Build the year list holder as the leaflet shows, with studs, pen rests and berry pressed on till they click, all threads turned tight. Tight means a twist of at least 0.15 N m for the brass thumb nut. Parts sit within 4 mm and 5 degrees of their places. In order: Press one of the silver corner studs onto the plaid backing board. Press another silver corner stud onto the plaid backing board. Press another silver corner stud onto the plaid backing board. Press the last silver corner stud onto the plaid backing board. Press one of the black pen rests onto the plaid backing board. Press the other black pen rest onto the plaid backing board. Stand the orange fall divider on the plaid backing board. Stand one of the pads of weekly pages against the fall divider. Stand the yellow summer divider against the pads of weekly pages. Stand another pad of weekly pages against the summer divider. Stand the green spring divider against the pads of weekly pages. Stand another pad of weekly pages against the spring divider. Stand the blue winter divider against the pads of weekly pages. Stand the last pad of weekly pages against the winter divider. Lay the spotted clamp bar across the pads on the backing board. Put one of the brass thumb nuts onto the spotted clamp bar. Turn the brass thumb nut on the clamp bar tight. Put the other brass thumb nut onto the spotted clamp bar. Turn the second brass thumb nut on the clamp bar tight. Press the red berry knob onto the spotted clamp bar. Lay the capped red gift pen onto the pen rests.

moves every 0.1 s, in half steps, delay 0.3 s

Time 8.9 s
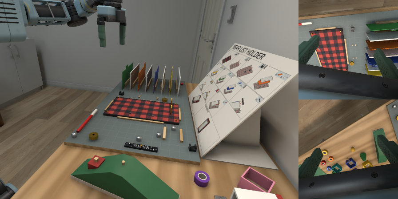C524 R430513300499600500544501590110e386472239 L464522422499600499544501590110e410495470

hold
R500508500e510528499 L497514501501500503500e504516500
R500522500e526578499 L488556505506500515500e509542496
R502536501e530608503 L483584506509500521500e513560493
R503538499e528606507 L498548499502500504500e513564493
R500526500500500500500 L517486491491500483500
Re515556513 L513470493491500483500
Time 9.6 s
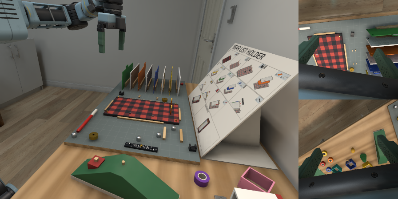C524 R430516300499600500544500590110e388479238 L463527422495600501544501590110e411499470

Re511544513 Le500508500
L501502498
hold
hold
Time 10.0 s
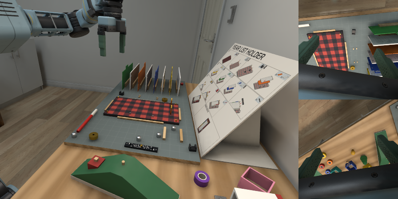C524 R430521300499600500544500590110e393497240 L464529422499600499544501590110e412507469

R498500499
hold
hold
L500502500
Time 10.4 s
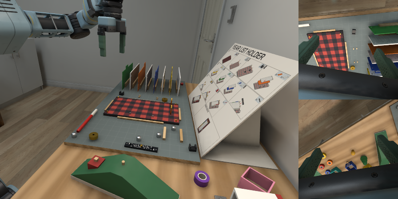C524 R430521300499600500544500590110e394499241 L464530421499600499544501590110e412509469

L500504500498500499500
L500504500497500501500
L500504500497500501500
L501504498497498501500e501510498
L500506496497498501500e502512497
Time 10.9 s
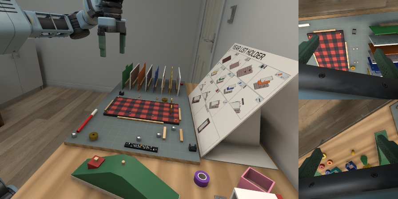C524 R430521300499600500544501590110e394499241 L464530421499600498544502590110e412509469

L500506496495500502500e502512497
L500506496495500502500
L500510496495500502500
L501510494495500502500e497514501
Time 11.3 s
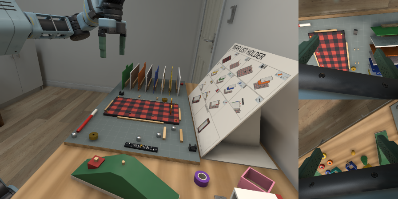C524 R430521300499600500544501590110e394499241 L464531421499600496543504590110e412511469

L502510492493498501500e502516497
L503510490493498501500e501514498
L502510488492500502500e501516498
L501512487492502502500e505516496
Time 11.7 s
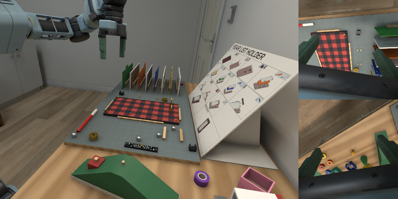C524 R430521300499600500544501590110e394499241 L464533420498600492543508590110e412513469

L504512484492502502500e505518496
L504514481492500502500e506522494
L505512480490500501500e506518494
L504512477490502501500e509518492
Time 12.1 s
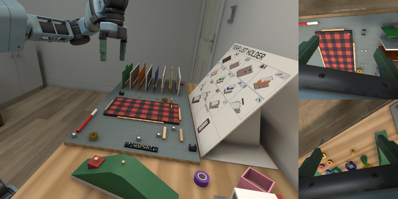C524 R430521300499600500544501590110e394499241 L464535417496599486543514589110e412516468

L506512473490504501500e513520489
L505510471490504501500e513520489
L506510469489504503500e513520489
L506508464489506503500e517518487
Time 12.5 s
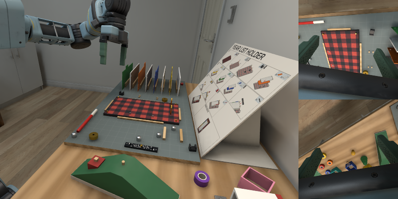C524 R430521300499600500544501590110e394499241 L465538413495598479543521588110e414520467

L507508460490506501500e521516484
L507506460490506501500e521516482
L506504457490508501500e522516481
L505502455490508501500e526512478
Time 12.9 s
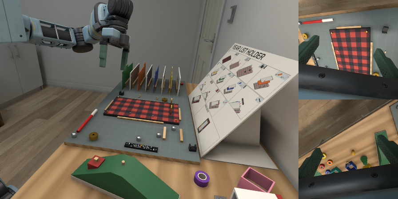C524 R430521300499600500544501590110e394499241 L467540406492596472546529584110e417524464

L504502452491510500500e526512478
L505498450493510501500e530508476
L502496451493510501500e531504474
L501494450493512501500e531500474
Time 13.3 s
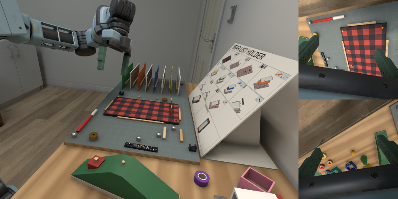C524 R430521300499600500544501590110e394499241 L468541397489593466550535579110e422527460

L499494449496512500500e531498474
L497490448497512498500e532494472
L496490450498514499500e532492472
L494488450498514499500e532488472
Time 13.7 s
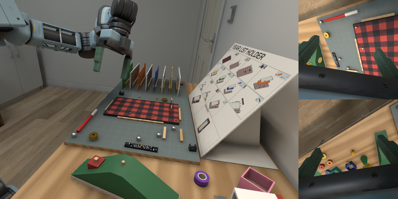C524 R430521300499600500544501590110e394499241 L468540386486592463556539573110e429528455

L494486453501514498500e532482472
L493484455501514498500e530482471
L492484457502514497500e529478473
L492484461505512496500e526476474
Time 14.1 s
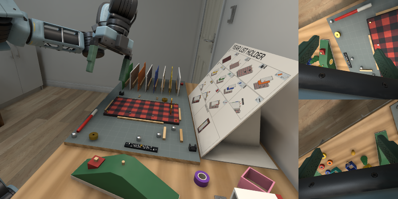C524 R430522300499600500544501590110e394499241 L467538375483591463564539567110e436527449

L491482463505512496500e526470474
L492482466505512496500e524468474
L493484468507510495500e521464480
L492484473507510495500e519462479
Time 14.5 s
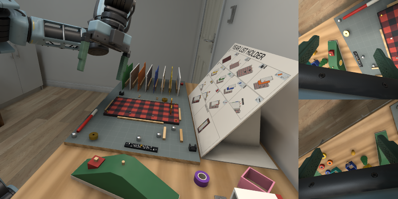C524 R430521300499600500544501590110e394499241 L466534366481593468571536561110e442522442

L493484475507508495500e516464479
L494484478508508493500e515462478
L495484484508508493500e512462484
L496484486508506493500e510458483
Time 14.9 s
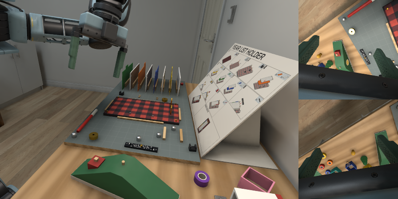C524 R430521300499600500544501590110e394499241 L464532360482595473576531557110e447514437

L497486489509504492500e508464486
L499484490509504492500e507460483
L499488493510504494500e505462487
Re500500500 L500484496508502493500e501462489
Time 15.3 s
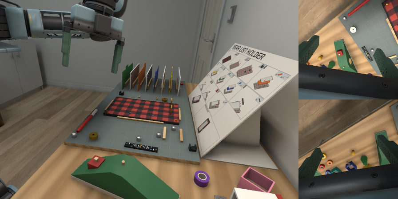C524 R430521300499600500544501590110e394499241 L463528355486597481581522554110e450506433

L499488497508502493500e500468491
L498488499508500493500e498468495
L500488500508500493500e497464494
L502490501507500495500e498470492
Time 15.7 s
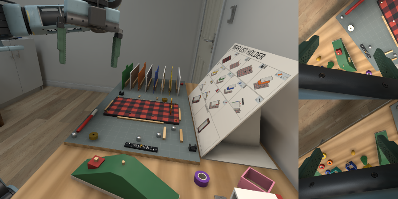C524 R430522300499600500544501590110e394499241 L463525354491599488583514554110e451497430

L503490502507500495500e497472494
L503490502506500494500e496474495
L502492504505498496500e497482498
L501492503505498496500e497482498
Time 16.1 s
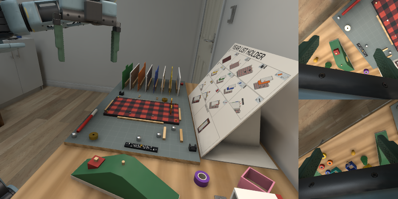C524 R430521300499600500544501590110e394499241 L463522354495600494584507554110e451491428

L502492501e497484498
L502494501504500498500e497486498
L502496504504500498500e498488496
Le497492501
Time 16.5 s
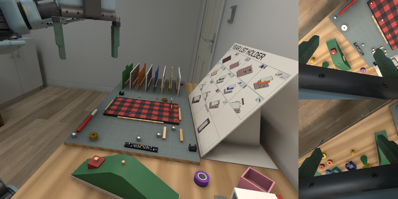C524 R430521300499600500544501590110e394499241 L464520354498600498583502555110e450486428

hold
L500500500
hold
hold
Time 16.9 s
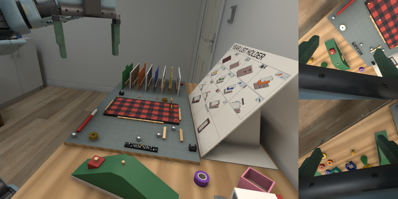C524 R430521300499600500544500590110e394499241 L464520355500600500583500555110e449483427

hold
B501502502
B502506504
B504511506
B505515509
B506519512
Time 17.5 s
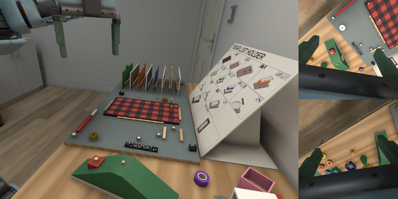C524 R431521300499600500544500590110e394499241 L464520356500600500583500556110e449483428

B507523514
B508526516
B509528518
B510531520
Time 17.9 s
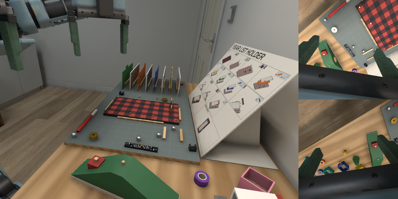C524 R437521309499600500541500591110e401499247 L469520365500600500581500558110e452483435

B511533521
B512535522
B512537522
B512538523
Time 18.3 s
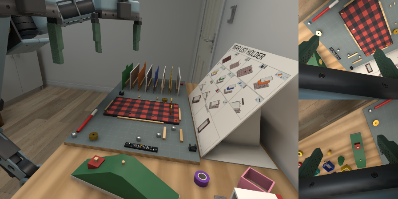C524 R448521325499600500536500593110e415499261 L477520383500600500578500563110e455483451

B512538524
B512538524
B512537523
B512537523
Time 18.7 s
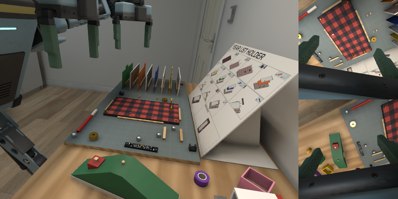C524 R460521342499600500530500595110e432499279 L485520402500600500574500567110e459483472

B511535522
B511533521
B510531519
B509528518
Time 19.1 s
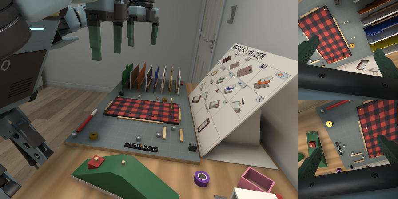C524 R473521367499600500523501597110e449499299 L493520428500600500568501573110e462483493

B508525516
B507522514
B506519511
B505515509
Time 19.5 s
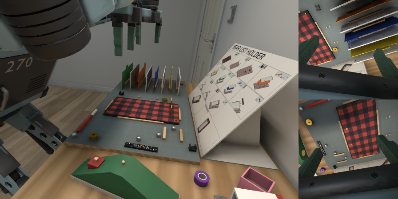C524 R480521383499600500518501598110e461499317 L497520446500600500565501576110e463483511

B504510507
L499498499 B502506504
L499498499501500499500
L499498499
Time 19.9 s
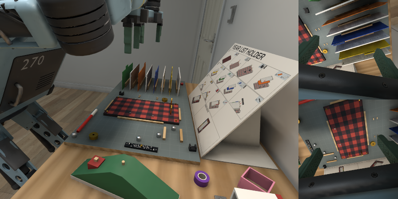C524 R485521396499600499514501599110e469499328 L500520459500600499562501579110e463483522

hold
hold
hold
hold
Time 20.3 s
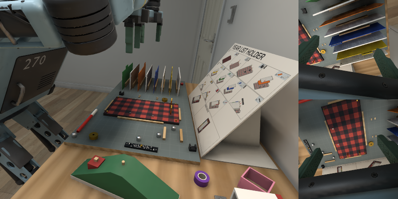C524 R485521397499600500513501599110e470499330 L500520460500600500561500579110e462483524

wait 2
E491500
E468502
E435504
E401505
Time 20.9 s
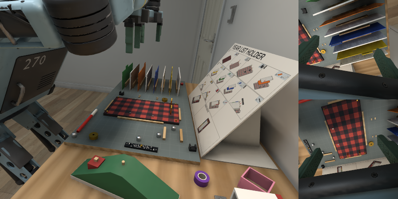C524 R485521397499600500513501599110e470499330 L500520460500600500561500579110e463483524

E377507
E365507
E367507
E383506
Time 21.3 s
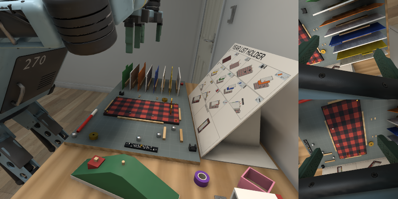C524 R485521397499600500513501599110e470499330 L500520460500600500561500579110e463483524

E412505
E448503
hold
hold
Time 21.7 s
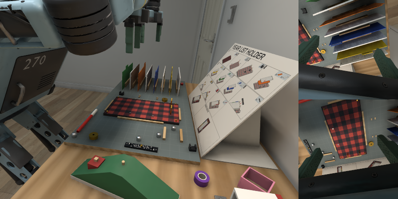C524 R485521397499600500513501599110e470499330 L500520460500600500561500579110e463483524

hold
hold
hold
hold
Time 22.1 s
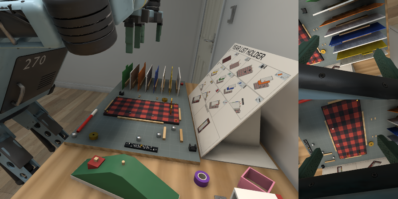C524 R485521397499600500513501599110e470499330 L500520460500600500561500579110e463483524

R514516486e495488480
R529534472500500500460e491482461
R543548458500500500460e485478448
R552558449500500500460e483482446
R559562444500500498460e486500454
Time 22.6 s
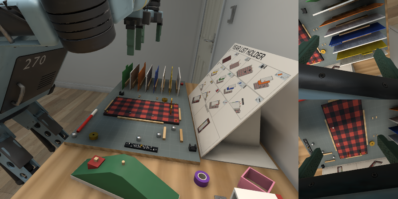C524 R486523396499600499513501599110e469498328 L500520460500600500561500579110e463483524

R559568444500500500460e491530463
R559566444500500500464e494536473
R559566444e493532475
R559566444
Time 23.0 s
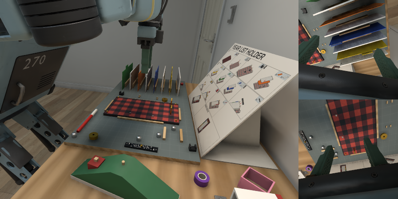C524 R497535386499600499513501599060e466496318 L500520460500600500561500579110e463483524

R557566444
R553568446
R550564453
R536552465
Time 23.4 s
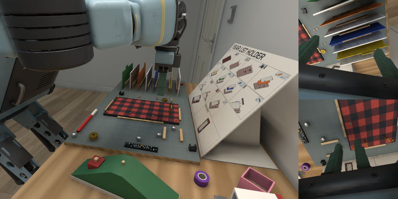C524 R511551372499600500513501599024e465503312 L500519460500600500561500579110e462483524

R521540479
R511522490
hold
hold
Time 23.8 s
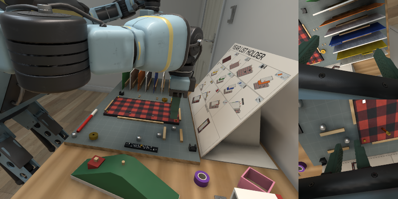C524 R520564363499600500513501599024e464510311 L500520460500600500561500579110e462483524

hold
hold
R500518500
R500538500
R498542500
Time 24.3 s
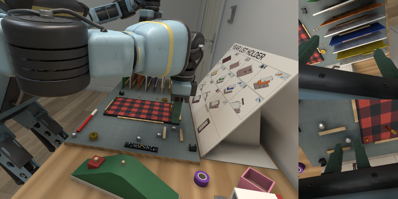C524 R521566362499600499513501599024e464512311 L500520460500600500561500579110e462483524

R500534500
R500518500
R500506500
hold
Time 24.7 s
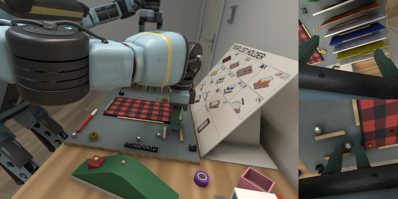C524 R521573362499600500513501599024e464515311 L500520460500600500561500579110e462483524

R500500500500502500476
hold
hold
hold
hold
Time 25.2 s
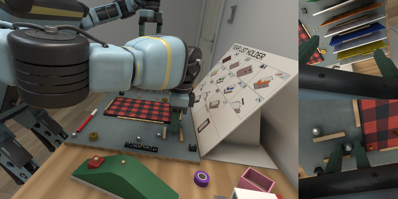C524 R521574362499600499514501599022e464516312 L500520460500600500561500579110e462483524

hold
R500476502e502482498
R503452510e504470503
R511452535e514476530
R518472556e519486552
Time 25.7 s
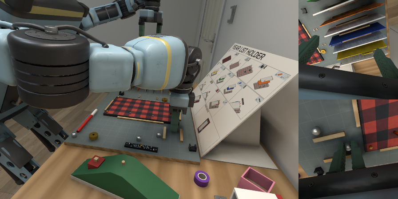C524 R521574362499600499514501599013e464516312 L500520460500600500561500579110e462483524

R516504546e514500545
R509524525e505510524
R503522508
R500508502
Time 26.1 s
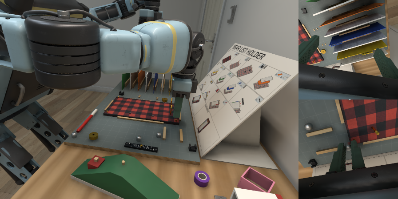C524 R524566370499600500514501599013e467511318 L500520460500600500561500579110e463483524

hold
hold
R500508498
R500516498500498500500
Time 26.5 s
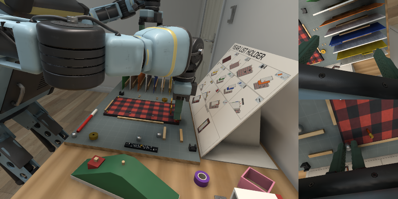C524 R525569372499600499514501599013e468513321 L500520460500600500561500579110e463483524

hold
R500504500
hold
hold
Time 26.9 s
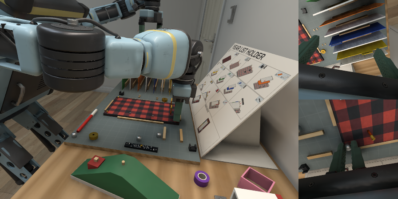C524 R525571372499600499514501599013e468514321 L500520460500600500561500579110e463483524

R500504500
R500510500
R500514500
R500518500
R500524500500500500500
R500528500
R500532500
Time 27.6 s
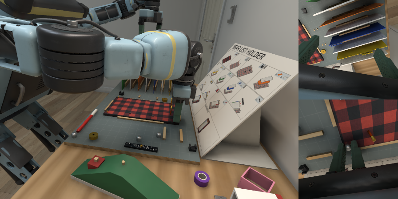C524 R525572372500600499513501599013e468514321 L499519460500600500561500579110e463483524

R500532500
hold
hold
hold
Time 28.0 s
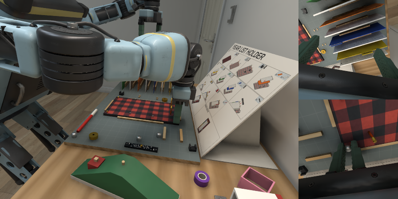C524 R525573372500600500513500599013e468515321 L499519460500600500561500579110e463483524

R498516500
R498504500500500502510
R498500500500500502508
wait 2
R502498500
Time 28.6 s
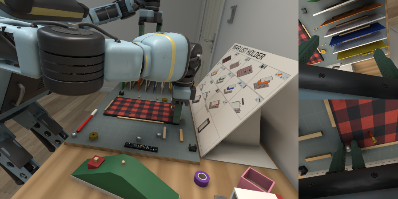C524 R525573372500600499513501599013e468515321 L500520460500600500561500579110e463483524

R502482500
R498466498500498500500
R484462488500486500500
R473468477500474500503
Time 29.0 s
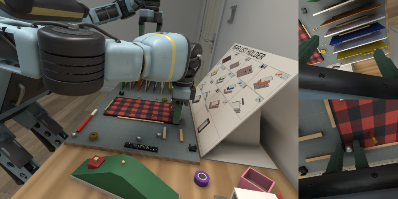C524 R525573372499600500513501599021e468515321 L500519460500600500561500579110e463483524

R472478475500466500500e486484459
R477488479500464500500e490488469
R477494481500462500500e488494469
R475496479500462500500
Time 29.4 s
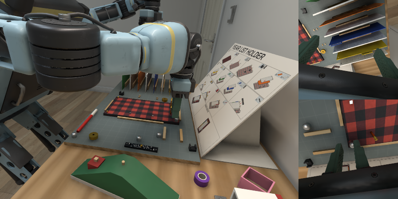C524 R522566370500600499503501600024e466512316 L500520460500600500561500579110e463483524

R473498477500462500500
R470498476500462502500
R468498474500462502500
R466498472500462500500
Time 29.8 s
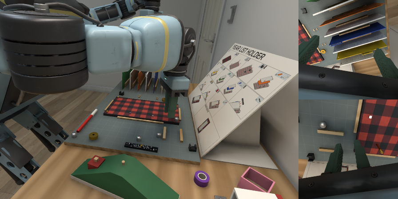C524 R516564365500600500475500597024e464510309 L500520460500600500561500579110e463483524

R466500472500464500500
R468500472500464500500
R470500474500462500500e477494467
R472500475500462500500
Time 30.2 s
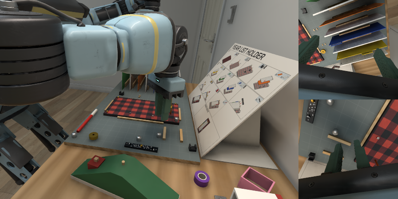C524 R509563359500600500448500586024e459510301 L500520460500600500561500579110e463483524

R475500477498462502500
R475502479498462502500
R477502481500464500500
R477504481500468500500
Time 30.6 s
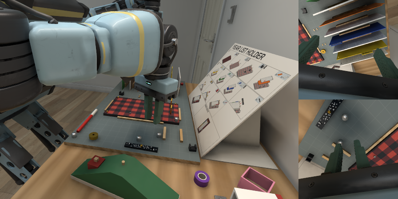C524 R503563354500600500426500568024e454510294 L500519460500600500561500579110e463483524

R477510481500476500500
R479514483500486500500
R487510490500492500500
hold
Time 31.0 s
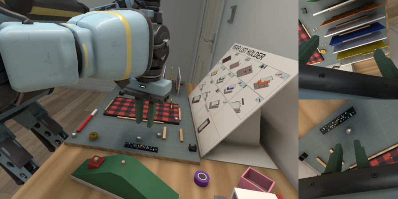C524 R497564349499600500411500545024e450510289 L500520460500600500561500579110e463483524

hold
hold
R500520500500502502500
R502540498
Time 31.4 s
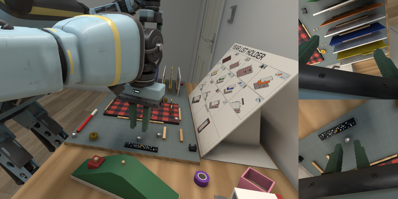C524 R494565347500600500408500538024e448511286 L500520460500600500561500579110e463483524

R502544498
R500532500e503508504
R500518502
hold
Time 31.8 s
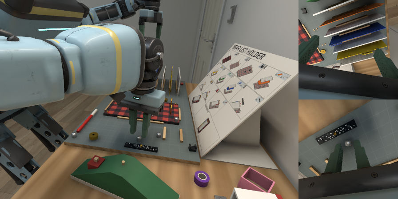C524 R495571347499600500408499539024e448514286 L500520460500600500561500579110e463483524

R500500500
R500500498498500500476
hold
R500500500
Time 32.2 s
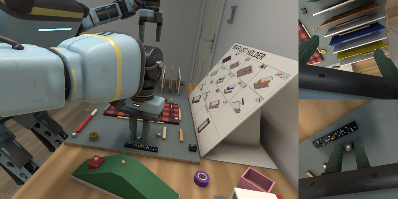C524 R495574347499600500408499539024e448515286 L500520460500600500561500579110e463483524

hold
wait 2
R497476508
R492456519
R482452547
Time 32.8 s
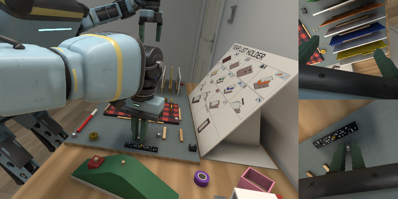C524 R495574347499600499408499539013e448515287 L500520460500600500561500579110e463483524

R471462572
R466478589
R464492594e539494551
R462498596502500500500e540496559
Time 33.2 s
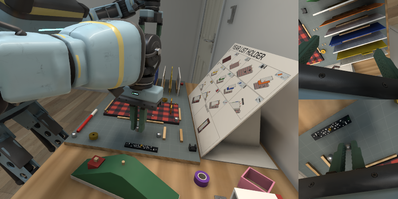C524 R493568350499600499408499539013e450512288 L500520460500600500561500579110e463483524

R462500596e539500565
R460502596
R463500598
R462500596
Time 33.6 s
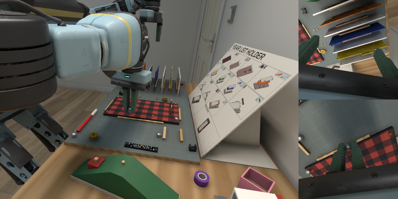C524 R485564372499600499408500539013e459511300 L500520460500600500561500579110e463483524

R464502594
R464508592
R467516581e516504576
R477524558
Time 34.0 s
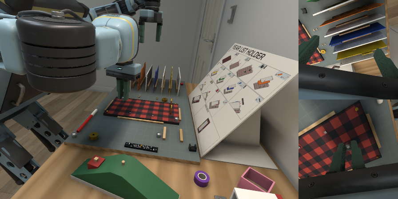C524 R478564390499600499408500539013e467512317 L500520460500600500561500579110e463483524

R488528532
R494518515
hold
hold
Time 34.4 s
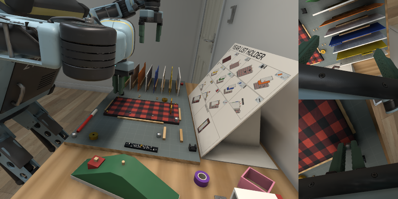C524 R470567410499600499408500539013e470513333 L500520460500600500561500579110e463483524

hold
R502508500
R502516500
R502512500500498500500
hold
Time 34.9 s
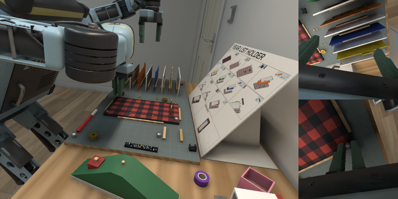C524 R469570412499600500408500539013e470515335 L500520460500600500561500579110e463483524

hold
R500506500
R500510500
R500516500
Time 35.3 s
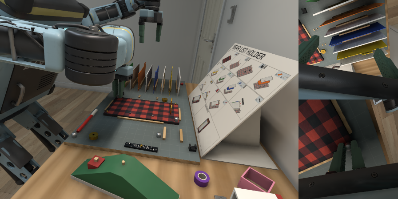C524 R470572412499600499408500538013e470516335 L500520460500600500561500579110e463483524

R500520500
R500524500
R500528498
R500530498
R500532498
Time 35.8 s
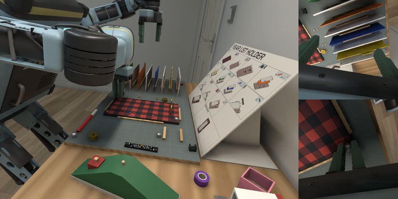C524 R470572412500600500408500538014e470516335 L500519460500600500561500579110e463483524

hold
hold
R500518498
R500504498500500502510
R500502498500500502508
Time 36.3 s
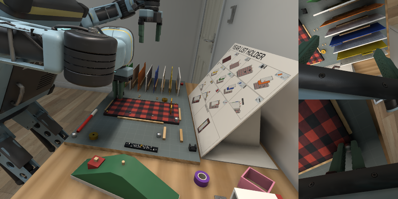C524 R470573412500600500408500538013e470517335 L499519460500600500561500579110e463483524

hold
hold
R500500498
R500490498
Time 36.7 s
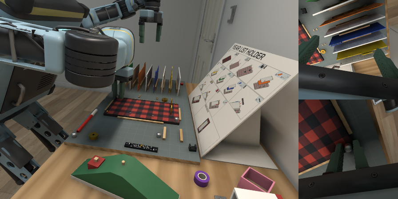C524 R470573412499600500408499538021e470517335 L500520460500600500561500579110e463483524

R500478500
R500472502
R500476502
R500486500
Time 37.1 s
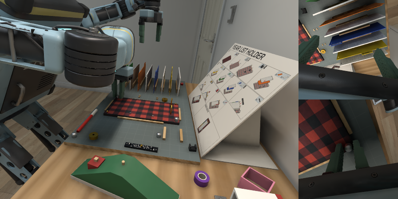C524 R470571411499600500408499538021e470517335 L500520460500600500561500579110e463483524

hold
hold
R500500500500500500479
hold
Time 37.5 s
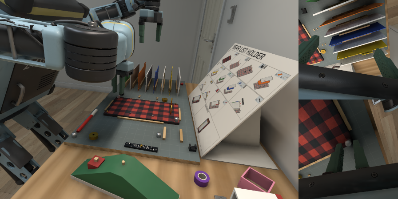C524 R470567412499600500408499538021e470514335 L500519460500600500561500579110e463483524

hold
hold
R500502500
R500508500
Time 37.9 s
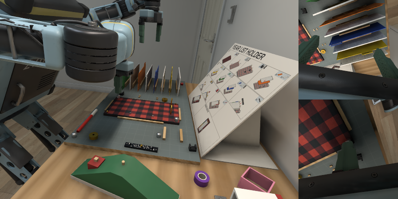C524 R470567412499600500408499538000e470514335 L500520460500600500561500579110e463483524

R500514500
R500514500
R500512500
R500514500
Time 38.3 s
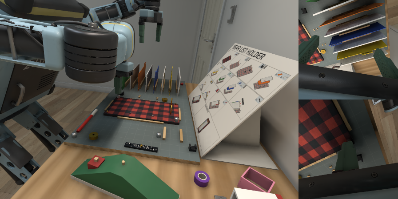C524 R470568412499600500408499538000e470515335 L500520460500600500561500579110e463483524

R500518500
R500524500
R500528500
R500532500
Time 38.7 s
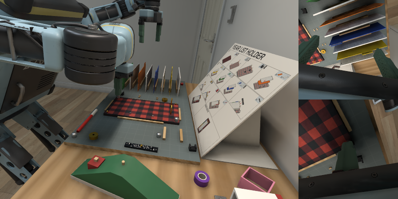C524 R470569412499600500408499538000e470516335 L500519460500600500561500579110e463483524

R500534500
R500536500
hold
hold
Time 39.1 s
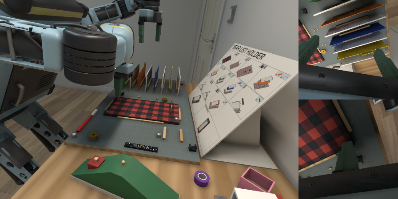C524 R470570412500600500408500538000e470516335 L499519460500600500561500579110e463483524

R500518500e500502500
R500504500
R500498500
R500492500
R500478500
R501466496500502498500
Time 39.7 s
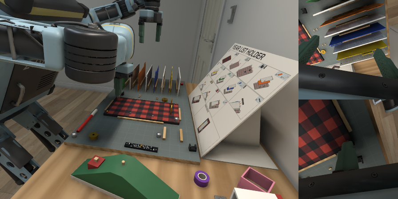C524 R470570412499600500408499538000e470515335 L500520460500600500561500579110e463483524

R513468480500510498500
R525478462500520498524
R528488456502528498500
R526494456503534496500
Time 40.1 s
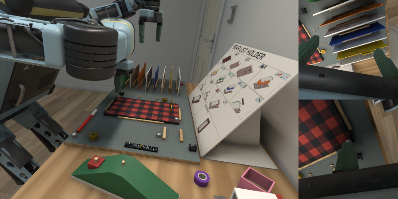C524 R470566412499600500408499538000e471513335 L500519460500600500561500579110e463483524

R530500454503536496500
R533500449501536496500
R535500445501534496500e485494452
R537502443501534496500e483494450
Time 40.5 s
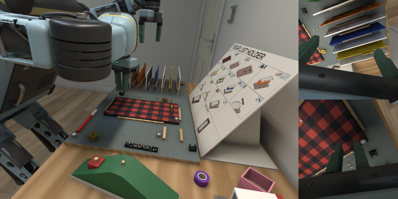C524 R475562403502600501417501556024e469511326 L500519460500600500561500579110e463483524

R539502442501534496500e481498450
R537502443503534496500e479500452
R539500442503536496500
R537502443501536496500
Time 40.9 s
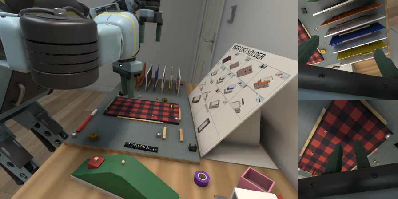C524 R483562391506600501435503576024e466511315 L500519460500600500561500579110e463483524

R537502443501534496500
R538500440501534496500
R539500442501534496500
R537500445501536494500
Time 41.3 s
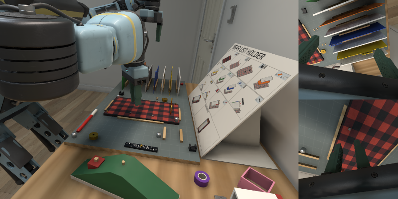C524 R491562378509600501458503591024e461511305 L500520460500600500561500579110e462483524

R533502447503536494500
R530504452503534496500
R525504458501532496500
R523506465501530496500e490496485
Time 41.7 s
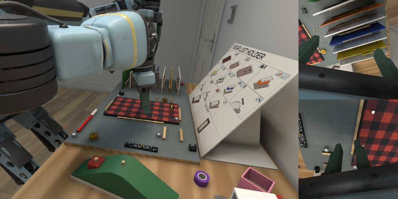C524 R499562366513599499483503599024e457512298 L500520460500600500561500579110e462483524

R520512469502522498500
R516516472502512498500
R512512482
hold
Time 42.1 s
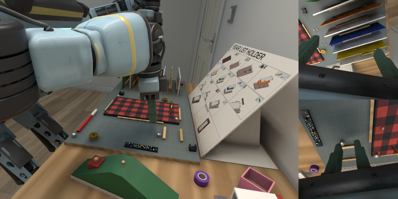C524 R505563356516599498508501600024e454512293 L500520460500600500561500579110e463483524

hold
hold
R500518500498500500500
R500538500
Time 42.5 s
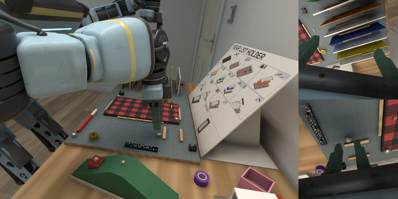C524 R508566352517599498513500599024e453513292 L500519460500600500561500579110e463483524

R500542500
R500534500
R500518500
R500506500
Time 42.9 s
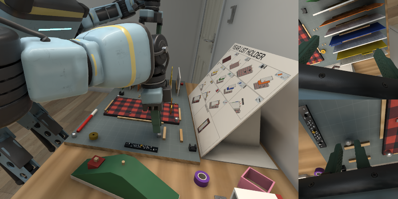C524 R508570352517599497513501599024e453515292 L500520460500600500561500579110e463483524

hold
R500500500500502500476
hold
R500500500500500500500
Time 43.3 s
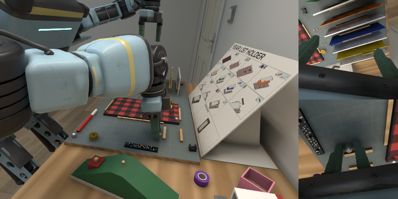C524 R508574352517599497513501599024e453517292 L500520460500600500561500579110e463483524

hold
hold
hold
R500484500
R500462500
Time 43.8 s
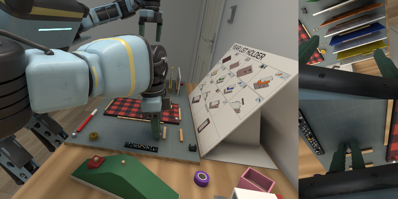C524 R508574352517599497514501599013e453517292 L500520460500600500561500579110e463483524

R503436504
R506424513500496500500e511456509
R516446540500482500500
R525476565500470500500
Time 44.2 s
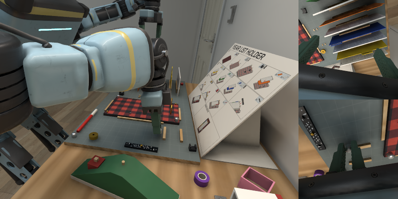C524 R508569352517599497514501599013e453516292 L500520460500600500561500579110e463483524

R531496579500464502500
R534498584500462500500
R534500584500462500500
R534500584500464500500
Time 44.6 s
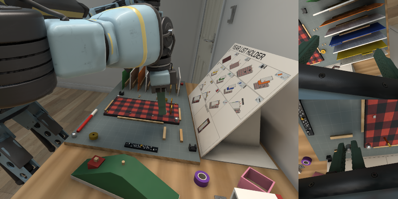C524 R511559360517599499502501600013e458510298 L500520460500600500561500579110e463483524

R534500584502464500500e528498575
R534500584502462498500e524494575
R534500584500462498500e521494582
R531504581500464498500e517502584
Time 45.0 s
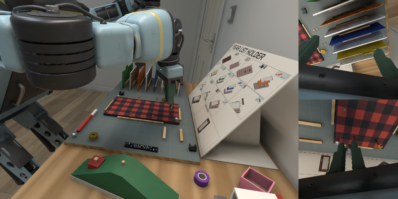C524 R518559379515599504474501596013e466510314 L500520460500600500561500579110e463483524

R525520567500470500500e510510573
R518540546500480500500e503520552
R511550523502490498500e501524526
R503546508502496498500
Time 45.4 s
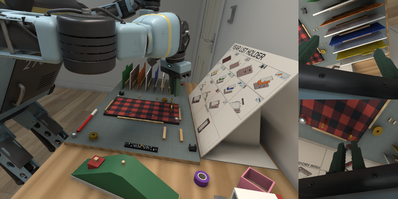C524 R526560399513599509445500584013e470509332 L500519460500600500561500579110e463483524

R500524500
hold
R500500498
hold
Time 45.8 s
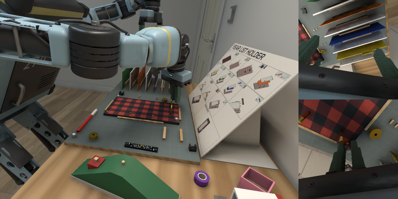C524 R528569404513599510439500579013e471514339 L500520460500600500561500579110e463483524

hold
hold
R500508500
R502514500
R502512500
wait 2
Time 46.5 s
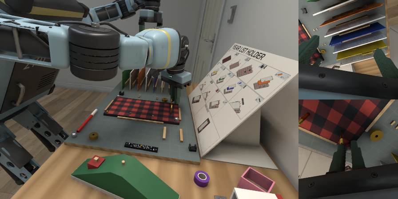C524 R528570403513599510439500580013e471515339 L500520460500600500561500579110e463483524

hold
R500504500
R500510500
R500514500
R500520500
R500524500
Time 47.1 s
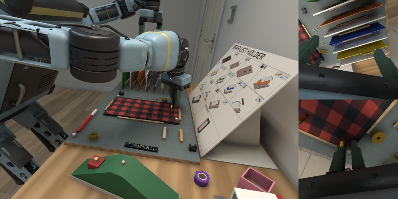C524 R528572403514599510439500580013e471516339 L500519460500600500561500579110e463483524

R500530500
R500532500
R500534498
hold
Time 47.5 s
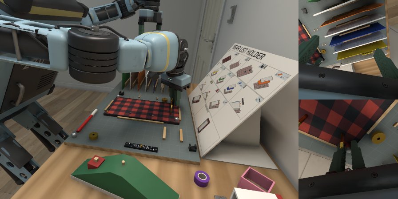C524 R528572403514598511439500580013e470516339 L499519460500600500561500579110e463483524

R500534500499500504500
hold
hold
R500518498
R500504498498500502510
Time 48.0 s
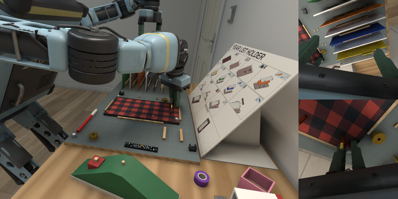C524 R528573403514598511439500580013e470517339 L499519460500600500561500579110e463483524

R500502500498500502508
R500502498
hold
R500498500
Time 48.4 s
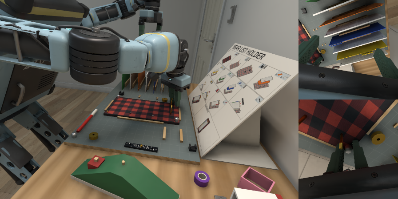C524 R528573403514598511439500579023e470517339 L500520460500600500561500579110e463483524

R500484500
R498464498
R482448488496498503500e502464482
R464442475493496507503
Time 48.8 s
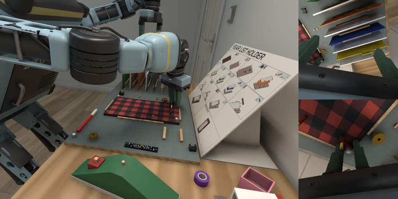C524 R528572403513599510439500580021e470517339 L500519460500600500561500579110e463483524

R442454457491492509500
R424474446489492512500
R417490439487492512500
R415498439489492512500
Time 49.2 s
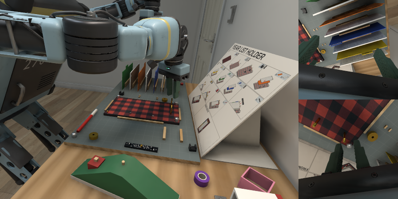C524 R523561399510599507438501578024e471510336 L500520460500600500561500579110e463483524

R415502439489492512500
R415502439489494512500e480496440
R413502439489494512500e476492439
R413500439489492512500
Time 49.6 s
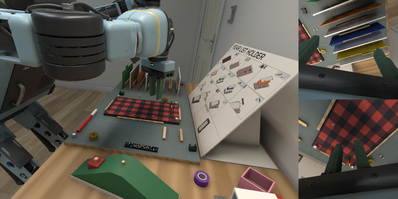C524 R507559388503600500433502574024e468509320 L500520460500600500561500579110e463483524

R413502439489492512500
R413502437489494512500
R413502437489494512500e469494448
R415502439489492512500e467472448
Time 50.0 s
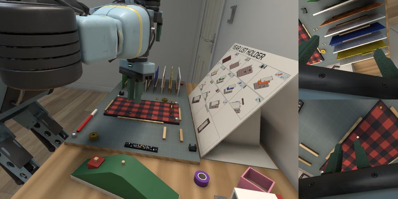C524 R489559375496600493429503571024e463508307 L500519460500600500561500579110e462483524

R415502439489492512500e465472452
R415502439489494512500e464490454
R420510442490494513500e464504456
R428518447490492513500e469508468
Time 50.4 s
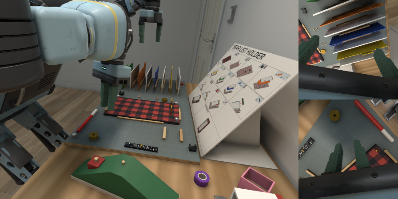C524 R468559360489598484425502566024e456506295 L500520460500600500561500579110e463483524

R449526465493494509500
R471530482497498504500
R489518493498500502500
R498508498
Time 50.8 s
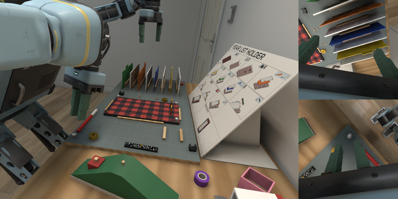C524 R451561348482595476421500562024e448505286 L500520460500600500561500579110e462483524

hold
hold
R502518500
R504538497
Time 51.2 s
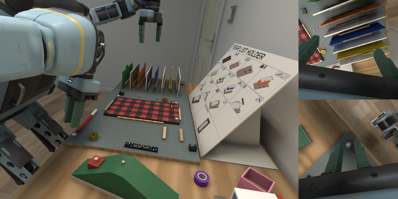C524 R449565346481595475421500562024e446507284 L500520460500600500561500579110e463483524

R502540498500500502500
R500532500
R500518500
hold
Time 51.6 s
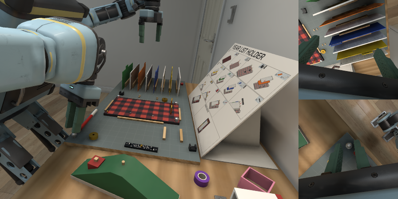C524 R449570346480595475421500562024e446510284 L500520460500600500561500579110e463483524

hold
R500500500500500500476
hold
hold
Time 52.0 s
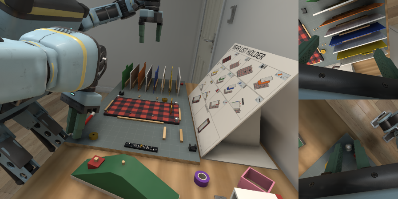C524 R449573346480595475421499562024e446512284 L500520460500600500561500579110e463483524

hold
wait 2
R500482500
R503466504
R509458519500510498500
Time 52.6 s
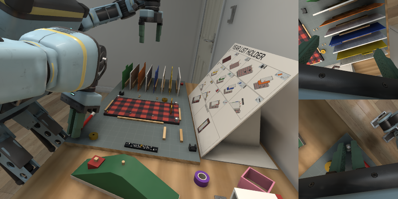C524 R449573346480595475421499562013e446512284 L500520460500600500561500579110e463483524

R517462538500522498500
R520474544500530500500
R520486544500534500500e526490529
R520494546502534500500e524492531
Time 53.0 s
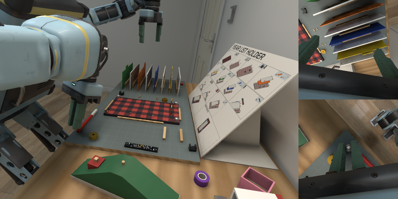C524 R451566349480595476424500565013e447509286 L500519460500600500561500579110e463483524

R523498551502534500500
R526500555500534500500
R526502557500534500500
R524502555500534500500
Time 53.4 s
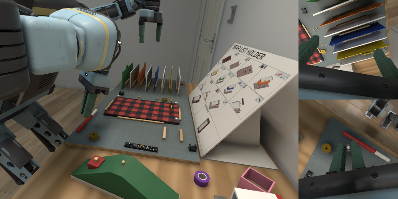C524 R455563359474595482443500582013e454507292 L500519460500600500561500579110e463483524

R523506549500534500500
R520510544502532500500
R518512540502528500500
R516520532500522500500
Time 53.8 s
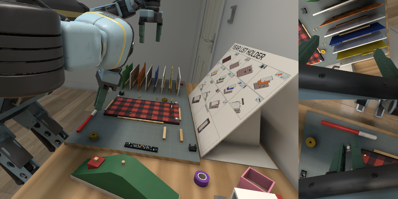C524 R460563370471595488463501593013e460508301 L500520460500600500561500579110e463483524

R513524524500514500500
R506518511500506500500
R501506504500502500500
R500500500
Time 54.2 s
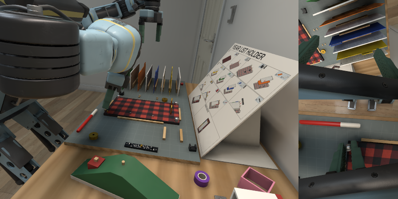C524 R465567379468595495485501599013e462511307 L500520460500600500561500579110e463483524

hold
hold
R500508500
R500516500500500498500
hold
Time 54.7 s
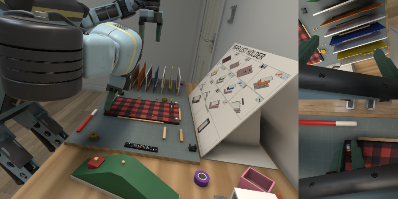C524 R465569380468595495487500599013e463512308 L500520460500600500561500579110e463483524

R500506500
Re500496498
hold
hold
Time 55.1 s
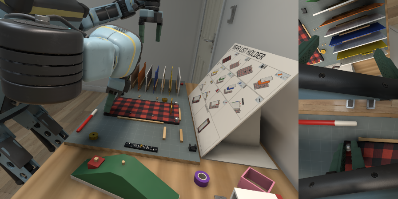C524 R465571380469595495487501599013e463513308 L500520460500600500561500579110e463483524

R500506500
R500510500
R500516500
R500520500
R502524500
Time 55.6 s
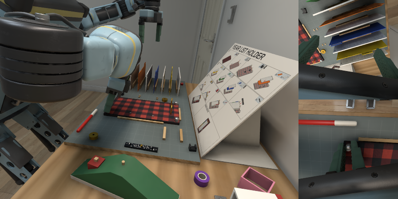C524 R465571380469595495487501599013e463513308 L500520460500600500561500579110e463483524

R502526500
R500528500
R500532500
hold
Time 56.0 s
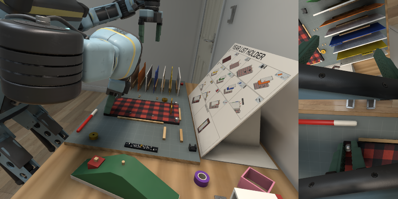C524 R465572380469595495487501599014e463514308 L499519460500600500561500579110e463483524

hold
R500516500
R500504500500500500510
R500500500500500500508
hold
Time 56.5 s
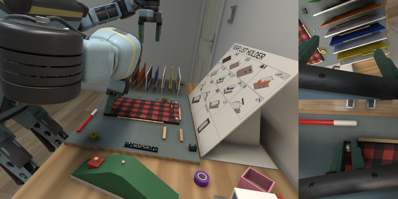C524 R465572380469595495487501599013e463514308 L499519460500600500561500579110e463483524

hold
R500498500
R500484500
R504468497
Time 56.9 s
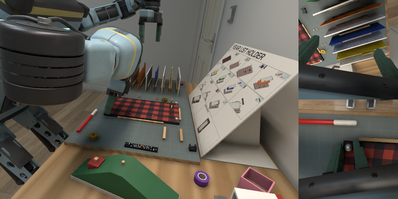C524 R465572380469595495487501599021e463514308 L500520460500600500561500579110e463483524

R526460482499504496500e496470486
R554464466501506492503e491468479
R575478456501506490500e489478477
R584490450500506488500e487486476
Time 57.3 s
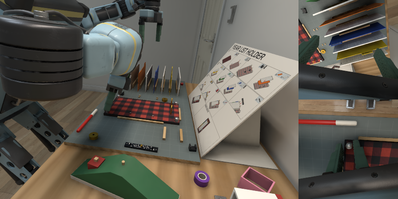C524 R466568380469595495487501599021e463512308 L500520460500600500561500579110e463483524

R586496448500506488500
R588498448500506488500
R588500446500506488500
R586500446500506488500
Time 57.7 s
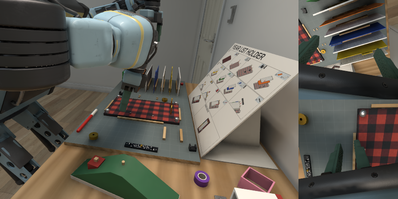C524 R480563371476597497491501600024e461507303 L500519460500600500561500579110e463483524

R586498448500506488500e497492496
R586498448500506488500e505492505
R588498448498506488500e505496509
R586500448498506488500e508498515
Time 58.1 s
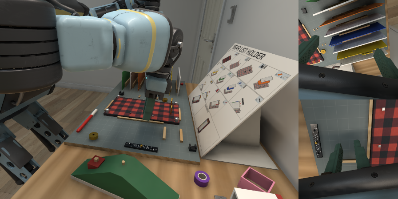C524 R501563358485599499497501600024e459507300 L500520460500600500561500579110e463483524

R582502451500506486500e508500513
R577506455500506486500e508504515
R558514466501504490500e510508517
R538514479
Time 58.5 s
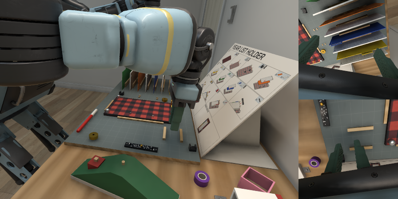C524 R520562346493600499502501600024e460505302 L500519460500600500561500579110e462483524

R517514490500502498500
hold
hold
hold
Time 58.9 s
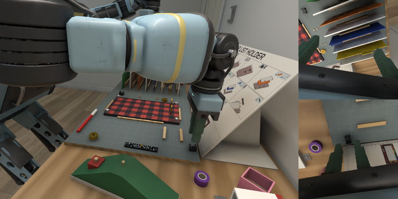C524 R531565340499600500504500600024e462507306 L500519460500600500561500579110e463483524

R500520500500504500500
R500540502500506500500
R500544502
R500532500500502500500
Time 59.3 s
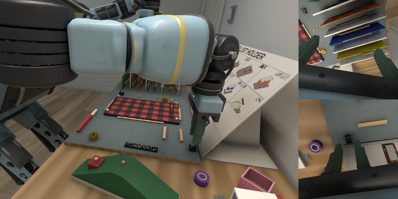C524 R531566340499600500505500600024e462507306 L500520460500600500561500579110e463483524

R500518500
hold
R500500500
R500500500500500500476
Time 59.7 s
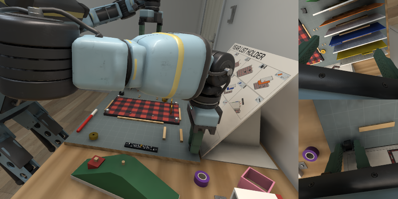C524 R531574340499600500508500600024e462511307 L500520460500600500561500579110e463483524

hold
hold
hold
hold
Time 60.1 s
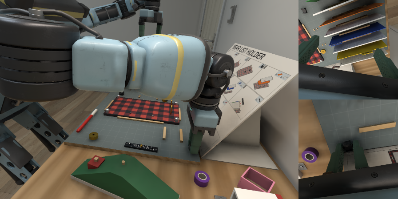C524 R531574340499600500508500600020e462512307 L500520460500600500561500579110e463483524

hold
R500474500
R498450502500498500500
R491448509500488500500
R485464520500478500500
R481482527500470500500e500484498
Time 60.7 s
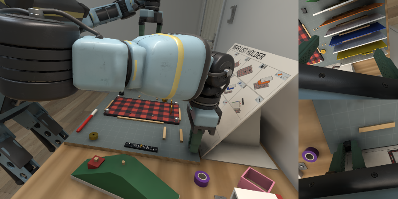C524 R531572340499600500508500600014e462511307 L500520460500600500561500579110e463483524

R480494531500464500500
R480498531500462500500
R478502531500462502500
R478500533500464502500
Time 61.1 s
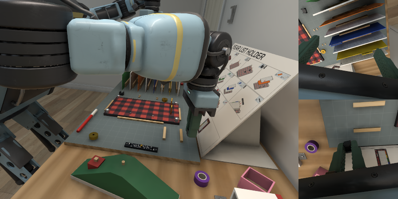C524 R528564344499600500493500600014e462507306 L500519460500600500561500579110e463483524

R476500533500462500500
R478500531500462500500
R478500531500464500500
R478500533500464500500e500494502
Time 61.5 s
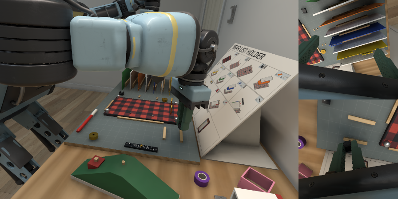C524 R524564351499600499465500594014e462507306 L500520460500600500561500579110e463483524

R478500531500462500500e503492504
R478500531500462500500
R478500531500462502500
R478500531500464502500
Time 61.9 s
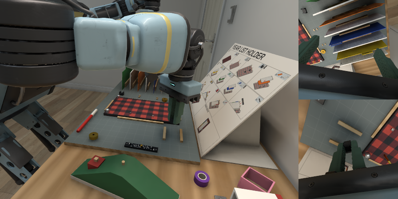C524 R519564358499600499440500580014e462506306 L500520460500600500561500579110e462483524

R478500533500464500500
R478500533502464500500
R478500531502462500500
R478500531500462500500
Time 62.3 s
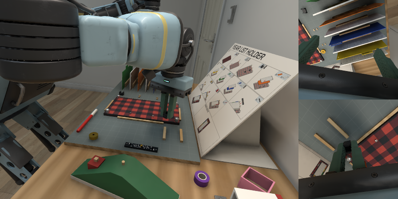C524 R514564364499600499420500560014e463506308 L500519460500600500561500579110e463483524

R480500531500464500500e506494513
R481504527500466500500
R485510522500468500500
R488526516500480500500
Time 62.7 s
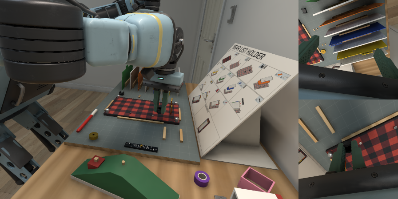C524 R509564371499600500406500535014e464507310 L500520460500600500561500579110e463483524

R493534511
R497524504
R498508502500500500500
R500500500
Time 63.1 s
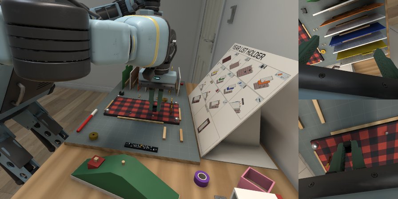C524 R506567376499600500401499514014e465508312 L500520460500600500561500579110e463483524

hold
hold
R500508500
R500514500
hold
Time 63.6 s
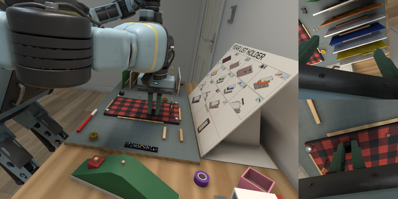C524 R505570377500600500401500513014e465509312 L500520460500600500561500579110e463483524

hold
hold
R500504500
R500510500
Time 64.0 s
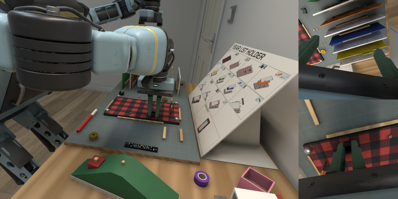C524 R505572377499600500401500513014e465510312 L500520460500600500561500579110e463483524

R500514500
R500518498
R500524498498500502500
R500528500
R500532500
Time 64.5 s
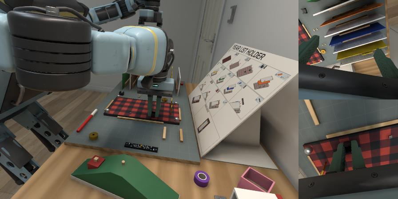C524 R505572377500600500401500513014e465511312 L500519460500600500561500579110e463483524

R500536500
R500538500
hold
hold
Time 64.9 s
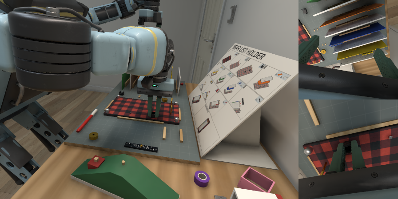C524 R505572377500600499401500513014e465511313 L499519460500600500561500579110e463483524

R500520500
R500504500500500502510
R500502500500500502507e500494498
R500500500
hold
R500494500
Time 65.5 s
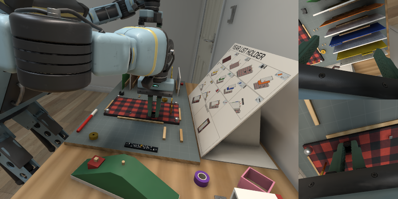C524 R506572377499600499401499513019e465511313 L500520460500600500561500579110e463483524

R500482500
R497468504
R480462529504500499500
R459468556508500499508
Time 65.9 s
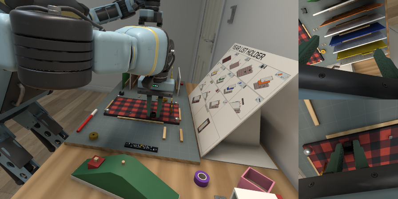C524 R506572377499600499401499513021e465510313 L500519460500600500561500579110e463483524

R448478576508500499500
R441488585508500499500e513496537
R437496587508500499500e514498543
R439498587510500499500e512502543
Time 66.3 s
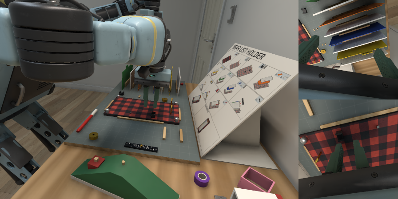C524 R501565383499600502401499513029e466508314 L500519460500600500561500579110e463483524

R439498589510498499500e513506553
R439498587510498499500e511506555
R439500585510500499500e509508555
R446502578510500499500e507508554
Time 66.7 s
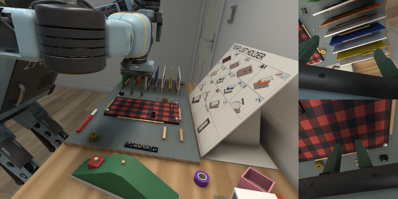C524 R488563402501600508401500513029e469507323 L500519460500600500561500579110e463483524

R458512560508500501500e504514546
R473516538
R486512518
hold
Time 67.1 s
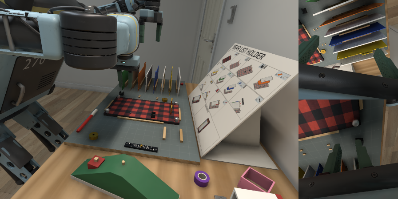C524 R475563420502599515401500513029e471509335 L500520460500600500561500579110e463483524

R500500500
hold
hold
R500504500500504500500
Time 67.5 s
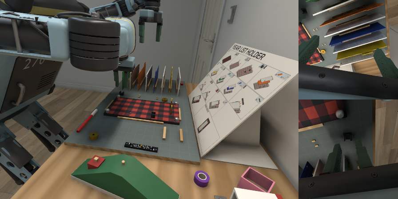C524 R471565426502599517401499513029e471510339 L500520460500600500561500579110e463483524

R500508500500510500500
R500512500500518500500
R500516500500524500500
R500520500502522500500
R500524500502516500500
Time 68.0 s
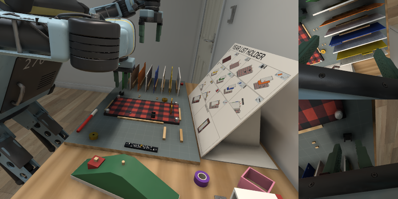C524 R471566426502599516401499516029e471511339 L500520460500600500561500579110e463483524

R500526500500508500500
R500526502
R500516502
R500506500
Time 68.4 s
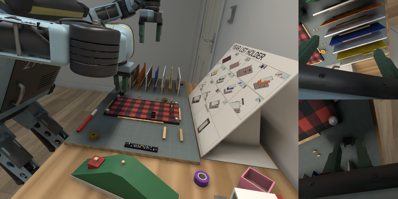C524 R471571425505599516405499532029e471514339 L500520460500600500561500579110e462483524

hold
R500500498500500500471
hold
R500500500
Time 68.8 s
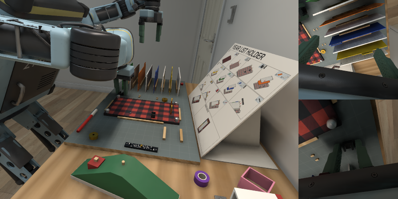C524 R472574426505599516405499532029e471516340 L500520460500600500561500579110e463483524

hold
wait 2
R500486498498492498500
R501472494498482498500
R506464483498474500500
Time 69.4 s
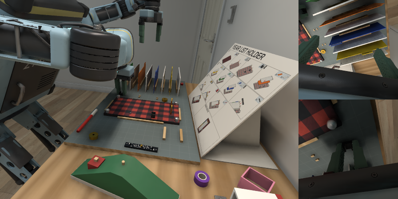C524 R471574426505599516405499532018e471516340 L500520460500600500561500579110e463483524

R510466472498468500500e500472474
R510476470498466500500
R507486475498464500500
R507490475498464500500
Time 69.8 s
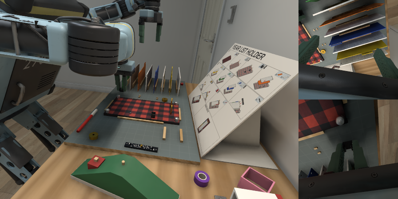C524 R472569424504599516402500521018e471513338 L500520460500600500561500579110e463483524

R508492473500464500500
R510494470500464500500
R510498468500464500500
R510498466500464500500
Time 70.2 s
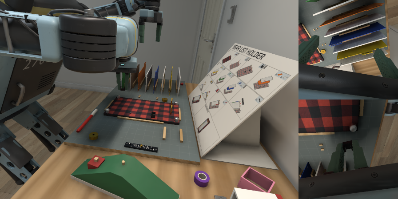C524 R474565417499599515400500491018e470510333 L500520460500600500561500579110e463483524

R511498462500464500500
R511500460498464500500
R513500460498464500500
R513500460500464502500e492496473
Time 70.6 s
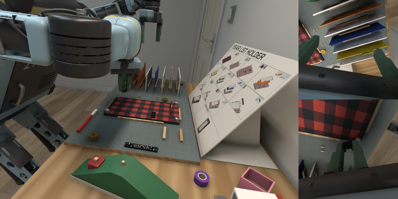C524 R476564411495599514406500467018e469510327 L500520460500600500561500579110e463483524

R513500460500464502500e492496473
R513500460500464500500e493498475
R511500462500464500500e493498479
R511500464500464500500
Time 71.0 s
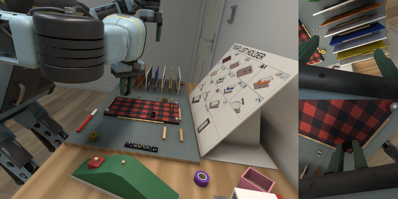C524 R479564401490599512420499440018e468510320 L500519460500600500561500579110e463483524

R511502464498464500500
R510504466498464500500
R510504468500464500500
R510504470500464500500
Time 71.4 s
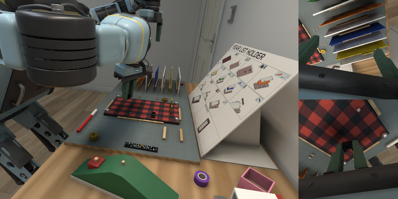C524 R481564393486599509440499420018e466510315 L500519460500600500561500579110e463483524

R508506473500464500500
R510510468500466502500
R512516466500468502500
R509520475500476502500
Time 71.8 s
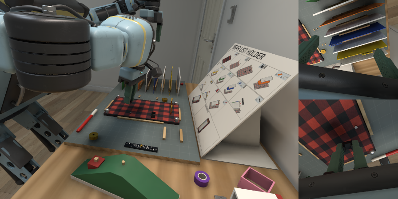C524 R483565386484599505464499407018e465510312 L500520460500600500561500579110e463483524

R504520485500484500500
R501512494500492500500
hold
hold
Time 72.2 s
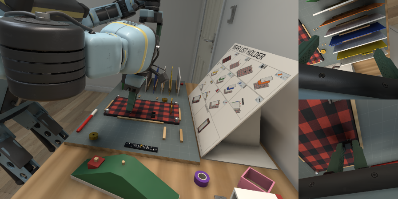C524 R485568380482598502484499401018e463512309 L500520460500600500561500579110e463483524

R500508500502500500500
R500514502
R500510500
hold
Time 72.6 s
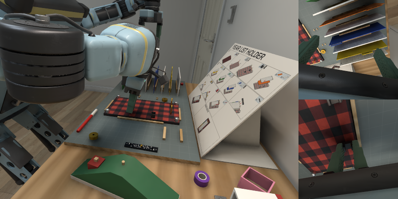C524 R485569380482598501486499401018e463513309 L500520460500600500561500579110e463483524

R500500500
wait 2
R500506500e500498500
R500510500e500498500
R500516500
R500520500
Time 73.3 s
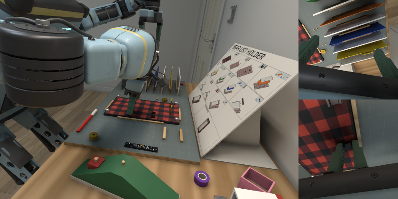C524 R485571380482598502486500401018e463514309 L500520460500600500561500579110e463483524

R500524500
R500528500
R500534500
R500538500
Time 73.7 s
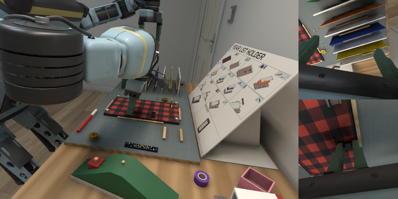C524 R485572380482598502486500401018e463514309 L499519460500600500561500579110e463483524

R500540500
hold
hold
hold
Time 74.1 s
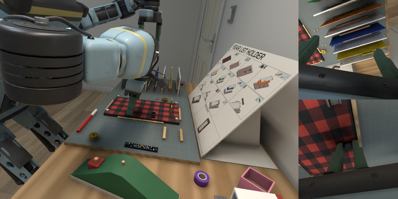C524 R485572380482598502487500401019e463514309 L499519460500600500561500579110e463483524

R498518500
R498504500500500502510
R498502500500500502508
hold
R500500500
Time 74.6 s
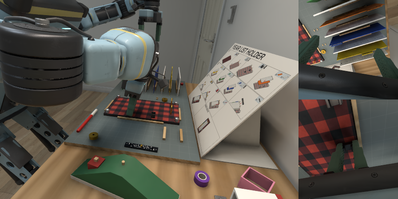C524 R485572380482598502487500401018e463514309 L499520460500600500561500579110e463483524

R500496500 L500502500
R500482500 L498508502500508500500
R500468500500502498500 L496516503500516500460
R502470502500514498500 L493526505500524500460
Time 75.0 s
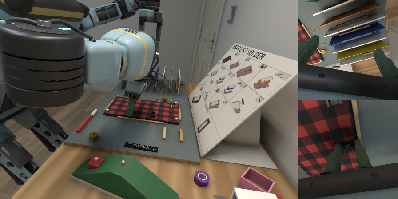C524 R485572380482598502487499401026e463515309 L500519460500600500561500579110e463483524

R502478502499526496500 L491532507500530502460
R502478502499534496500e497482490 L491536507500534502460
R504476501499536496500e497480490 L493538507500536500460
R503480504502536498500e494488487 L491538507500536500460
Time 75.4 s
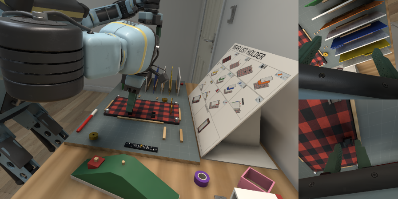C524 R485567380483598503483500402026e463512308 L499523461500600500569500572095e462485525

R503486504504538499540e494496489 L491536507498536500471
R503490504506538501540e492498485 L491536507498536500500
R503490504506538501540 L491534507500534502500
R503490504506538501540 L493532505500534502500
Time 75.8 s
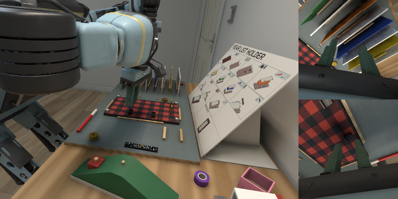C524 R486563380487599507457501410026e462509306 L497531463500600500586500551037e461489528

R503490504506536501540 L493530505500536500500
R503490504504536501537 L493528505500536500500
R503490504504536501500 L493528505500534500500
R503488504506536501500 L493532505500532500500
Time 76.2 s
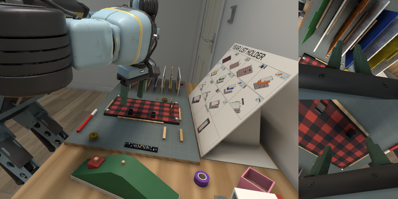C524 R486561381489598513436503423066e461509303 L495537464499600499595501530022e459493531

R504488501506538503500 L493536505500528500500
R504488501506538503500e492492487 L495536505500520502500e493508507
R503488504506536501500 L497532504500514500500
R503486504506536501500 L496518503
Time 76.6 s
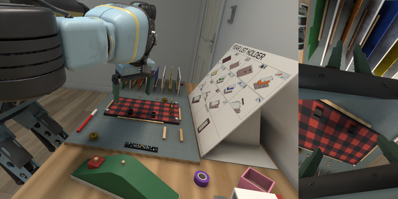C524 R487558382494598521415506447110e459509300 L493545465500600499600500501022e458497532

R504486503506538501500 L498508500500502500500
R504488501504538501500
R504488501504536501500
R504488501506536501500
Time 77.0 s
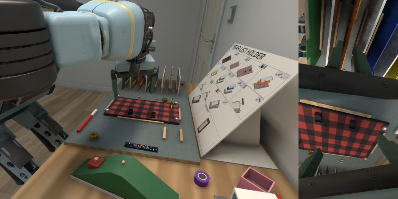C524 R488555383499597526404506474110e457508298 L492551466499600499599501489022e457499534

R504486501506538501500
R504486503506538501500e495486493
R504486503506536503500
R506488501506536503500
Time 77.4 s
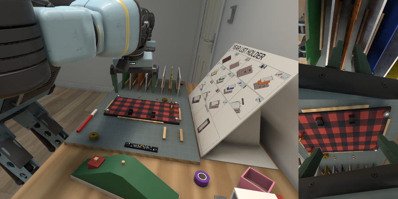C524 R489552383506596529400506502110e456507296 L492552466499600499599501489022e457499533

R506488499506536501500
R504488499504538501500
R504488501504538501500
R504486503508536503500
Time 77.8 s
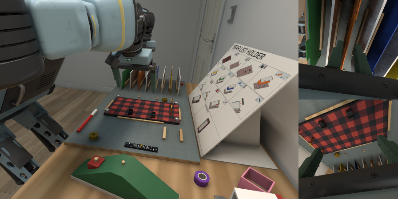C524 R490549383513594531405503530110e455505295 L492551466499600499599501489022e457499533

R504486503511534505500
R502488502515534508500
R503488504517532510500e493496491
R503486504517532510500e493496491
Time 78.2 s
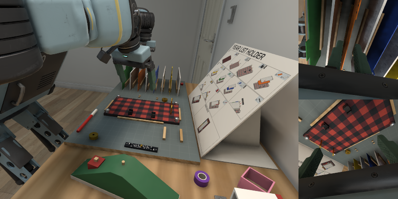C524 R491547384521593530417501556110e455504295 L492551466499600499599501489022e457499533

R503486504517532510500
R503486504517530510500
R504486503517530510500 L500500500
R503486504517532510500
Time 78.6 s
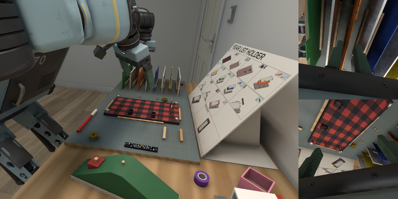C524 R492544384523591534432490572110e454503293 L492551466499600499599501489022e457499533

R503486504519532508500
R504486501519532508500
R504488501517532510500
R504486503517532510500
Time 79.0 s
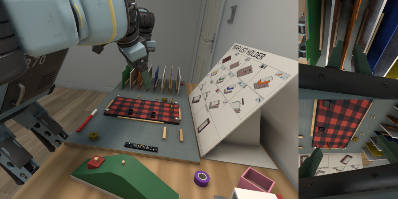C524 R492541385525588540452475584110e452505291 L492551466499600499599501489022e457499533

R504486503517532510500
R504486501517532510500e495498495
R504486501517530510500e495496495
R504486501517530508500
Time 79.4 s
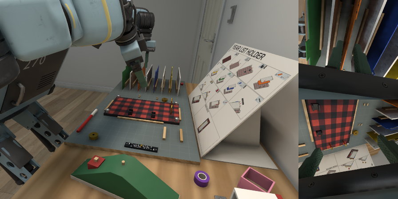C524 R493538386531583546479459589110e451506289 L492551466499600499599501489022e457499533

R504486503519532508500
R504486503519532509500
R504486501517532510500
R504488501517532510500
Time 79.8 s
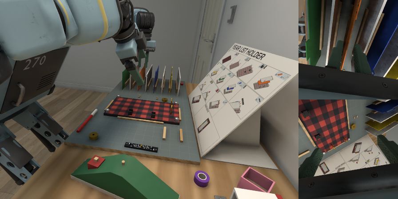C524 R494534386537579548504447585110e450506288 L492551466499600499599501489022e457499533

R504488501517532510500
R504486501517532510500
R504486501517530510500e500494500
R502488502515528508500
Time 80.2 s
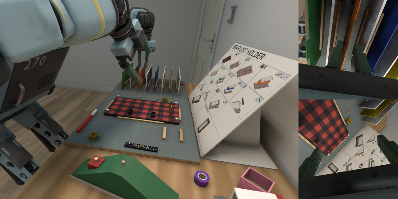C524 R495532387543576549527437573110e450507288 L492551466499600499599501489022e457499533

R502490500513524506500
R502494500509516505500
R502496500506510503500
hold
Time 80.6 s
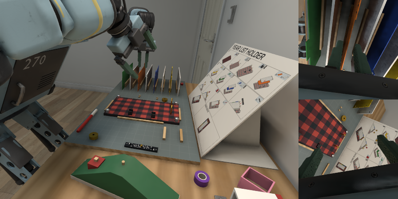C524 R496529387549573548545432558110e450506288 L492551466499600499599501489022e457499533

hold
L500516498
L500532498
L500536498
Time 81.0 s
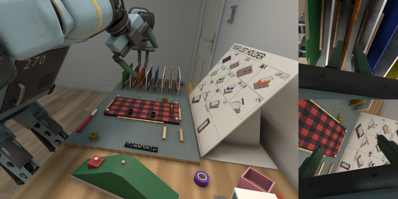C524 R496528387552572547553430548110e450507288 L492551466499600499599501489022e457499533

L500530500
L498516500
hold
hold
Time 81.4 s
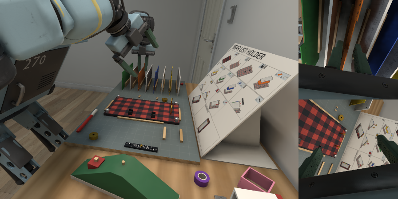C524 R496528387552572547553430548110e450507288 L492557466499600499599501489022e457501533

L500500500500500500478
hold
hold
hold
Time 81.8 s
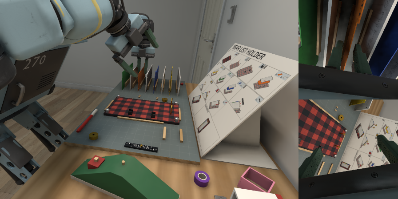C524 R496528387552571547553430548110e450507288 L492559466499600499599501489022e457502533

L500496500
L499476496
L499450490
R500498500 L497430474498496502500
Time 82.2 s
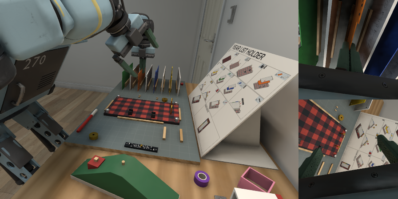C524 R496528387552571547553430548110e450507288 L492559466499600499599501489001e457502533

L494416458499494504500e526458470
L493412448499492508500e533452461
L490416443497492508500e534456455
L494432438495488511500e536464451
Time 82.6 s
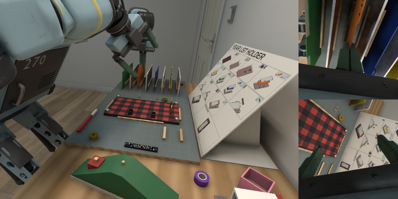C524 R496528387552572547553430548110e450507288 L492552464499600499599501489001e459498532

L497450436496484515500e536472451
L499474446495480521500e529486460
L500492456493476523500
L501502460491474523500
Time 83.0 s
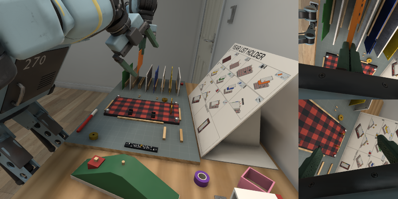C524 R496527387552571547553430548110e450507288 L490531451492600496600507497001e466489522

L502504457491474523500
L504506455491474523500
L504508455491474523500
L504510455491474525500
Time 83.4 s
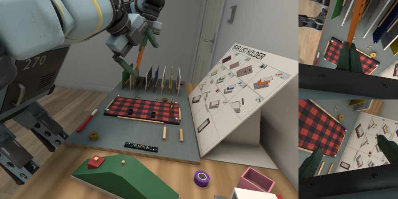C524 R496528387552572547553430548110e450507288 L490528440477597489596524513001e472488514

L504510455493474525500
L504508453493476523500e515510476
L506506453491474523500
L506506455491474523500
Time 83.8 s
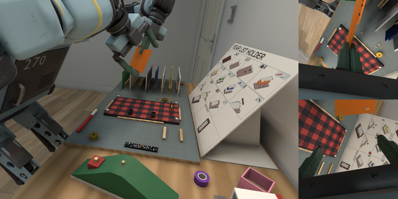C524 R496528387552572547553430548110e450507288 L491529431465591478587540527001e476491509

L506508455491474523500
L506506457493476523500
L505506461495478521500
L504504471494484515500
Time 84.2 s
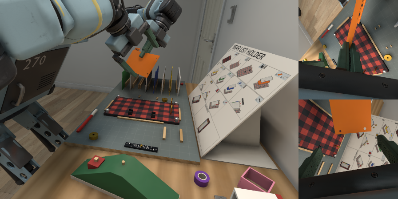C524 R496528387552572547553430548110e450507288 L493531420453580464569559541001e479494504

L502502482495490509500
L503500492
hold
L500500500500500500500
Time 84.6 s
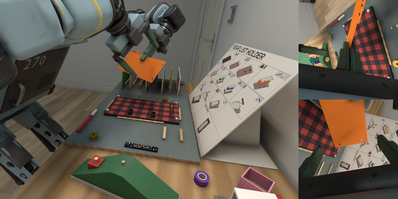C524 R496528387552572547553430548110e450507288 L494532412448571453552571548001e481499501

hold
R502504502500500500494
R512516511
R523530521
R527534523498500498500
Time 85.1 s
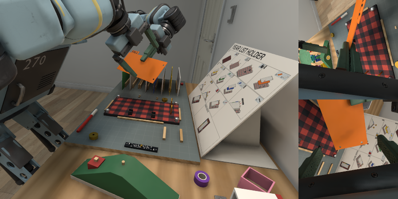C524 R496528387552571547553430548110e450507288 L494532410448570451550572548001e481499501

R523530521
R521524517
R516520514
R509512509
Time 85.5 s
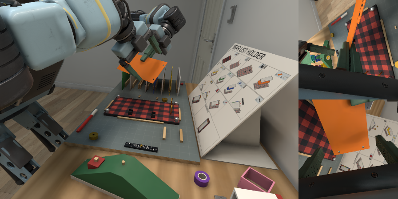C524 R501533390552572546553430548104e453510292 L494532411448570451550572548001e481499501

R502504502
hold
R500500500500500500460
R500500500500500500460
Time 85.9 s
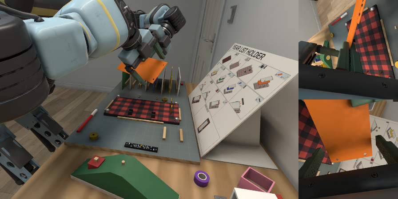C524 R504537393552572546553430549104e455513295 L494532411448570451550572548001e481499501

R500500500500500500460
R500500500500500500460
R500500500500500500490
R500500500500500500490
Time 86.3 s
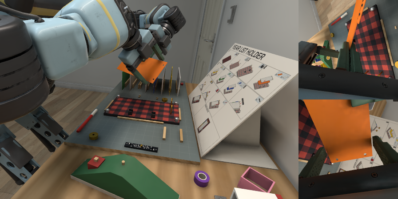C524 R504537393552572546553430549089e455513295 L494532411448570451550572548001e481499501

R500500500500500500490
hold
hold
hold
hold
L500500500500500500521
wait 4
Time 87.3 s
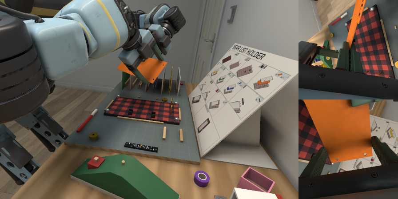C524 R504537393552572546553430549088e455513295 L494532411448570451550572548009e481499501

hold
R495508495 L507490507e497488504
R488522487498498502500e488504483 L521472519
R492530485493492505500 L521468536501504496500
R505528493483484508500 L507484550504514487500
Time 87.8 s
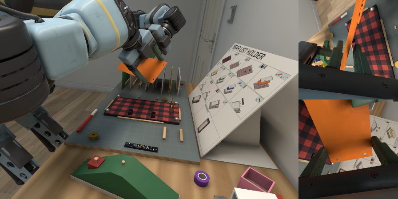C524 R504537393553572546552430549088e455513295 L494532411448570451550572548022e481499501

R514526500478478513500 L492502562508522481500
R519518506476478513500 L483508565507524477500
R521518503476478513500 L479514565507526475500
R521520503474476514500 L477516566509528475500
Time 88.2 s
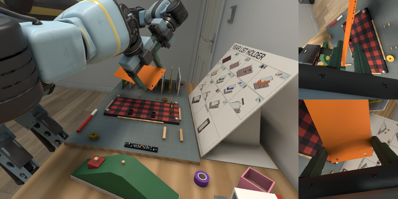C524 R503543391547576545552435556088e454513294 L497528418449573454556569547022e480496504

R523518503474476514500 L477514566509528475500e473490540
R523518503476478513500 L478514563509526475500e468488545
R522518501476478513500 L479514565509526475500
R520518501476476513500 L479514565509528477500
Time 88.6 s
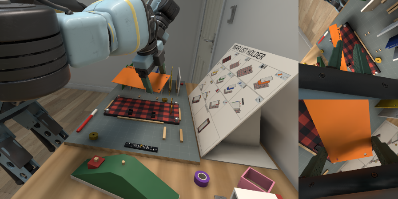C524 R508548392529589535544456578088e460509302 L492531434457585470578552536022e475495512

R520518501475476511500 L480514563509528477500
R518520500473478512500 L480514563509526475500
R514526498476478513500 L482514561507526475500
R514538498478478513500e513496555 L484518559507526477500
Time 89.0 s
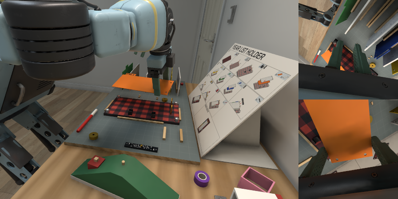C524 R513551392514597521533475591088e465506313 L487534448469594483592534521022e468493522

R512544498479482511500 L487534552509526477500
R506538497485486506500 L493556541509526477500
R502528498492492503500 L498564531508522481500
R500512498 L502554518504516485500
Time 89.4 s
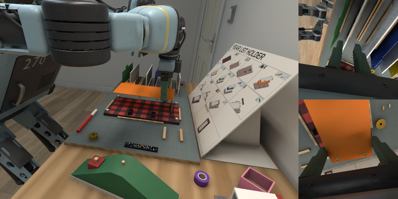C524 R516558392502600505518495598088e469505325 L483538461486599493599515504022e459495531

R500504500498500500500 L503536508503508492500
R500500500 L500516502
hold
L500500500500500500500
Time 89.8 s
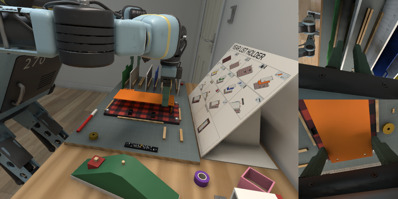C524 R516563392500600500513500599088e470507330 L483550467498600499599502490022e453500537

hold
R500502500 L500502500
R502504500 L500506500
R502508500 L500510500
R500508500500498498500 L500512500
R500510500 L500512500e500498500
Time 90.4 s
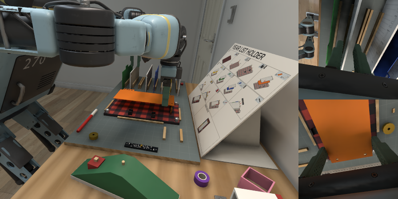C524 R516563392500600499513501599088e470507331 L483551467499600499599501489022e452501537

R500510500 L500512500e498496502
R500510500 L502510500
R500510500 L500512500
R500510500 L500512500
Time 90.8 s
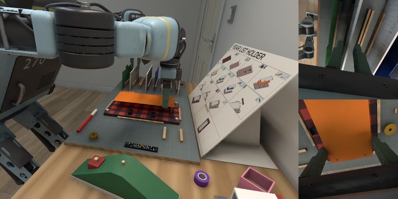C524 R517565391501600499513501599088e470508330 L483554467499600499599501489022e452501537

R500512500 L500512500
R500512500 L500510500
R500510500 L500510500
R500510500 L500508500
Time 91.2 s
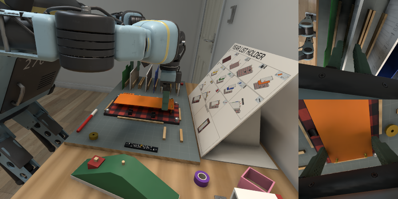C524 R517567391501600499513501599088e470509330 L483556467499600499599501489022e452502537

R500510500
R500510500 L500502500
R500510500
R500510500
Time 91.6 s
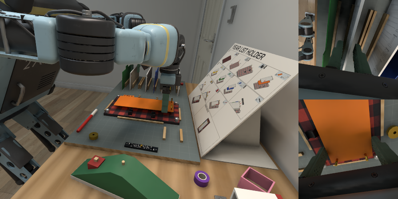C524 R517569391501600499513501599088e470510331 L483558467499600499599501489022e452502537

R500510500
R500508500
hold
hold
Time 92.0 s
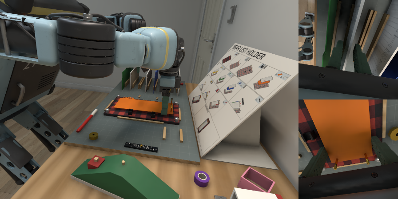C524 R517572391501600499513501599088e470512331 L483559467499600499599501489022e452502537

R500500500
hold
R500500500500500500510 L500500500500500500478
hold
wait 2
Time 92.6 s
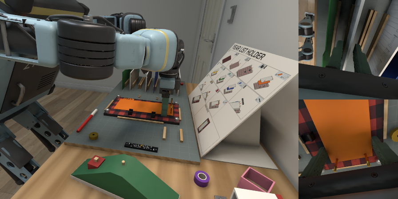C524 R517573391501600499513501599088e470512331 L483559467499600499599501489022e452502537

R500488498502502500512 L500486498
R499464496 L499462494
R498444488508508497500e496470470 L498438482
R497436478517516492500e488470441 L495422466
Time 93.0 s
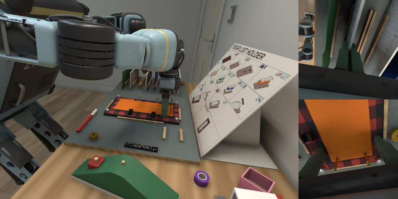C524 R517573392501600499513501599098e470512331 L483559467499600499599501489004e452502537

R496436470525522489500e479480422 L493414450
R490438473526522486500e475486421 L492412441
R483446482524524487500 L496420438
R477450493527524488500 L499430434e545454442
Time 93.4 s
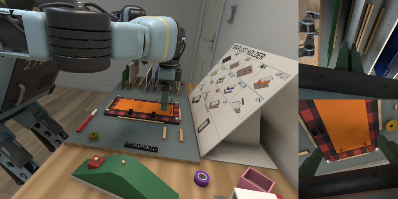C524 R516563389504600505519494598110e469507324 L482547463499600499599501489004e455498534

R472454502527524488500 L502450437497492506500e537460445
R468458502527524488500 L503474451494482517500
R468458504524522487500 L507494463493476523500
R469456506524522487500 L509504464491474525500
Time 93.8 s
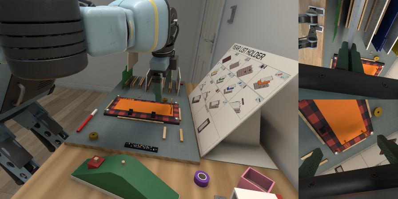C524 R513550385517596523534473590110e463505308 L482529449499600499599501489004e465488523

R469456506527524488500 L511508462491474525500
R468458504527524488500 L513510460491474523500
R468458504525522489500 L515510460493472523500
R470458504525522489500 L515510462493472525500
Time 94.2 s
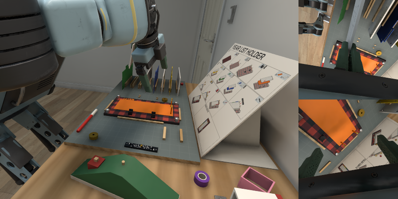C524 R506541386532588536545453575110e457505297 L483526440484598493598517505004e471486515

R476466503521518489500e481494478 L515510462491474523500e515514478
R482476500513512492500e488494485 L515512460491474523500e514512482
R490486501508508497500e495498495 L515510460491474523500
L515510460493474525500
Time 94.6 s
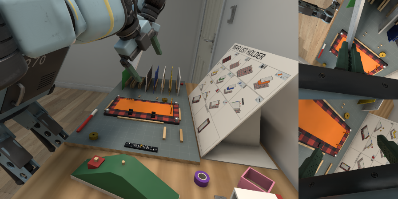C524 R499531387546576545552435556110e452506290 L486528431468593483591536523004e475490510

R500498500 L515508460493474525500
L514508458491474523500
L515506460491474521500
L515508464493476521500
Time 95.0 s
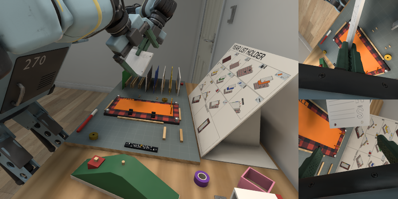C524 R497528387552571547553430547110e450505288 L489530424458586471579551535004e478493506

L514506470494480519500
L509504479496486513500
L504502487497494506500
L501500496498498502500
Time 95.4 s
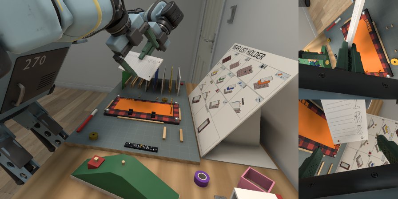C524 R497528387552571547553430548110e450505288 L493532414449574456558567546004e481498502

hold
hold
R514518512500500500494
R525534523
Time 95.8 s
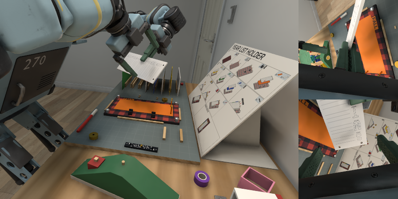C524 R497528387552571547553430548110e450505288 L494532411448570451550572548004e481500501

R528536525
R523532521
R519526518500500498500
R516522514
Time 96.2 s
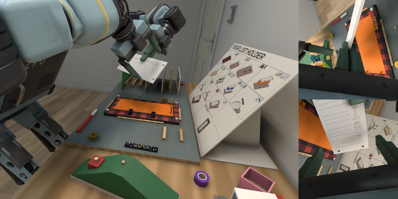C524 R500532390552571547553430548104e452507290 L494532411448570451550572548004e481500501

R509512507
hold
R500500500
R500500500500500500460
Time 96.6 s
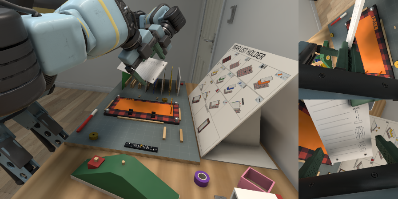C524 R504538394552571547553430548104e455511294 L494532411448570451550572548004e481500501

R500500500500500500460
R500500500500500500460
R500500500500502500460
R500500500500500500490
R500500500500500500490
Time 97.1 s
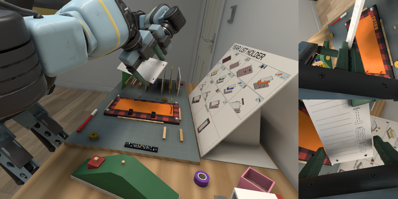C524 R504538394552571547553430548089e455511295 L494532411448570451550572548004e481500501

R500500500500500500490
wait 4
L500500500500500500519
hold
hold
hold
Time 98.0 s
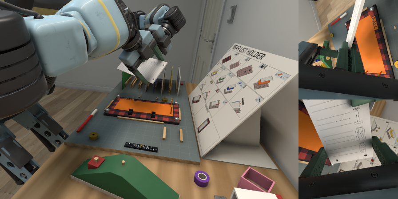C524 R504538394552571547553430548088e455511295 L494532411448570451550572548004e481500501

R495508495 L507490507
R488522487498498502500e490504487 L521472517
R492530487493492505500e493498491 L531470532501504496500e496478503
R503526494483484508500 L536484546504512487500e498478500
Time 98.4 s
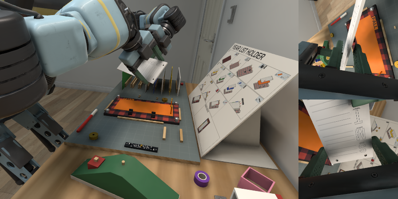C524 R504538394553571547553430548088e455511295 L494532411448570451551572548023e481500501

R514522500478478513500 L542498555506520481500e498484500
R519520504476476513500 L540510557507526477500e500490498
R521518503474478514500 L540514557509528475500e500490500
R521516503474478514500 L540516557509528475500e498492500
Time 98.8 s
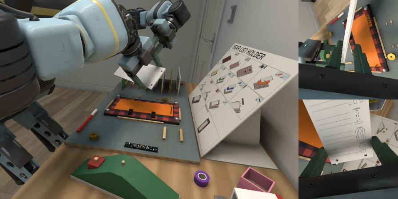C524 R503543391547576545552435556088e454511294 L500527417449573454556569547023e481496501

R520518501476476513500 L540516557509526475500e497492504
R522518501476476513500 L540514557509526475500e493488509
R522518501476476513500 L540514557509526475500
R520516501476478513500 L540514557509526475500
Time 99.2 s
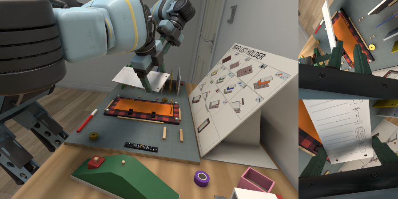C524 R508547392531588536546453575088e460506302 L509530430455583468575555537023e480495501

R518518500476478513500 L542516557509528475500
R516518500475476511500 L542514555509528475500
R516526500475476511500 L539516553509526475500
R516536498475478511500 L537518550509526475500
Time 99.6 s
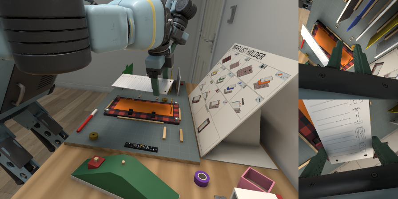C524 R512551392516596523535473590088e465504313 L517534443467593481590537524023e479493504

R512542498479482511500 L532534546509526475500
R506540497485488508500 L525556539507526475500e486514530
R502528498490492503500 L518564528505522479500e486514530
R500512500 L508554517504516485500e492518517
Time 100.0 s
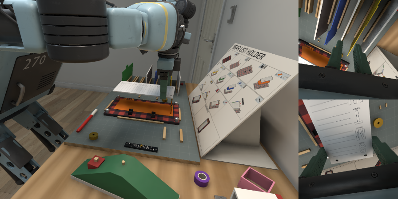C524 R516557392504600507520492598088e469504325 L526537454483598492598517506023e477493507

L503534508503508492500
L500516502
L500504500500500498500
L500500498
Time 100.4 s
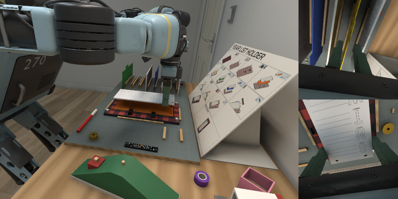C524 R516563392500600499513501599088e470506331 L530549461498600498599502490023e475497513

hold
hold
R500500498500500502500 L500500500
R500504498 L500504500
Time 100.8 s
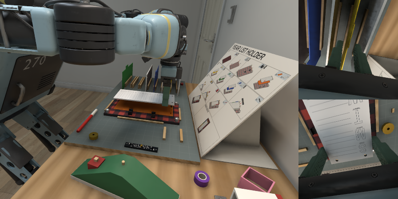C524 R516563392500600499513501599088e470506331 L530552461500600499599500489023e474498514

R500508500 L500508500
R500510500 L500510500
R500510500 L500510500
R500510500 L500510500500500502500
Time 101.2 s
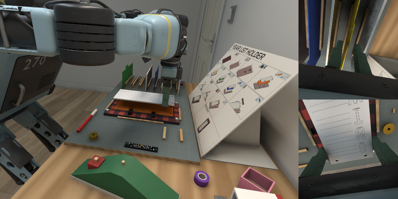C524 R516563392499600500513501599088e470506331 L530552461500600499599500489023e474498514

R500510500 L500510500
R500510500 L500510498
R500512500 L500510498
R500512500 L500510500
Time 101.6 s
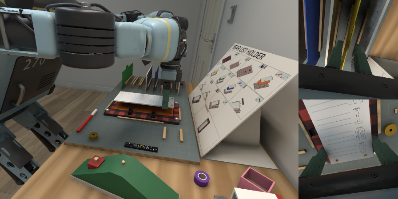C524 R517566392499600500513501599088e470507331 L530554461499600499599501489023e475499513

R500510500 L500510500
R500510500 L500510500
R500512500 L500510500
R500512500 L500510500
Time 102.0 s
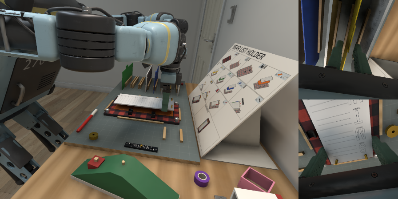C524 R517568392499600499513501599088e470509331 L530556461499600499599501489023e475500513

R500510500 L500508500
R500510500 L498506500
R500510500
L500500500
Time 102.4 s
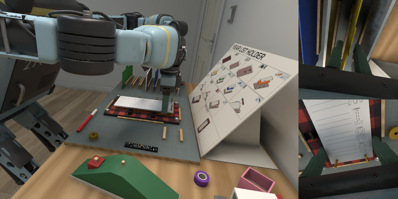C524 R517571392499600499513501599088e470510331 L530559461499600499599501489023e475501513

hold
hold
hold
R500500500500500500510 L500500500500500500478
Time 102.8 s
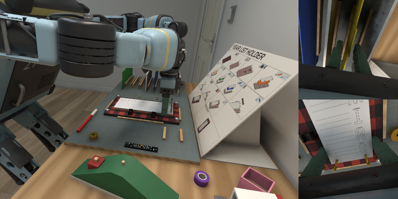C524 R517573392499600499513501599088e470511331 L530559461499600499599501489023e475501513

R500500500500500500509
hold
hold
hold
hold
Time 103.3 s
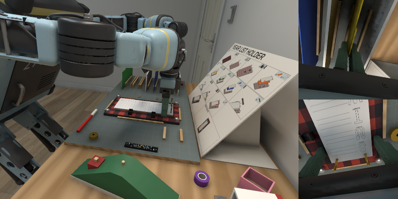C524 R517573392499600499513501599097e470511331 L530559461499600499599501489001e475501513

R500486498502500500513e502486498 L500486498
R499464496502502500500 L499464494
R498444488507508495500 L498438482
R497438476517516492500 L494422469499496504500e511464476
R494436471523522489500 L492412453499494506500
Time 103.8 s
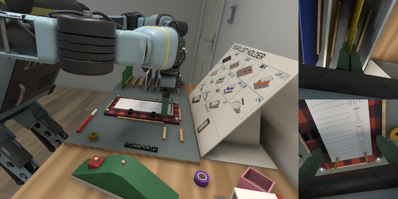C524 R517570391499600500513500599110e470510331 L530557461499600499599501489001e475501513

R488440473526524486500 L490414443499492506500
R481446482526524486500 L484426442497490510500
R479450493526524486500 L478438440496486513500e512466456
R474456501525522489500e475494447 L470460445494482517500
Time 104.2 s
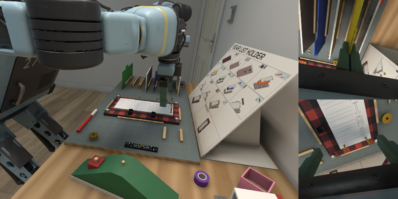C524 R516557387507599513526486596110e467505319 L529540453496600498600504492001e477494509

R468456504525522489500e473490451 L466480456495478521500
R469454506526524486500 L465494462493476523500
R468460504526524486500 L463506463491474525500
R468458504525524489500 L460508461491474525500
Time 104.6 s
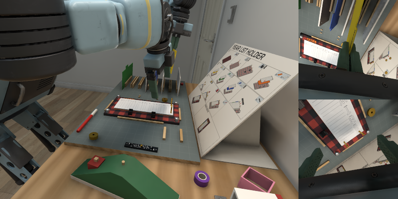C524 R510546385521593529539465585110e461504304 L523528440485599493599515503001e480487499

R468456504525524489500 L458508461493474523500
R468456504524522487500 L458510461493474523500
R470460502524520487500 L458508461491474523500
R476466501521518491500 L458508461491474525500
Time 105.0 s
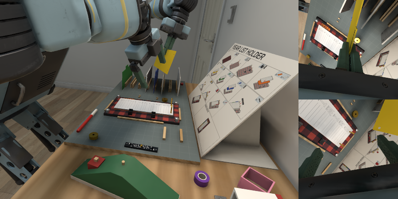C524 R503537386537584540549446568110e455503295 L515529432469594483592534521001e481489497

R482476502513512494500e488494485 L460508461493474525500
R490486501508508497500 L460508461491474525500
L460506461491474523500
L463506463493476523500e499516508
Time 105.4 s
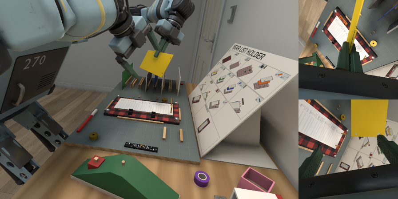C524 R498529387549574547552432552110e450504288 L507530424459587473581549534001e482494498

L467504464493478521500e496512513
L472504470492480519500
L479504479496486513500
L488502487497492506500
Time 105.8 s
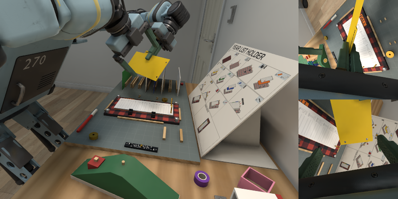C524 R497527387552571547553430547110e449503288 L498532415450575458560566545001e482498499

hold
hold
hold
R512516511500500498494
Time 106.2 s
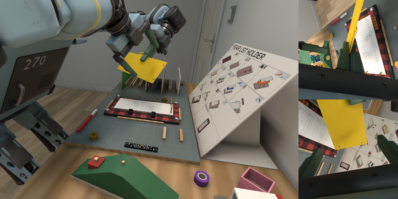C524 R497527387552571547553430547110e449503288 L494532411448570451550572548001e481500501

R523532521
R528536525498500500500
R523532521
R519526518
R514522514
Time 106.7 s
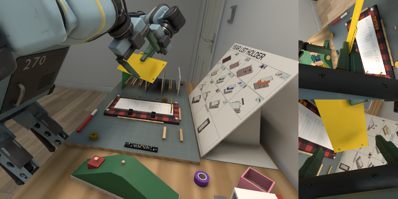C524 R499531389552571547553429548104e451505290 L494532411448570451550572548001e481501501

R509512507
hold
hold
R500500500500500500460
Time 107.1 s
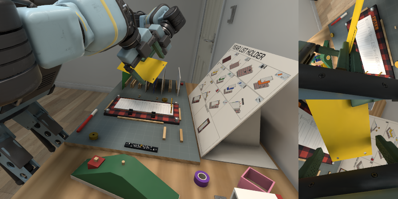C524 R503537393552572547553430548104e455509294 L494532411448570451550572548001e481501501

R500500500500500500460
R500500500500500500460
R500500500500500500460
R500500500500500500490
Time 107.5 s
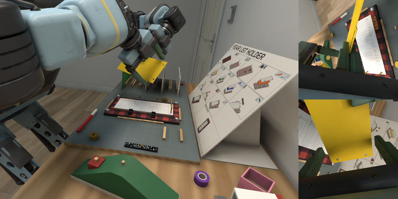C524 R504537393552571547553430548093e455509294 L494532411448570451550572548001e481501501

R500500500500500500490
R500500500500500500490
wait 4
L500500500500500502521
hold
L500500500500500500500
hold
R495508495e495498495 L507490507
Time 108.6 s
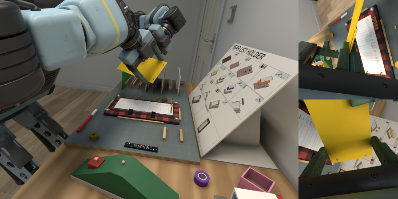C524 R504537393552571547553430548088e455509294 L494532411448570451550572548001e481501501

R490524487498498500500e488504483 L521472517
R492530487493492505500 L525470533501504496500
R503528494483484510500 L519484548504514487500
R514522500478478513500 L512500559506522481500
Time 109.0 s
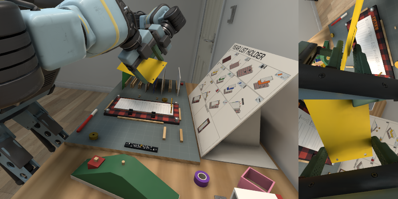C524 R504537393552571547553430548088e455509294 L494532411447569451550572548022e481500501

R521520503474476514500 L507508564507524477500
R523520503474478514500 L505514564509526475500e486484528
R521518503476478513500 L502516562509528475500
R521516503475476511500 L502516560509528475500
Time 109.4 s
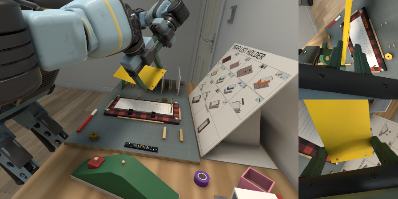C524 R504544391543579544551439561088e455508295 L499528421449575457560566545022e480498504

R523518503475476511500 L502514560509526475500
R523520503476478513500 L504514562509526475500
R522518501476478513500 L504514562509528475500
R520518499476476513500e522482558 L504514560509528477500
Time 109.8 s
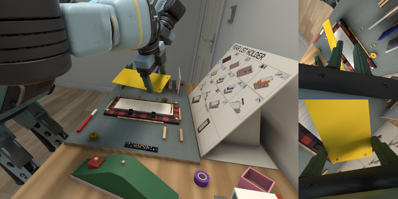C524 R509548392527590533543458580088e461505304 L499531434458586471580550534022e476495510

R516520500474476514500e518486556 L504514560509526477500
R514526500475478511500e518498558 L506516558507526475500
R514538498477478511500e516506556 L506518556507526475500
R512540498481482511500 L506532548509526475500
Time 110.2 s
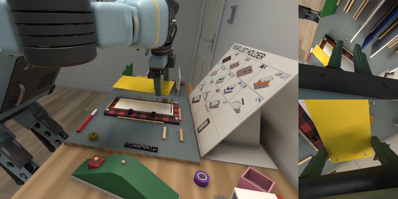C524 R513552392512597520531478592088e466502316 L500534448471594485593532519022e472495517

R506540497485486508500 L505554540509526477500
R502530498490492503500 L506564529506522481500
L505556520504516485500
R500502500 L503536510503508492500
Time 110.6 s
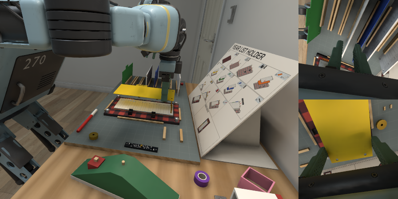C524 R516559392501600504517496598088e470503328 L501539460488599494599512501022e465496525

R500500500500500500500 L500516502e497500504
Le498496502
R500498500 L500498500500500500500
L500498500
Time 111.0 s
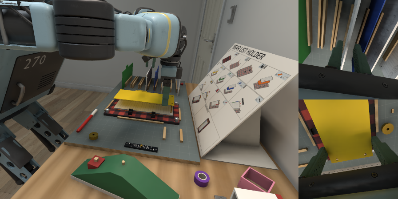C524 R516563392500600500513500599088e470504330 L502551465498600499599502489022e462501529

hold
hold
R500504498 L500504500
R500508498 L500508500
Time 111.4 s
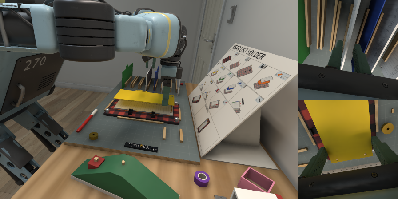C524 R516563392500600500513500599088e470505330 L502551465499600499599501489022e462501529

R500510500 L500510500
R500510500 L500510500
R500510500 L500510500
R500510500 L500510500
R500510500 L500510500
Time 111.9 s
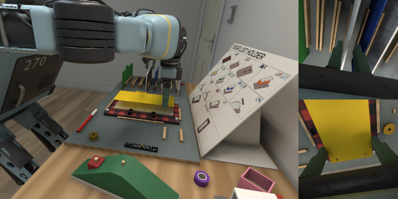C524 R516564392500600500513500599088e470506330 L502552465499600499599501489022e462501529

R500510500 L500510500
R500510500 L500510500
R500510500 L500510500
R500510500 L500510498
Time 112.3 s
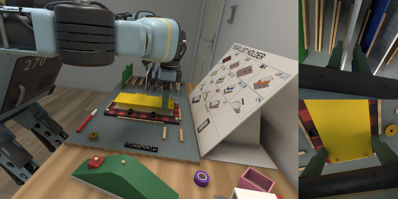C524 R516566392499600500513500599088e470507330 L502555465498600499599501489022e462502529

R500510500 L500510498
R500510500 L500510500
R500510500e498498500 L500508500
R500510500
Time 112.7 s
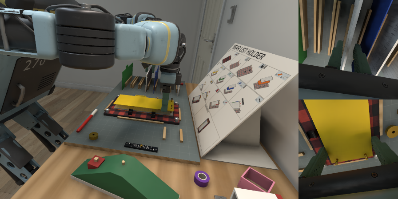C524 R516569392500600500513500599088e470508330 L502557464499600499599501489022e462503529

R500510500 L500502500
R500508500
hold
hold
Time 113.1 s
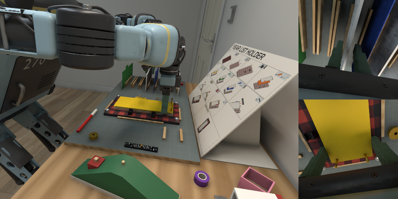C524 R516571392500600500513500599088e470508331 L502558464499600499599501489022e462503529

hold
R500500500500500500510 L500500500500500500478
hold
hold
hold
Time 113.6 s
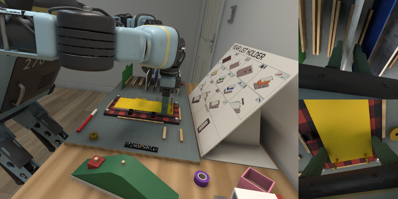C524 R516572392500600500513500599088e470509331 L502559464499600499599501489022e462503529

hold
hold
R500488498500500500512 L500486498
R499464496502502500500 L499460494
R498444488507508495500 L498440482499496504500
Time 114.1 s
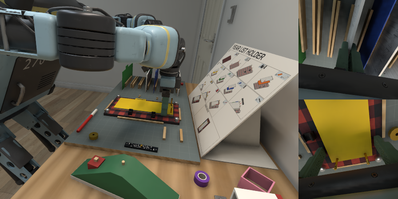C524 R516572392500600500513500599098e470509331 L502559464499600499599501489004e462503529

R499436476517516490500 L491434467497488510500
R496436470523522489500e477474420 L490438455494480519500
R490438473527524488500 L489444447493476523500
R482444484526522486500 L487450445493474525500
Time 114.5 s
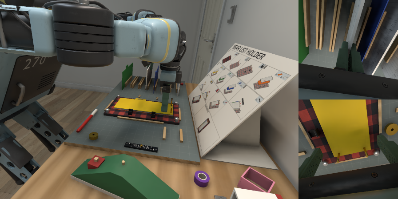C524 R516567391500600501515499599110e470506328 L502553464498600499599502490004e463501528

R477452493526524486500 L486452443491472525500
R474458500524524487500 L488458441491472525500e523482463
R470460504525524489500 L490470441491472525500
R469460506527522488500 L490482441491474525500
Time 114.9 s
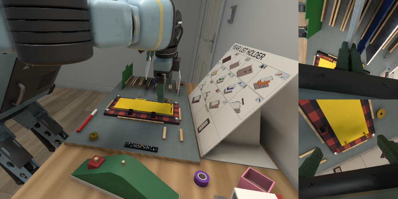C524 R514552385513597519531478592110e464502311 L499539452482598492598519507004e469496520

R467458507526524486500e470494454 L490490441491474525500
R468458504524524487500e473492461 L492498441493472525500
R468458504524524487500e473496463 L492502439491472525500
R468462504525522489500e476502469 L492506439491474525500
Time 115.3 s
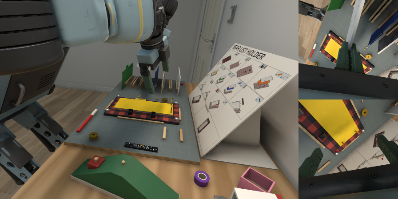C524 R508542386527590534543457579110e458502299 L497532439466592480589538524004e475494513

R470460504525520489500e476500471 L494502438491474525500
R474470501521518491500 L494504438493474525500
R482476502515514494500 L496502442493474523500
R492488501508508497500 L496504452492478519500
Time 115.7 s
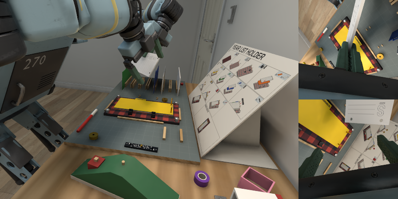C524 R501533387543579543551439561110e452501291 L495531425454583467574556538004e478497506

R498496500 L497500466494484513500
L499500480497492508500
Le501496496
R500500500
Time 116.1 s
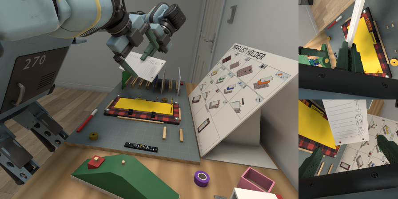C524 R497528387552572547553430548110e449501288 L494532414448573456556568547004e481501502

hold
hold
R512518511500500500494 L500500500
R521534519
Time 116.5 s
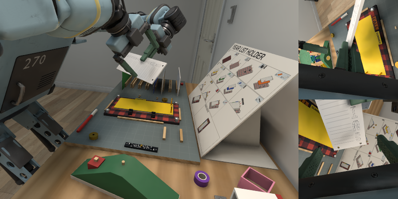C524 R497528387552571547553430548110e449501288 L494532410447569451550572548004e482501501

R523538523500502500500 L500500500
R521532519
R518526516
R516520514
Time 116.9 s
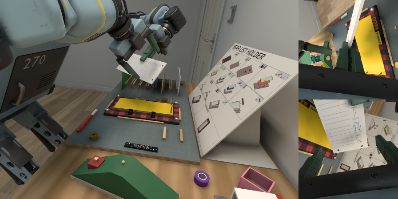C524 R499532389552572547553430548104e451503290 L494532410447570451550572548004e482501501

R509512509 L500500500500498500500
hold
hold
R500500500500500500460
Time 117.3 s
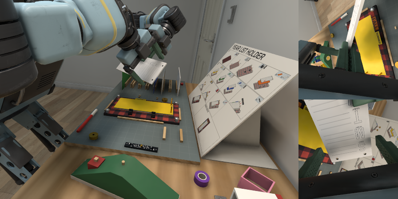C524 R503538393552572546554430547104e454507294 L494532410447570451550572548004e482501501

R500500500500500500460
R500500500500500500460
R500500500500500500490
R500500500500500500490
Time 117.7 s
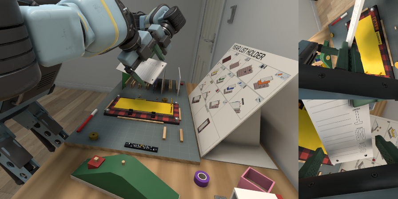C524 R503538393552572546554430547096e455507294 L494532410448570451550572549004e481501501

R500500500500500500490
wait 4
L500500500500500500519
hold
hold
hold
R495506495 L507490507
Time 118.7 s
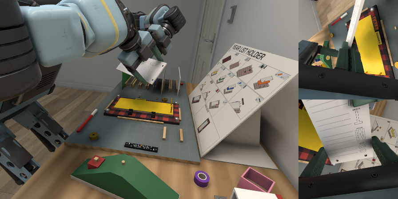C524 R504538393552572546554430547088e455507294 L494532411448570451550572549009e481501501

R488522487498498502500e490502485 L521472517
R492530487493492505500 L519470534501506494500
R505526493483484508500 L499484553504514487500
R514520500477478511500 L481498565506522481500e479484541
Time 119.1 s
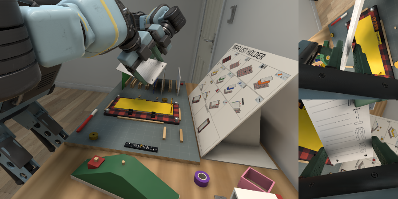C524 R503539393552572546554430547088e454508294 L495532411447570451550572549023e481501501

R519520504476476513500 L471510569507526477500e476482544
R521518505476476513500 L467514567509526475500
R525514503476476513500 L467514567509526475500
R523520503474476514500 L467518567509526477500
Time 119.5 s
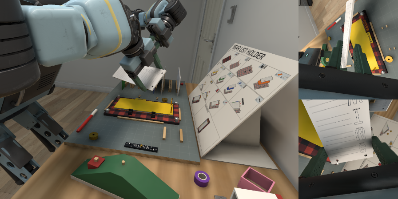C524 R503544391545578544552437558088e455506295 L496528419449574456558567546023e479498506

R523516503476476513500 L468514565507528477500
R520518501476478513500 L467514567507528475500
R520518501476478513500 L467514567509526475500
R518516502475476511500 L468514565509526477500
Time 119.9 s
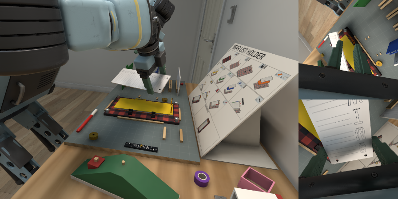C524 R508548392529589535545455577088e461502304 L488531434457585470577552536023e472496516

R518518500473476512500 L468512565509528477500e454496547
R516526498476478513500 L468514565509528475500
R516536500478478513500 L472518560509526475500
R512540498479482511500 L479534551507526477500
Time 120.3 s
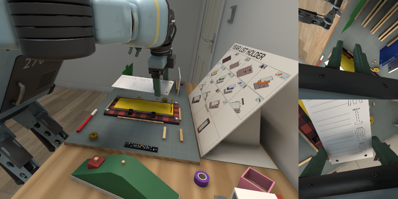C524 R513552392512597520531477592088e466501316 L480534450471594484593532519023e464497527

R506538497485486506500 L488556542507524479500
R502528498490492503500 L496562531508520481500
R500514498 L500554518506516485500
L503536508503510492500
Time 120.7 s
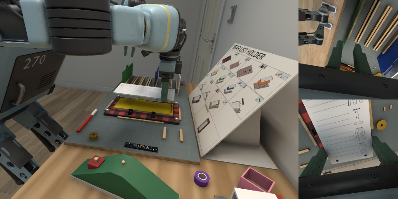C524 R516559392501600504517496598088e470502328 L474539463488599494599512501023e453498536

L502516502
hold
L498500500500500500500
hold
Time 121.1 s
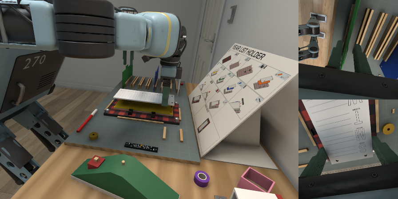C524 R516563392499600499514501599088e470504331 L473550468498600499599502490023e448502540

R500500500 L500502500
R500504500500500498500 L502506500
R500508500 L500510500
R500510500 L500512500
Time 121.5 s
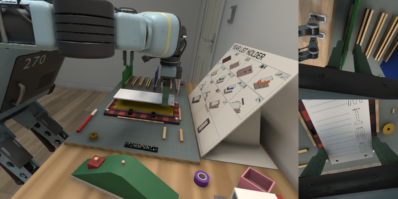C524 R516563392500600499514501599088e470504331 L473551468499600499599501489023e448503540

R500510500 L500512500
R500510500 L500512500
R500512500 L500510500
R500512500 L500510500
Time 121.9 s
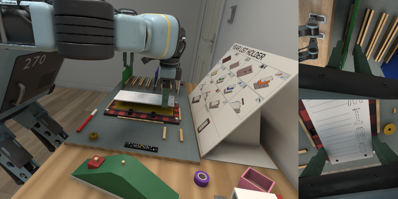C524 R516565392501600499514501599088e470504330 L474553468499600500599501489023e448503540

R500510502 L498512500
R500510502 L498512500
R500512500 L500510500
R500512500e500500498 L502510500
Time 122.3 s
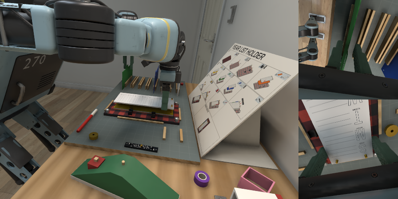C524 R516567392501600499514501599088e470506330 L474556468499600500599501489023e448504540

R500510500 L500508500e500496500
R500510500 L500504500
R500506500
hold
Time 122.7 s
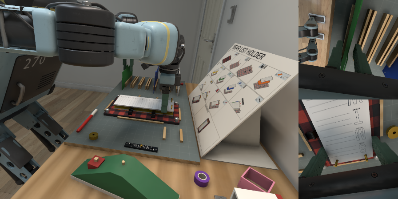C524 R516570392501600499514501599088e470507331 L474558468499600500599501489023e448505540

R500500500
hold
hold
R500500500500500500510 L500500500500500500478
R500500500500500500509
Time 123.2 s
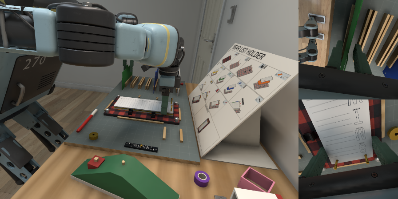C524 R516571392501600499514501599088e470507331 L474559468499600500599501489023e448504540

hold
hold
R500488498502500500513 L500486498
R499464496502502500500 L499462494
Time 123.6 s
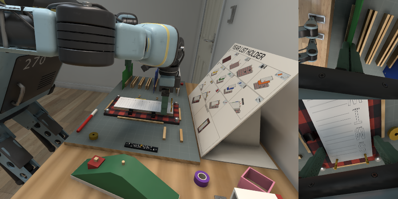C524 R516571392501600499514501599097e470507331 L474559468499600500599501489001e448504540

R499444490508508497500 L496442484499496504500
R497438478517516492500 L492438469497488510500
R496436468522520487500 L490440455494480519500
R488440471524522487500e473480419 L489444447493474523500
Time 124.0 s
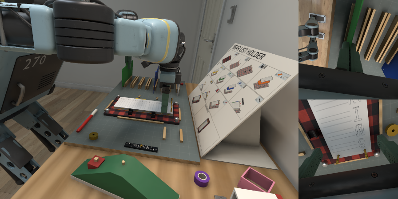C524 R516568391501600500514500599110e470506330 L473555468499600499599501489001e448503540

R482444484527524488500e470478425 L489448445491472525500
R477452495527524488500e471490435 L491452445491474525500
R474458500527524488500e472496441 L498460442491474525500e536480467
R470460502527524488500 L508470440491474525500
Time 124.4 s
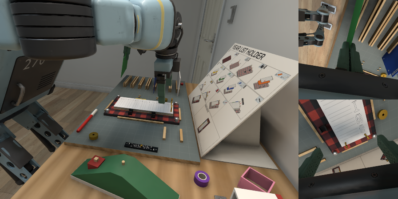C524 R514553385512598516529481594110e466501315 L471540457485599493599516505001e456498534

R470458504524522487500 L520480437493474525500
R469460506524522487500 L531492433493472525500
R468458504526524486500 L541500432491472525500
R468460502527524488500 L545504431491474525500
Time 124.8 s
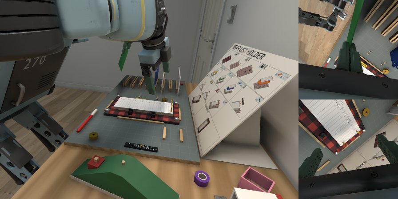C524 R509543386526591532543460581110e459499301 L472532444468593483591535522001e464494526

R468460504525522489500 L545504431491474525500e534512453
R470462504525520489500 L545504429491472523500e530510454
R474468501521518491500 L545504431491472523500e528514454
R482476502513512494500 L544504434493474523500e524516456
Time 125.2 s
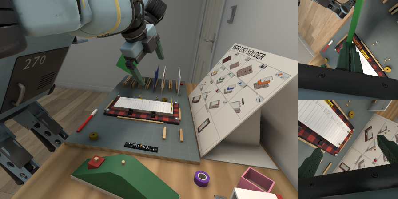C524 R502535386539582541550443565110e453499292 L480531431457586472578551535001e473497516

R492488501507506495500 L539504444494478519500
R498496500 L529502460494484513500
R498500500500502500500 L517500476495490509500
hold
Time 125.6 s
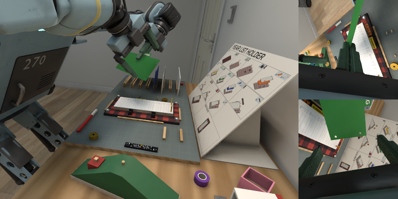C524 R497528387551572547553431549110e449499288 L490532416449575457559567546001e479500505

hold
hold
R513516510500498502494
R525534519
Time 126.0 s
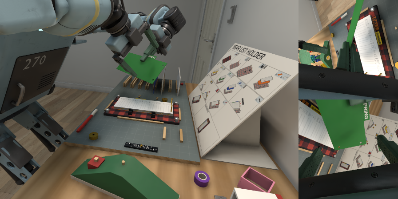C524 R497528387552571547553430548110e449499287 L494532410447569451550572548001e481502501

R525538521e519514524
R523532519
R519524518500500500500 L500500500
R514522514
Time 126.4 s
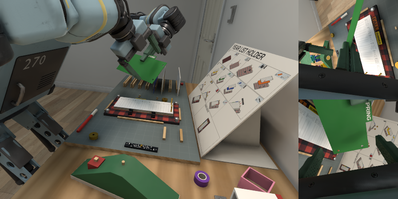C524 R500532390551572547553430548104e451501289 L494532411448570451550572548001e481502501

R509512509
hold
hold
R500500498500500500460
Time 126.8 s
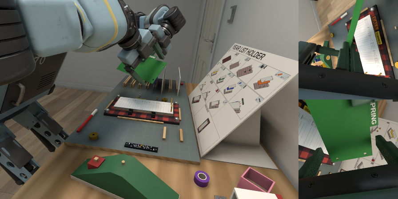C524 R503537393551572547553430548104e454504293 L494532411448570451550572548001e481502501

R500500500500500500460
R500500500500500500460
R500500500500500500460
R500500500500500500490
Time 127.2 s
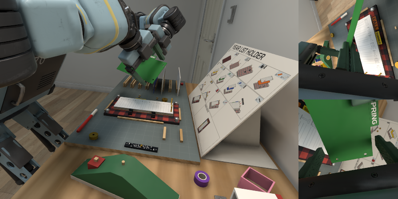C524 R504538393551572547553430548094e454504293 L494532411448570451550572548001e481502501

R500500500500500500490
R500500500500500500490
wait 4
L500500500500500500521
hold
hold
hold
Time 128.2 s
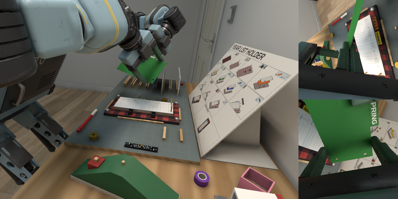C524 R504538393551572547553430548088e454504293 L494532411448570451550572548002e481502501

R495508495 L507490507
R488524487498498502500 L521472517
R492532487491492505500 L531468532501504496500
R503528494483484508500 L532482546504514487500
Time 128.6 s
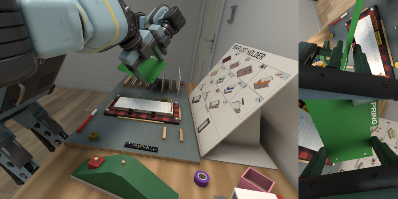C524 R504538393551572547553430548088e454504293 L494532411447570451550572548022e481502501

R514520502477478511500 L530500557508522481500e495482507
R521518503476476513500e525476535 L528510561509524477500e493482507
R523518503474476514500e526476541 L528514561509526475500e496488513
R523518503475478511500e526482543 L528516559507528475500e493492511
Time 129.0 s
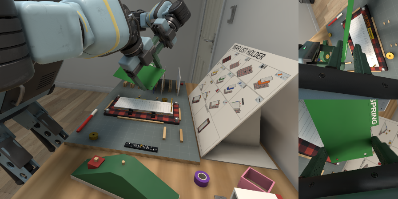C524 R503543391546577545552436556088e454505293 L500527417449572454555569547022e481499501

R523518503475478511500 L528516559509528475500e492490515
R523518503476476513500 L528516559509526475500
R523516503476476513500 L528514557509526475500
R521518503475478511500 L528514557509526475500
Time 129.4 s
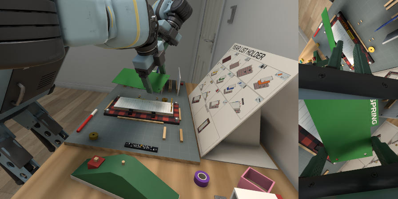C524 R508548392528589535545455577088e459501301 L506531432457585469577553536022e480496504

R518520502473478512500 L528514557509528475500
R516520500474476514500 L528514557509528475500
R516526498476476513500 L528516555507526475500e483492526
R516536498477478511500 L527518553507526475500e484498528
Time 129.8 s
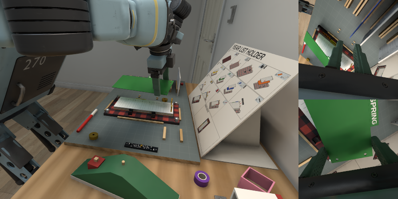C524 R513552392514597521533475591088e465499313 L512534445469594483592534522022e478495508

R512542498481482509500 L525532547509526475500e484508528
R506540499485486506500 L519556540509526477500e482518531
R502530498490492503500 L512566529508522481500
L508554517504516485500
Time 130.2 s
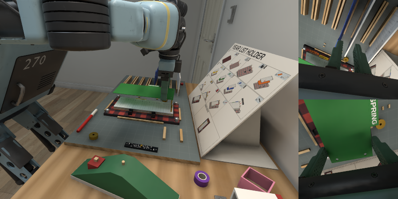C524 R516558392502600505518494598088e469500326 L518538456486599493599515503022e474495514

R500500500500500500500 L503534508501508490500
L500516502
L500504500500500500500
hold
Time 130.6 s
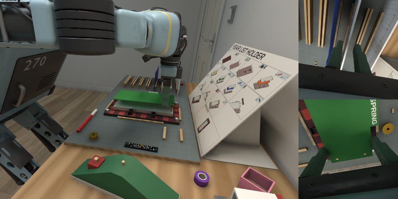C524 R516563392500600499513501599088e470502331 L521550462498600499599502489022e471499519

L500500500
R500502498 L500502500
R502504498498502502500 L500506500
R502508498 L500510500
R500510500 L500510500
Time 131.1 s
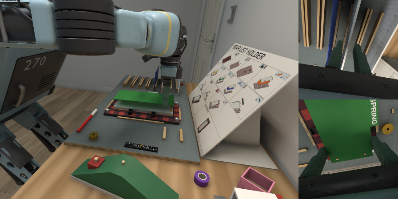C524 R516563392499600500513500599088e470503331 L521551462499600498599501489022e470500520

R500510500e501496504 L500510500
R500508500e501498504 L500510500
R500508500e500504500 L500510500
R500512500500500502500e500510500 L500512500
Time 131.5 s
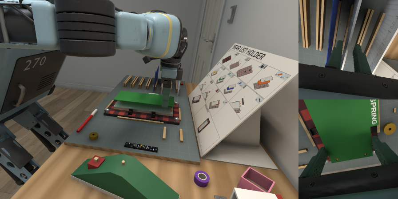C524 R517564392498600499514501599088e470503331 L521553462499600499599501489022e470501520

R500510500e500504502 L500508500502500500500
R500510500 L500508500
R500508500 L500508500
R500510500 L500510500
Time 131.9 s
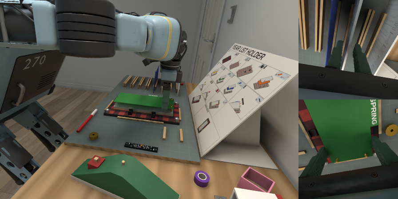C524 R517567391498600499514501599088e470504332 L521555462499600499599501489022e470502520

R500510500 L500510500
R500510500 L500510500
R500506500 L500508500
hold
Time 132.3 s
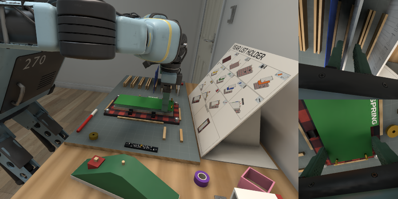C524 R517569392498600499514501599088e470505332 L521557462499600500599501489022e471502519

hold
R500500500
hold
R500500500500500500510 L500500500500500500478
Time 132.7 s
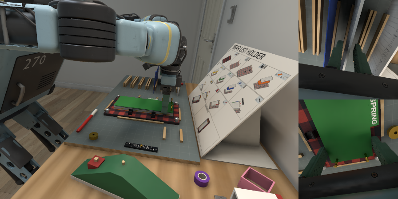C524 R517570392498600499514501599088e470506332 L521559462499600500599501489022e471503519

hold
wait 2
R500488498500500500512 L500486498
R499464496502502498500 L499464494
R498444488507508495500 L498438482498500500500
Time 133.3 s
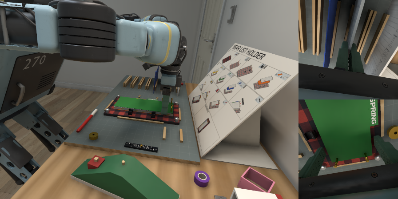C524 R517570392498600499514501599098e470506332 L521559462499600500599501489004e471503519

R499436476517516492500 L493420467499496504500
R496436470525522489500 L492412453499494506500
R488440473526524486500e473476417 L490412443499492508500e520454457
R482446484526524486500 L486422439497490510500
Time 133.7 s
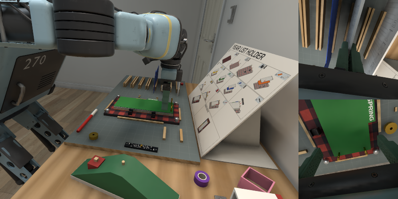C524 R516563391500600501516499599110e470503329 L520552461499600499599501489004e471500519

R477454495524522487500 L480440440496486513500
R474460501524522487500 L476462445494482517500
R470460504526524486500 L475482453493478521500
R468462504526524486500 L475496461493476523500
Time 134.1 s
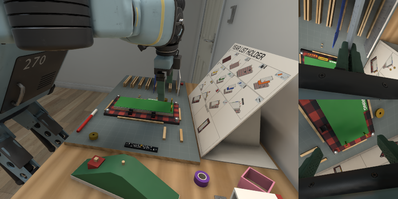C524 R514550385511598519532478592110e464498311 L518533449493600497600507495004e476492509

R466462505526524486500 L473504461493474523500
R466460505526524486500 L470508460493474525500
R468460504524524487500e471492462 L468508460491474525500
R470462504524522487500e474494469 L470508460491474523500
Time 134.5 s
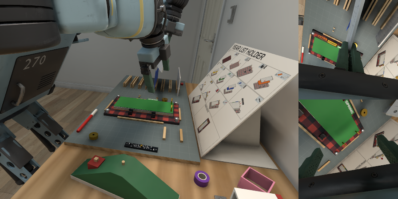C524 R509543386524592532543460581110e458497299 L514528439481598491598520508004e479491503

R470462504525522489500e476500473 L470508460491474523500
R474470501521518491500e481502480 L470508460491474525500
R482478502513512492500e488498487 L470506460493474525500
R490488501507508495500e493498493 L470508458493474525500e500514502
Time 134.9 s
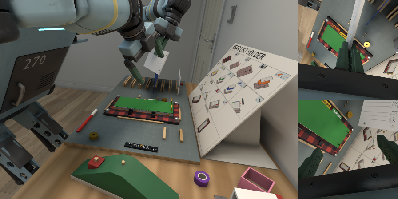C524 R501533387543579543551439561110e451496291 L507529429465591479588540526004e481494500

R496496501 L472508457491474523500e502514500
L473506461491476523500e501518504
L475506463493476521500
L480504470494480519500
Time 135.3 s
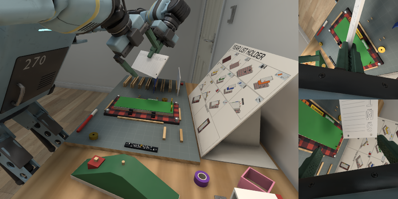C524 R497528387552571547553430548110e448496287 L500531420453582466572557540004e482498500

L487500480496488513500
L492502489497492506500
hold
hold
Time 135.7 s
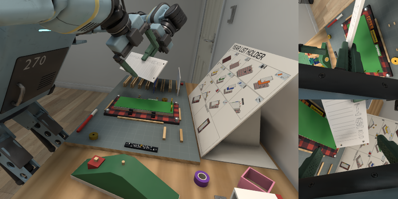C524 R497528387552571547553430548110e448496287 L495532412448572454554570548004e482501501

L500500500
hold
R507508505500500500494
R518524516
R526534525500498500500
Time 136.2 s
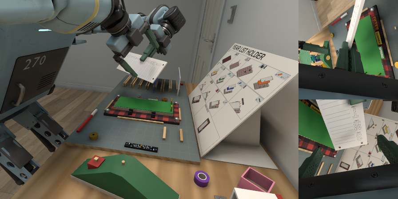C524 R497528387552571547553430548110e448496287 L494532411448570451550572548004e481503501

R526534525
R521528519
R516522516
R512516511
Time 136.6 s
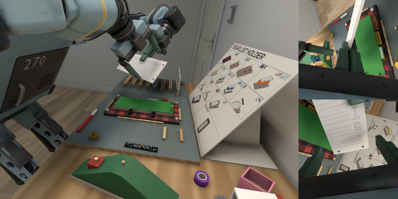C524 R500532390552571547553430548104e451499290 L494532411448570451550572548004e481503501

hold
hold
R500500500500500500460
R500500500500500500460
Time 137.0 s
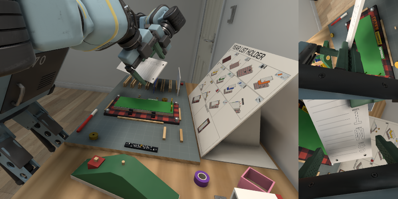C524 R504537394552571547553430548104e454502294 L494532411448570451550572548004e481503501

R500500500500500500460
R500500500500500500490
R500498500500500500490
R500500500500500500490
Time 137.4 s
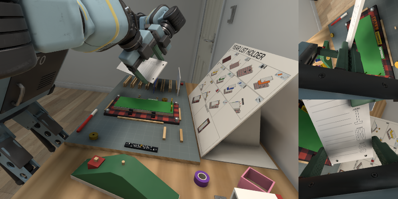C524 R504538394552571547553430548088e455503294 L494532411448570451550572548004e481503501

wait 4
L500500500500500502519
hold
hold
hold
R496508497 L507490507
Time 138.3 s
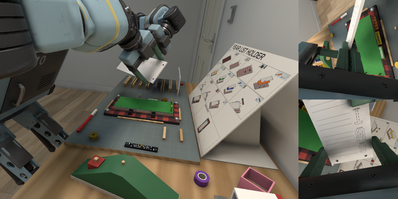C524 R504538394552571547553430548088e455503294 L494532411447570451550572548004e481503501

R488522487498498502500e490500487 L521474517
R492530485493492505500e493498491 L527470533501506494500
R503526494483484508500 L525482547504514485500
R514524500476480513500 L522498558506520481500
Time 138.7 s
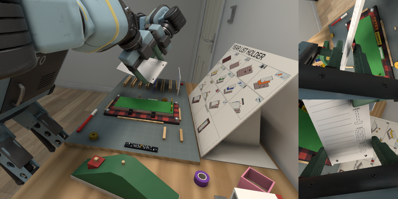C524 R504538394552571547553430548088e454503294 L495532411447569451550572548023e481502501

R521518503476478513500 L518510562507526477500
R523518503476476513500 L516516562509528475500e492486515
R520518501476476513500 L514516559509526475500e489484522
R520516501476476513500e527486549 L514514559509526475500
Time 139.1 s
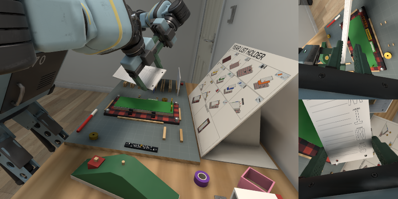C524 R503544392544578544551437559088e455501295 L499527419449574456558567546023e480499503

R521518503476478513500 L514516561509526477500
R525512503475478511500 L516512560507528475500
R520524499474476514500 L516518560509528475500
R520518499475476511500 L518512560509526475500
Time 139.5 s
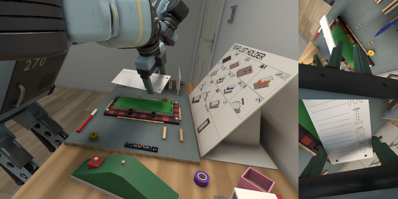C524 R509549392526591534543458580088e461499304 L503532434458586472579550535023e478497507

R516518500475478511500 L516512558509526475500
R514526500476478513500 L516516556509526475500
R514536498476478513500 L515520552509526475500
R512542498481482509500 L516534546507526477500
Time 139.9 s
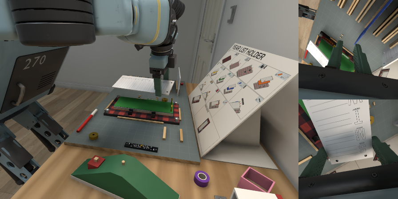C524 R513552392512597519531478592088e466497316 L506534447471594484593532519023e474496513

R506538497487488506500 L513554539507526477500
R502528498491492505500 L510564529508522481500
R500512498 L506556517504516485500
L503536510503510490500
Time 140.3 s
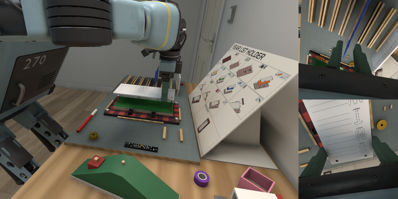C524 R516559392501600504517496599088e470499328 L510540459487599494599513501023e470497520

R500500500 L500514502
L500504500500500500500
hold
hold
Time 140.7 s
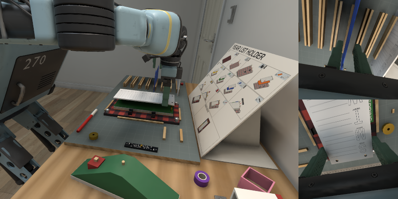C524 R516563392499600499513501599088e470501331 L511551463498600499599502489023e466502525

R500502500 L500502500
R500506498 L500506500
R500510498 L500510500
R500510500 L500512500
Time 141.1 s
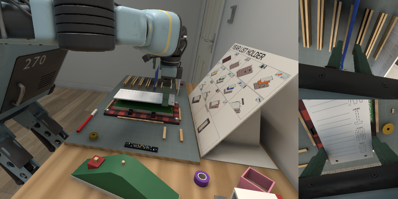C524 R516563392499600500513501599088e470501331 L511552464499600499599501489023e466502525

R500510500 L500512500e500498500
R500510500e500496502 L500510500
R500510500e500500502 L500510500
R500508500e500502500 L500512500
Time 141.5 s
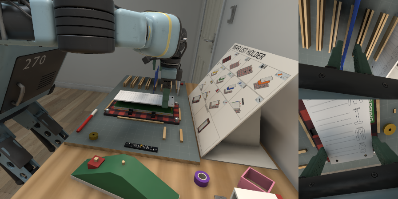C524 R516565392499600500513500599088e470502331 L511554464499600499599501489023e466503525

R500510500 L500512500
R500508500 L502510500
R500510500 L500512500
R500510500 L500512500
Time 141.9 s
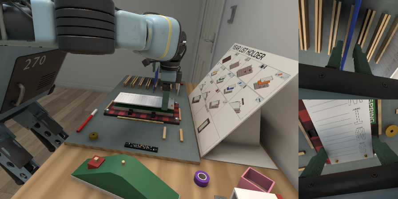C524 R516567392499600500513501599088e470502331 L511556464499600499599501489023e466503525

R500508500 L500508500
L500504500
hold
hold
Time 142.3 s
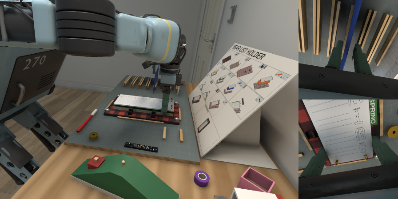C524 R517569392499600500513501599088e470504331 L511559464499600499599501489023e466504525

hold
R500500500500500500510 L500500500500498500478
R500500500500500500509
hold
hold
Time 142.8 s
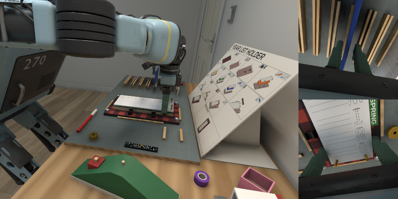C524 R517570392499600500513501599088e470504331 L511559464499600499599501489023e466505525

hold
hold
R500488498500502500513 L500486498
R499464496 L499460494
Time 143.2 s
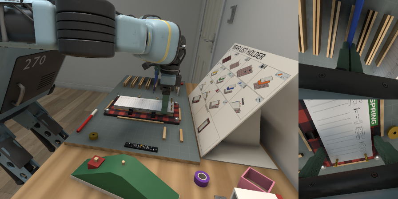C524 R516570392499600500513501599097e470504331 L511559464499600499599501490001e466505525

R498444488508506497500 L498440482499496504500
R499436476517516492500 L493436467496488513500
R496438470524522487500 L490440453494480519500
R491438475526524486500e471476419 L489444447493474523500e529474464
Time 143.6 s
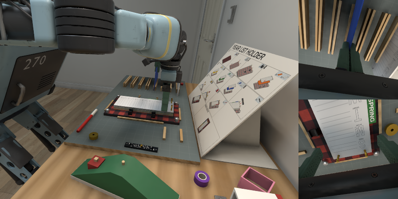C524 R516564391499600500515500599110e470502331 L511554463498600499599502490001e467503524

R482446484524524487500e470478427 L487448445491474525500e525476462
R477452495524524487500e469484436 L484452444491474525500e527482462
R474458501527524488500 L482460444493472525500e523490463
R472458504526524486500 L482470442493472525500e520494467
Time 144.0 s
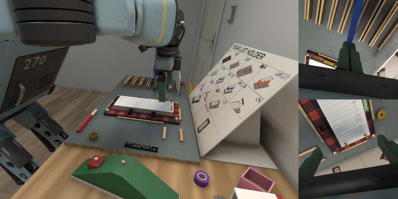C524 R515551386511598517530481593110e466497315 L509540452484598493598517505001e472498518

R471460506524522487500 L480482440491474525500e516500472
R469460508524522487500 L478490442491474525500
R469460506526524486500 L476498443491472525500
R470458504527524488500 L474502441491472525500
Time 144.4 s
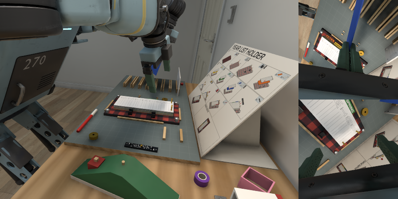C524 R509542386525591532543460581110e459494302 L505532440468593482591536523001e477496509

R470458504525522489500 L474504441491474525500
R472462504523522489500 L476502439491474525500
R476468505519518489500 L478502440493474523500e506512487
R484478502515512492500 L478502444493474523500e503510494
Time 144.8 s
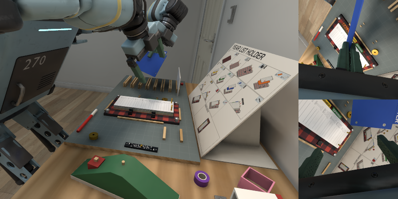C524 R502533387541581543551441563110e453494293 L500532427455584469575554537001e479498505

R490488501510508497500 L482504454492478519500
Re498496500 L488504467494484515500
L493498481497492508500
L497500492
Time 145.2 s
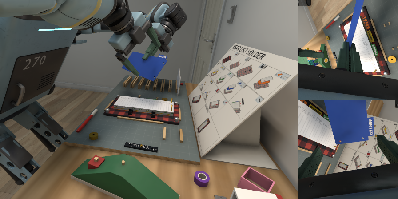C524 R498527388551572547553431549110e449494288 L496532415449574457559567546001e481501502

hold
hold
hold
R513516510
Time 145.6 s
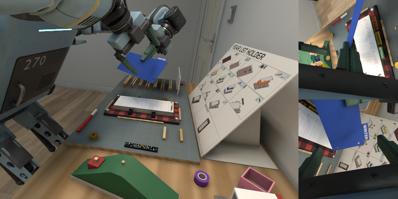C524 R498526388552571547553430547110e448493288 L494532410447570451550572549001e482503501

R525532519
R527538523498498500500
R525532521 L500500500
R521524517500500500500
R514520514
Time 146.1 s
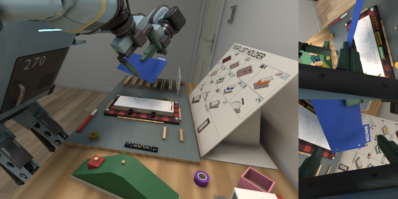C524 R500530390552571547553430547110e451495290 L494532411447570451550572549001e482503501

R509512507
hold
R500500500
R500500500500500500460
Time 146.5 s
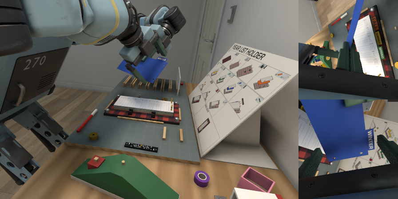C524 R505535394551572547553430548110e454499294 L494532411447570451550572549001e482503501

R500500500500500500460
R500500500500500500460
R500500500500500500490
R500500500500500500490
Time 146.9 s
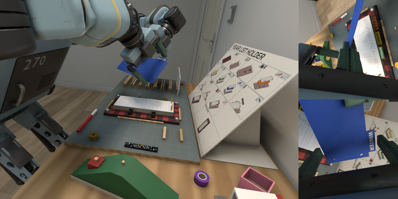C524 R505536394552572547553430548103e455499295 L494532411447570451550572548001e482503501

R500500500500500500490
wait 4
L500500500500500500521
hold
hold
hold
R496508497e495496493 L507490507
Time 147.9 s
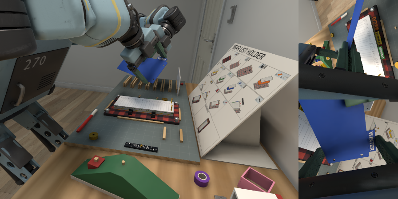C524 R505536394551572547553430548102e455499295 L494532411447570451550572549011e482503501

R488524487498498500500 L521474519
R490530487493492505500 L535470532501504496500
R503530494483484510500 L544484544504514487500
R516522502477478511500 L549498552506520481500
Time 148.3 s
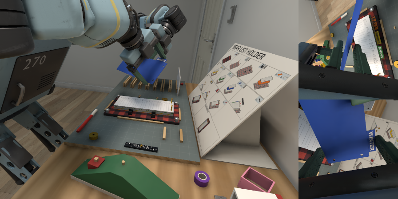C524 R505537394551572547553431548102e454499294 L495532411447570451550572549022e481503501

R519522506476476513500 L552510556507524477500
R519520506474478514500 L552514556509526475500
R521520503475478511500 L552516556509528475500
R521520503475476511500 L552516556509528475500e503484492
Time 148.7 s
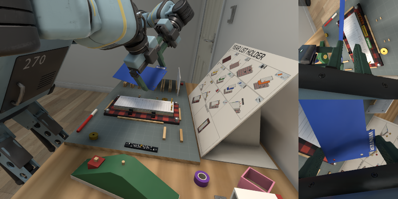C524 R505543392542579544551439561102e456498296 L503528420449575457560566545022e482500500

R521520503476476513500e525490553 L552516556509526475500e501484496
R521518503476476513500 L552514556509526475500e500488498
R521518503475478511500 L552512556509528475500e496492501
R518524502473478512500 L554516553509528475500e496494503
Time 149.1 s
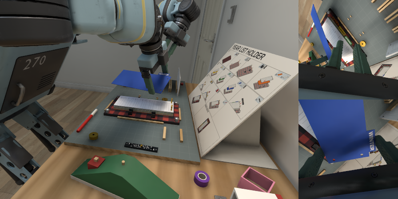C524 R509547393527590534544458579102e461496305 L515531433457586471579551534022e482497498

R516520502473476512500 L554514553507526475500e499490504
R514528500476476513500 L554518553509526475500
R514538500477478511500 L549518550508526473500
R512544498481482509500 L542534543507526475500
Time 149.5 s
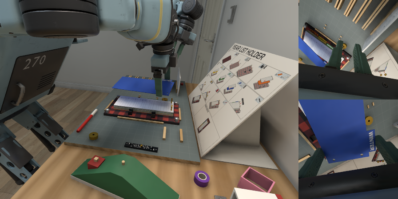C524 R514552394511598517529481594102e466494318 L528535446472595486594530517022e482495498

R506540497485488508500 L531556536507526475500
R502528498491492505500 L522564527507522479500
L510556517504516485500
L503536508503508492500
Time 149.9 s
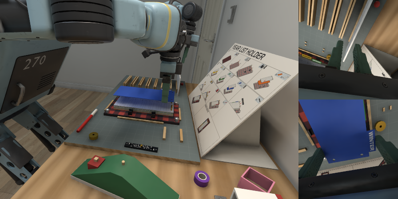C524 R517559394502600504517496599102e470498330 L537540456487599494599513502022e481496501

L500516502501504496500
R500500500
hold
hold
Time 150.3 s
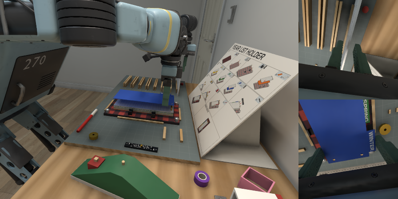C524 R517563393499600499513501599102e470499333 L539552460498600499599502489022e479501506

R500502500 L500502500
R500506500500500498500 L500506500
R502508500 L500510500
R502508500 L500512500
R500508500 L500512500
R500510500 L500512500
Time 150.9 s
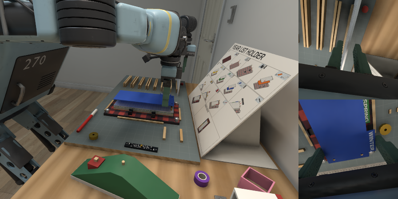C524 R517564393500600499513501599102e470500333 L539553460499600499599501489022e479501506

R500508500 L500510500
R500508500 L500510500
R500508500 L500510500
R500510500 L500512500
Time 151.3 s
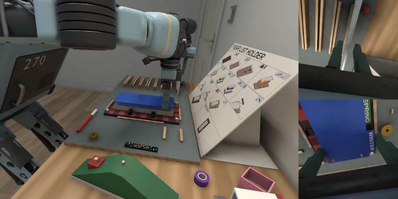C524 R517566393500600499513501599102e470501333 L539555460499600499599501489022e479502506

R500510500 L500512500e500498500
R500510500 L500512500
R500506500 L500508500
hold
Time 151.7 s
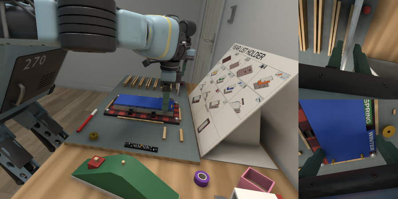C524 R517568393500600499513501599102e470502333 L540558460499600499599501489022e479504506

hold
hold
R500500500498500500510 L500500500500500500478
hold
R500500500500500500500
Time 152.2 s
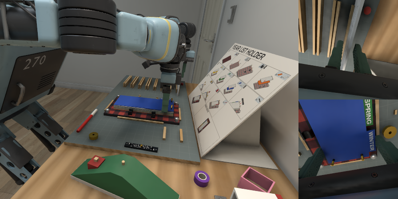C524 R517569393500600499513501599102e471503333 L540559460499600499599501489022e479504506

hold
R500488498 L499486496
R499464496502502500500 L499460494
R498444488508508497500e492466469 L496440482499494504500
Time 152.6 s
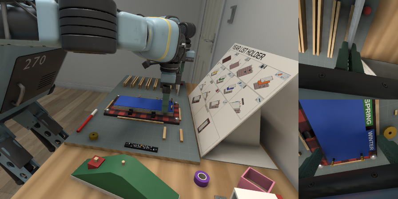C524 R517569393500600499513501599110e471503334 L540559460499600499599501489004e479504506

R497436476517516492500e486464439 L492434469497486510500
R494436471524522487500e479472418 L490438453494480519500
R488440473526524486500e472476415 L489444447493476523500
R483446482526524486500 L487448445493474525500
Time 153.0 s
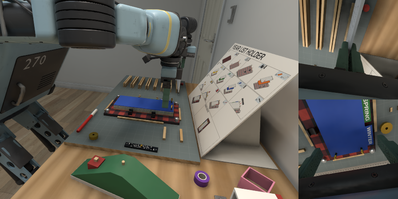C524 R517562392501600501516499599110e470499330 L539552458497600498600502491004e480501505

R477456491527524488500 L483452446491474525500
R471462498527524488500 L475460447491474525500
R470462502524524487500 L465468446491472525500
R468462502524522487500 L450480446493472525500
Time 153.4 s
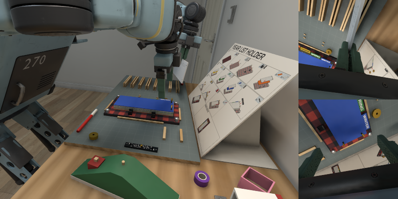C524 R515549387513597519531478592110e464493313 L537539447482598492598518507004e483496494

R466462503527522488500 L434490446493474525500e496506515
R466464503527524488500 L426498447491474525500
R466464501526524486500 L422502448491472525500
R468464500524522487500 L422504448491472525500
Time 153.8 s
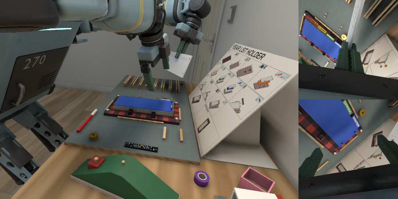C524 R508541387528590533544458579110e458492300 L529532435467592481589538525004e485496488

R470464500523522489500e474494471 L420504446491474525500
R476470501519518491500e479492477 L422504448491474525500e490520532
R484480500515512494500 L427502451491474525500e492518527
R490490501510508497500 L440500458491478521500e493518521
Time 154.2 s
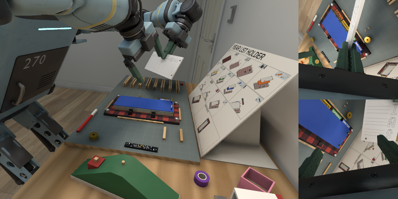C524 R502534387541581542550441563110e451492291 L515532425457585470576553538004e484499494

R496496501 L455502468494484515500
L473500481495490509500
L489502493499496504500
hold
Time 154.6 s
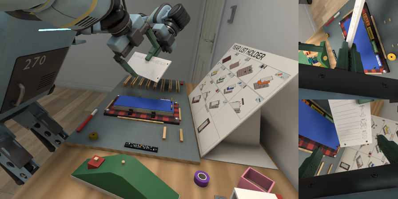C524 R497528387551572547553430548110e447491287 L499532414449574456557568547004e482504499

L500500500
hold
R507510505500500500494
R518526516
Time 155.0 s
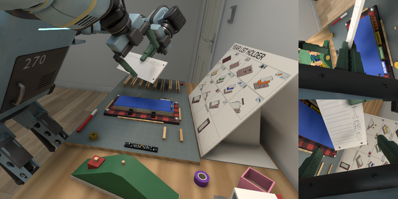C524 R497528387552571547553430547110e447491287 L494532411448570451550572549004e482505501

R525534523
R526534525
R521528519
R516524516
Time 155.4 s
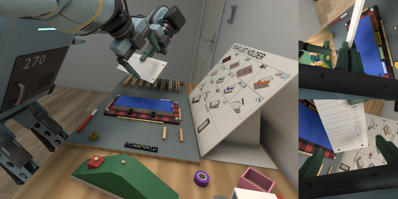C524 R499531389552571547553430547104e449493289 L494532411448570451550572549004e482505501

R512516511
R507508505
hold
hold
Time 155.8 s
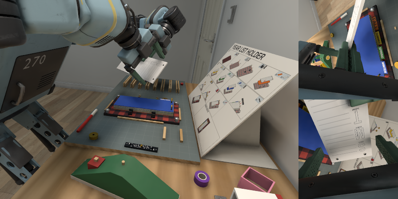C524 R503536393552571547553430548104e453496293 L494532411448570451550572549004e482505501

R498500500500500500460
R500500500500500500460
R500500500500500500460
R500500500500500500490
R500500500500500500490
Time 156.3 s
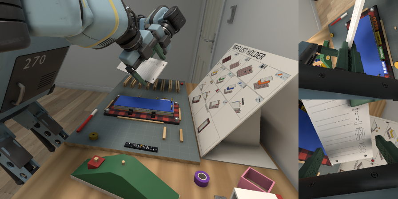C524 R504538394552571547553430547097e454497294 L494532411448570451550572549004e482505501

R500500500500500500490
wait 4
L500500500500500500519
hold
hold
hold
R495508495 L507490507
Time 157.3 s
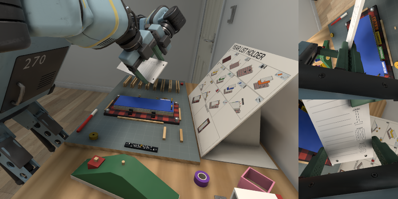C524 R504538394552571547553430548088e454497294 L494532411448570451550572549008e482505501

R488522487498498502500 L519476520
R492530485491492505500e495498493 L525470537501504496500
R505528491483484508500e505482509 L521480550506510487500
R514520502477478511500e518478526 L512494557509516481500
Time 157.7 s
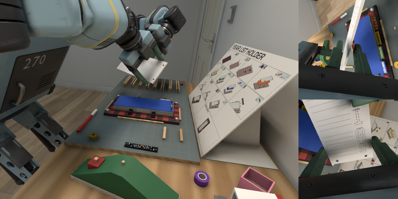C524 R504538393552571547553430548088e454498294 L495532411448570451550572549023e482505501

R519516504476476513500 L506506558511520476500e485478526
R521518503476476513500 L502514560512522472500
R521518503476478513500 L500516559514522472500
R521520503474478514500 L500518561515522474500
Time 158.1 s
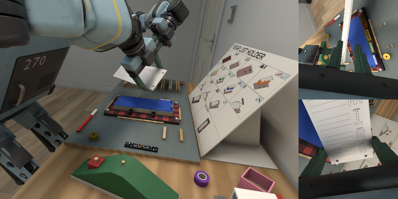C524 R504544392543579543551439561088e455496295 L499527421451576457559565548023e480501504

R523516503475476511500 L502516560513522474500
R520516501475476511500 L502516560512522472500
R520518499476476513500 L500514561512522472500
R518518500474478514500 L502512560512522472500e475490538
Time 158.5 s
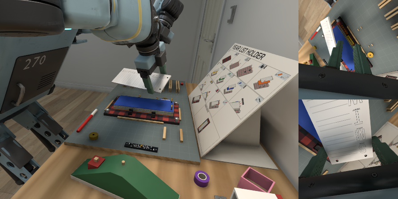C524 R509548392527590533544458579088e460493305 L499531434462588473578546542023e477498510

R516520500474478514500 L502514558513522474500
R516526500475478511500 L502514558513522474500
R516538498477478511500 L501512554513520476500
R512542496479482509500 L502508544509516481500
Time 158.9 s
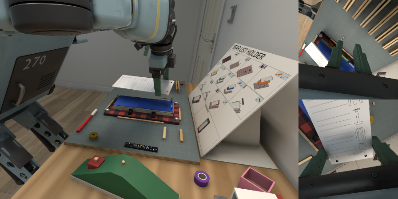C524 R513552392512597519532478592088e466493316 L499534447478597486592525531023e471497518

R506540497485486508500 L502508530506512485500
R502528498491492505500 L500504518505506491500
hold
hold
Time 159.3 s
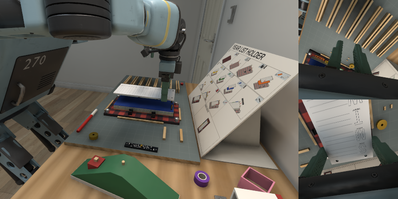C524 R516559392502600503517497598088e469496329 L499537459495600497598506518023e465497525

L500500500500500500500
hold
R500502500
R498506500
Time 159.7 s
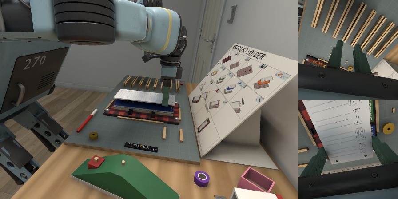C524 R516563392499600499514501599088e470498332 L499537461499600499599502516023e464498527

R498508500500500498500
R500508500
R500510500
R500510500
R500510500
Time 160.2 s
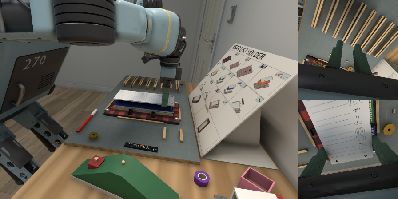C524 R516564392500600499514501599088e470498331 L499537461499600499599502516023e464498527

R500510500
R500510500
R500510500
R500508500e500498502
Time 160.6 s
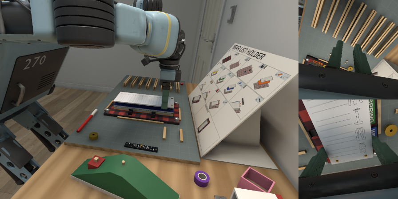C524 R516566392501600499514501599088e470500331 L499537461499600499599502516023e464498527

hold
L500500500
hold
hold
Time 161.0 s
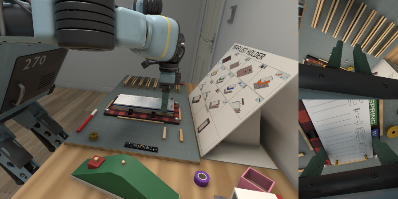C524 R516568392500600499514501599088e470500332 L499537461499600499599502516023e464498527

R500500500500500502510
R498500500500500502509
R498500500500500500500
R500500500
hold
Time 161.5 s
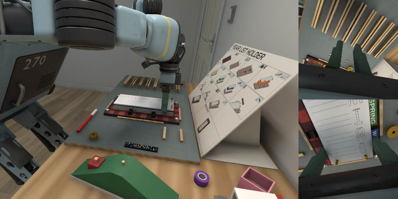C524 R516568392500600499514501599096e470500332 L499537461499600499599502516023e464498527

hold
hold
R500482500
R497466494
R488468467
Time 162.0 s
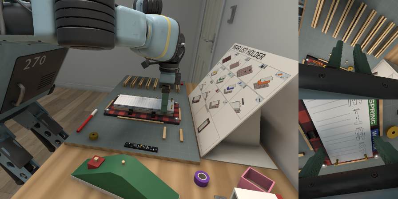C524 R516568392500600499514501599097e470500332 L499537461499600499599502516023e464498527

R477478436500502500460
R470490413502502500460e474480411
R465498408500502502460
R465502406500502502460
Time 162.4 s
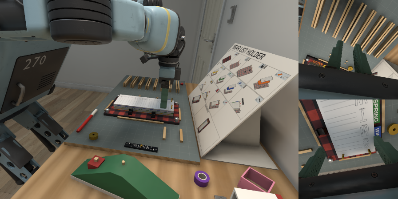C524 R514563387500600499514501599097e469498328 L499537461499600499599502516023e464498527

R465506406500502502460
R465504404500502500472
R465504406e449494422
R465506408
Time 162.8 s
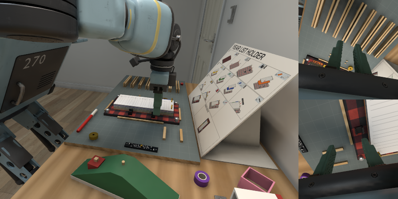C524 R507562367500600500515500599046e463495309 L499538461499600499599502516023e464497527

R469508417500502502500
R477514436
R484518460
R493512481
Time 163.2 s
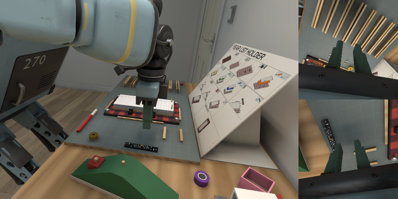C524 R499563347500600500516500599025e451495291 L499537461499600499599502516023e464497527

hold
hold
hold
R500520500498500500500
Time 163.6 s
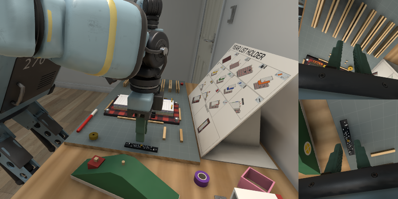C524 R497566339500600500517500599025e445497284 L499537461499600499599502516023e464497527

R500540500
R500544500e507510505
R500532500500500498500e504510503
R500516502e502506502
R498506500e500502500
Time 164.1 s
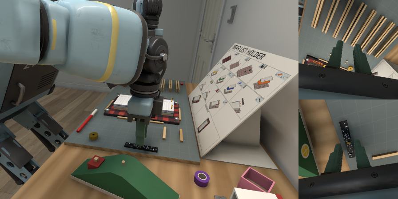C524 R497569339499600499517501599025e446499284 L499537461499600499599502516023e464497527

hold
R500500500500500500475
hold
R500500500
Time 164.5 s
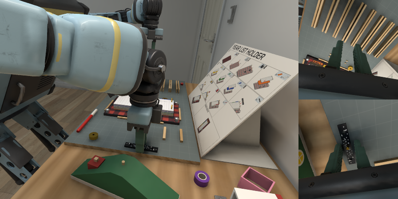C524 R497575339500600499517501599025e446500285 L499537461499600499599501516023e464497527

hold
hold
hold
R502480502500508500500
R503458506500518500500
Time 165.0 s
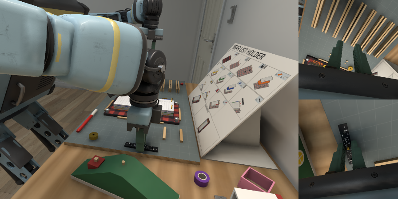C524 R497575339500600499517501599014e446500285 L499537461499600499599502516023e464497527

R508446515500528500500
R512444527500534500500
R514456532500536500500
R517470534500538500500
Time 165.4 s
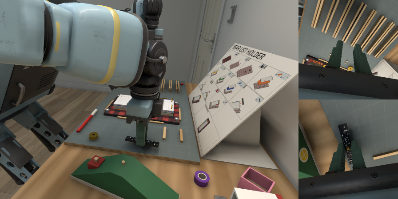C524 R497569340500600499526501597014e446498285 L499537461499600499599502516023e464497527

R519482536500538502500e525482533
R521488539500538500500
R522492545500538500500
R525496549500536500500
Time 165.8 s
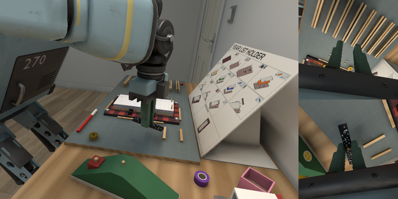C524 R500561346500600499549501587014e450494289 L499537461499600499599502516023e464497527

R525500553502536498500
R525500553502538498500
R527500553500538500500
R527500553500536500500e525496553
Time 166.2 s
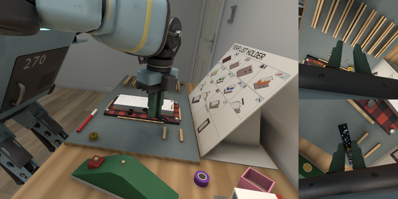C524 R506559357499600498574502568014e456492298 L499537461499600499599502516023e464497527

R528500555500536500500e524494555
R525500553500538500500
R525500551500538498500
R525502549500536498500
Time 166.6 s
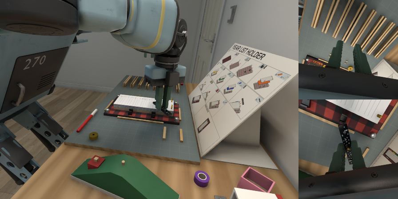C524 R511559369499600499590501544014e463492309 L499538461499600499599502516023e464498527

R523502547502538500500
R520502542502538500500
R519502536500536500500
R516504532500532500500
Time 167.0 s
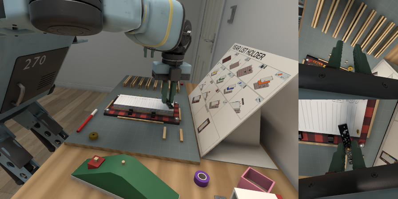C524 R517559380499600499599501517014e467493322 L499537461499600499599502516023e464498527

R516512532500524498500
R514518530500514498500e507508539
R509512519500506500500
hold
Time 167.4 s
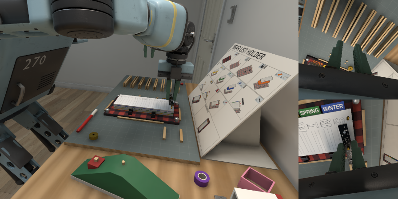C524 R521560388499600499600501491014e469495331 L499537461499600499599502516023e464498527

hold
hold
R500502500
R500506500
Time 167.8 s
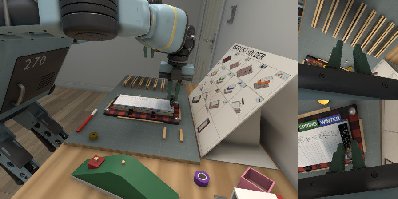C524 R522562391499600499599501486014e470496337 L499537461499600499599502516023e464498527

R500510498
R500510498
R500512498502500500500
R500512498
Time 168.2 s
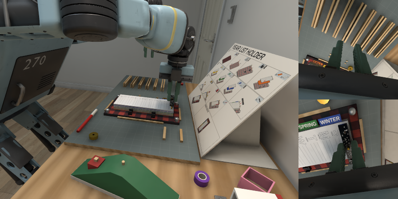C524 R522563391499600499599501487014e470496336 L499537461499600499599502516023e464498527

R500512498
R500512500
R500512500
R500508500
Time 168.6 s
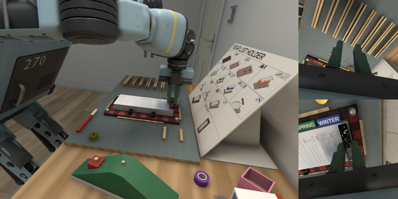C524 R523565391499600500599501487014e470498336 L499537461499600499599502516023e464498527

hold
hold
hold
R500502500500500500510
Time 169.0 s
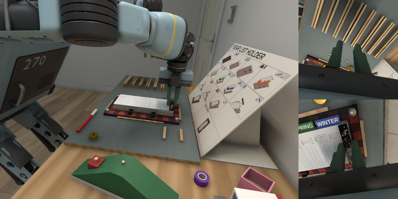C524 R523567391499600500599501487014e471499336 L499537461499600499599502516023e464498527

R500502500500500500508
hold
hold
R500496500
R500482500 L501502496500494500500
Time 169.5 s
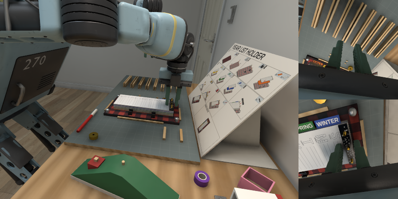C524 R522567391499600499599501487022e471499336 L499537461499600499599502516023e464498527

R497466496 L505506489500484500509
R479460483500490500500 L508510485500476500500
R457462467500480500500e486464441 L509510481500470500500e513496488
R437466452500474500500e480460424 L509510477500464500500e516494486
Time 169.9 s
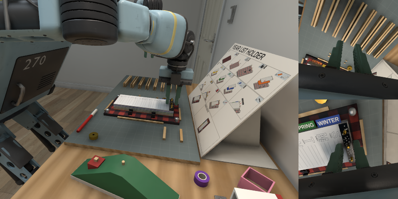C524 R522565391499600500599501487022e471498336 L499538461499600499598502519023e464498527

R426474443500470500500 L509512477500462500500e516496484
R421478440500468502500 L509514477500464500500
R424476442500470502500 L511510476500464498500
R428480445498472500500 L509512477500464500500
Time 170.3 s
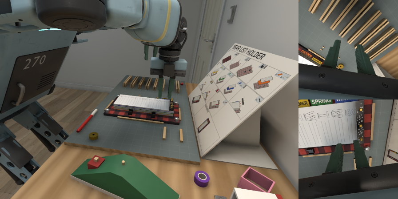C524 R514557385500600500600500499022e468491325 L501540457499600499592502539032e467497524

R437482454498468500500 L509512479500462500500
R462488473500444502500 L511514478500462500500
R487496490500418502500e492504485 L511514478500464500500
R500502500498406502500e502504502 L511514476500464500500
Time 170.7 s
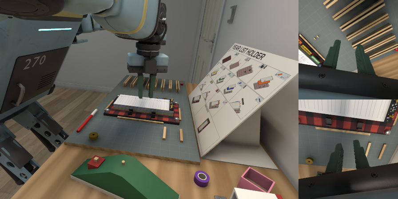C524 R498553372500600499598500522022e460486306 L503542452499600499578502563032e470498520

R502500502498404502500 L511512476500464500500
R500500500500404500500 L509510477500464500500
R500502500500404500500 L509512477500464500500e510496485
R500502500500402500500e502506502 L511512476500462498500
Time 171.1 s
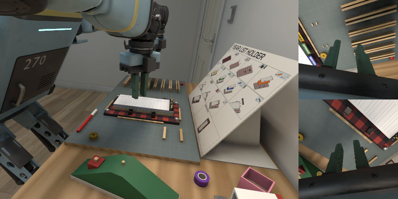C524 R493551368499600499565501576022e457487301 L506546446499600499554501584032e473498515

R500500500500404500500 L511512478500462498500
R500498500500404500500 L509512479500464500500
R500500500498402500500 L509512477500464500500
R502500500500402500500e502506502 L509512477500464500500
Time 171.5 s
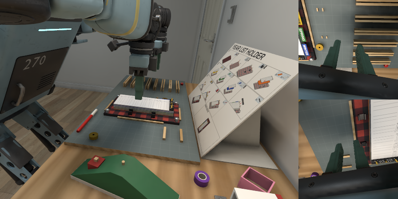C524 R493551368500600499498501600022e457489301 L508548441499600499529501596032e476498511

R500500500500402500500 L511512476498464500500
R500500500500404500500 L511512476498464500500
R496500497500408500500 L509514477500462500500
R478494483500434500500e485500478 L509512477500462500500
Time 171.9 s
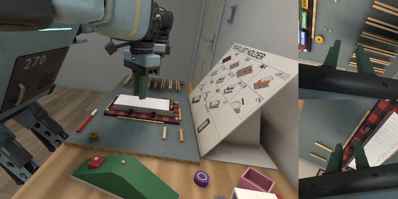C524 R493551368500600499432500573022e458492301 L510551436499600499501501600032e479499506

R455486466500462500500e470490460 L511512476500464500500
R437480454500474500500e459492447 L509510477500464500500
R430480447500474500500e450492442 L509512477500464500500
R428480445500474500500 L509512479500464500500
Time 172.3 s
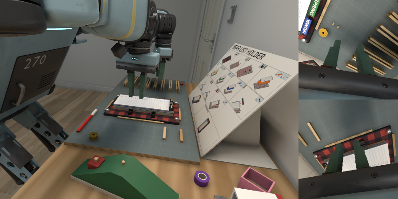C524 R491551367499600500404500527022e457493298 L512553432499600499476501597032e481500501

R430478447500474502500 L509512479500464498500
R437484452500474502500 L507512479500464498500e507498479
R446490459500474500500 L509512481500462500500e506498481
R462500471498482500500 L510510483500462500500e506502481
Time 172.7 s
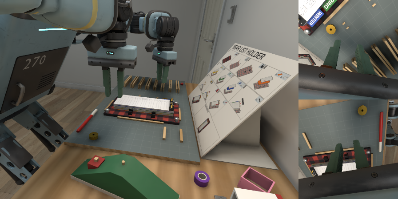C524 R475546355500600500400500505022e446492285 L515556426499600499447500585032e483501496

R475508481498490502500 L508510483500464500500e506502481
R487510492 L506512485500464500500
L506510485500464500500
R500500500500500500500 L508516481500466500500
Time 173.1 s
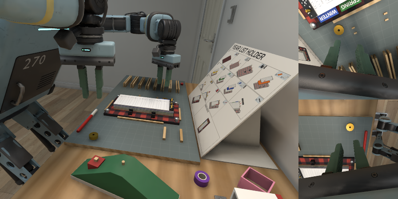C524 R464544347500600500401500489022e435492276 L517559422499600499426500567032e485501492

L509520479500470500500
L510520483500476500500
L505516489500484500500
L501510496
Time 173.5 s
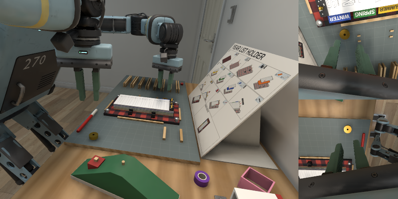C524 R463545346499600500401499488022e434493275 L518562418499600499411499545032e486503488

hold
hold
L500520500500500498500
L500538500
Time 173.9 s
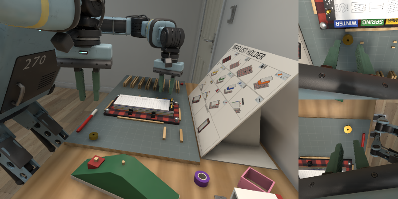C524 R463545346499600500401499488022e434493275 L519565416499600499407499536032e486505485

L500542500
L500532500
L500518500e501502496
hold
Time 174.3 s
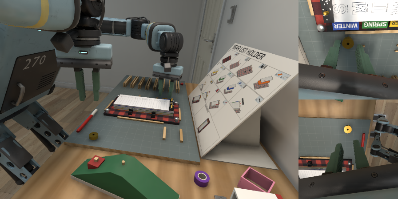C524 R463545346499600500401499488022e434493275 L519570416499600499407500536032e486507485

hold
L500500500500500500469
hold
hold
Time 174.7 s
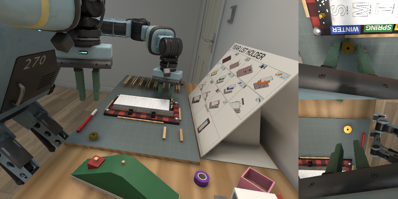C524 R463545346499600500401499488022e434493275 L519573416499600500407500536032e487508484

hold
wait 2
L500482500
L502462498
R500500500 L506440487500490500500
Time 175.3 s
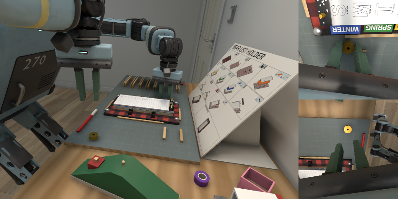C524 R463545346499600500401499488022e434493275 L519573416499600500407500536024e487508484

L508428471500480500500
L515446446500472500500
L520476427500470500500e507482418
L518502437500476500500e505496429
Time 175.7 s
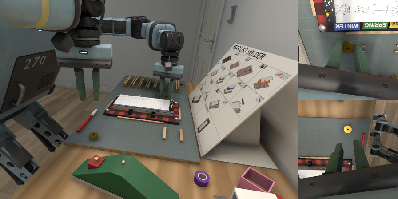C524 R463545346499600500401499488022e434493275 L520566415499600499406500533024e487505483

L512512458500484498500
L506514483
hold
hold
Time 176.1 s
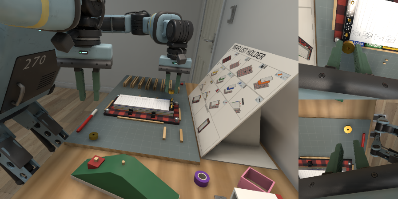C524 R463545346499600500401499488022e434493275 L523559403499600500401499515024e488501469

hold
hold
L500504500
L500510500
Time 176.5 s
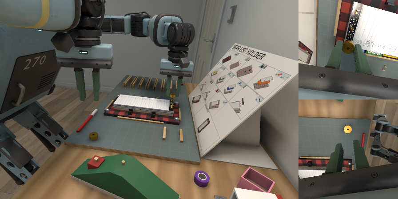C524 R463545346499600500401499488022e434493275 L524561400500600499401500511024e488502467

L500512500500500502500
L500512498
L500512498
L500512500
L500508500
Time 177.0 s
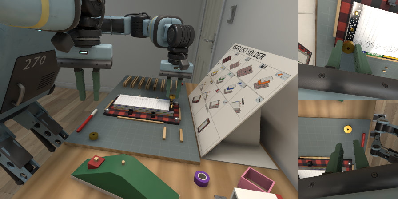C524 R463545346499600500401499488022e434493275 L524562400499600500401499511024e488503467

L500500500
hold
hold
hold
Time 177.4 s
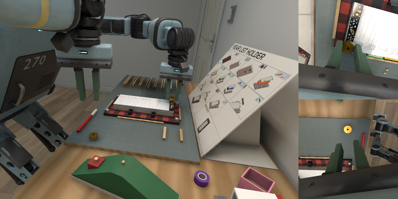C524 R463545346499600500401499488022e434493275 L524564400499600500401499511024e488505466

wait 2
L500500500500546500500
L500500500500592500500
L500500500500608500500e500498500
L500500500500610500500
L500500500500612500500
L500500500500610500500
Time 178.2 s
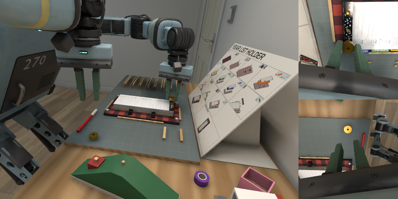C524 R463545346499600500401499488022e434493275 L524564400499600500410499543024e488505466

L500500500500610500500e502500498
L500500500500612500500
L500500498500612500500
L500500498500612502500e498500500
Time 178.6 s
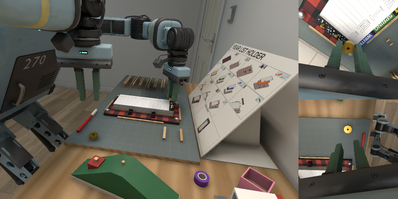C524 R463545346499600500401499488022e434493275 L524564400499600499470500595024e488506467

L500500498500610502500
L500500498500610500500
L500500498500610500500e500500500
L500500498500610500500
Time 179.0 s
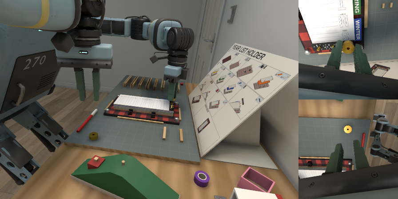C524 R463545346499600500401499488022e434493275 L524564400499600499551502586024e488506467

L500500498500612500500
L500500498500612500500e500498498
L500500498500612500500
L498500498500610500500
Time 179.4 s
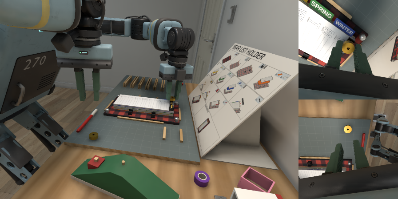C524 R463545346499600500401499488022e434493275 L524564400498600499598502520024e488506467

L498500498500612502500e500500498
L498500498500612502500
L498500498500612502500
L498500498500612502500e498500502
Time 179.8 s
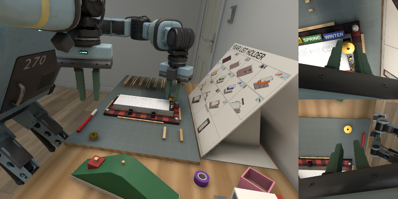C524 R463545346499600500401499488022e434493275 L524564400499600500581501441024e488507467

L498500498500610502500
L498500498500612502500
L498500498500610502500e498500502
L498502500500604500510
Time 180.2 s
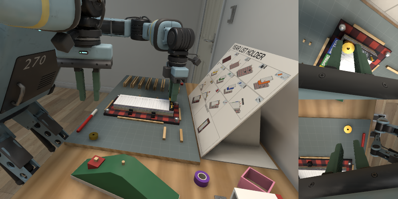C524 R463545346499600500401499488022e434493275 L524564400499600500521500402024e488507466

L498500500500566500506
hold
L502500500
L502500500500492500500
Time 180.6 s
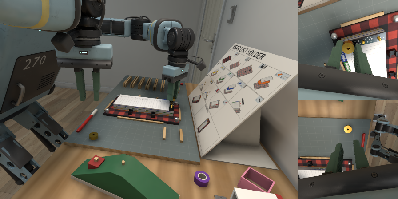C524 R463545346499600500401499488022e434493275 L524564400499600500435499424024e488507466

L500500500500454500500
L500500500500414500500e500496500
L500500500500394500500
L500500500500390500500
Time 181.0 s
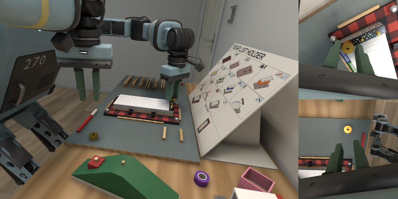C524 R463545346499600500401499488022e434493275 L524564399499600500429499430030e488507466

L500500500500390500500e498498502
L500500500500390500500
L500498500500390500500
L498502500500390500500e500494502
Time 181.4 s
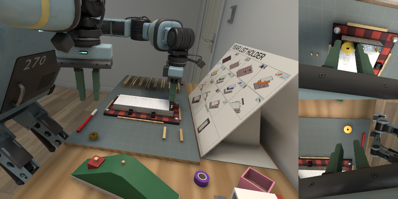C524 R463545346499600500401499488022e434493275 L524564399498600500493500400030e488507466

L500500500500390500500
L500500500500390500500
L500500500502390500500
L500500500502390500500e500496498
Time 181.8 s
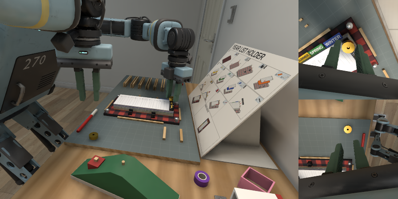C524 R463545346499600500401499488022e434493275 L524565399498600499569501428030e488506466

L500500500500390498500
L500500500500390498500
L500500500500390500500e498498502
L500500500500392500500
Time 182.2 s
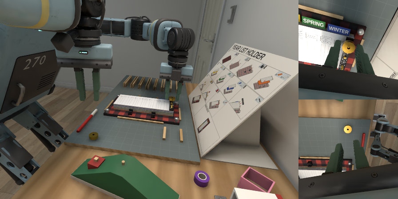C524 R463545346499600500401499488022e434493275 L524564399498600500600502491030e488506466

L502500500500390500500e498494502
L500502500500390500500
L500500500500388500500
L500500500500390500500e500498500
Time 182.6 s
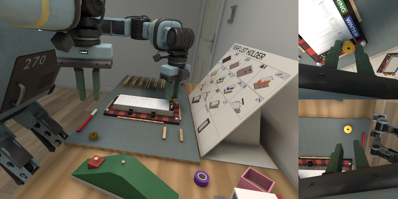C524 R463545346499600500401499488022e434493275 L524564400499600500567501574030e488506467

L500500500500392498500
L500498500500390498500
L500500500500388500500e498496502
L500500500500390500500
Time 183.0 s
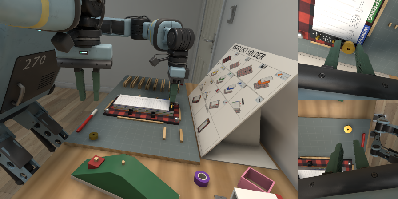C524 R463545346499600500401499488022e434493275 L524565400499600500490500600030e488506466

L500500500500390500500
L500500500500398500500e500498500
L500500502500436498500
hold
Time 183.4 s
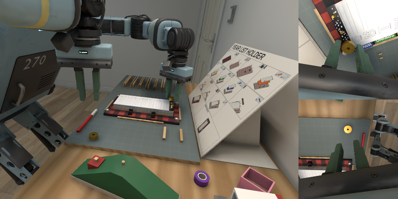C524 R463545346499600500401499488022e434493275 L524564399499600500420499560030e488505466

L500500500500496500500
L500500498500500500471
hold
L500500500
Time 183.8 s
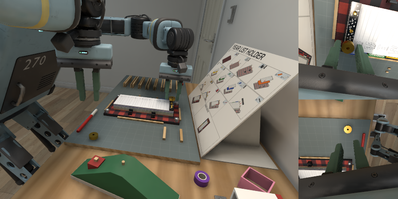C524 R463545346499600500401499488022e434493275 L524564400499600500401499515030e488505467

hold
hold
hold
L500500500500546502500
L500500500500592502500e498500502
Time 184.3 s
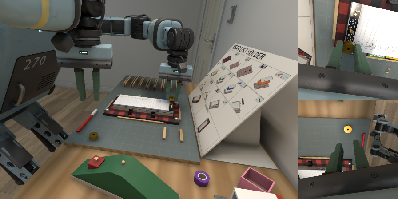C524 R463545346499600500401499488022e434493275 L524564400499600500401499515022e488505466

L500500500500608500500
L500500500500610500500
L500500500500610502500e500502500
L500500500500610502500
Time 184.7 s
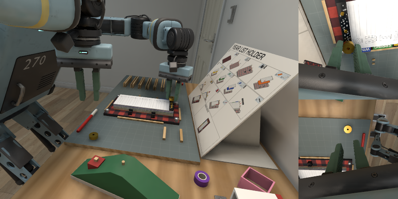C524 R463545346499600500401499488022e434493275 L524564400499600500412499547022e488505466

L500500500500610500500
L500500500500610500500e500498500
L500500498500608500500
L500500498500610500500
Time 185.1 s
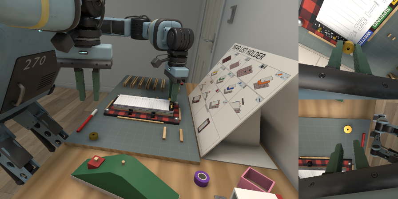C524 R463545346499600500401499488022e434493275 L524565400499600499485501599022e488506467

L500500498500610500500e501500496
L500500498500610500500
L500500498500610500500
L500500498502610502500e499500494
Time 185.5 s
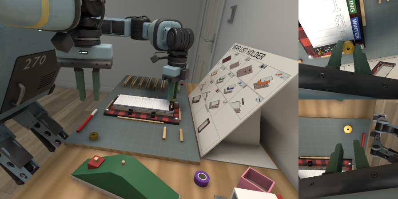C524 R463545346499600500401499488022e434493275 L524565400499600499562501578022e488506467

L500500498502610500500
L500500498500610500500
L500500498500610500500e498498502
L500500498500610502500
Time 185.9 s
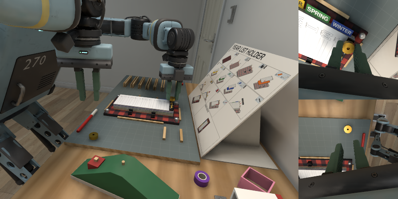C524 R463545346499600500401499488022e434493275 L524565400498600499598502518022e488506467

L500500498500610502500
L498500500500610502500e500500500
L498500500500612502500
L498500500500610502500
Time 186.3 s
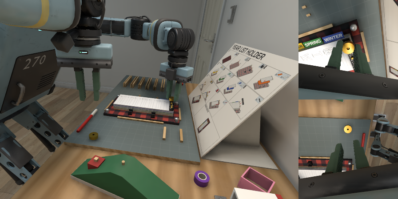C524 R463545346499600500401499488022e434493275 L524565400499600500580501440022e488506466

L498500500500610502500e500500500
L498500500500610502500
L498500500500610502500
L498500500500602502510e498498502
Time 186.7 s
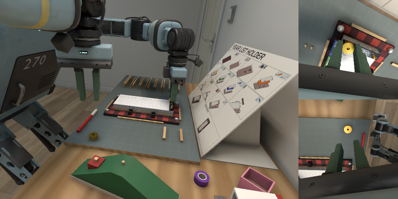C524 R463545346499600500401499488022e434493275 L524565400499600500499500400022e488507466

L498500500500564500508
L500500500500524500500
hold
L500500500500492502500
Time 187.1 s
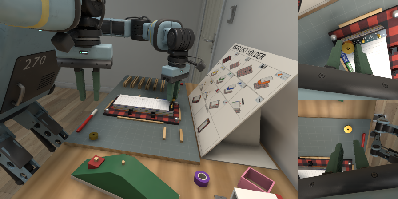C524 R463545346499600500401499488022e434493275 L524565399499600500430499428031e488507466

L500500500500452500500
L500500500500412500500
L500500500500394500500e500496500
L500498500500390500500
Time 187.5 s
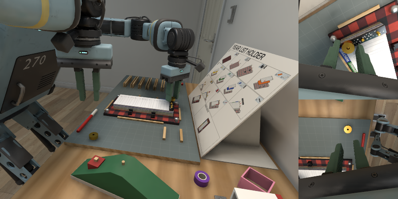C524 R463545346499600500401499488022e434493275 L524565400498600500432499427030e488507466

L500498500500392498500
L500500500500390500500e500498500
L500500500500390500500
L500498500500390500500
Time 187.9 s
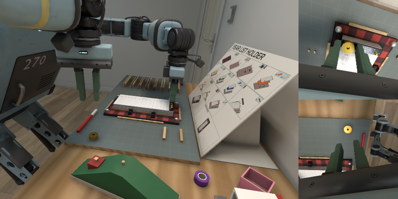C524 R463545346499600500401499488022e434493275 L524564399498600499504500400030e488507466

L500500500500390500500e500498500
L500500500500392500500
L500500500500390500500
L500502500500390500500e502496498
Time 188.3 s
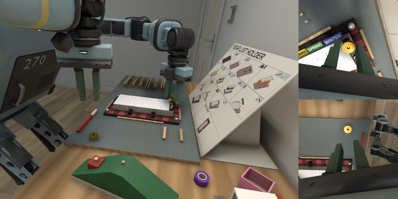C524 R463545346499600500401499488022e434493275 L524564399498600499576501435030e488507467

L500500500500390500500
L500498500500390500500
L500500502500390500500e500498500
L500502502500390500500
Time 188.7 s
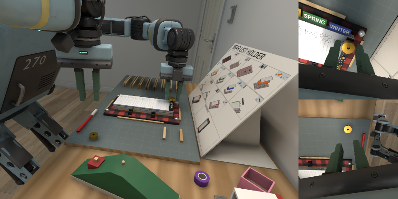C524 R463545346499600500401499488022e434493275 L524565399499600499599501512030e488506467

L500500500500392500500
L500500500500390500500e500496500
L500500500500390500500
L500500500500390500500
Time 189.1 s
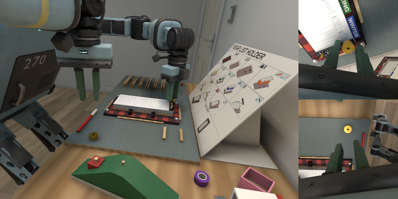C524 R463545346499600500401499488022e434493275 L524564400499600499558502581030e488506467

L500500500500390500500e501496496
L500500500500390500500
L500500500500390500500
L500500500500390500500e501496496
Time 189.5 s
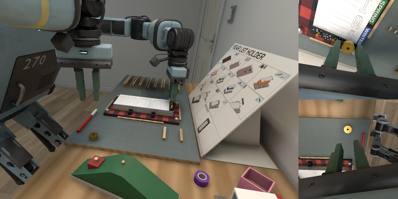C524 R463545346499600500401499488022e434493275 L524565400499600499490501600030e488506467

L500500500500390498500
L500500500500398498500
L500500500500436500500
L500500500500476500500
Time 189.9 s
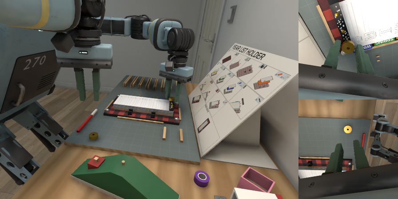C524 R463545346499600500401499488022e434493275 L524565400499600500414499552030e488505466

hold
L500500500500500500470
hold
hold
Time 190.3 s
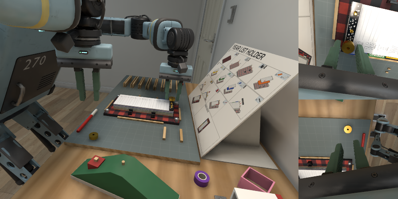C524 R463545346499600500401499488022e434493275 L524565399499600500401499515030e488505467

hold
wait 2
L500500500500546500500e501494496
L500500500500592500500
L500500500500608502500
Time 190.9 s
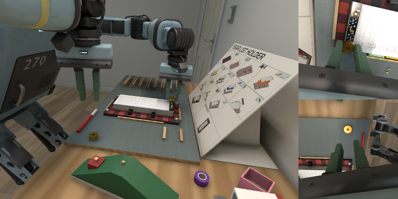C524 R463545346499600500401499488022e434493275 L524565400499600500401499515024e488505467

L500500500500610502500
L500500500500612500500e500498500
L500500500500610500500
L500500500500610500500
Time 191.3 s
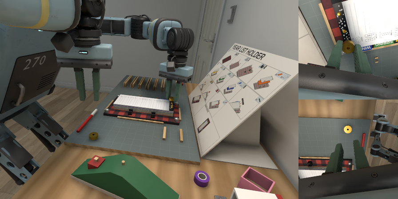C524 R463545346499600500401499488022e434493275 L524565400499600499417500555024e488506467

L500500500500610500500
L500500500502610500500e500498498
L500500500502610500500
L500500500500610500500
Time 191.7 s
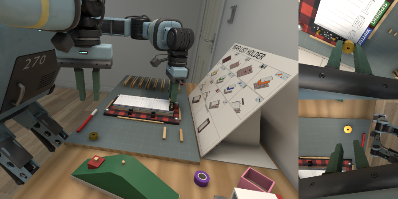C524 R463545346499600500401499488022e434493275 L524565400499600499495501600024e488506467

L500500500500610500500e502498498
L500500500500610500500
L500500500500610500500
L500500500502612500500
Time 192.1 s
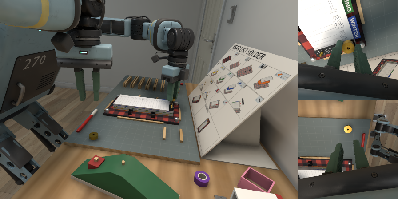C524 R463545346499600500401499488022e434493275 L524565399499600499570502572024e488507467

L500500500502610500500e499496496
L500500500500610502500
L500500500500610502500
L500500500500610500500e500500500
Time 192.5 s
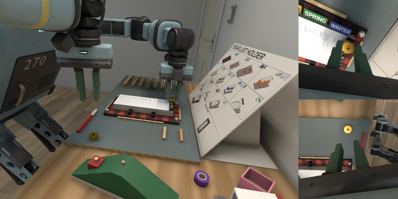C524 R463545346499600500401499488022e434493275 L524565399499600499600501507024e488507467

L500500500500610500500
L500500500500612500500
L500500500500610500500e500498500
L500500500500610500500
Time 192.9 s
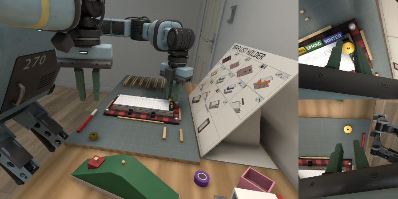C524 R463545346499600500401499488022e434493275 L524565400498600499566500425024e488507466

L500500500502612500500
L500500500502612500500e500498498
L500500500500602500510
L500500500500564500506
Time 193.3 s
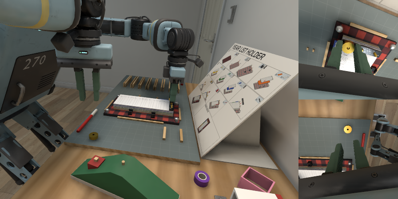C524 R463545346499600500401499488022e434493275 L524565400499600499489499401024e488507467

L500500500502516500500
L500500500502460500500
L500500500500416500500e500496500
L500500500500396500500
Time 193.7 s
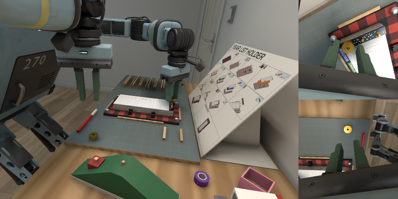C524 R463545346499600500401499488022e434493275 L524565400499600499428499430030e488507467

L500498500500394500500
L500500500500394500500e500498500
L500500500500394500500
L500498500500394498500
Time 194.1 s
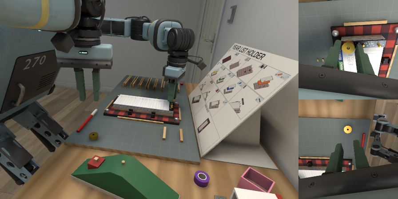C524 R463545346499600500401499488022e434493275 L524565400499600500462499408030e488507466

L500500500500396498500e500496502
L500500500500394500500
L500500500500394500500
L500502500500394500500e500498500
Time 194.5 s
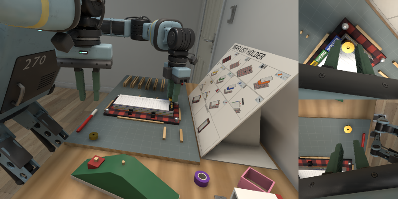C524 R463545346499600500401499488022e434493275 L524564399498600500548500412030e488507466

L500500500500394500500
L500498500500394500500
L500500500500394500500e500498500
L500500500500396500500
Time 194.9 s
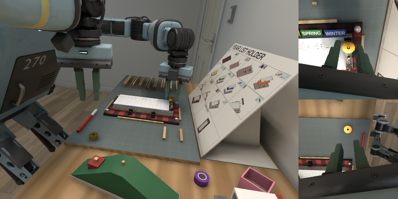C524 R463545346499600500401499488022e434493275 L524565399499600499593501463030e488507466

L500500500500394500500
L500502500500394500500e499498504
L500500500500394500500
L500498500500394500500
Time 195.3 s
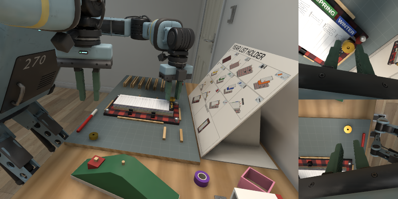C524 R463545346499600500401499488022e434493275 L524564399499600499587502550030e488506466

L500500500500394500500e500496500
L500502500500394498500
L500500500500396498500
L500500502500396500500e500496500
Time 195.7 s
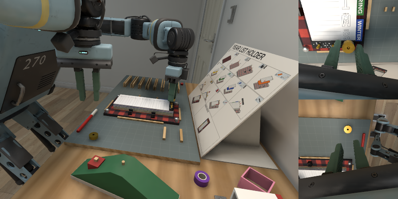C524 R463545346499600500401499488022e434493275 L524564399499600499525501597030e488506467

L500500502500402500500
L500500500500438500500
hold
hold
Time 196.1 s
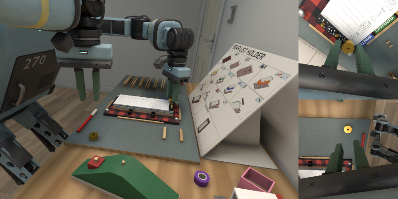C524 R463545346499600500401499488022e434493275 L524565400499600499449500586030e488505467

L500500500500500500471
hold
hold
hold
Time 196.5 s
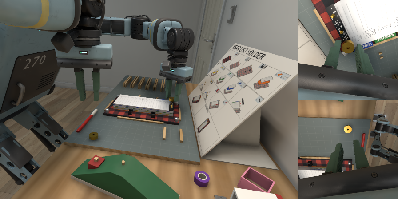C524 R463545346499600500401499488022e434493275 L524565400499600500427500569030e488505467

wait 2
L500500500500540500500
L500500500500580500500
L500500500500594500500e500498502
L500500500500596500500
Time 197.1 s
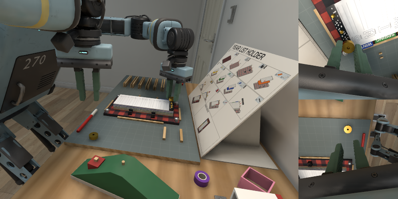C524 R463545346499600500401499488022e434493275 L524565400499600500427500569024e488505467

L500500500500596500500
L500500500500596502500
L500500500500596502500e500496498
L500500500500594500500
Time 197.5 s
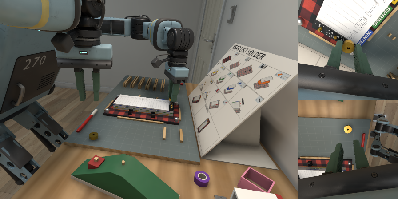C524 R463545346499600500401499488022e434493275 L524565400499600499483501599024e488506467

L500500500500596500500
L500500500500596500500
L500500500500596500500e500498500
L500500500500594500500
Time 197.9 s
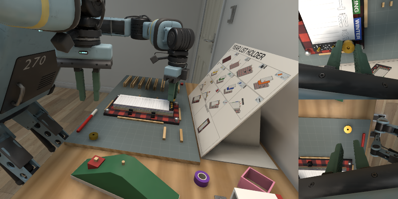C524 R463545346499600500401499488022e434493275 L524565400499600499552502585024e488506467

L500500500500578500500
L500500500500562500500
L500498500500556500500
L500498500500554500500
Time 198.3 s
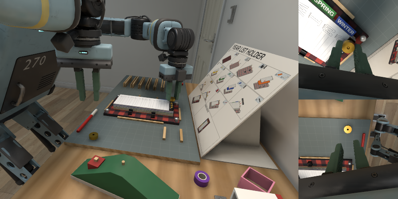C524 R463545346499600500401499488022e434493275 L524565399499600499592502538024e488506467

L500498500500552500500e500494498
L500498500500554500500
L500498500500554500500
L500500500500554500500
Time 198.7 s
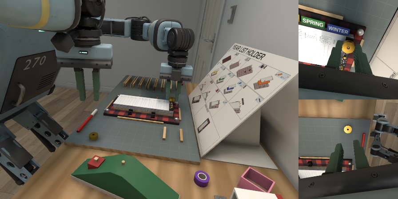C524 R463545346499600500401499488022e434493275 L524565400499600499599501487024e488507467

L500498500500554500500
L500498500500554500500
L500498500500554500500e500494500
L500498500500554500500
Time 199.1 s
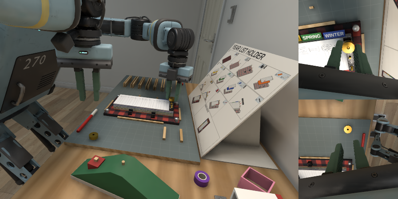C524 R463545346499600500401499488022e434493275 L524565399499600499589501454024e488507467

L500498500500554500500
L500500500500550500500
L500500500500538500500
L500500500502526500500
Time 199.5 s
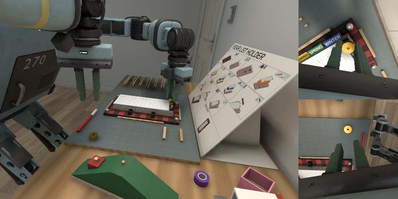C524 R463545346499600500401499488022e434493275 L524565400499600499559500419024e488507467

L500500500500498500500
hold
hold
hold
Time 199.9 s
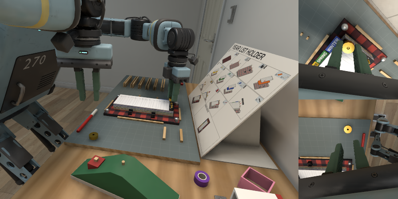C524 R463545346499600500401499488022e434493275 L524565400499600500534500406023e488507466

hold
L500500500500504500500
L500500500500508500500
L500500500500510500500
L500500500500510500500
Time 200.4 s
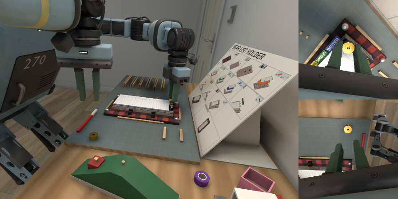C524 R463545346499600500401499488022e434493275 L524565400499600499538500408022e488507467

L500500500500508500500
hold
hold
L500500500500504500510
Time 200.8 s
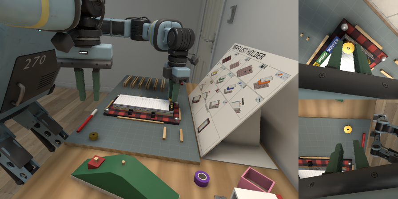C524 R463545346499600500401499488022e434493275 L524565400499600499534500406023e488507467

L500500500500504500508
hold
hold
R500506500500496500500 L500490500
R500514500500488500500 L500474500
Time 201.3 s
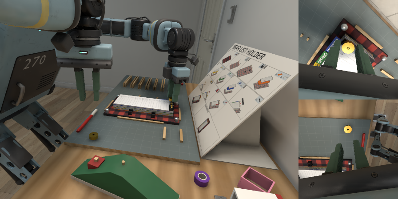C524 R463545346499600500401499488022e434493275 L524565400499600499533500406031e488507467

R500524500500478500513 L504462516500494500500
R500534500500470500500 L514462543500484500500
R500538500500464500500 L524468569500476500500e497478555
R500536500500462500500 L530474589500470500500
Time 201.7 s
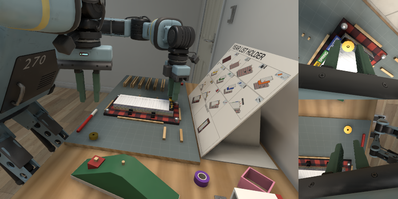C524 R463547346499600500401499484022e434494275 L524562400499600499532500405031e488506467

R500534500500464500500 L533478598500468500500
R500538500500466500500 L533482598500468502500
R500540500500472500500 L533482594500468500500
R500540500500482500500 L528484587500472500500e487488554
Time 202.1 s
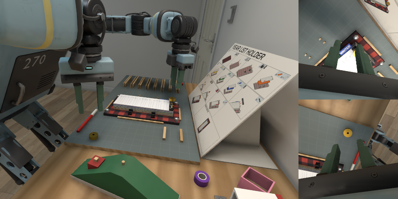C524 R463553346499600500407499462035e434498275 L528555410499600499545500410031e487502477

R500532500500490500500e502510500 L521486564500456500500e491488536
L510492529500426500500e496496515
R500502500 L503498506502406500500e500498500
L500502500502400502500
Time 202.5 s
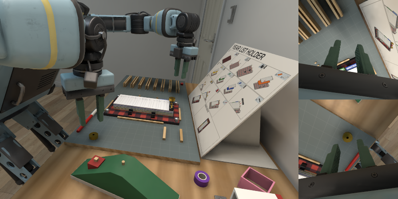C524 R463563346499600500419499441035e435503275 L536551434499600499566500425031e485501491

L500500498500396500500e500492498
L500500500500396500500
L500500500500396500500
L500504500500396500500
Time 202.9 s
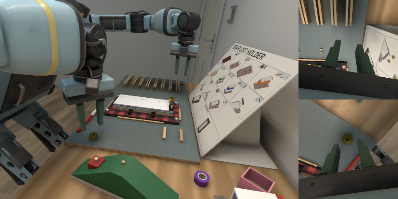C524 R463565346499600500420499440035e435503275 L537550438499600499596501471031e484500493

L506496515500416500500e495494511
L514490545500448500500
L524484571500468500500
L528482585500472500500
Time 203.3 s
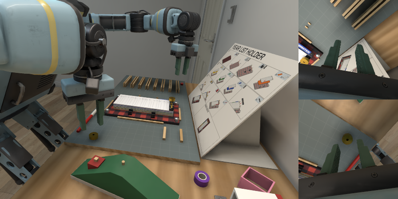C524 R463565346499600499420499440035e435502275 L537550438499600499583502555031e484500493

L530484589500472500500
L530484589500472500500
L528484585500472500500e489488524
L525488577500472500500
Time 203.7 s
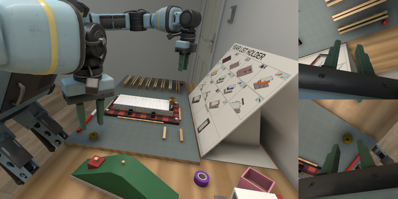C524 R463565346499600500420499440035e435503275 L541547451499600499561502579031e482498499

L520496562502476500500
L514508541502484500500
L509510521
L503506510
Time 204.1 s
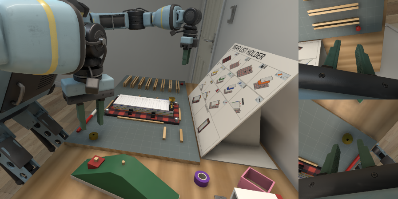C524 R463565346499600500420499440035e435503275 L547544470499600498543502590031e480497504

hold
hold
hold
R502520500
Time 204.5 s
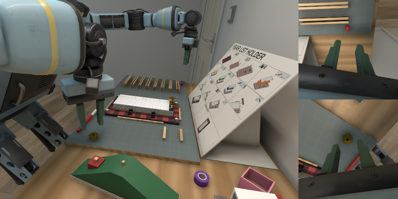C524 R463565346499600500420499440035e435503275 L549545476499600499536501593031e479498505

R504540499
R502542500
R500534500
R500518502
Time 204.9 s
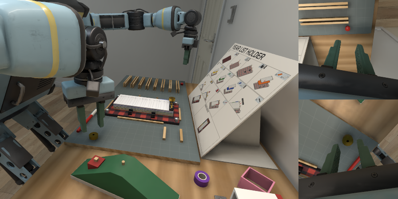C524 R463568346499600500420499440035e435503275 L549545476499600499537501593031e479498505

R500506502
R500500500
R500500500500498500465
hold
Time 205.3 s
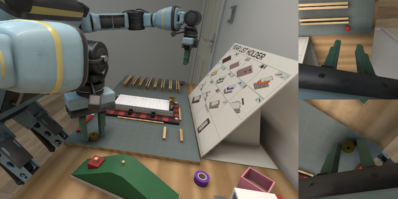C524 R464574346499600499420499440035e436507276 L549545476499600499537501593031e479498505

hold
hold
hold
hold
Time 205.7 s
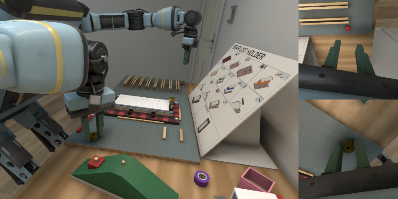C524 R464574346499600499421499439024e436507276 L549545476499600499537501593031e479498505

R507476505500494500500
R515454510500486500500
R533454520500476500500
R546464530500470500500
R560474538500466500500
R568482543502464500500e551488548
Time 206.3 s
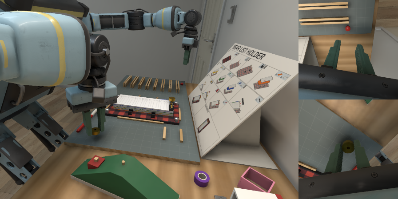C524 R465570347499600500423499437024e437505276 L549545476499600499537501593031e479498505

R573488547502464500500e552488554
R577490548500464498500
R580490552500464498500
R580494552500464498500
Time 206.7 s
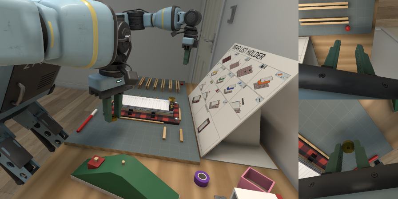C524 R478563355498600500442499418024e447502285 L549545476499600499537501593031e479498505

R580492552500462498500
R577492550500462498500
R577492548500464500500
R573494547500464500500e530498573
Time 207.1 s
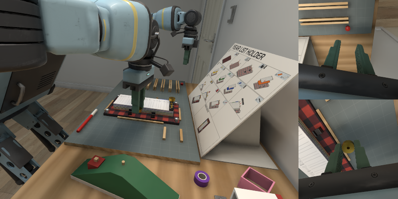C524 R495561366499600500467499406024e458501299 L549545476499600499537501593031e479498505

R562498540502464498500e522498562
R553500531502468498500e517500554
R542508525500478498500
R533514522500488498500
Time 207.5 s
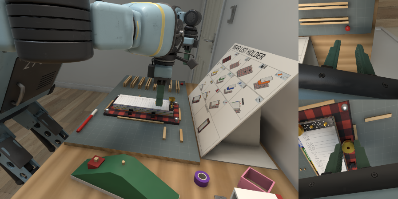C524 R511559377498600499494499400024e466502315 L549545476499600499537501593031e479498505

R520510511
R506502503
hold
hold
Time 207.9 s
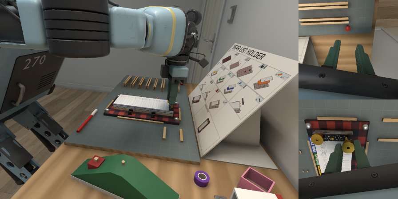C524 R521561383499600500512500401024e469503326 L549545476499600499537501593031e479498505

hold
R500506500
R500510498
R500512498
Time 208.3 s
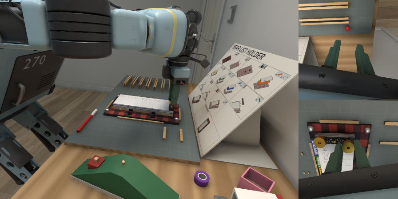C524 R522561383499600500512500401024e469503327 L549545476499600499537501593031e479498505

R500510498
R500512500
R500512500
R500508500
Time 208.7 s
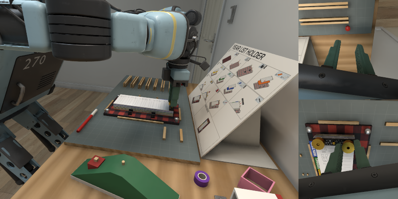C524 R522562383499600500512500401024e469504327 L549545476499600499537501593031e479498505

R500500500
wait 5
R500500500500544500500
R500500500500590500500
R500500500500608500500e500496500
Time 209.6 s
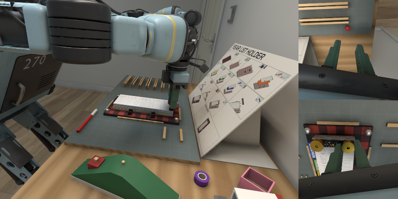C524 R521564383499600500512500401024e469505327 L549545476499600499537501593031e479498505

R500500500500610500500
R500500500500608500500
R500500500500608500500e500496500
R500500500500608500500
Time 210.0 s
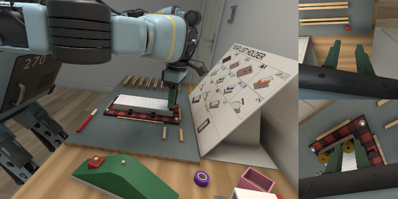C524 R521564383499600500450499413024e469505327 L549545476499600499537501593031e479498505

R500500500500610500500
R500500500500610500500e500498500
R500500500500610500500
R500500502500608500500e500496502
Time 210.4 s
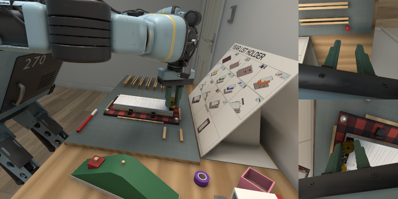C524 R521565383499600500403499476024e469505327 L549545476499600499537501593031e479498505

R500500500500608500500
R500500500500608500500e500492502
R500500500500608500500
R500500500500610500500
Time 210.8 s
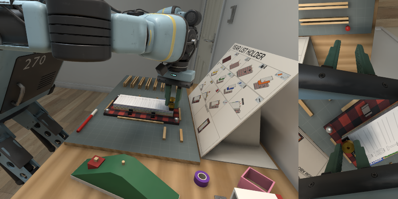C524 R521565383499600499412500547024e469504327 L549545476499600499537501593031e479498505

R500500500500610500500e500498500
R500500500500610500500
R500500500500610500500e500496500
R502500500500608500500
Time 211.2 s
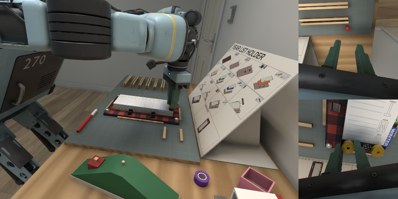C524 R521565383499600499483500599024e469504327 L549545476499600499537501593031e479498505

R500502500500608500500e500494502
R500502500500610500500
R500502500500610500500
R500502500500610500500e500496500
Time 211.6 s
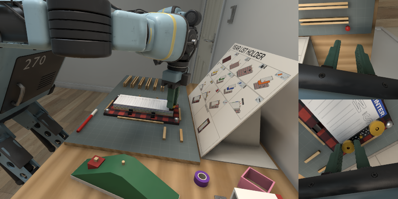C524 R521565383499600500561501579024e470503327 L549545476499600499537501593031e479498505

R500502500500602500510
R500502500500564500506
R500500500500524500500
hold
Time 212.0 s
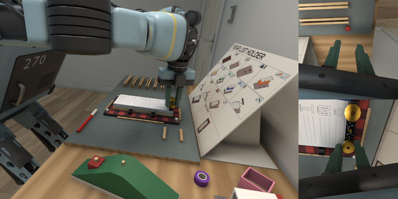C524 R521565383499600500598501519024e470502327 L549545476499600499537501593031e479498505

R500498500500492500500
R500500500500452500500
R500500500500412500500e500500500
R500500500500394500500
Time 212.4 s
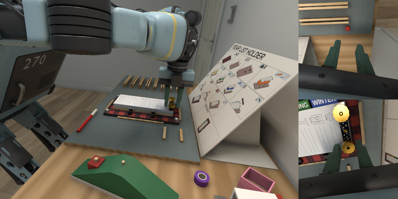C524 R521565383499600500600501490030e469502327 L549545476499600499537501593031e479498505

R500498500500390500500
R500500500500388500500e500500500
R502500500500388500500
R500498500500390500500
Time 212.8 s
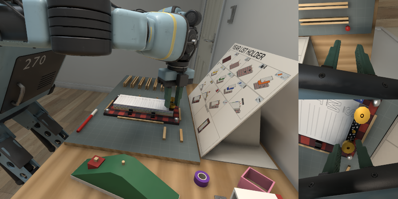C524 R521565383499600500585501552030e470502327 L549545476499600499537501593031e479498505

R500500500500390500500e500500500
R500500500500390500500
R500500500500388500500
R500502500500388500500
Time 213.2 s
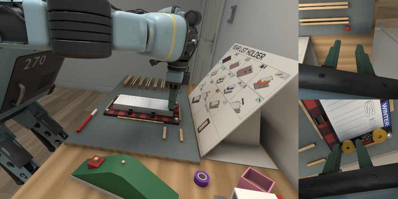C524 R521565383499600499518501598030e470503327 L549545476499600499537501593031e479498505

R500500500500390500500e500500500
R500500500500390500500
R500498500500388500500
R500502500500390500500e500500500
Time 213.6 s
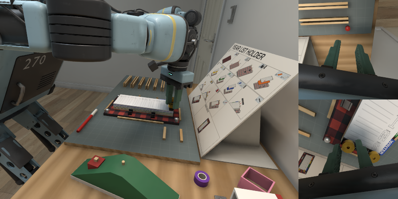C524 R521565383499600500440500580030e470504327 L549545476499600499537501593031e479498505

R502500500500390500500
R500500500500390500500
R498500500500390500500
R500500500500390500500e500500500
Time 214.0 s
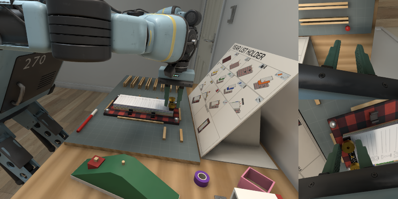C524 R522565383499600500400499509030e469504327 L549545476499600499537501593031e479498505

R500500500500390500500
R500500500500390500500
R500500500500390500500e500500500
R500500500500390500500
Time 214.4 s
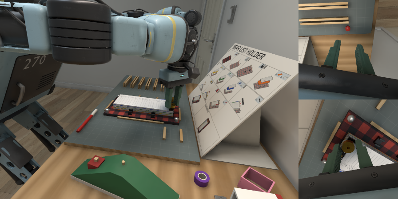C524 R521565383499600500420499440030e470505327 L549546476499600499537501593031e479498505

R500500500500390500500e500498500
R500500500502390500500
R500500500502396500500
R500500500500436500500
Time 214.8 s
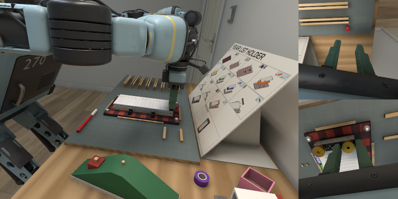C524 R521565383499600499490499400030e470506327 L549545476499600499537501593031e479498505

R500500500500478500500
R500500500500496500500
R500500500500500500470
hold
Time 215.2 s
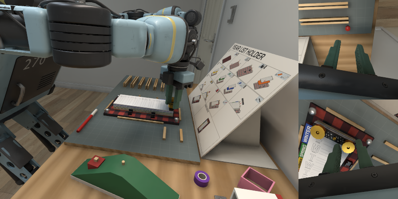C524 R521565383499600500556501417030e470506327 L549545476499600499537501593031e479498505

hold
hold
R500500500500508500500
R500500500500546500500e500492500
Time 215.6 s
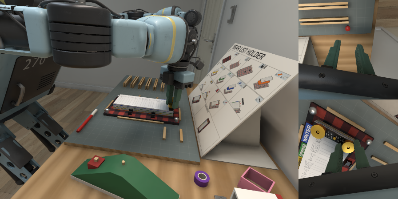C524 R521564383499600500557501418023e470506327 L549545476499600499537501593031e479498505

R500500500500588500500
R500500500500606500500
R500500500500610500500e500496500
R500500500500612500500
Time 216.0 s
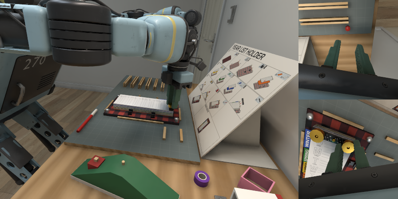C524 R521564383499600500545500411022e470506327 L549545476499600499537501593031e479498505

R500500500500610500500
R500502500500610500500e503496504
R500502500500612500500
R500502500500612500500
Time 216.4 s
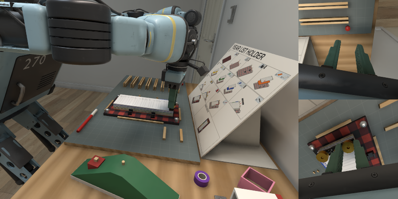C524 R521565383499600500456500410022e469505327 L549545476499600499537501593031e479498505

R500502500500612502500e500498502
R500502500500612502500
R500502500500610500500
R500502500500610500500e502498502
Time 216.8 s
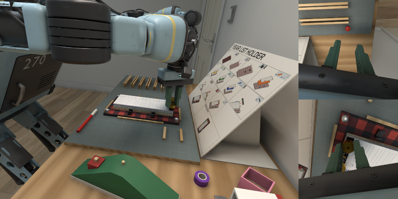C524 R521565383500600500404499472022e469505327 L549545476499600499537501593031e479498505

R500502500500612500500
R500502500500610500500e500498500
R500502500500612500500
R500502500500612500500e500492502
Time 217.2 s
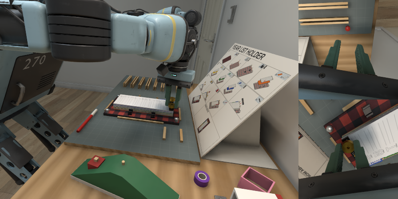C524 R521565383500600500415500552022e469504327 L549546476499600499537501593031e479498505

R500502500500610500500
R500502500500610500500
R500502500500610500500e500496502
R500502500500612500500
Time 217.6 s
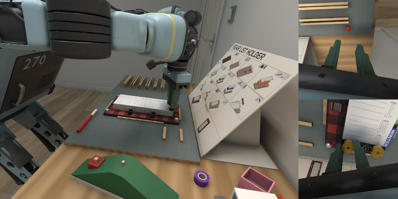C524 R521565383500600500481500598022e469503327 L549545476499600499537501593031e479498505

R500502500500612500500
R500502500500612500500e500494502
R500502500500612500500
R500502500500610500500
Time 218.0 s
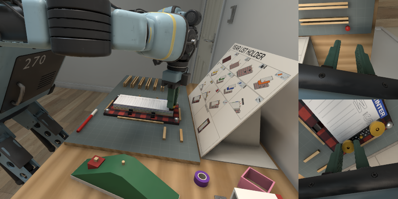C524 R521565383499600499560501580022e469503327 L549545476499600499537501593031e479498505

R500502500500604500500
R500502500500564500500e500498500
R500502500500522500500
hold
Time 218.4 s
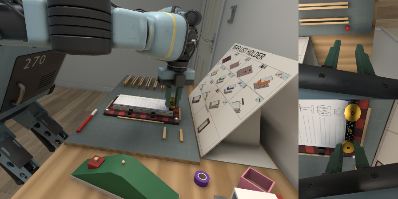C524 R521565383499600499599501510022e470502327 L549545476499600499537501593031e479498505

R500502500500500500500
hold
R500502500500500500510
R500502500500500500507
hold
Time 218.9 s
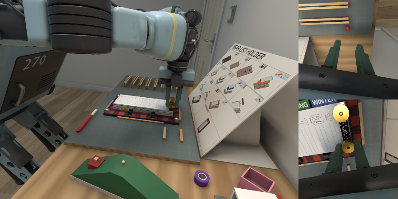C524 R521565383499600499600501491022e470502328 L549545476499600499537501593031e479498505

hold
R500500500502492500500
R500498500502452500500
R500498500500412500500e500502500
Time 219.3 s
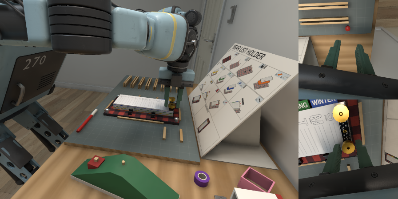C524 R521565383499600499600501490029e470502328 L549545476499600499537501593031e479498505

R500500500500392500500
R500500500500390500500e500502500
R500500500500390500500
R502498500500390500500e500502502
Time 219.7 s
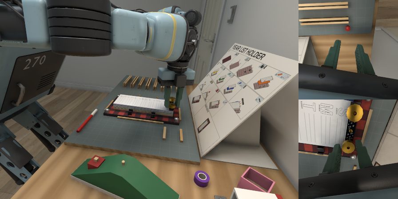C524 R521565383499600500594501535029e470502327 L549545476499600499537501593031e479498505

R500500500500390500500
R500500500500390500500e500502500
R500500500500390500500
R500500500500390500500e500502500
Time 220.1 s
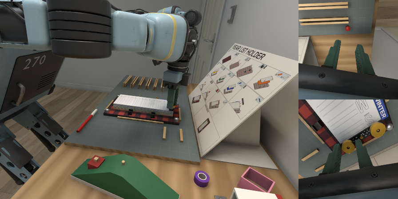C524 R521565383499600500547501588029e470503327 L549545476499600499537501593031e479498505

R500500500500390500500
R500500500500390500500e498498498
R500500500500390500500
R500500500500388500500
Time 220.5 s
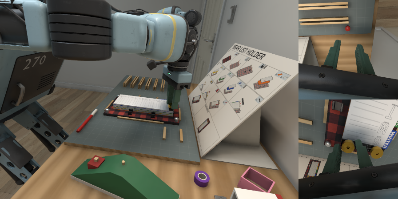C524 R521565383499600500457500590029e470504327 L549545476499600499537501593031e479498505

R500502500500390500500e500504500
R502500500500390500500
R500498500500388500500
R500500500500388500500e500498500
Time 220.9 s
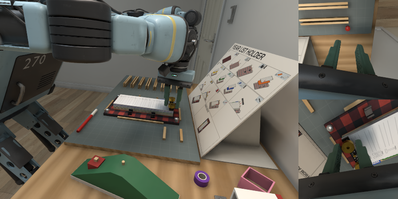C524 R521565383499600500404499529029e470505327 L549545476499600499537501593031e479498505

R500500500502390500500
R500500500502390500500
R500500500500390498500e500500498
R500500500500390498500
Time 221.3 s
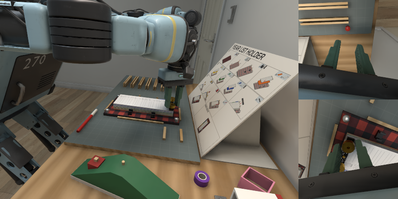C524 R522565383499600500414499449029e470505327 L549546476499600499537501593031e479498505

R500500500500388500500
R500500500500390500500e500500500
R500500500500390500500
R500500500500396500500
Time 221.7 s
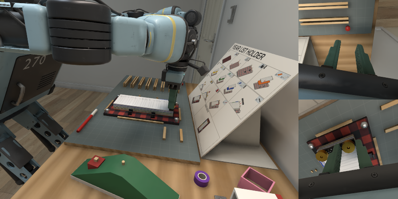C524 R521565383499600500480500402029e470505327 L549545476499600499537501593031e479498505

R500500500500436500500
R500500500
hold
R500500500500500500471
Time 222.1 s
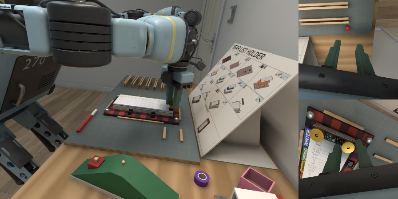C524 R522565383499600500548500412029e470506327 L549545476499600499537501593031e479498505

R500500500
hold
hold
R500500500500508500500
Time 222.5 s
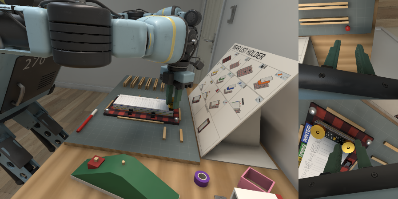C524 R522565383499600500557500418027e470506327 L549545476499600499537501593031e479498505

R500500500500546500500e500494500
R500500500500588500500
R500500500500606500500e500496500
R500500500500610500500
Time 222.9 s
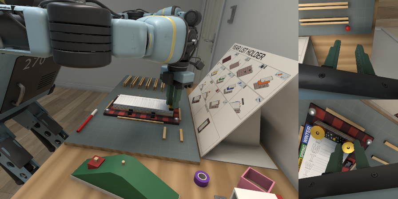C524 R522565383499600500551500414022e470506327 L549545476499600499537501593031e479498505

R500502500500610500500
R500502500500610500500e500496500
R500502500500610500500
R500502500500612500500
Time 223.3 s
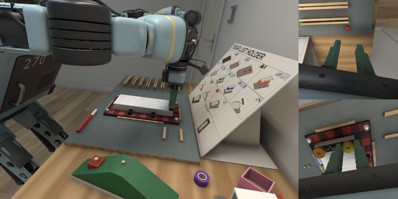C524 R522565383499600500475500403022e469505327 L549545476499600499537501593031e479498505

R500502500500612500500e500496500
R500502500500612500500
R500502500500610500500
R500502502500610500500e500496502
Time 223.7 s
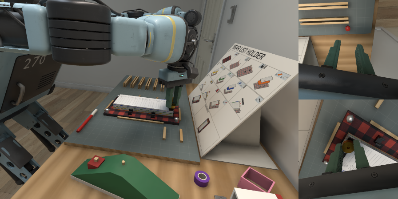C524 R521565383499600500412499453022e469505327 L549545476499600499537501593031e479498505

R500502502500610500500
R500502502500612500500
R500502500500610500500e500498500
R500502500500612500500
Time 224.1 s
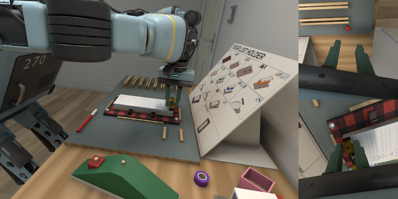C524 R521565383499600499406500533022e469504327 L549545476499600499537501593031e479498505

R502502500500612500500e498496498
R502502500500610500500
R502502500500612500500
R502502500500612500500e500492502
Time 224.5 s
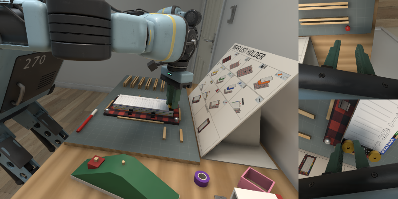C524 R521565383499600499461500592022e469504327 L549545476499600499537501593031e479498505

R502502500500612500500
R502502500500610500500
R502502500500612500500
R502502500500612500500e500492502
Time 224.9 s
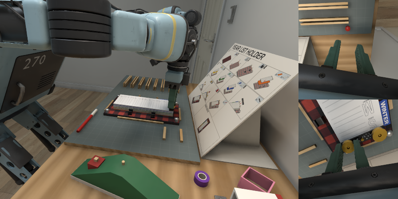C524 R521565383499600499542501591022e470503327 L549545476499600499537501593031e479498505

R500502500500610500500
R500502500500604500500
R500502500500564500500
R500502500500524500500
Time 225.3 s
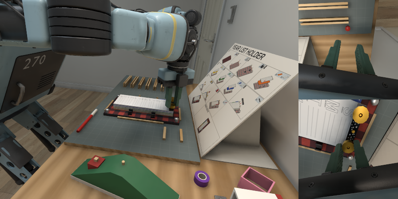C524 R521565383499600500596501530022e470502327 L549545476499600499537501593031e479498505

hold
hold
R500502500500498500510
R500502500500498500508
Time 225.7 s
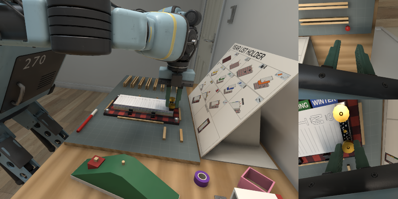C524 R521565383499600500600501490022e470502327 L549545476499600499537501593031e479498505

hold
hold
R500498500500492500500
R500498500500456500500
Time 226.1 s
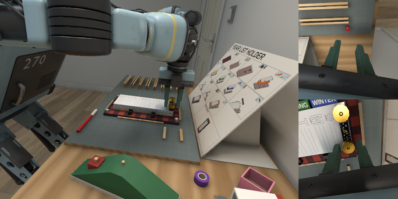C524 R521565383499600500600501491030e470502327 L549545476499600499537501593031e479498505

R500500500500416500500e500500500
R500500500500398500500
R500498500500394500500
R500498500500394500500e500502500
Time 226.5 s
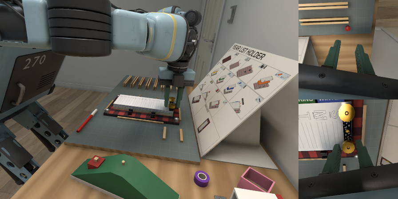C524 R521565383499600500600501505030e470503327 L549545476499600499537501593031e479498505

R502500500500394500500
R500500500500392500500e500502500
R500500500500394500500
R500500500500394500500e500502500
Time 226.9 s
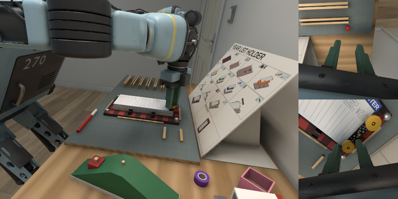C524 R521565383499600499560501580030e470503327 L549545476499600499537501593031e479498505

R500500500500394500500
R500500500500394500500e500502500
R500502500500394500500
R500500500500392500500e500500500
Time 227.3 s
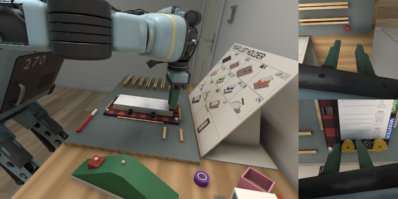C524 R522565383499600499484500599030e470504327 L549545476499600499537501593031e479498505

R500500500500392500500
R500498500500396500500
R500502500500394500500e500500500
R500500500500394500500
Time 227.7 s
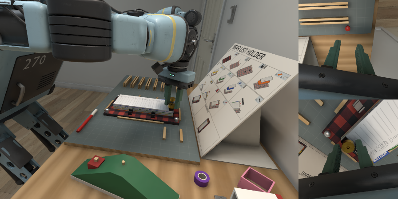C524 R522565383499600500418500557030e470504327 L549545476499600499537501593031e479498505

R500500500500392500500
R500500500500394500500e500500500
R500500500500394500500
R500500500500394500500
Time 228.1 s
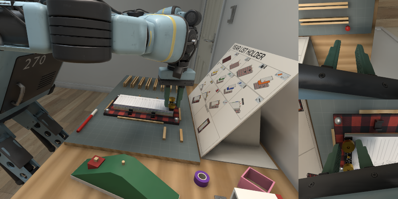C524 R521565383499600500402499481030e470505327 L549545476499600499537501593031e479498505

R500500500502394500500e500500498
R500500500502394500500
R500500500500394500500
R500500500500392500500
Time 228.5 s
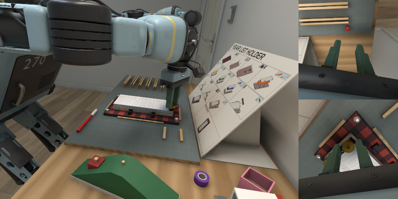C524 R521565383499600500445499417030e470506327 L549545476499600499537501593031e479498505

R500500500500400500500e500498500
R500500498500438498500
R500500500
R500500500500498500500
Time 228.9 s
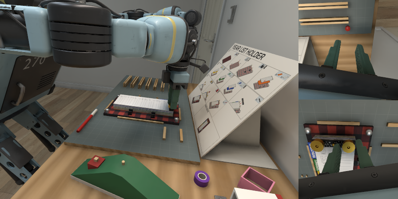C524 R521565383499600500512500401030e470506327 L549545476499600499537501593031e479498505

R500500500500500502470
hold
hold
hold
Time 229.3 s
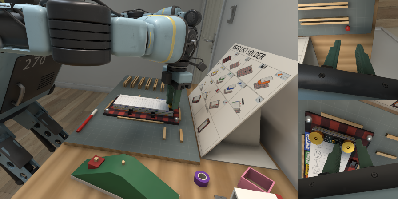C524 R521565383499600500539500408030e470506327 L549545476499600499537501593031e479498505

R500500500500508500500
R500500500500542500500
R500500500500578500500
R500500500500594500500e500494500
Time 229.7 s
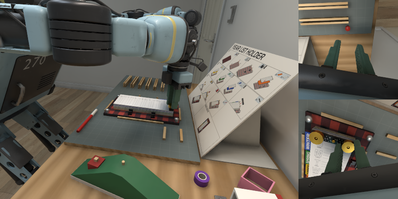C524 R521565383499600500538500408024e470506327 L549545476499600499537501593031e479498505

R500500500500596500500
R500500500500598500500
R500500500500600500500
R500500500500598500500e500492500
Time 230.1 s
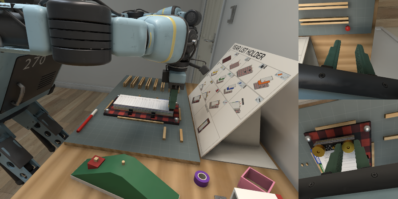C524 R521565383499600500483500402024e470506327 L549545476499600499537501593031e479498505

R500500500500598500500
R500500500500598500500
R500500500500598500500
R500500500500598500500e503496504
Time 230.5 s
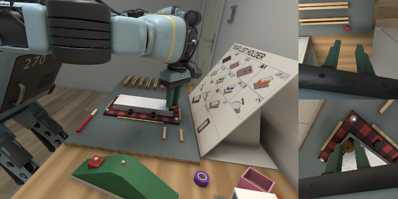C524 R521565383499600500421499439024e469505327 L549545476499600499537501593031e479498505

R500500500500598500500
R500500500500598500500
R500500500500596502500e500496502
R500500500500580502500
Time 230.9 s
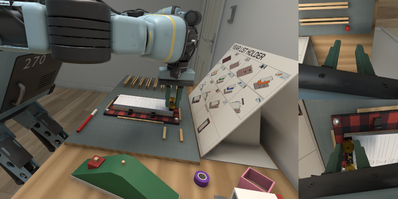C524 R521565383500600500400500508024e469505327 L549545476499600499537501593031e479498505

R500500500500562500500
R500500500500556500500
R500500500500554500500
R500500500500554500500e500496500
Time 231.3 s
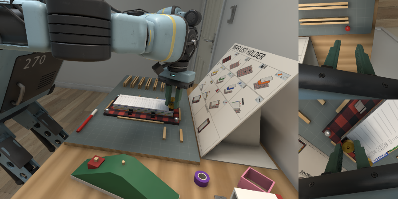C524 R521565383499600500421500562024e469504327 L549545476499600499537501593031e479498505

R500500500500554500500
R500500500500552500500
R500500500500554500500
R500500500500554500500e500494502
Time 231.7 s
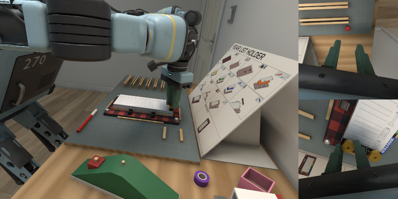C524 R521565383500600500457500591024e469504327 L549546476499600499537501593031e479498505

R500500500500554500500
R500500500500552500500
R500500500500554500500
R500500500500554500500
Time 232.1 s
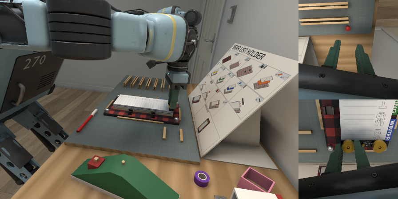C524 R521565383499600499496501600024e469504327 L549545476499600499537501593031e479498505

R500500500500554500500e500496500
R500500500500554500500
R500500500500554500500
R500498500500552500500
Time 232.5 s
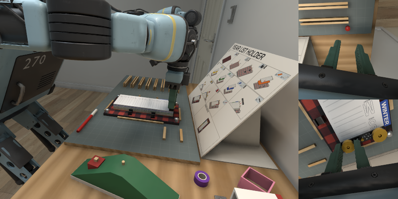C524 R521565383499600499531501595024e469504327 L549545476499600499537501593031e479498505

R500498500500554500500e500494502
R500498500500554500500
R500498500500554500500
R500498500500554500500
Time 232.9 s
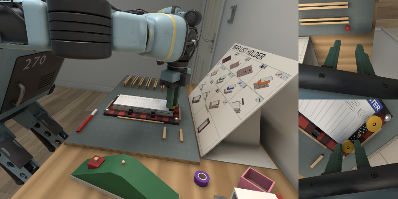C524 R521565383499600499569501572024e470503327 L549545476499600499537501593031e479498505

R500498500500554500500e500496500
R500498500500554500500
R500498500500554500500
R500498500500552500500e500494502
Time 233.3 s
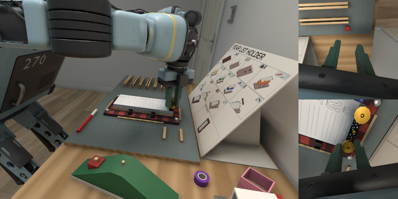C524 R521565383499600499590501544024e470503327 L549545476499600499537501593031e479498505

R500498500500550500500
R500498500500532500500
hold
hold
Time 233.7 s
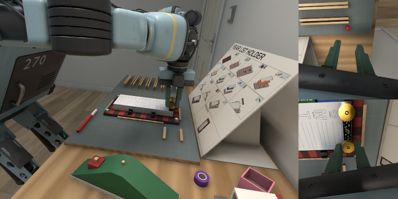C524 R521565383499600499600501501024e470502327 L549545476499600499537501593031e479498505

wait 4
R500496500
hold
hold
R500496500500500500510
R500496500500500500506
R500498500
hold
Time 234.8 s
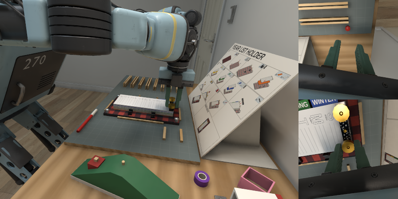C524 R521565383499600499600501491024e470502327 L549545476499600499537501593031e479498505

R500502500500478500500
R500502500500438500500
R500500500500410500500e500500500
R500500500500402500500
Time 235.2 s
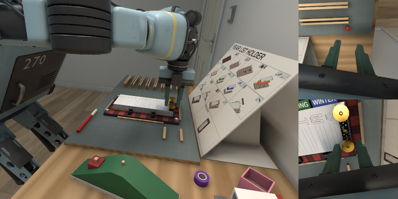C524 R522564383499600499600501491030e470502327 L549545476499600499537501593031e479498505

R500498500500402500500
R498500500500400500500e500502498
R500498500500400500500
R500498500500400500500
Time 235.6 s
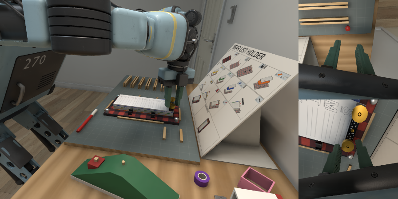C524 R522564383499600499592501539030e469502327 L549545476499600499537501593031e479498505

R500500500500400500500e500504498
R500502500500402500500
R500500500500402500500e500500500
R500500500500400500500
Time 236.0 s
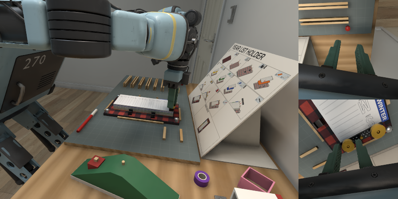C524 R521564383499600500532500595030e469503327 L549545476499600499537501593031e479498505

R500500500500400500500
R500502500500402500500e500500500
R500500500500424500500
R500498500500464500500
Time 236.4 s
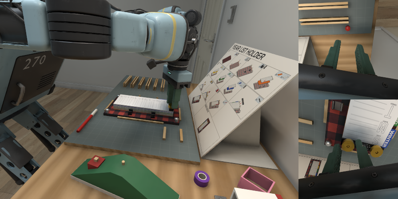C524 R522564383500600500459500591030e469504327 L549545476499600499537501593031e479498505

R500500500
hold
R500500500500500500470
hold
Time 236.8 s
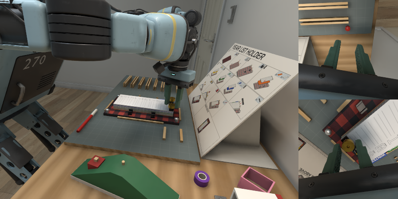C524 R521564383499600500419499558030e469504327 L549545476499600499537501593031e479498505

hold
hold
R500500500500512500500
R500500500500534500500
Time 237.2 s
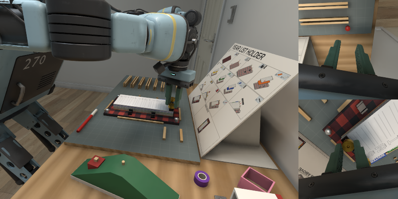C524 R521564383499600500418499558023e469504327 L549545476499600499537501593031e479498505

R500500500500548500500
R500500500500554500500
R500500500500546500500
R500500500500532500500
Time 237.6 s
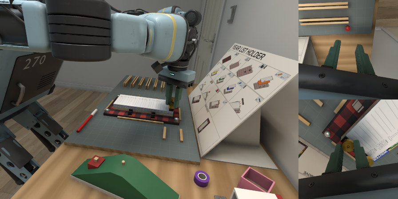C524 R521564383499600500425499566022e469504327 L549545476499600499537501593031e479498505

R500500500500520500500e500494500
R500500500500518500500
R500500500500518500500
R500500500500518500500
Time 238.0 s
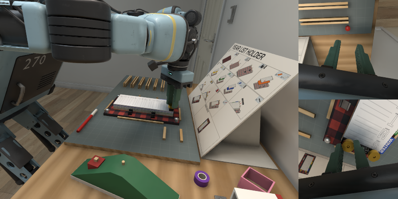C524 R522564383499600500452500588022e469505327 L549545476499600499537501593031e479498505

R500500500500526500500
R500500500500540500500
R500500500500550500500
R500500500500492500500
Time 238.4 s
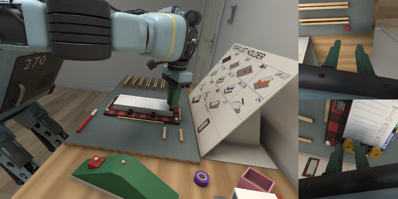C524 R522564383499600500465500594022e469504327 L549545476499600499537501593031e479498505

hold
hold
hold
hold
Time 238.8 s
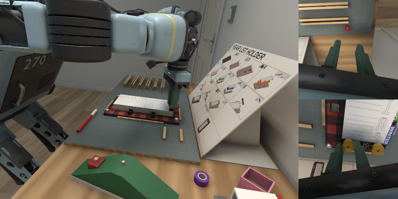C524 R521564383500600500472500596023e469504327 L549545476499600499537501593031e479498505

R500500500500504500500
R500500500500508500500
R500500500500512500500
R500500500500512500500
R500500500500510500500
hold
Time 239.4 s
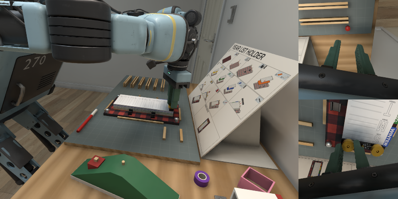C524 R522564383500600500474500596023e469505327 L549545476499600499537501593031e479498505

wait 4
R500502500
hold
hold
R500502500500502500510
R500502500500502500507
hold
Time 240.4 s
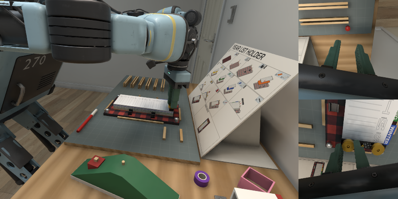C524 R522564383500600500478500597023e469505327 L549545476499600499537501593031e479498505

hold
hold
hold
R500482500 L500524500500492500500
R497464496e497474494 L500550500500482500495
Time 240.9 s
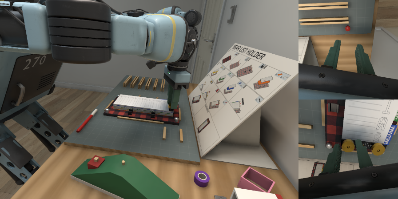C524 R521564383500600500478500598030e469505327 L549545476499600499537501593031e479498505

R481456478 L500572500500474500500
R462458455 L500580500500470500500
R449462438 L500570498500474500500
R444466431 L500546498500482500500
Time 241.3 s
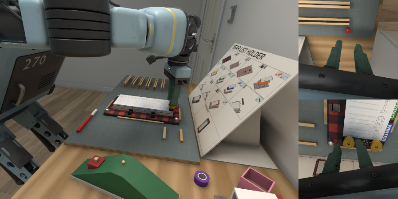C524 R521559382500600500478500598030e469502326 L549552476499600499528501596026e479500506

R440470429e460482417 L500524500500490500500
R438470428e455478419
R438470430
R440470429
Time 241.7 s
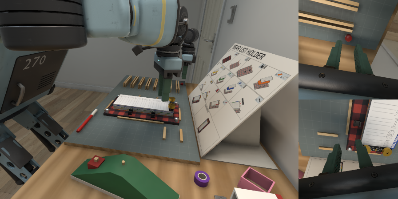C524 R510551369500600500479500598030e464498310 L549566476499600499511501599026e479507506

R440472427
R442470429
R445472433
R447476438e441492449
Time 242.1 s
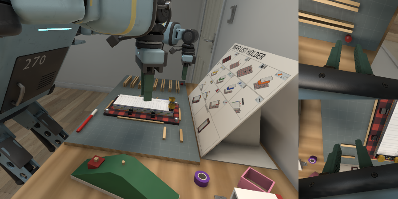C524 R496545353500600500479500598030e453494293 L549566476499600499511501599026e479508506

R459480453e453490464
R473486467
R488492483
hold
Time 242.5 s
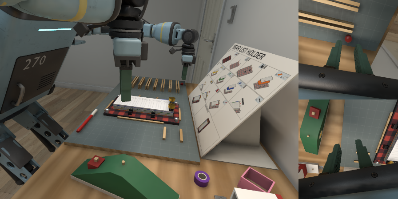C524 R485539339500600500479500598030e439493280 L549566476499600499511501599026e479508506

hold
hold
L496520501
L494538499
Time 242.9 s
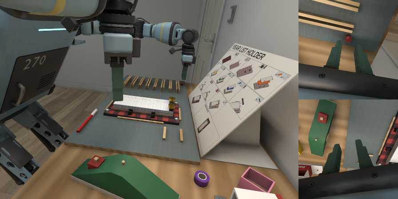C524 R482538336500600500478500598030e435492276 L549566476499600499511501599026e479508506

L496542501e498512502
L500532500
L500518500
hold
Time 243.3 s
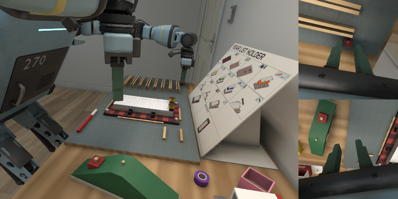C524 R482538336500600500478500598030e435492276 L548571476499600499511501599026e479510506

L500502500
L500502500498500500475
hold
L500500500500500500500
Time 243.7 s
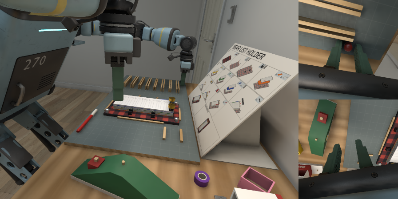C524 R482538336500600500478500598030e435493276 L548574476499600499511501599026e479511506

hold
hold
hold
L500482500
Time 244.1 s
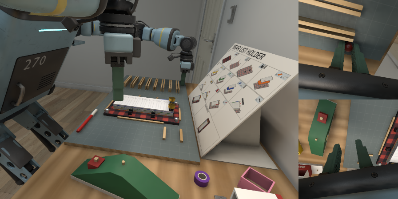C524 R482538336500600500478500598030e435493276 L548575476499600499511501599015e479511506

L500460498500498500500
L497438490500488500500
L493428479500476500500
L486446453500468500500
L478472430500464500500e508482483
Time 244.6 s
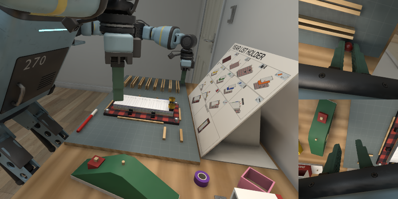C524 R482538336500600500478500598030e435493276 L548571475499600499510501599016e479510506

L474490415500462500500e513490474
L471496407500462500500e512492470
L469502405500462500500
L471500405500462500500
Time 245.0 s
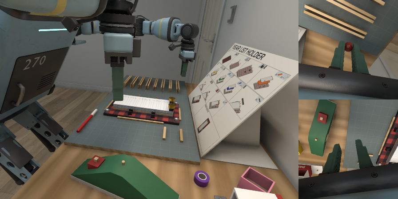C524 R482538336500600500478500598030e435492276 L545559466499600499488501599015e480504505

L469502405500462500500
L471500405500462500500
L471500405500462500500e513494448
L471500407498462500500e514490442
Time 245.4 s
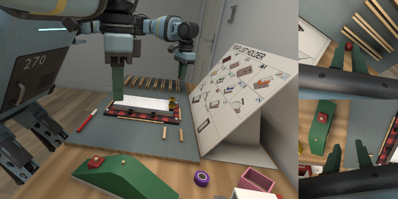C524 R482538336500600500478500598030e435492276 L539559445499600499460500592015e483504497

L471500407498462500500
R500500500 L471498405500462498500
L469502407500462500500
L471500407500462500500
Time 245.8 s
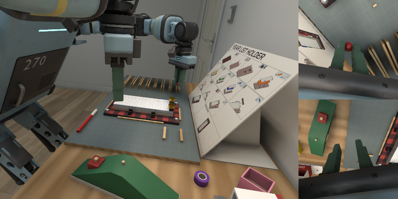C524 R482538336499600500478500598030e435493276 L533559425499600499436500577015e486503485

L475504417500464500500
L476508427500466498500e498498440
L485518450500474498500
L492524469498484500500
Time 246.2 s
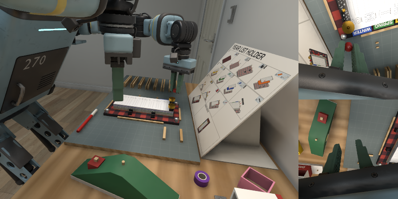C524 R482538336500600500478500598030e435492276 L527559404499600500417499556015e488504470

L496518488498492500500
L500504498
hold
L500500500
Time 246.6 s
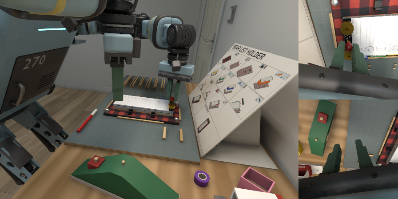C524 R482538336500600500478500598030e435492276 L523562393499600500408499539015e487505460

L500502500
L500510500
L500516502500500502500
hold
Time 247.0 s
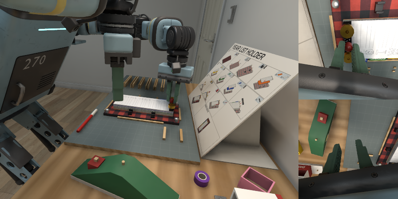C524 R482538336500600500478500598030e435492276 L523563392499600499407500537015e487505460

L500506500
hold
hold
L500504500
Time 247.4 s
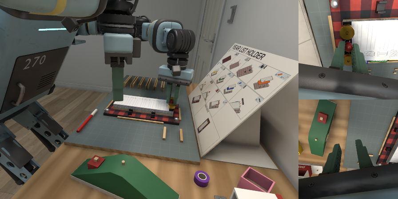C524 R482538336500600500478500598030e435492276 L523565392498600499407499537015e487507459

L500508500
L500514500
L500518500
L500524500
L500528500
L500534500
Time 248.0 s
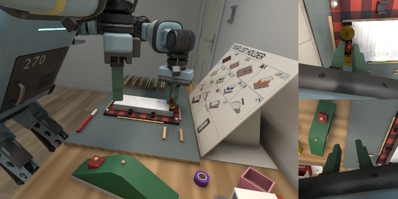C524 R482538336500600500478500598030e435492276 L523566392499600499407499537015e487507459

L500536500
L500534500
hold
hold
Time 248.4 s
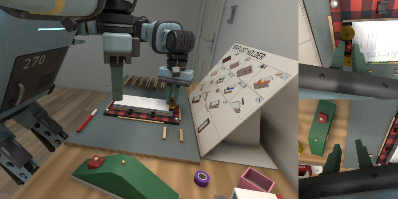C524 R482538336500600500478500598030e435492276 L523566392499600499407500537015e487507459

L500518500
L500504500502500502510
L500502500500500500508
hold
L498498500
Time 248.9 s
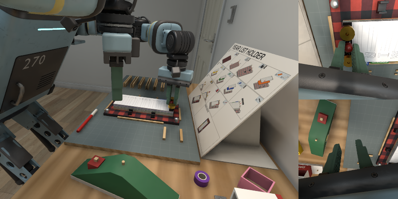C524 R482538336500600500478500598030e435492276 L523566392499600499407499537015e487508459

R498500500 L500494500
R493508507498492502500 L502482500
R486514516498484502490 L501468504e501474504
R477520525496474503500 L491460523500508500500e503470526
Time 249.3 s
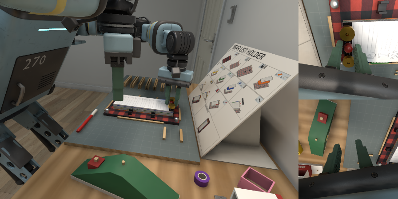C524 R482538336500600500478500598030e435492276 L523567392499600499407499537023e487508459

R470524530496466503500 L484464545500518500500
R466528535497464504500 L481470557500526500500
R467528537497464504500 L480474563500532502500
R466528535497462504500 L475476572500534502500
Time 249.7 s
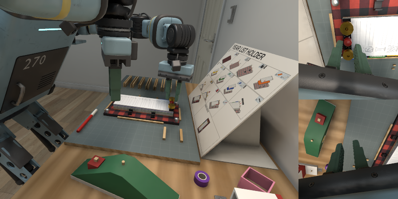C524 R479540339498600498468501595020e436493277 L523561394499600499408499539023e488503462

R468528535497462504500 L474476578500534500500
R468526535495464505500 L473474582502534500500
R466528535494464503500e528502525 L471474583502536502500e479486584
R466528535496462503500e526502525 L471474583500536502500e475486582
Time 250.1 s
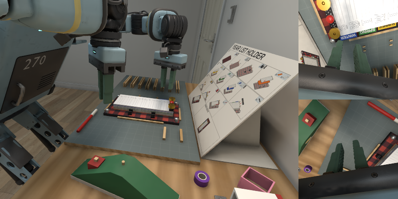C524 R472546347496600495442502582020e441495280 L518554408499600499419500559023e487501478

R468526533497464504500 L473474582500534502500e472488576
R468528533497464504500 L473474582500534500500e466490577
R472526530497464504500 L473476582500534500500
R474522530497464504500 L473474582500534502500
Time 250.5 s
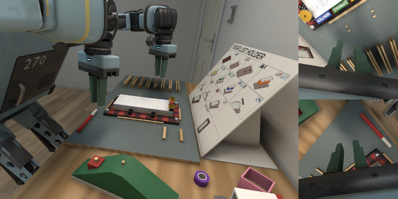C524 R466552354496599491424503565020e447496286 L512549423499600499435500576023e483498496

R475524528495462505500 L471476583502534502500
R479522523496464503500 L474476576500532500500
R479524521496470503500 L477478572500530500500
R480528519498478502500 L481482555502524502500
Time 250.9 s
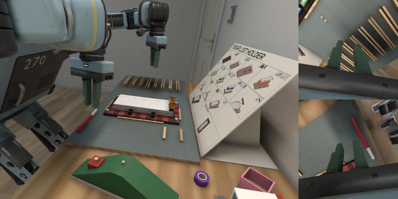C524 R458558361496599486408501538020e453499292 L505543444499600499460501592023e474497513

R482528519498486502500 L487488538502516502500
R489518512 L494494517500508500500
R499506504500498500500
L500500500
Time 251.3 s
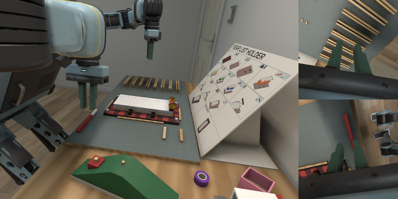C524 R454562366497598483402500518020e458502299 L500539458500600499480501598023e465497525

R500500498
R500504500
R502520500
R502536500500500502500
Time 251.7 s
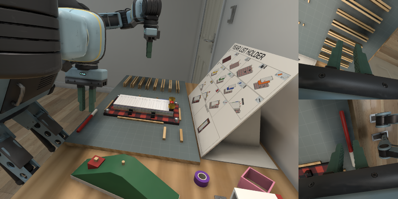C524 R453566368497598482401500513020e459504301 L499537461500600499485501599023e463497527

R500540500e502516500
R500534500e500516502 Le500494500
R500518500e500510500
R500506500
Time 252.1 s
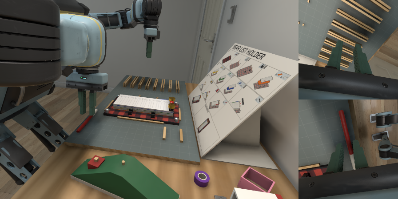C524 R453569368497598482401500513020e459506301 L499537461500600499485501599023e463497527

hold
R500498500500500500480
hold
hold
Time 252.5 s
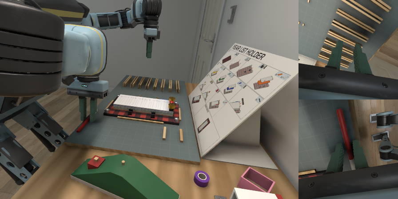C524 R453575368497598482401499513020e460509301 L499538461500600499485501599023e463497527

hold
hold
hold
R502484500502490500500
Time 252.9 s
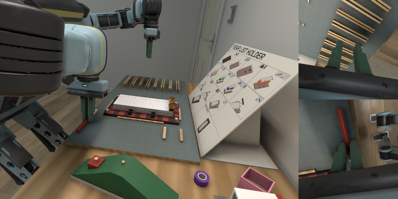C524 R453574368497598482401499513009e460508301 L499537461500600499485501599023e463497527

R506466501502480500500
R515452504502474500500
R521450507502468502500
R527458506502462502500
R531470506502462500500
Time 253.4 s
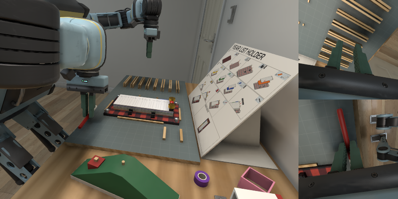C524 R454569368498599483400499503009e459506301 L499537461500600499485501599023e463497527

R533480508500464500500
R535486507500462498500
R538490509500462498500
R540492509500462500500
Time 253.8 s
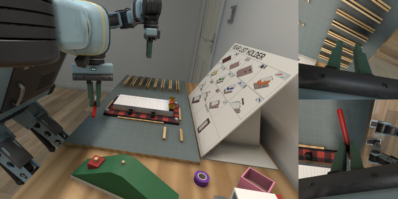C524 R460561369502599485403498476009e459501300 L499537461500600499485501599023e463497527

R544496510500462500500e503490504
R546498512502462498500
R548500512502462498500
R548502512500462500500
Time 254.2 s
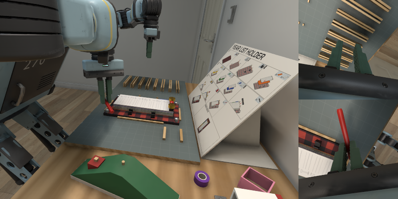C524 R468559371506599486414498449009e460500302 L499537461500600499485501599023e463497527

R548500512500462498500
R546500512500462498500
R540502511500464498500
R538506509500464498500
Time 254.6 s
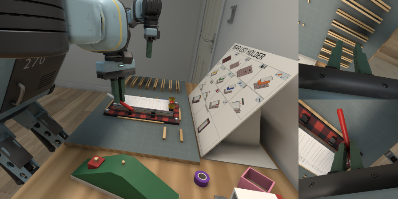C524 R479559374510599489432499427009e461499304 L499537461500600499485501599023e463497527

R533508508500462500500
R531510508500462500500
R536518509500464498500
R538526509500468498500
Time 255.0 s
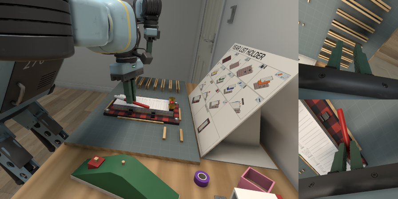C524 R487560376513599492455499411009e462500305 L499537461500600499485501599023e463497527

R527530506500474498500
R513526504500482498500
R502516502500490498500
hold
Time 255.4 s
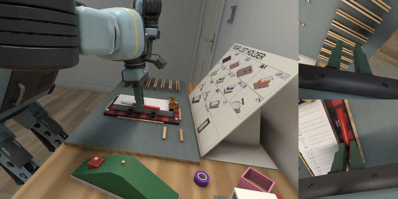C524 R494564378515599496477499403009e463503307 L499537461500600499485501599023e463497527

R500500500
hold
R500502500
R500506500
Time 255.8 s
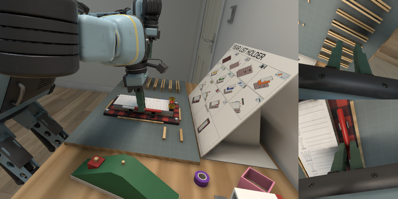C524 R496567378516599497486499401009e463505307 L499537461500600499485501599023e463497527

R500510500e503498504
R500512502
R500510502
R500506500
hold
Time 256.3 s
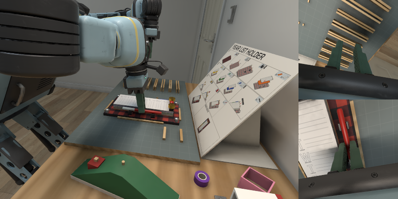C524 R496569378516599497486499401009e463505307 L499538461499600499485501599023e463497527

hold
hold
R500500500500500500510
R500500500500500500505
hold
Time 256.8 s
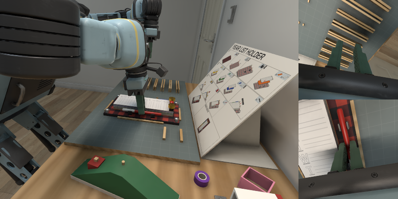C524 R496570378516599497486499401009e463506307 L499537461500600499485501599023e463497527

hold
R500492500
R500474500
R497460490502506502500
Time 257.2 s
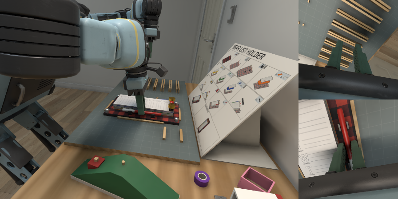C524 R496570378516599497486499401014e463506307 L499537461500600499485501599023e463497527

R490456473502518502500
R489462463503528504540
R489472465504534503540
R490476467504538503540
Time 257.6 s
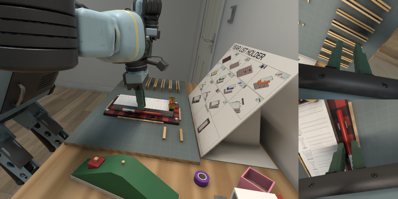C524 R495564377516599497482500402014e462503306 L499537461500600499485501599023e463497527

R489478465503538506528
R489478463503538506500e480482472
R486476459504538503500
R486474457504538503500
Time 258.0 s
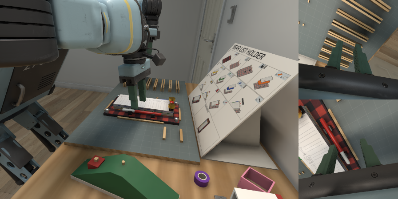C524 R493558369512599496457502410054e459501300 L499537461500600499485501599023e463497527

R486474455503538504500
R486472455503538504500
R486474455503538506500
R486474455505538505500
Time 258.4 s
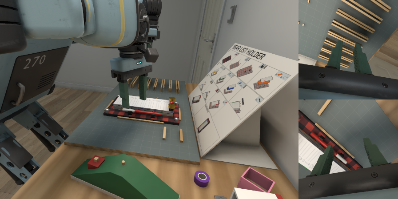C524 R490552360508600496433503426060e454498293 L499537461500600499485501599023e463497527

R486474455504538503500
R484474456503538504500
R484472458503538506500e466484472
R486474459503536504500
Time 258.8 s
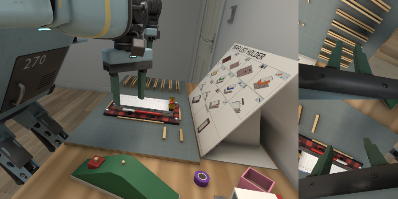C524 R487546350504600497414502448060e447496286 L499537461500600499485501599023e463497527

R488476459503534504500
R489480465503530504500
R493484475502522502500
R496492486502512502500
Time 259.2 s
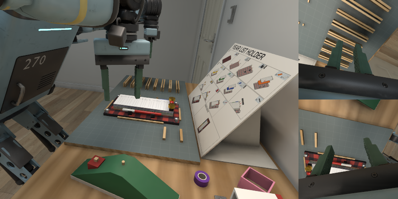C524 R484541341501600498403500474060e440493280 L499537461500600499485501599023e463497527

hold
R500500500
hold
hold
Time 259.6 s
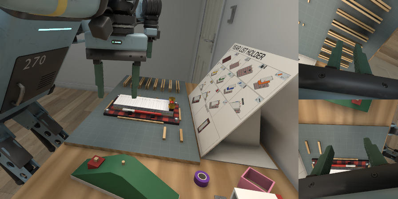C524 R482538336499600501401499488060e435493276 L499537461500600499485501599023e463497527

hold
hold
hold
hold
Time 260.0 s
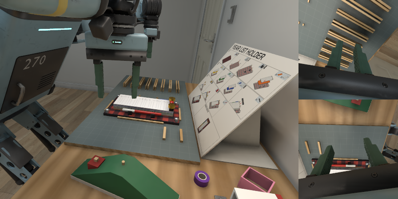C524 R482538336499600500401499488060e435493276 L499537461500600499485501599023e463497527

hold
hold
hold
hold
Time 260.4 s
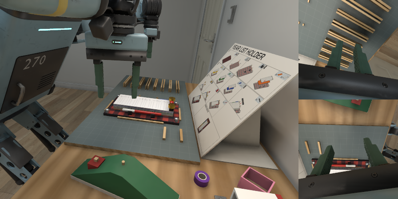C524 R482538336499600500401499488060e435493276 L499537461500600499485501599023e463497527

done
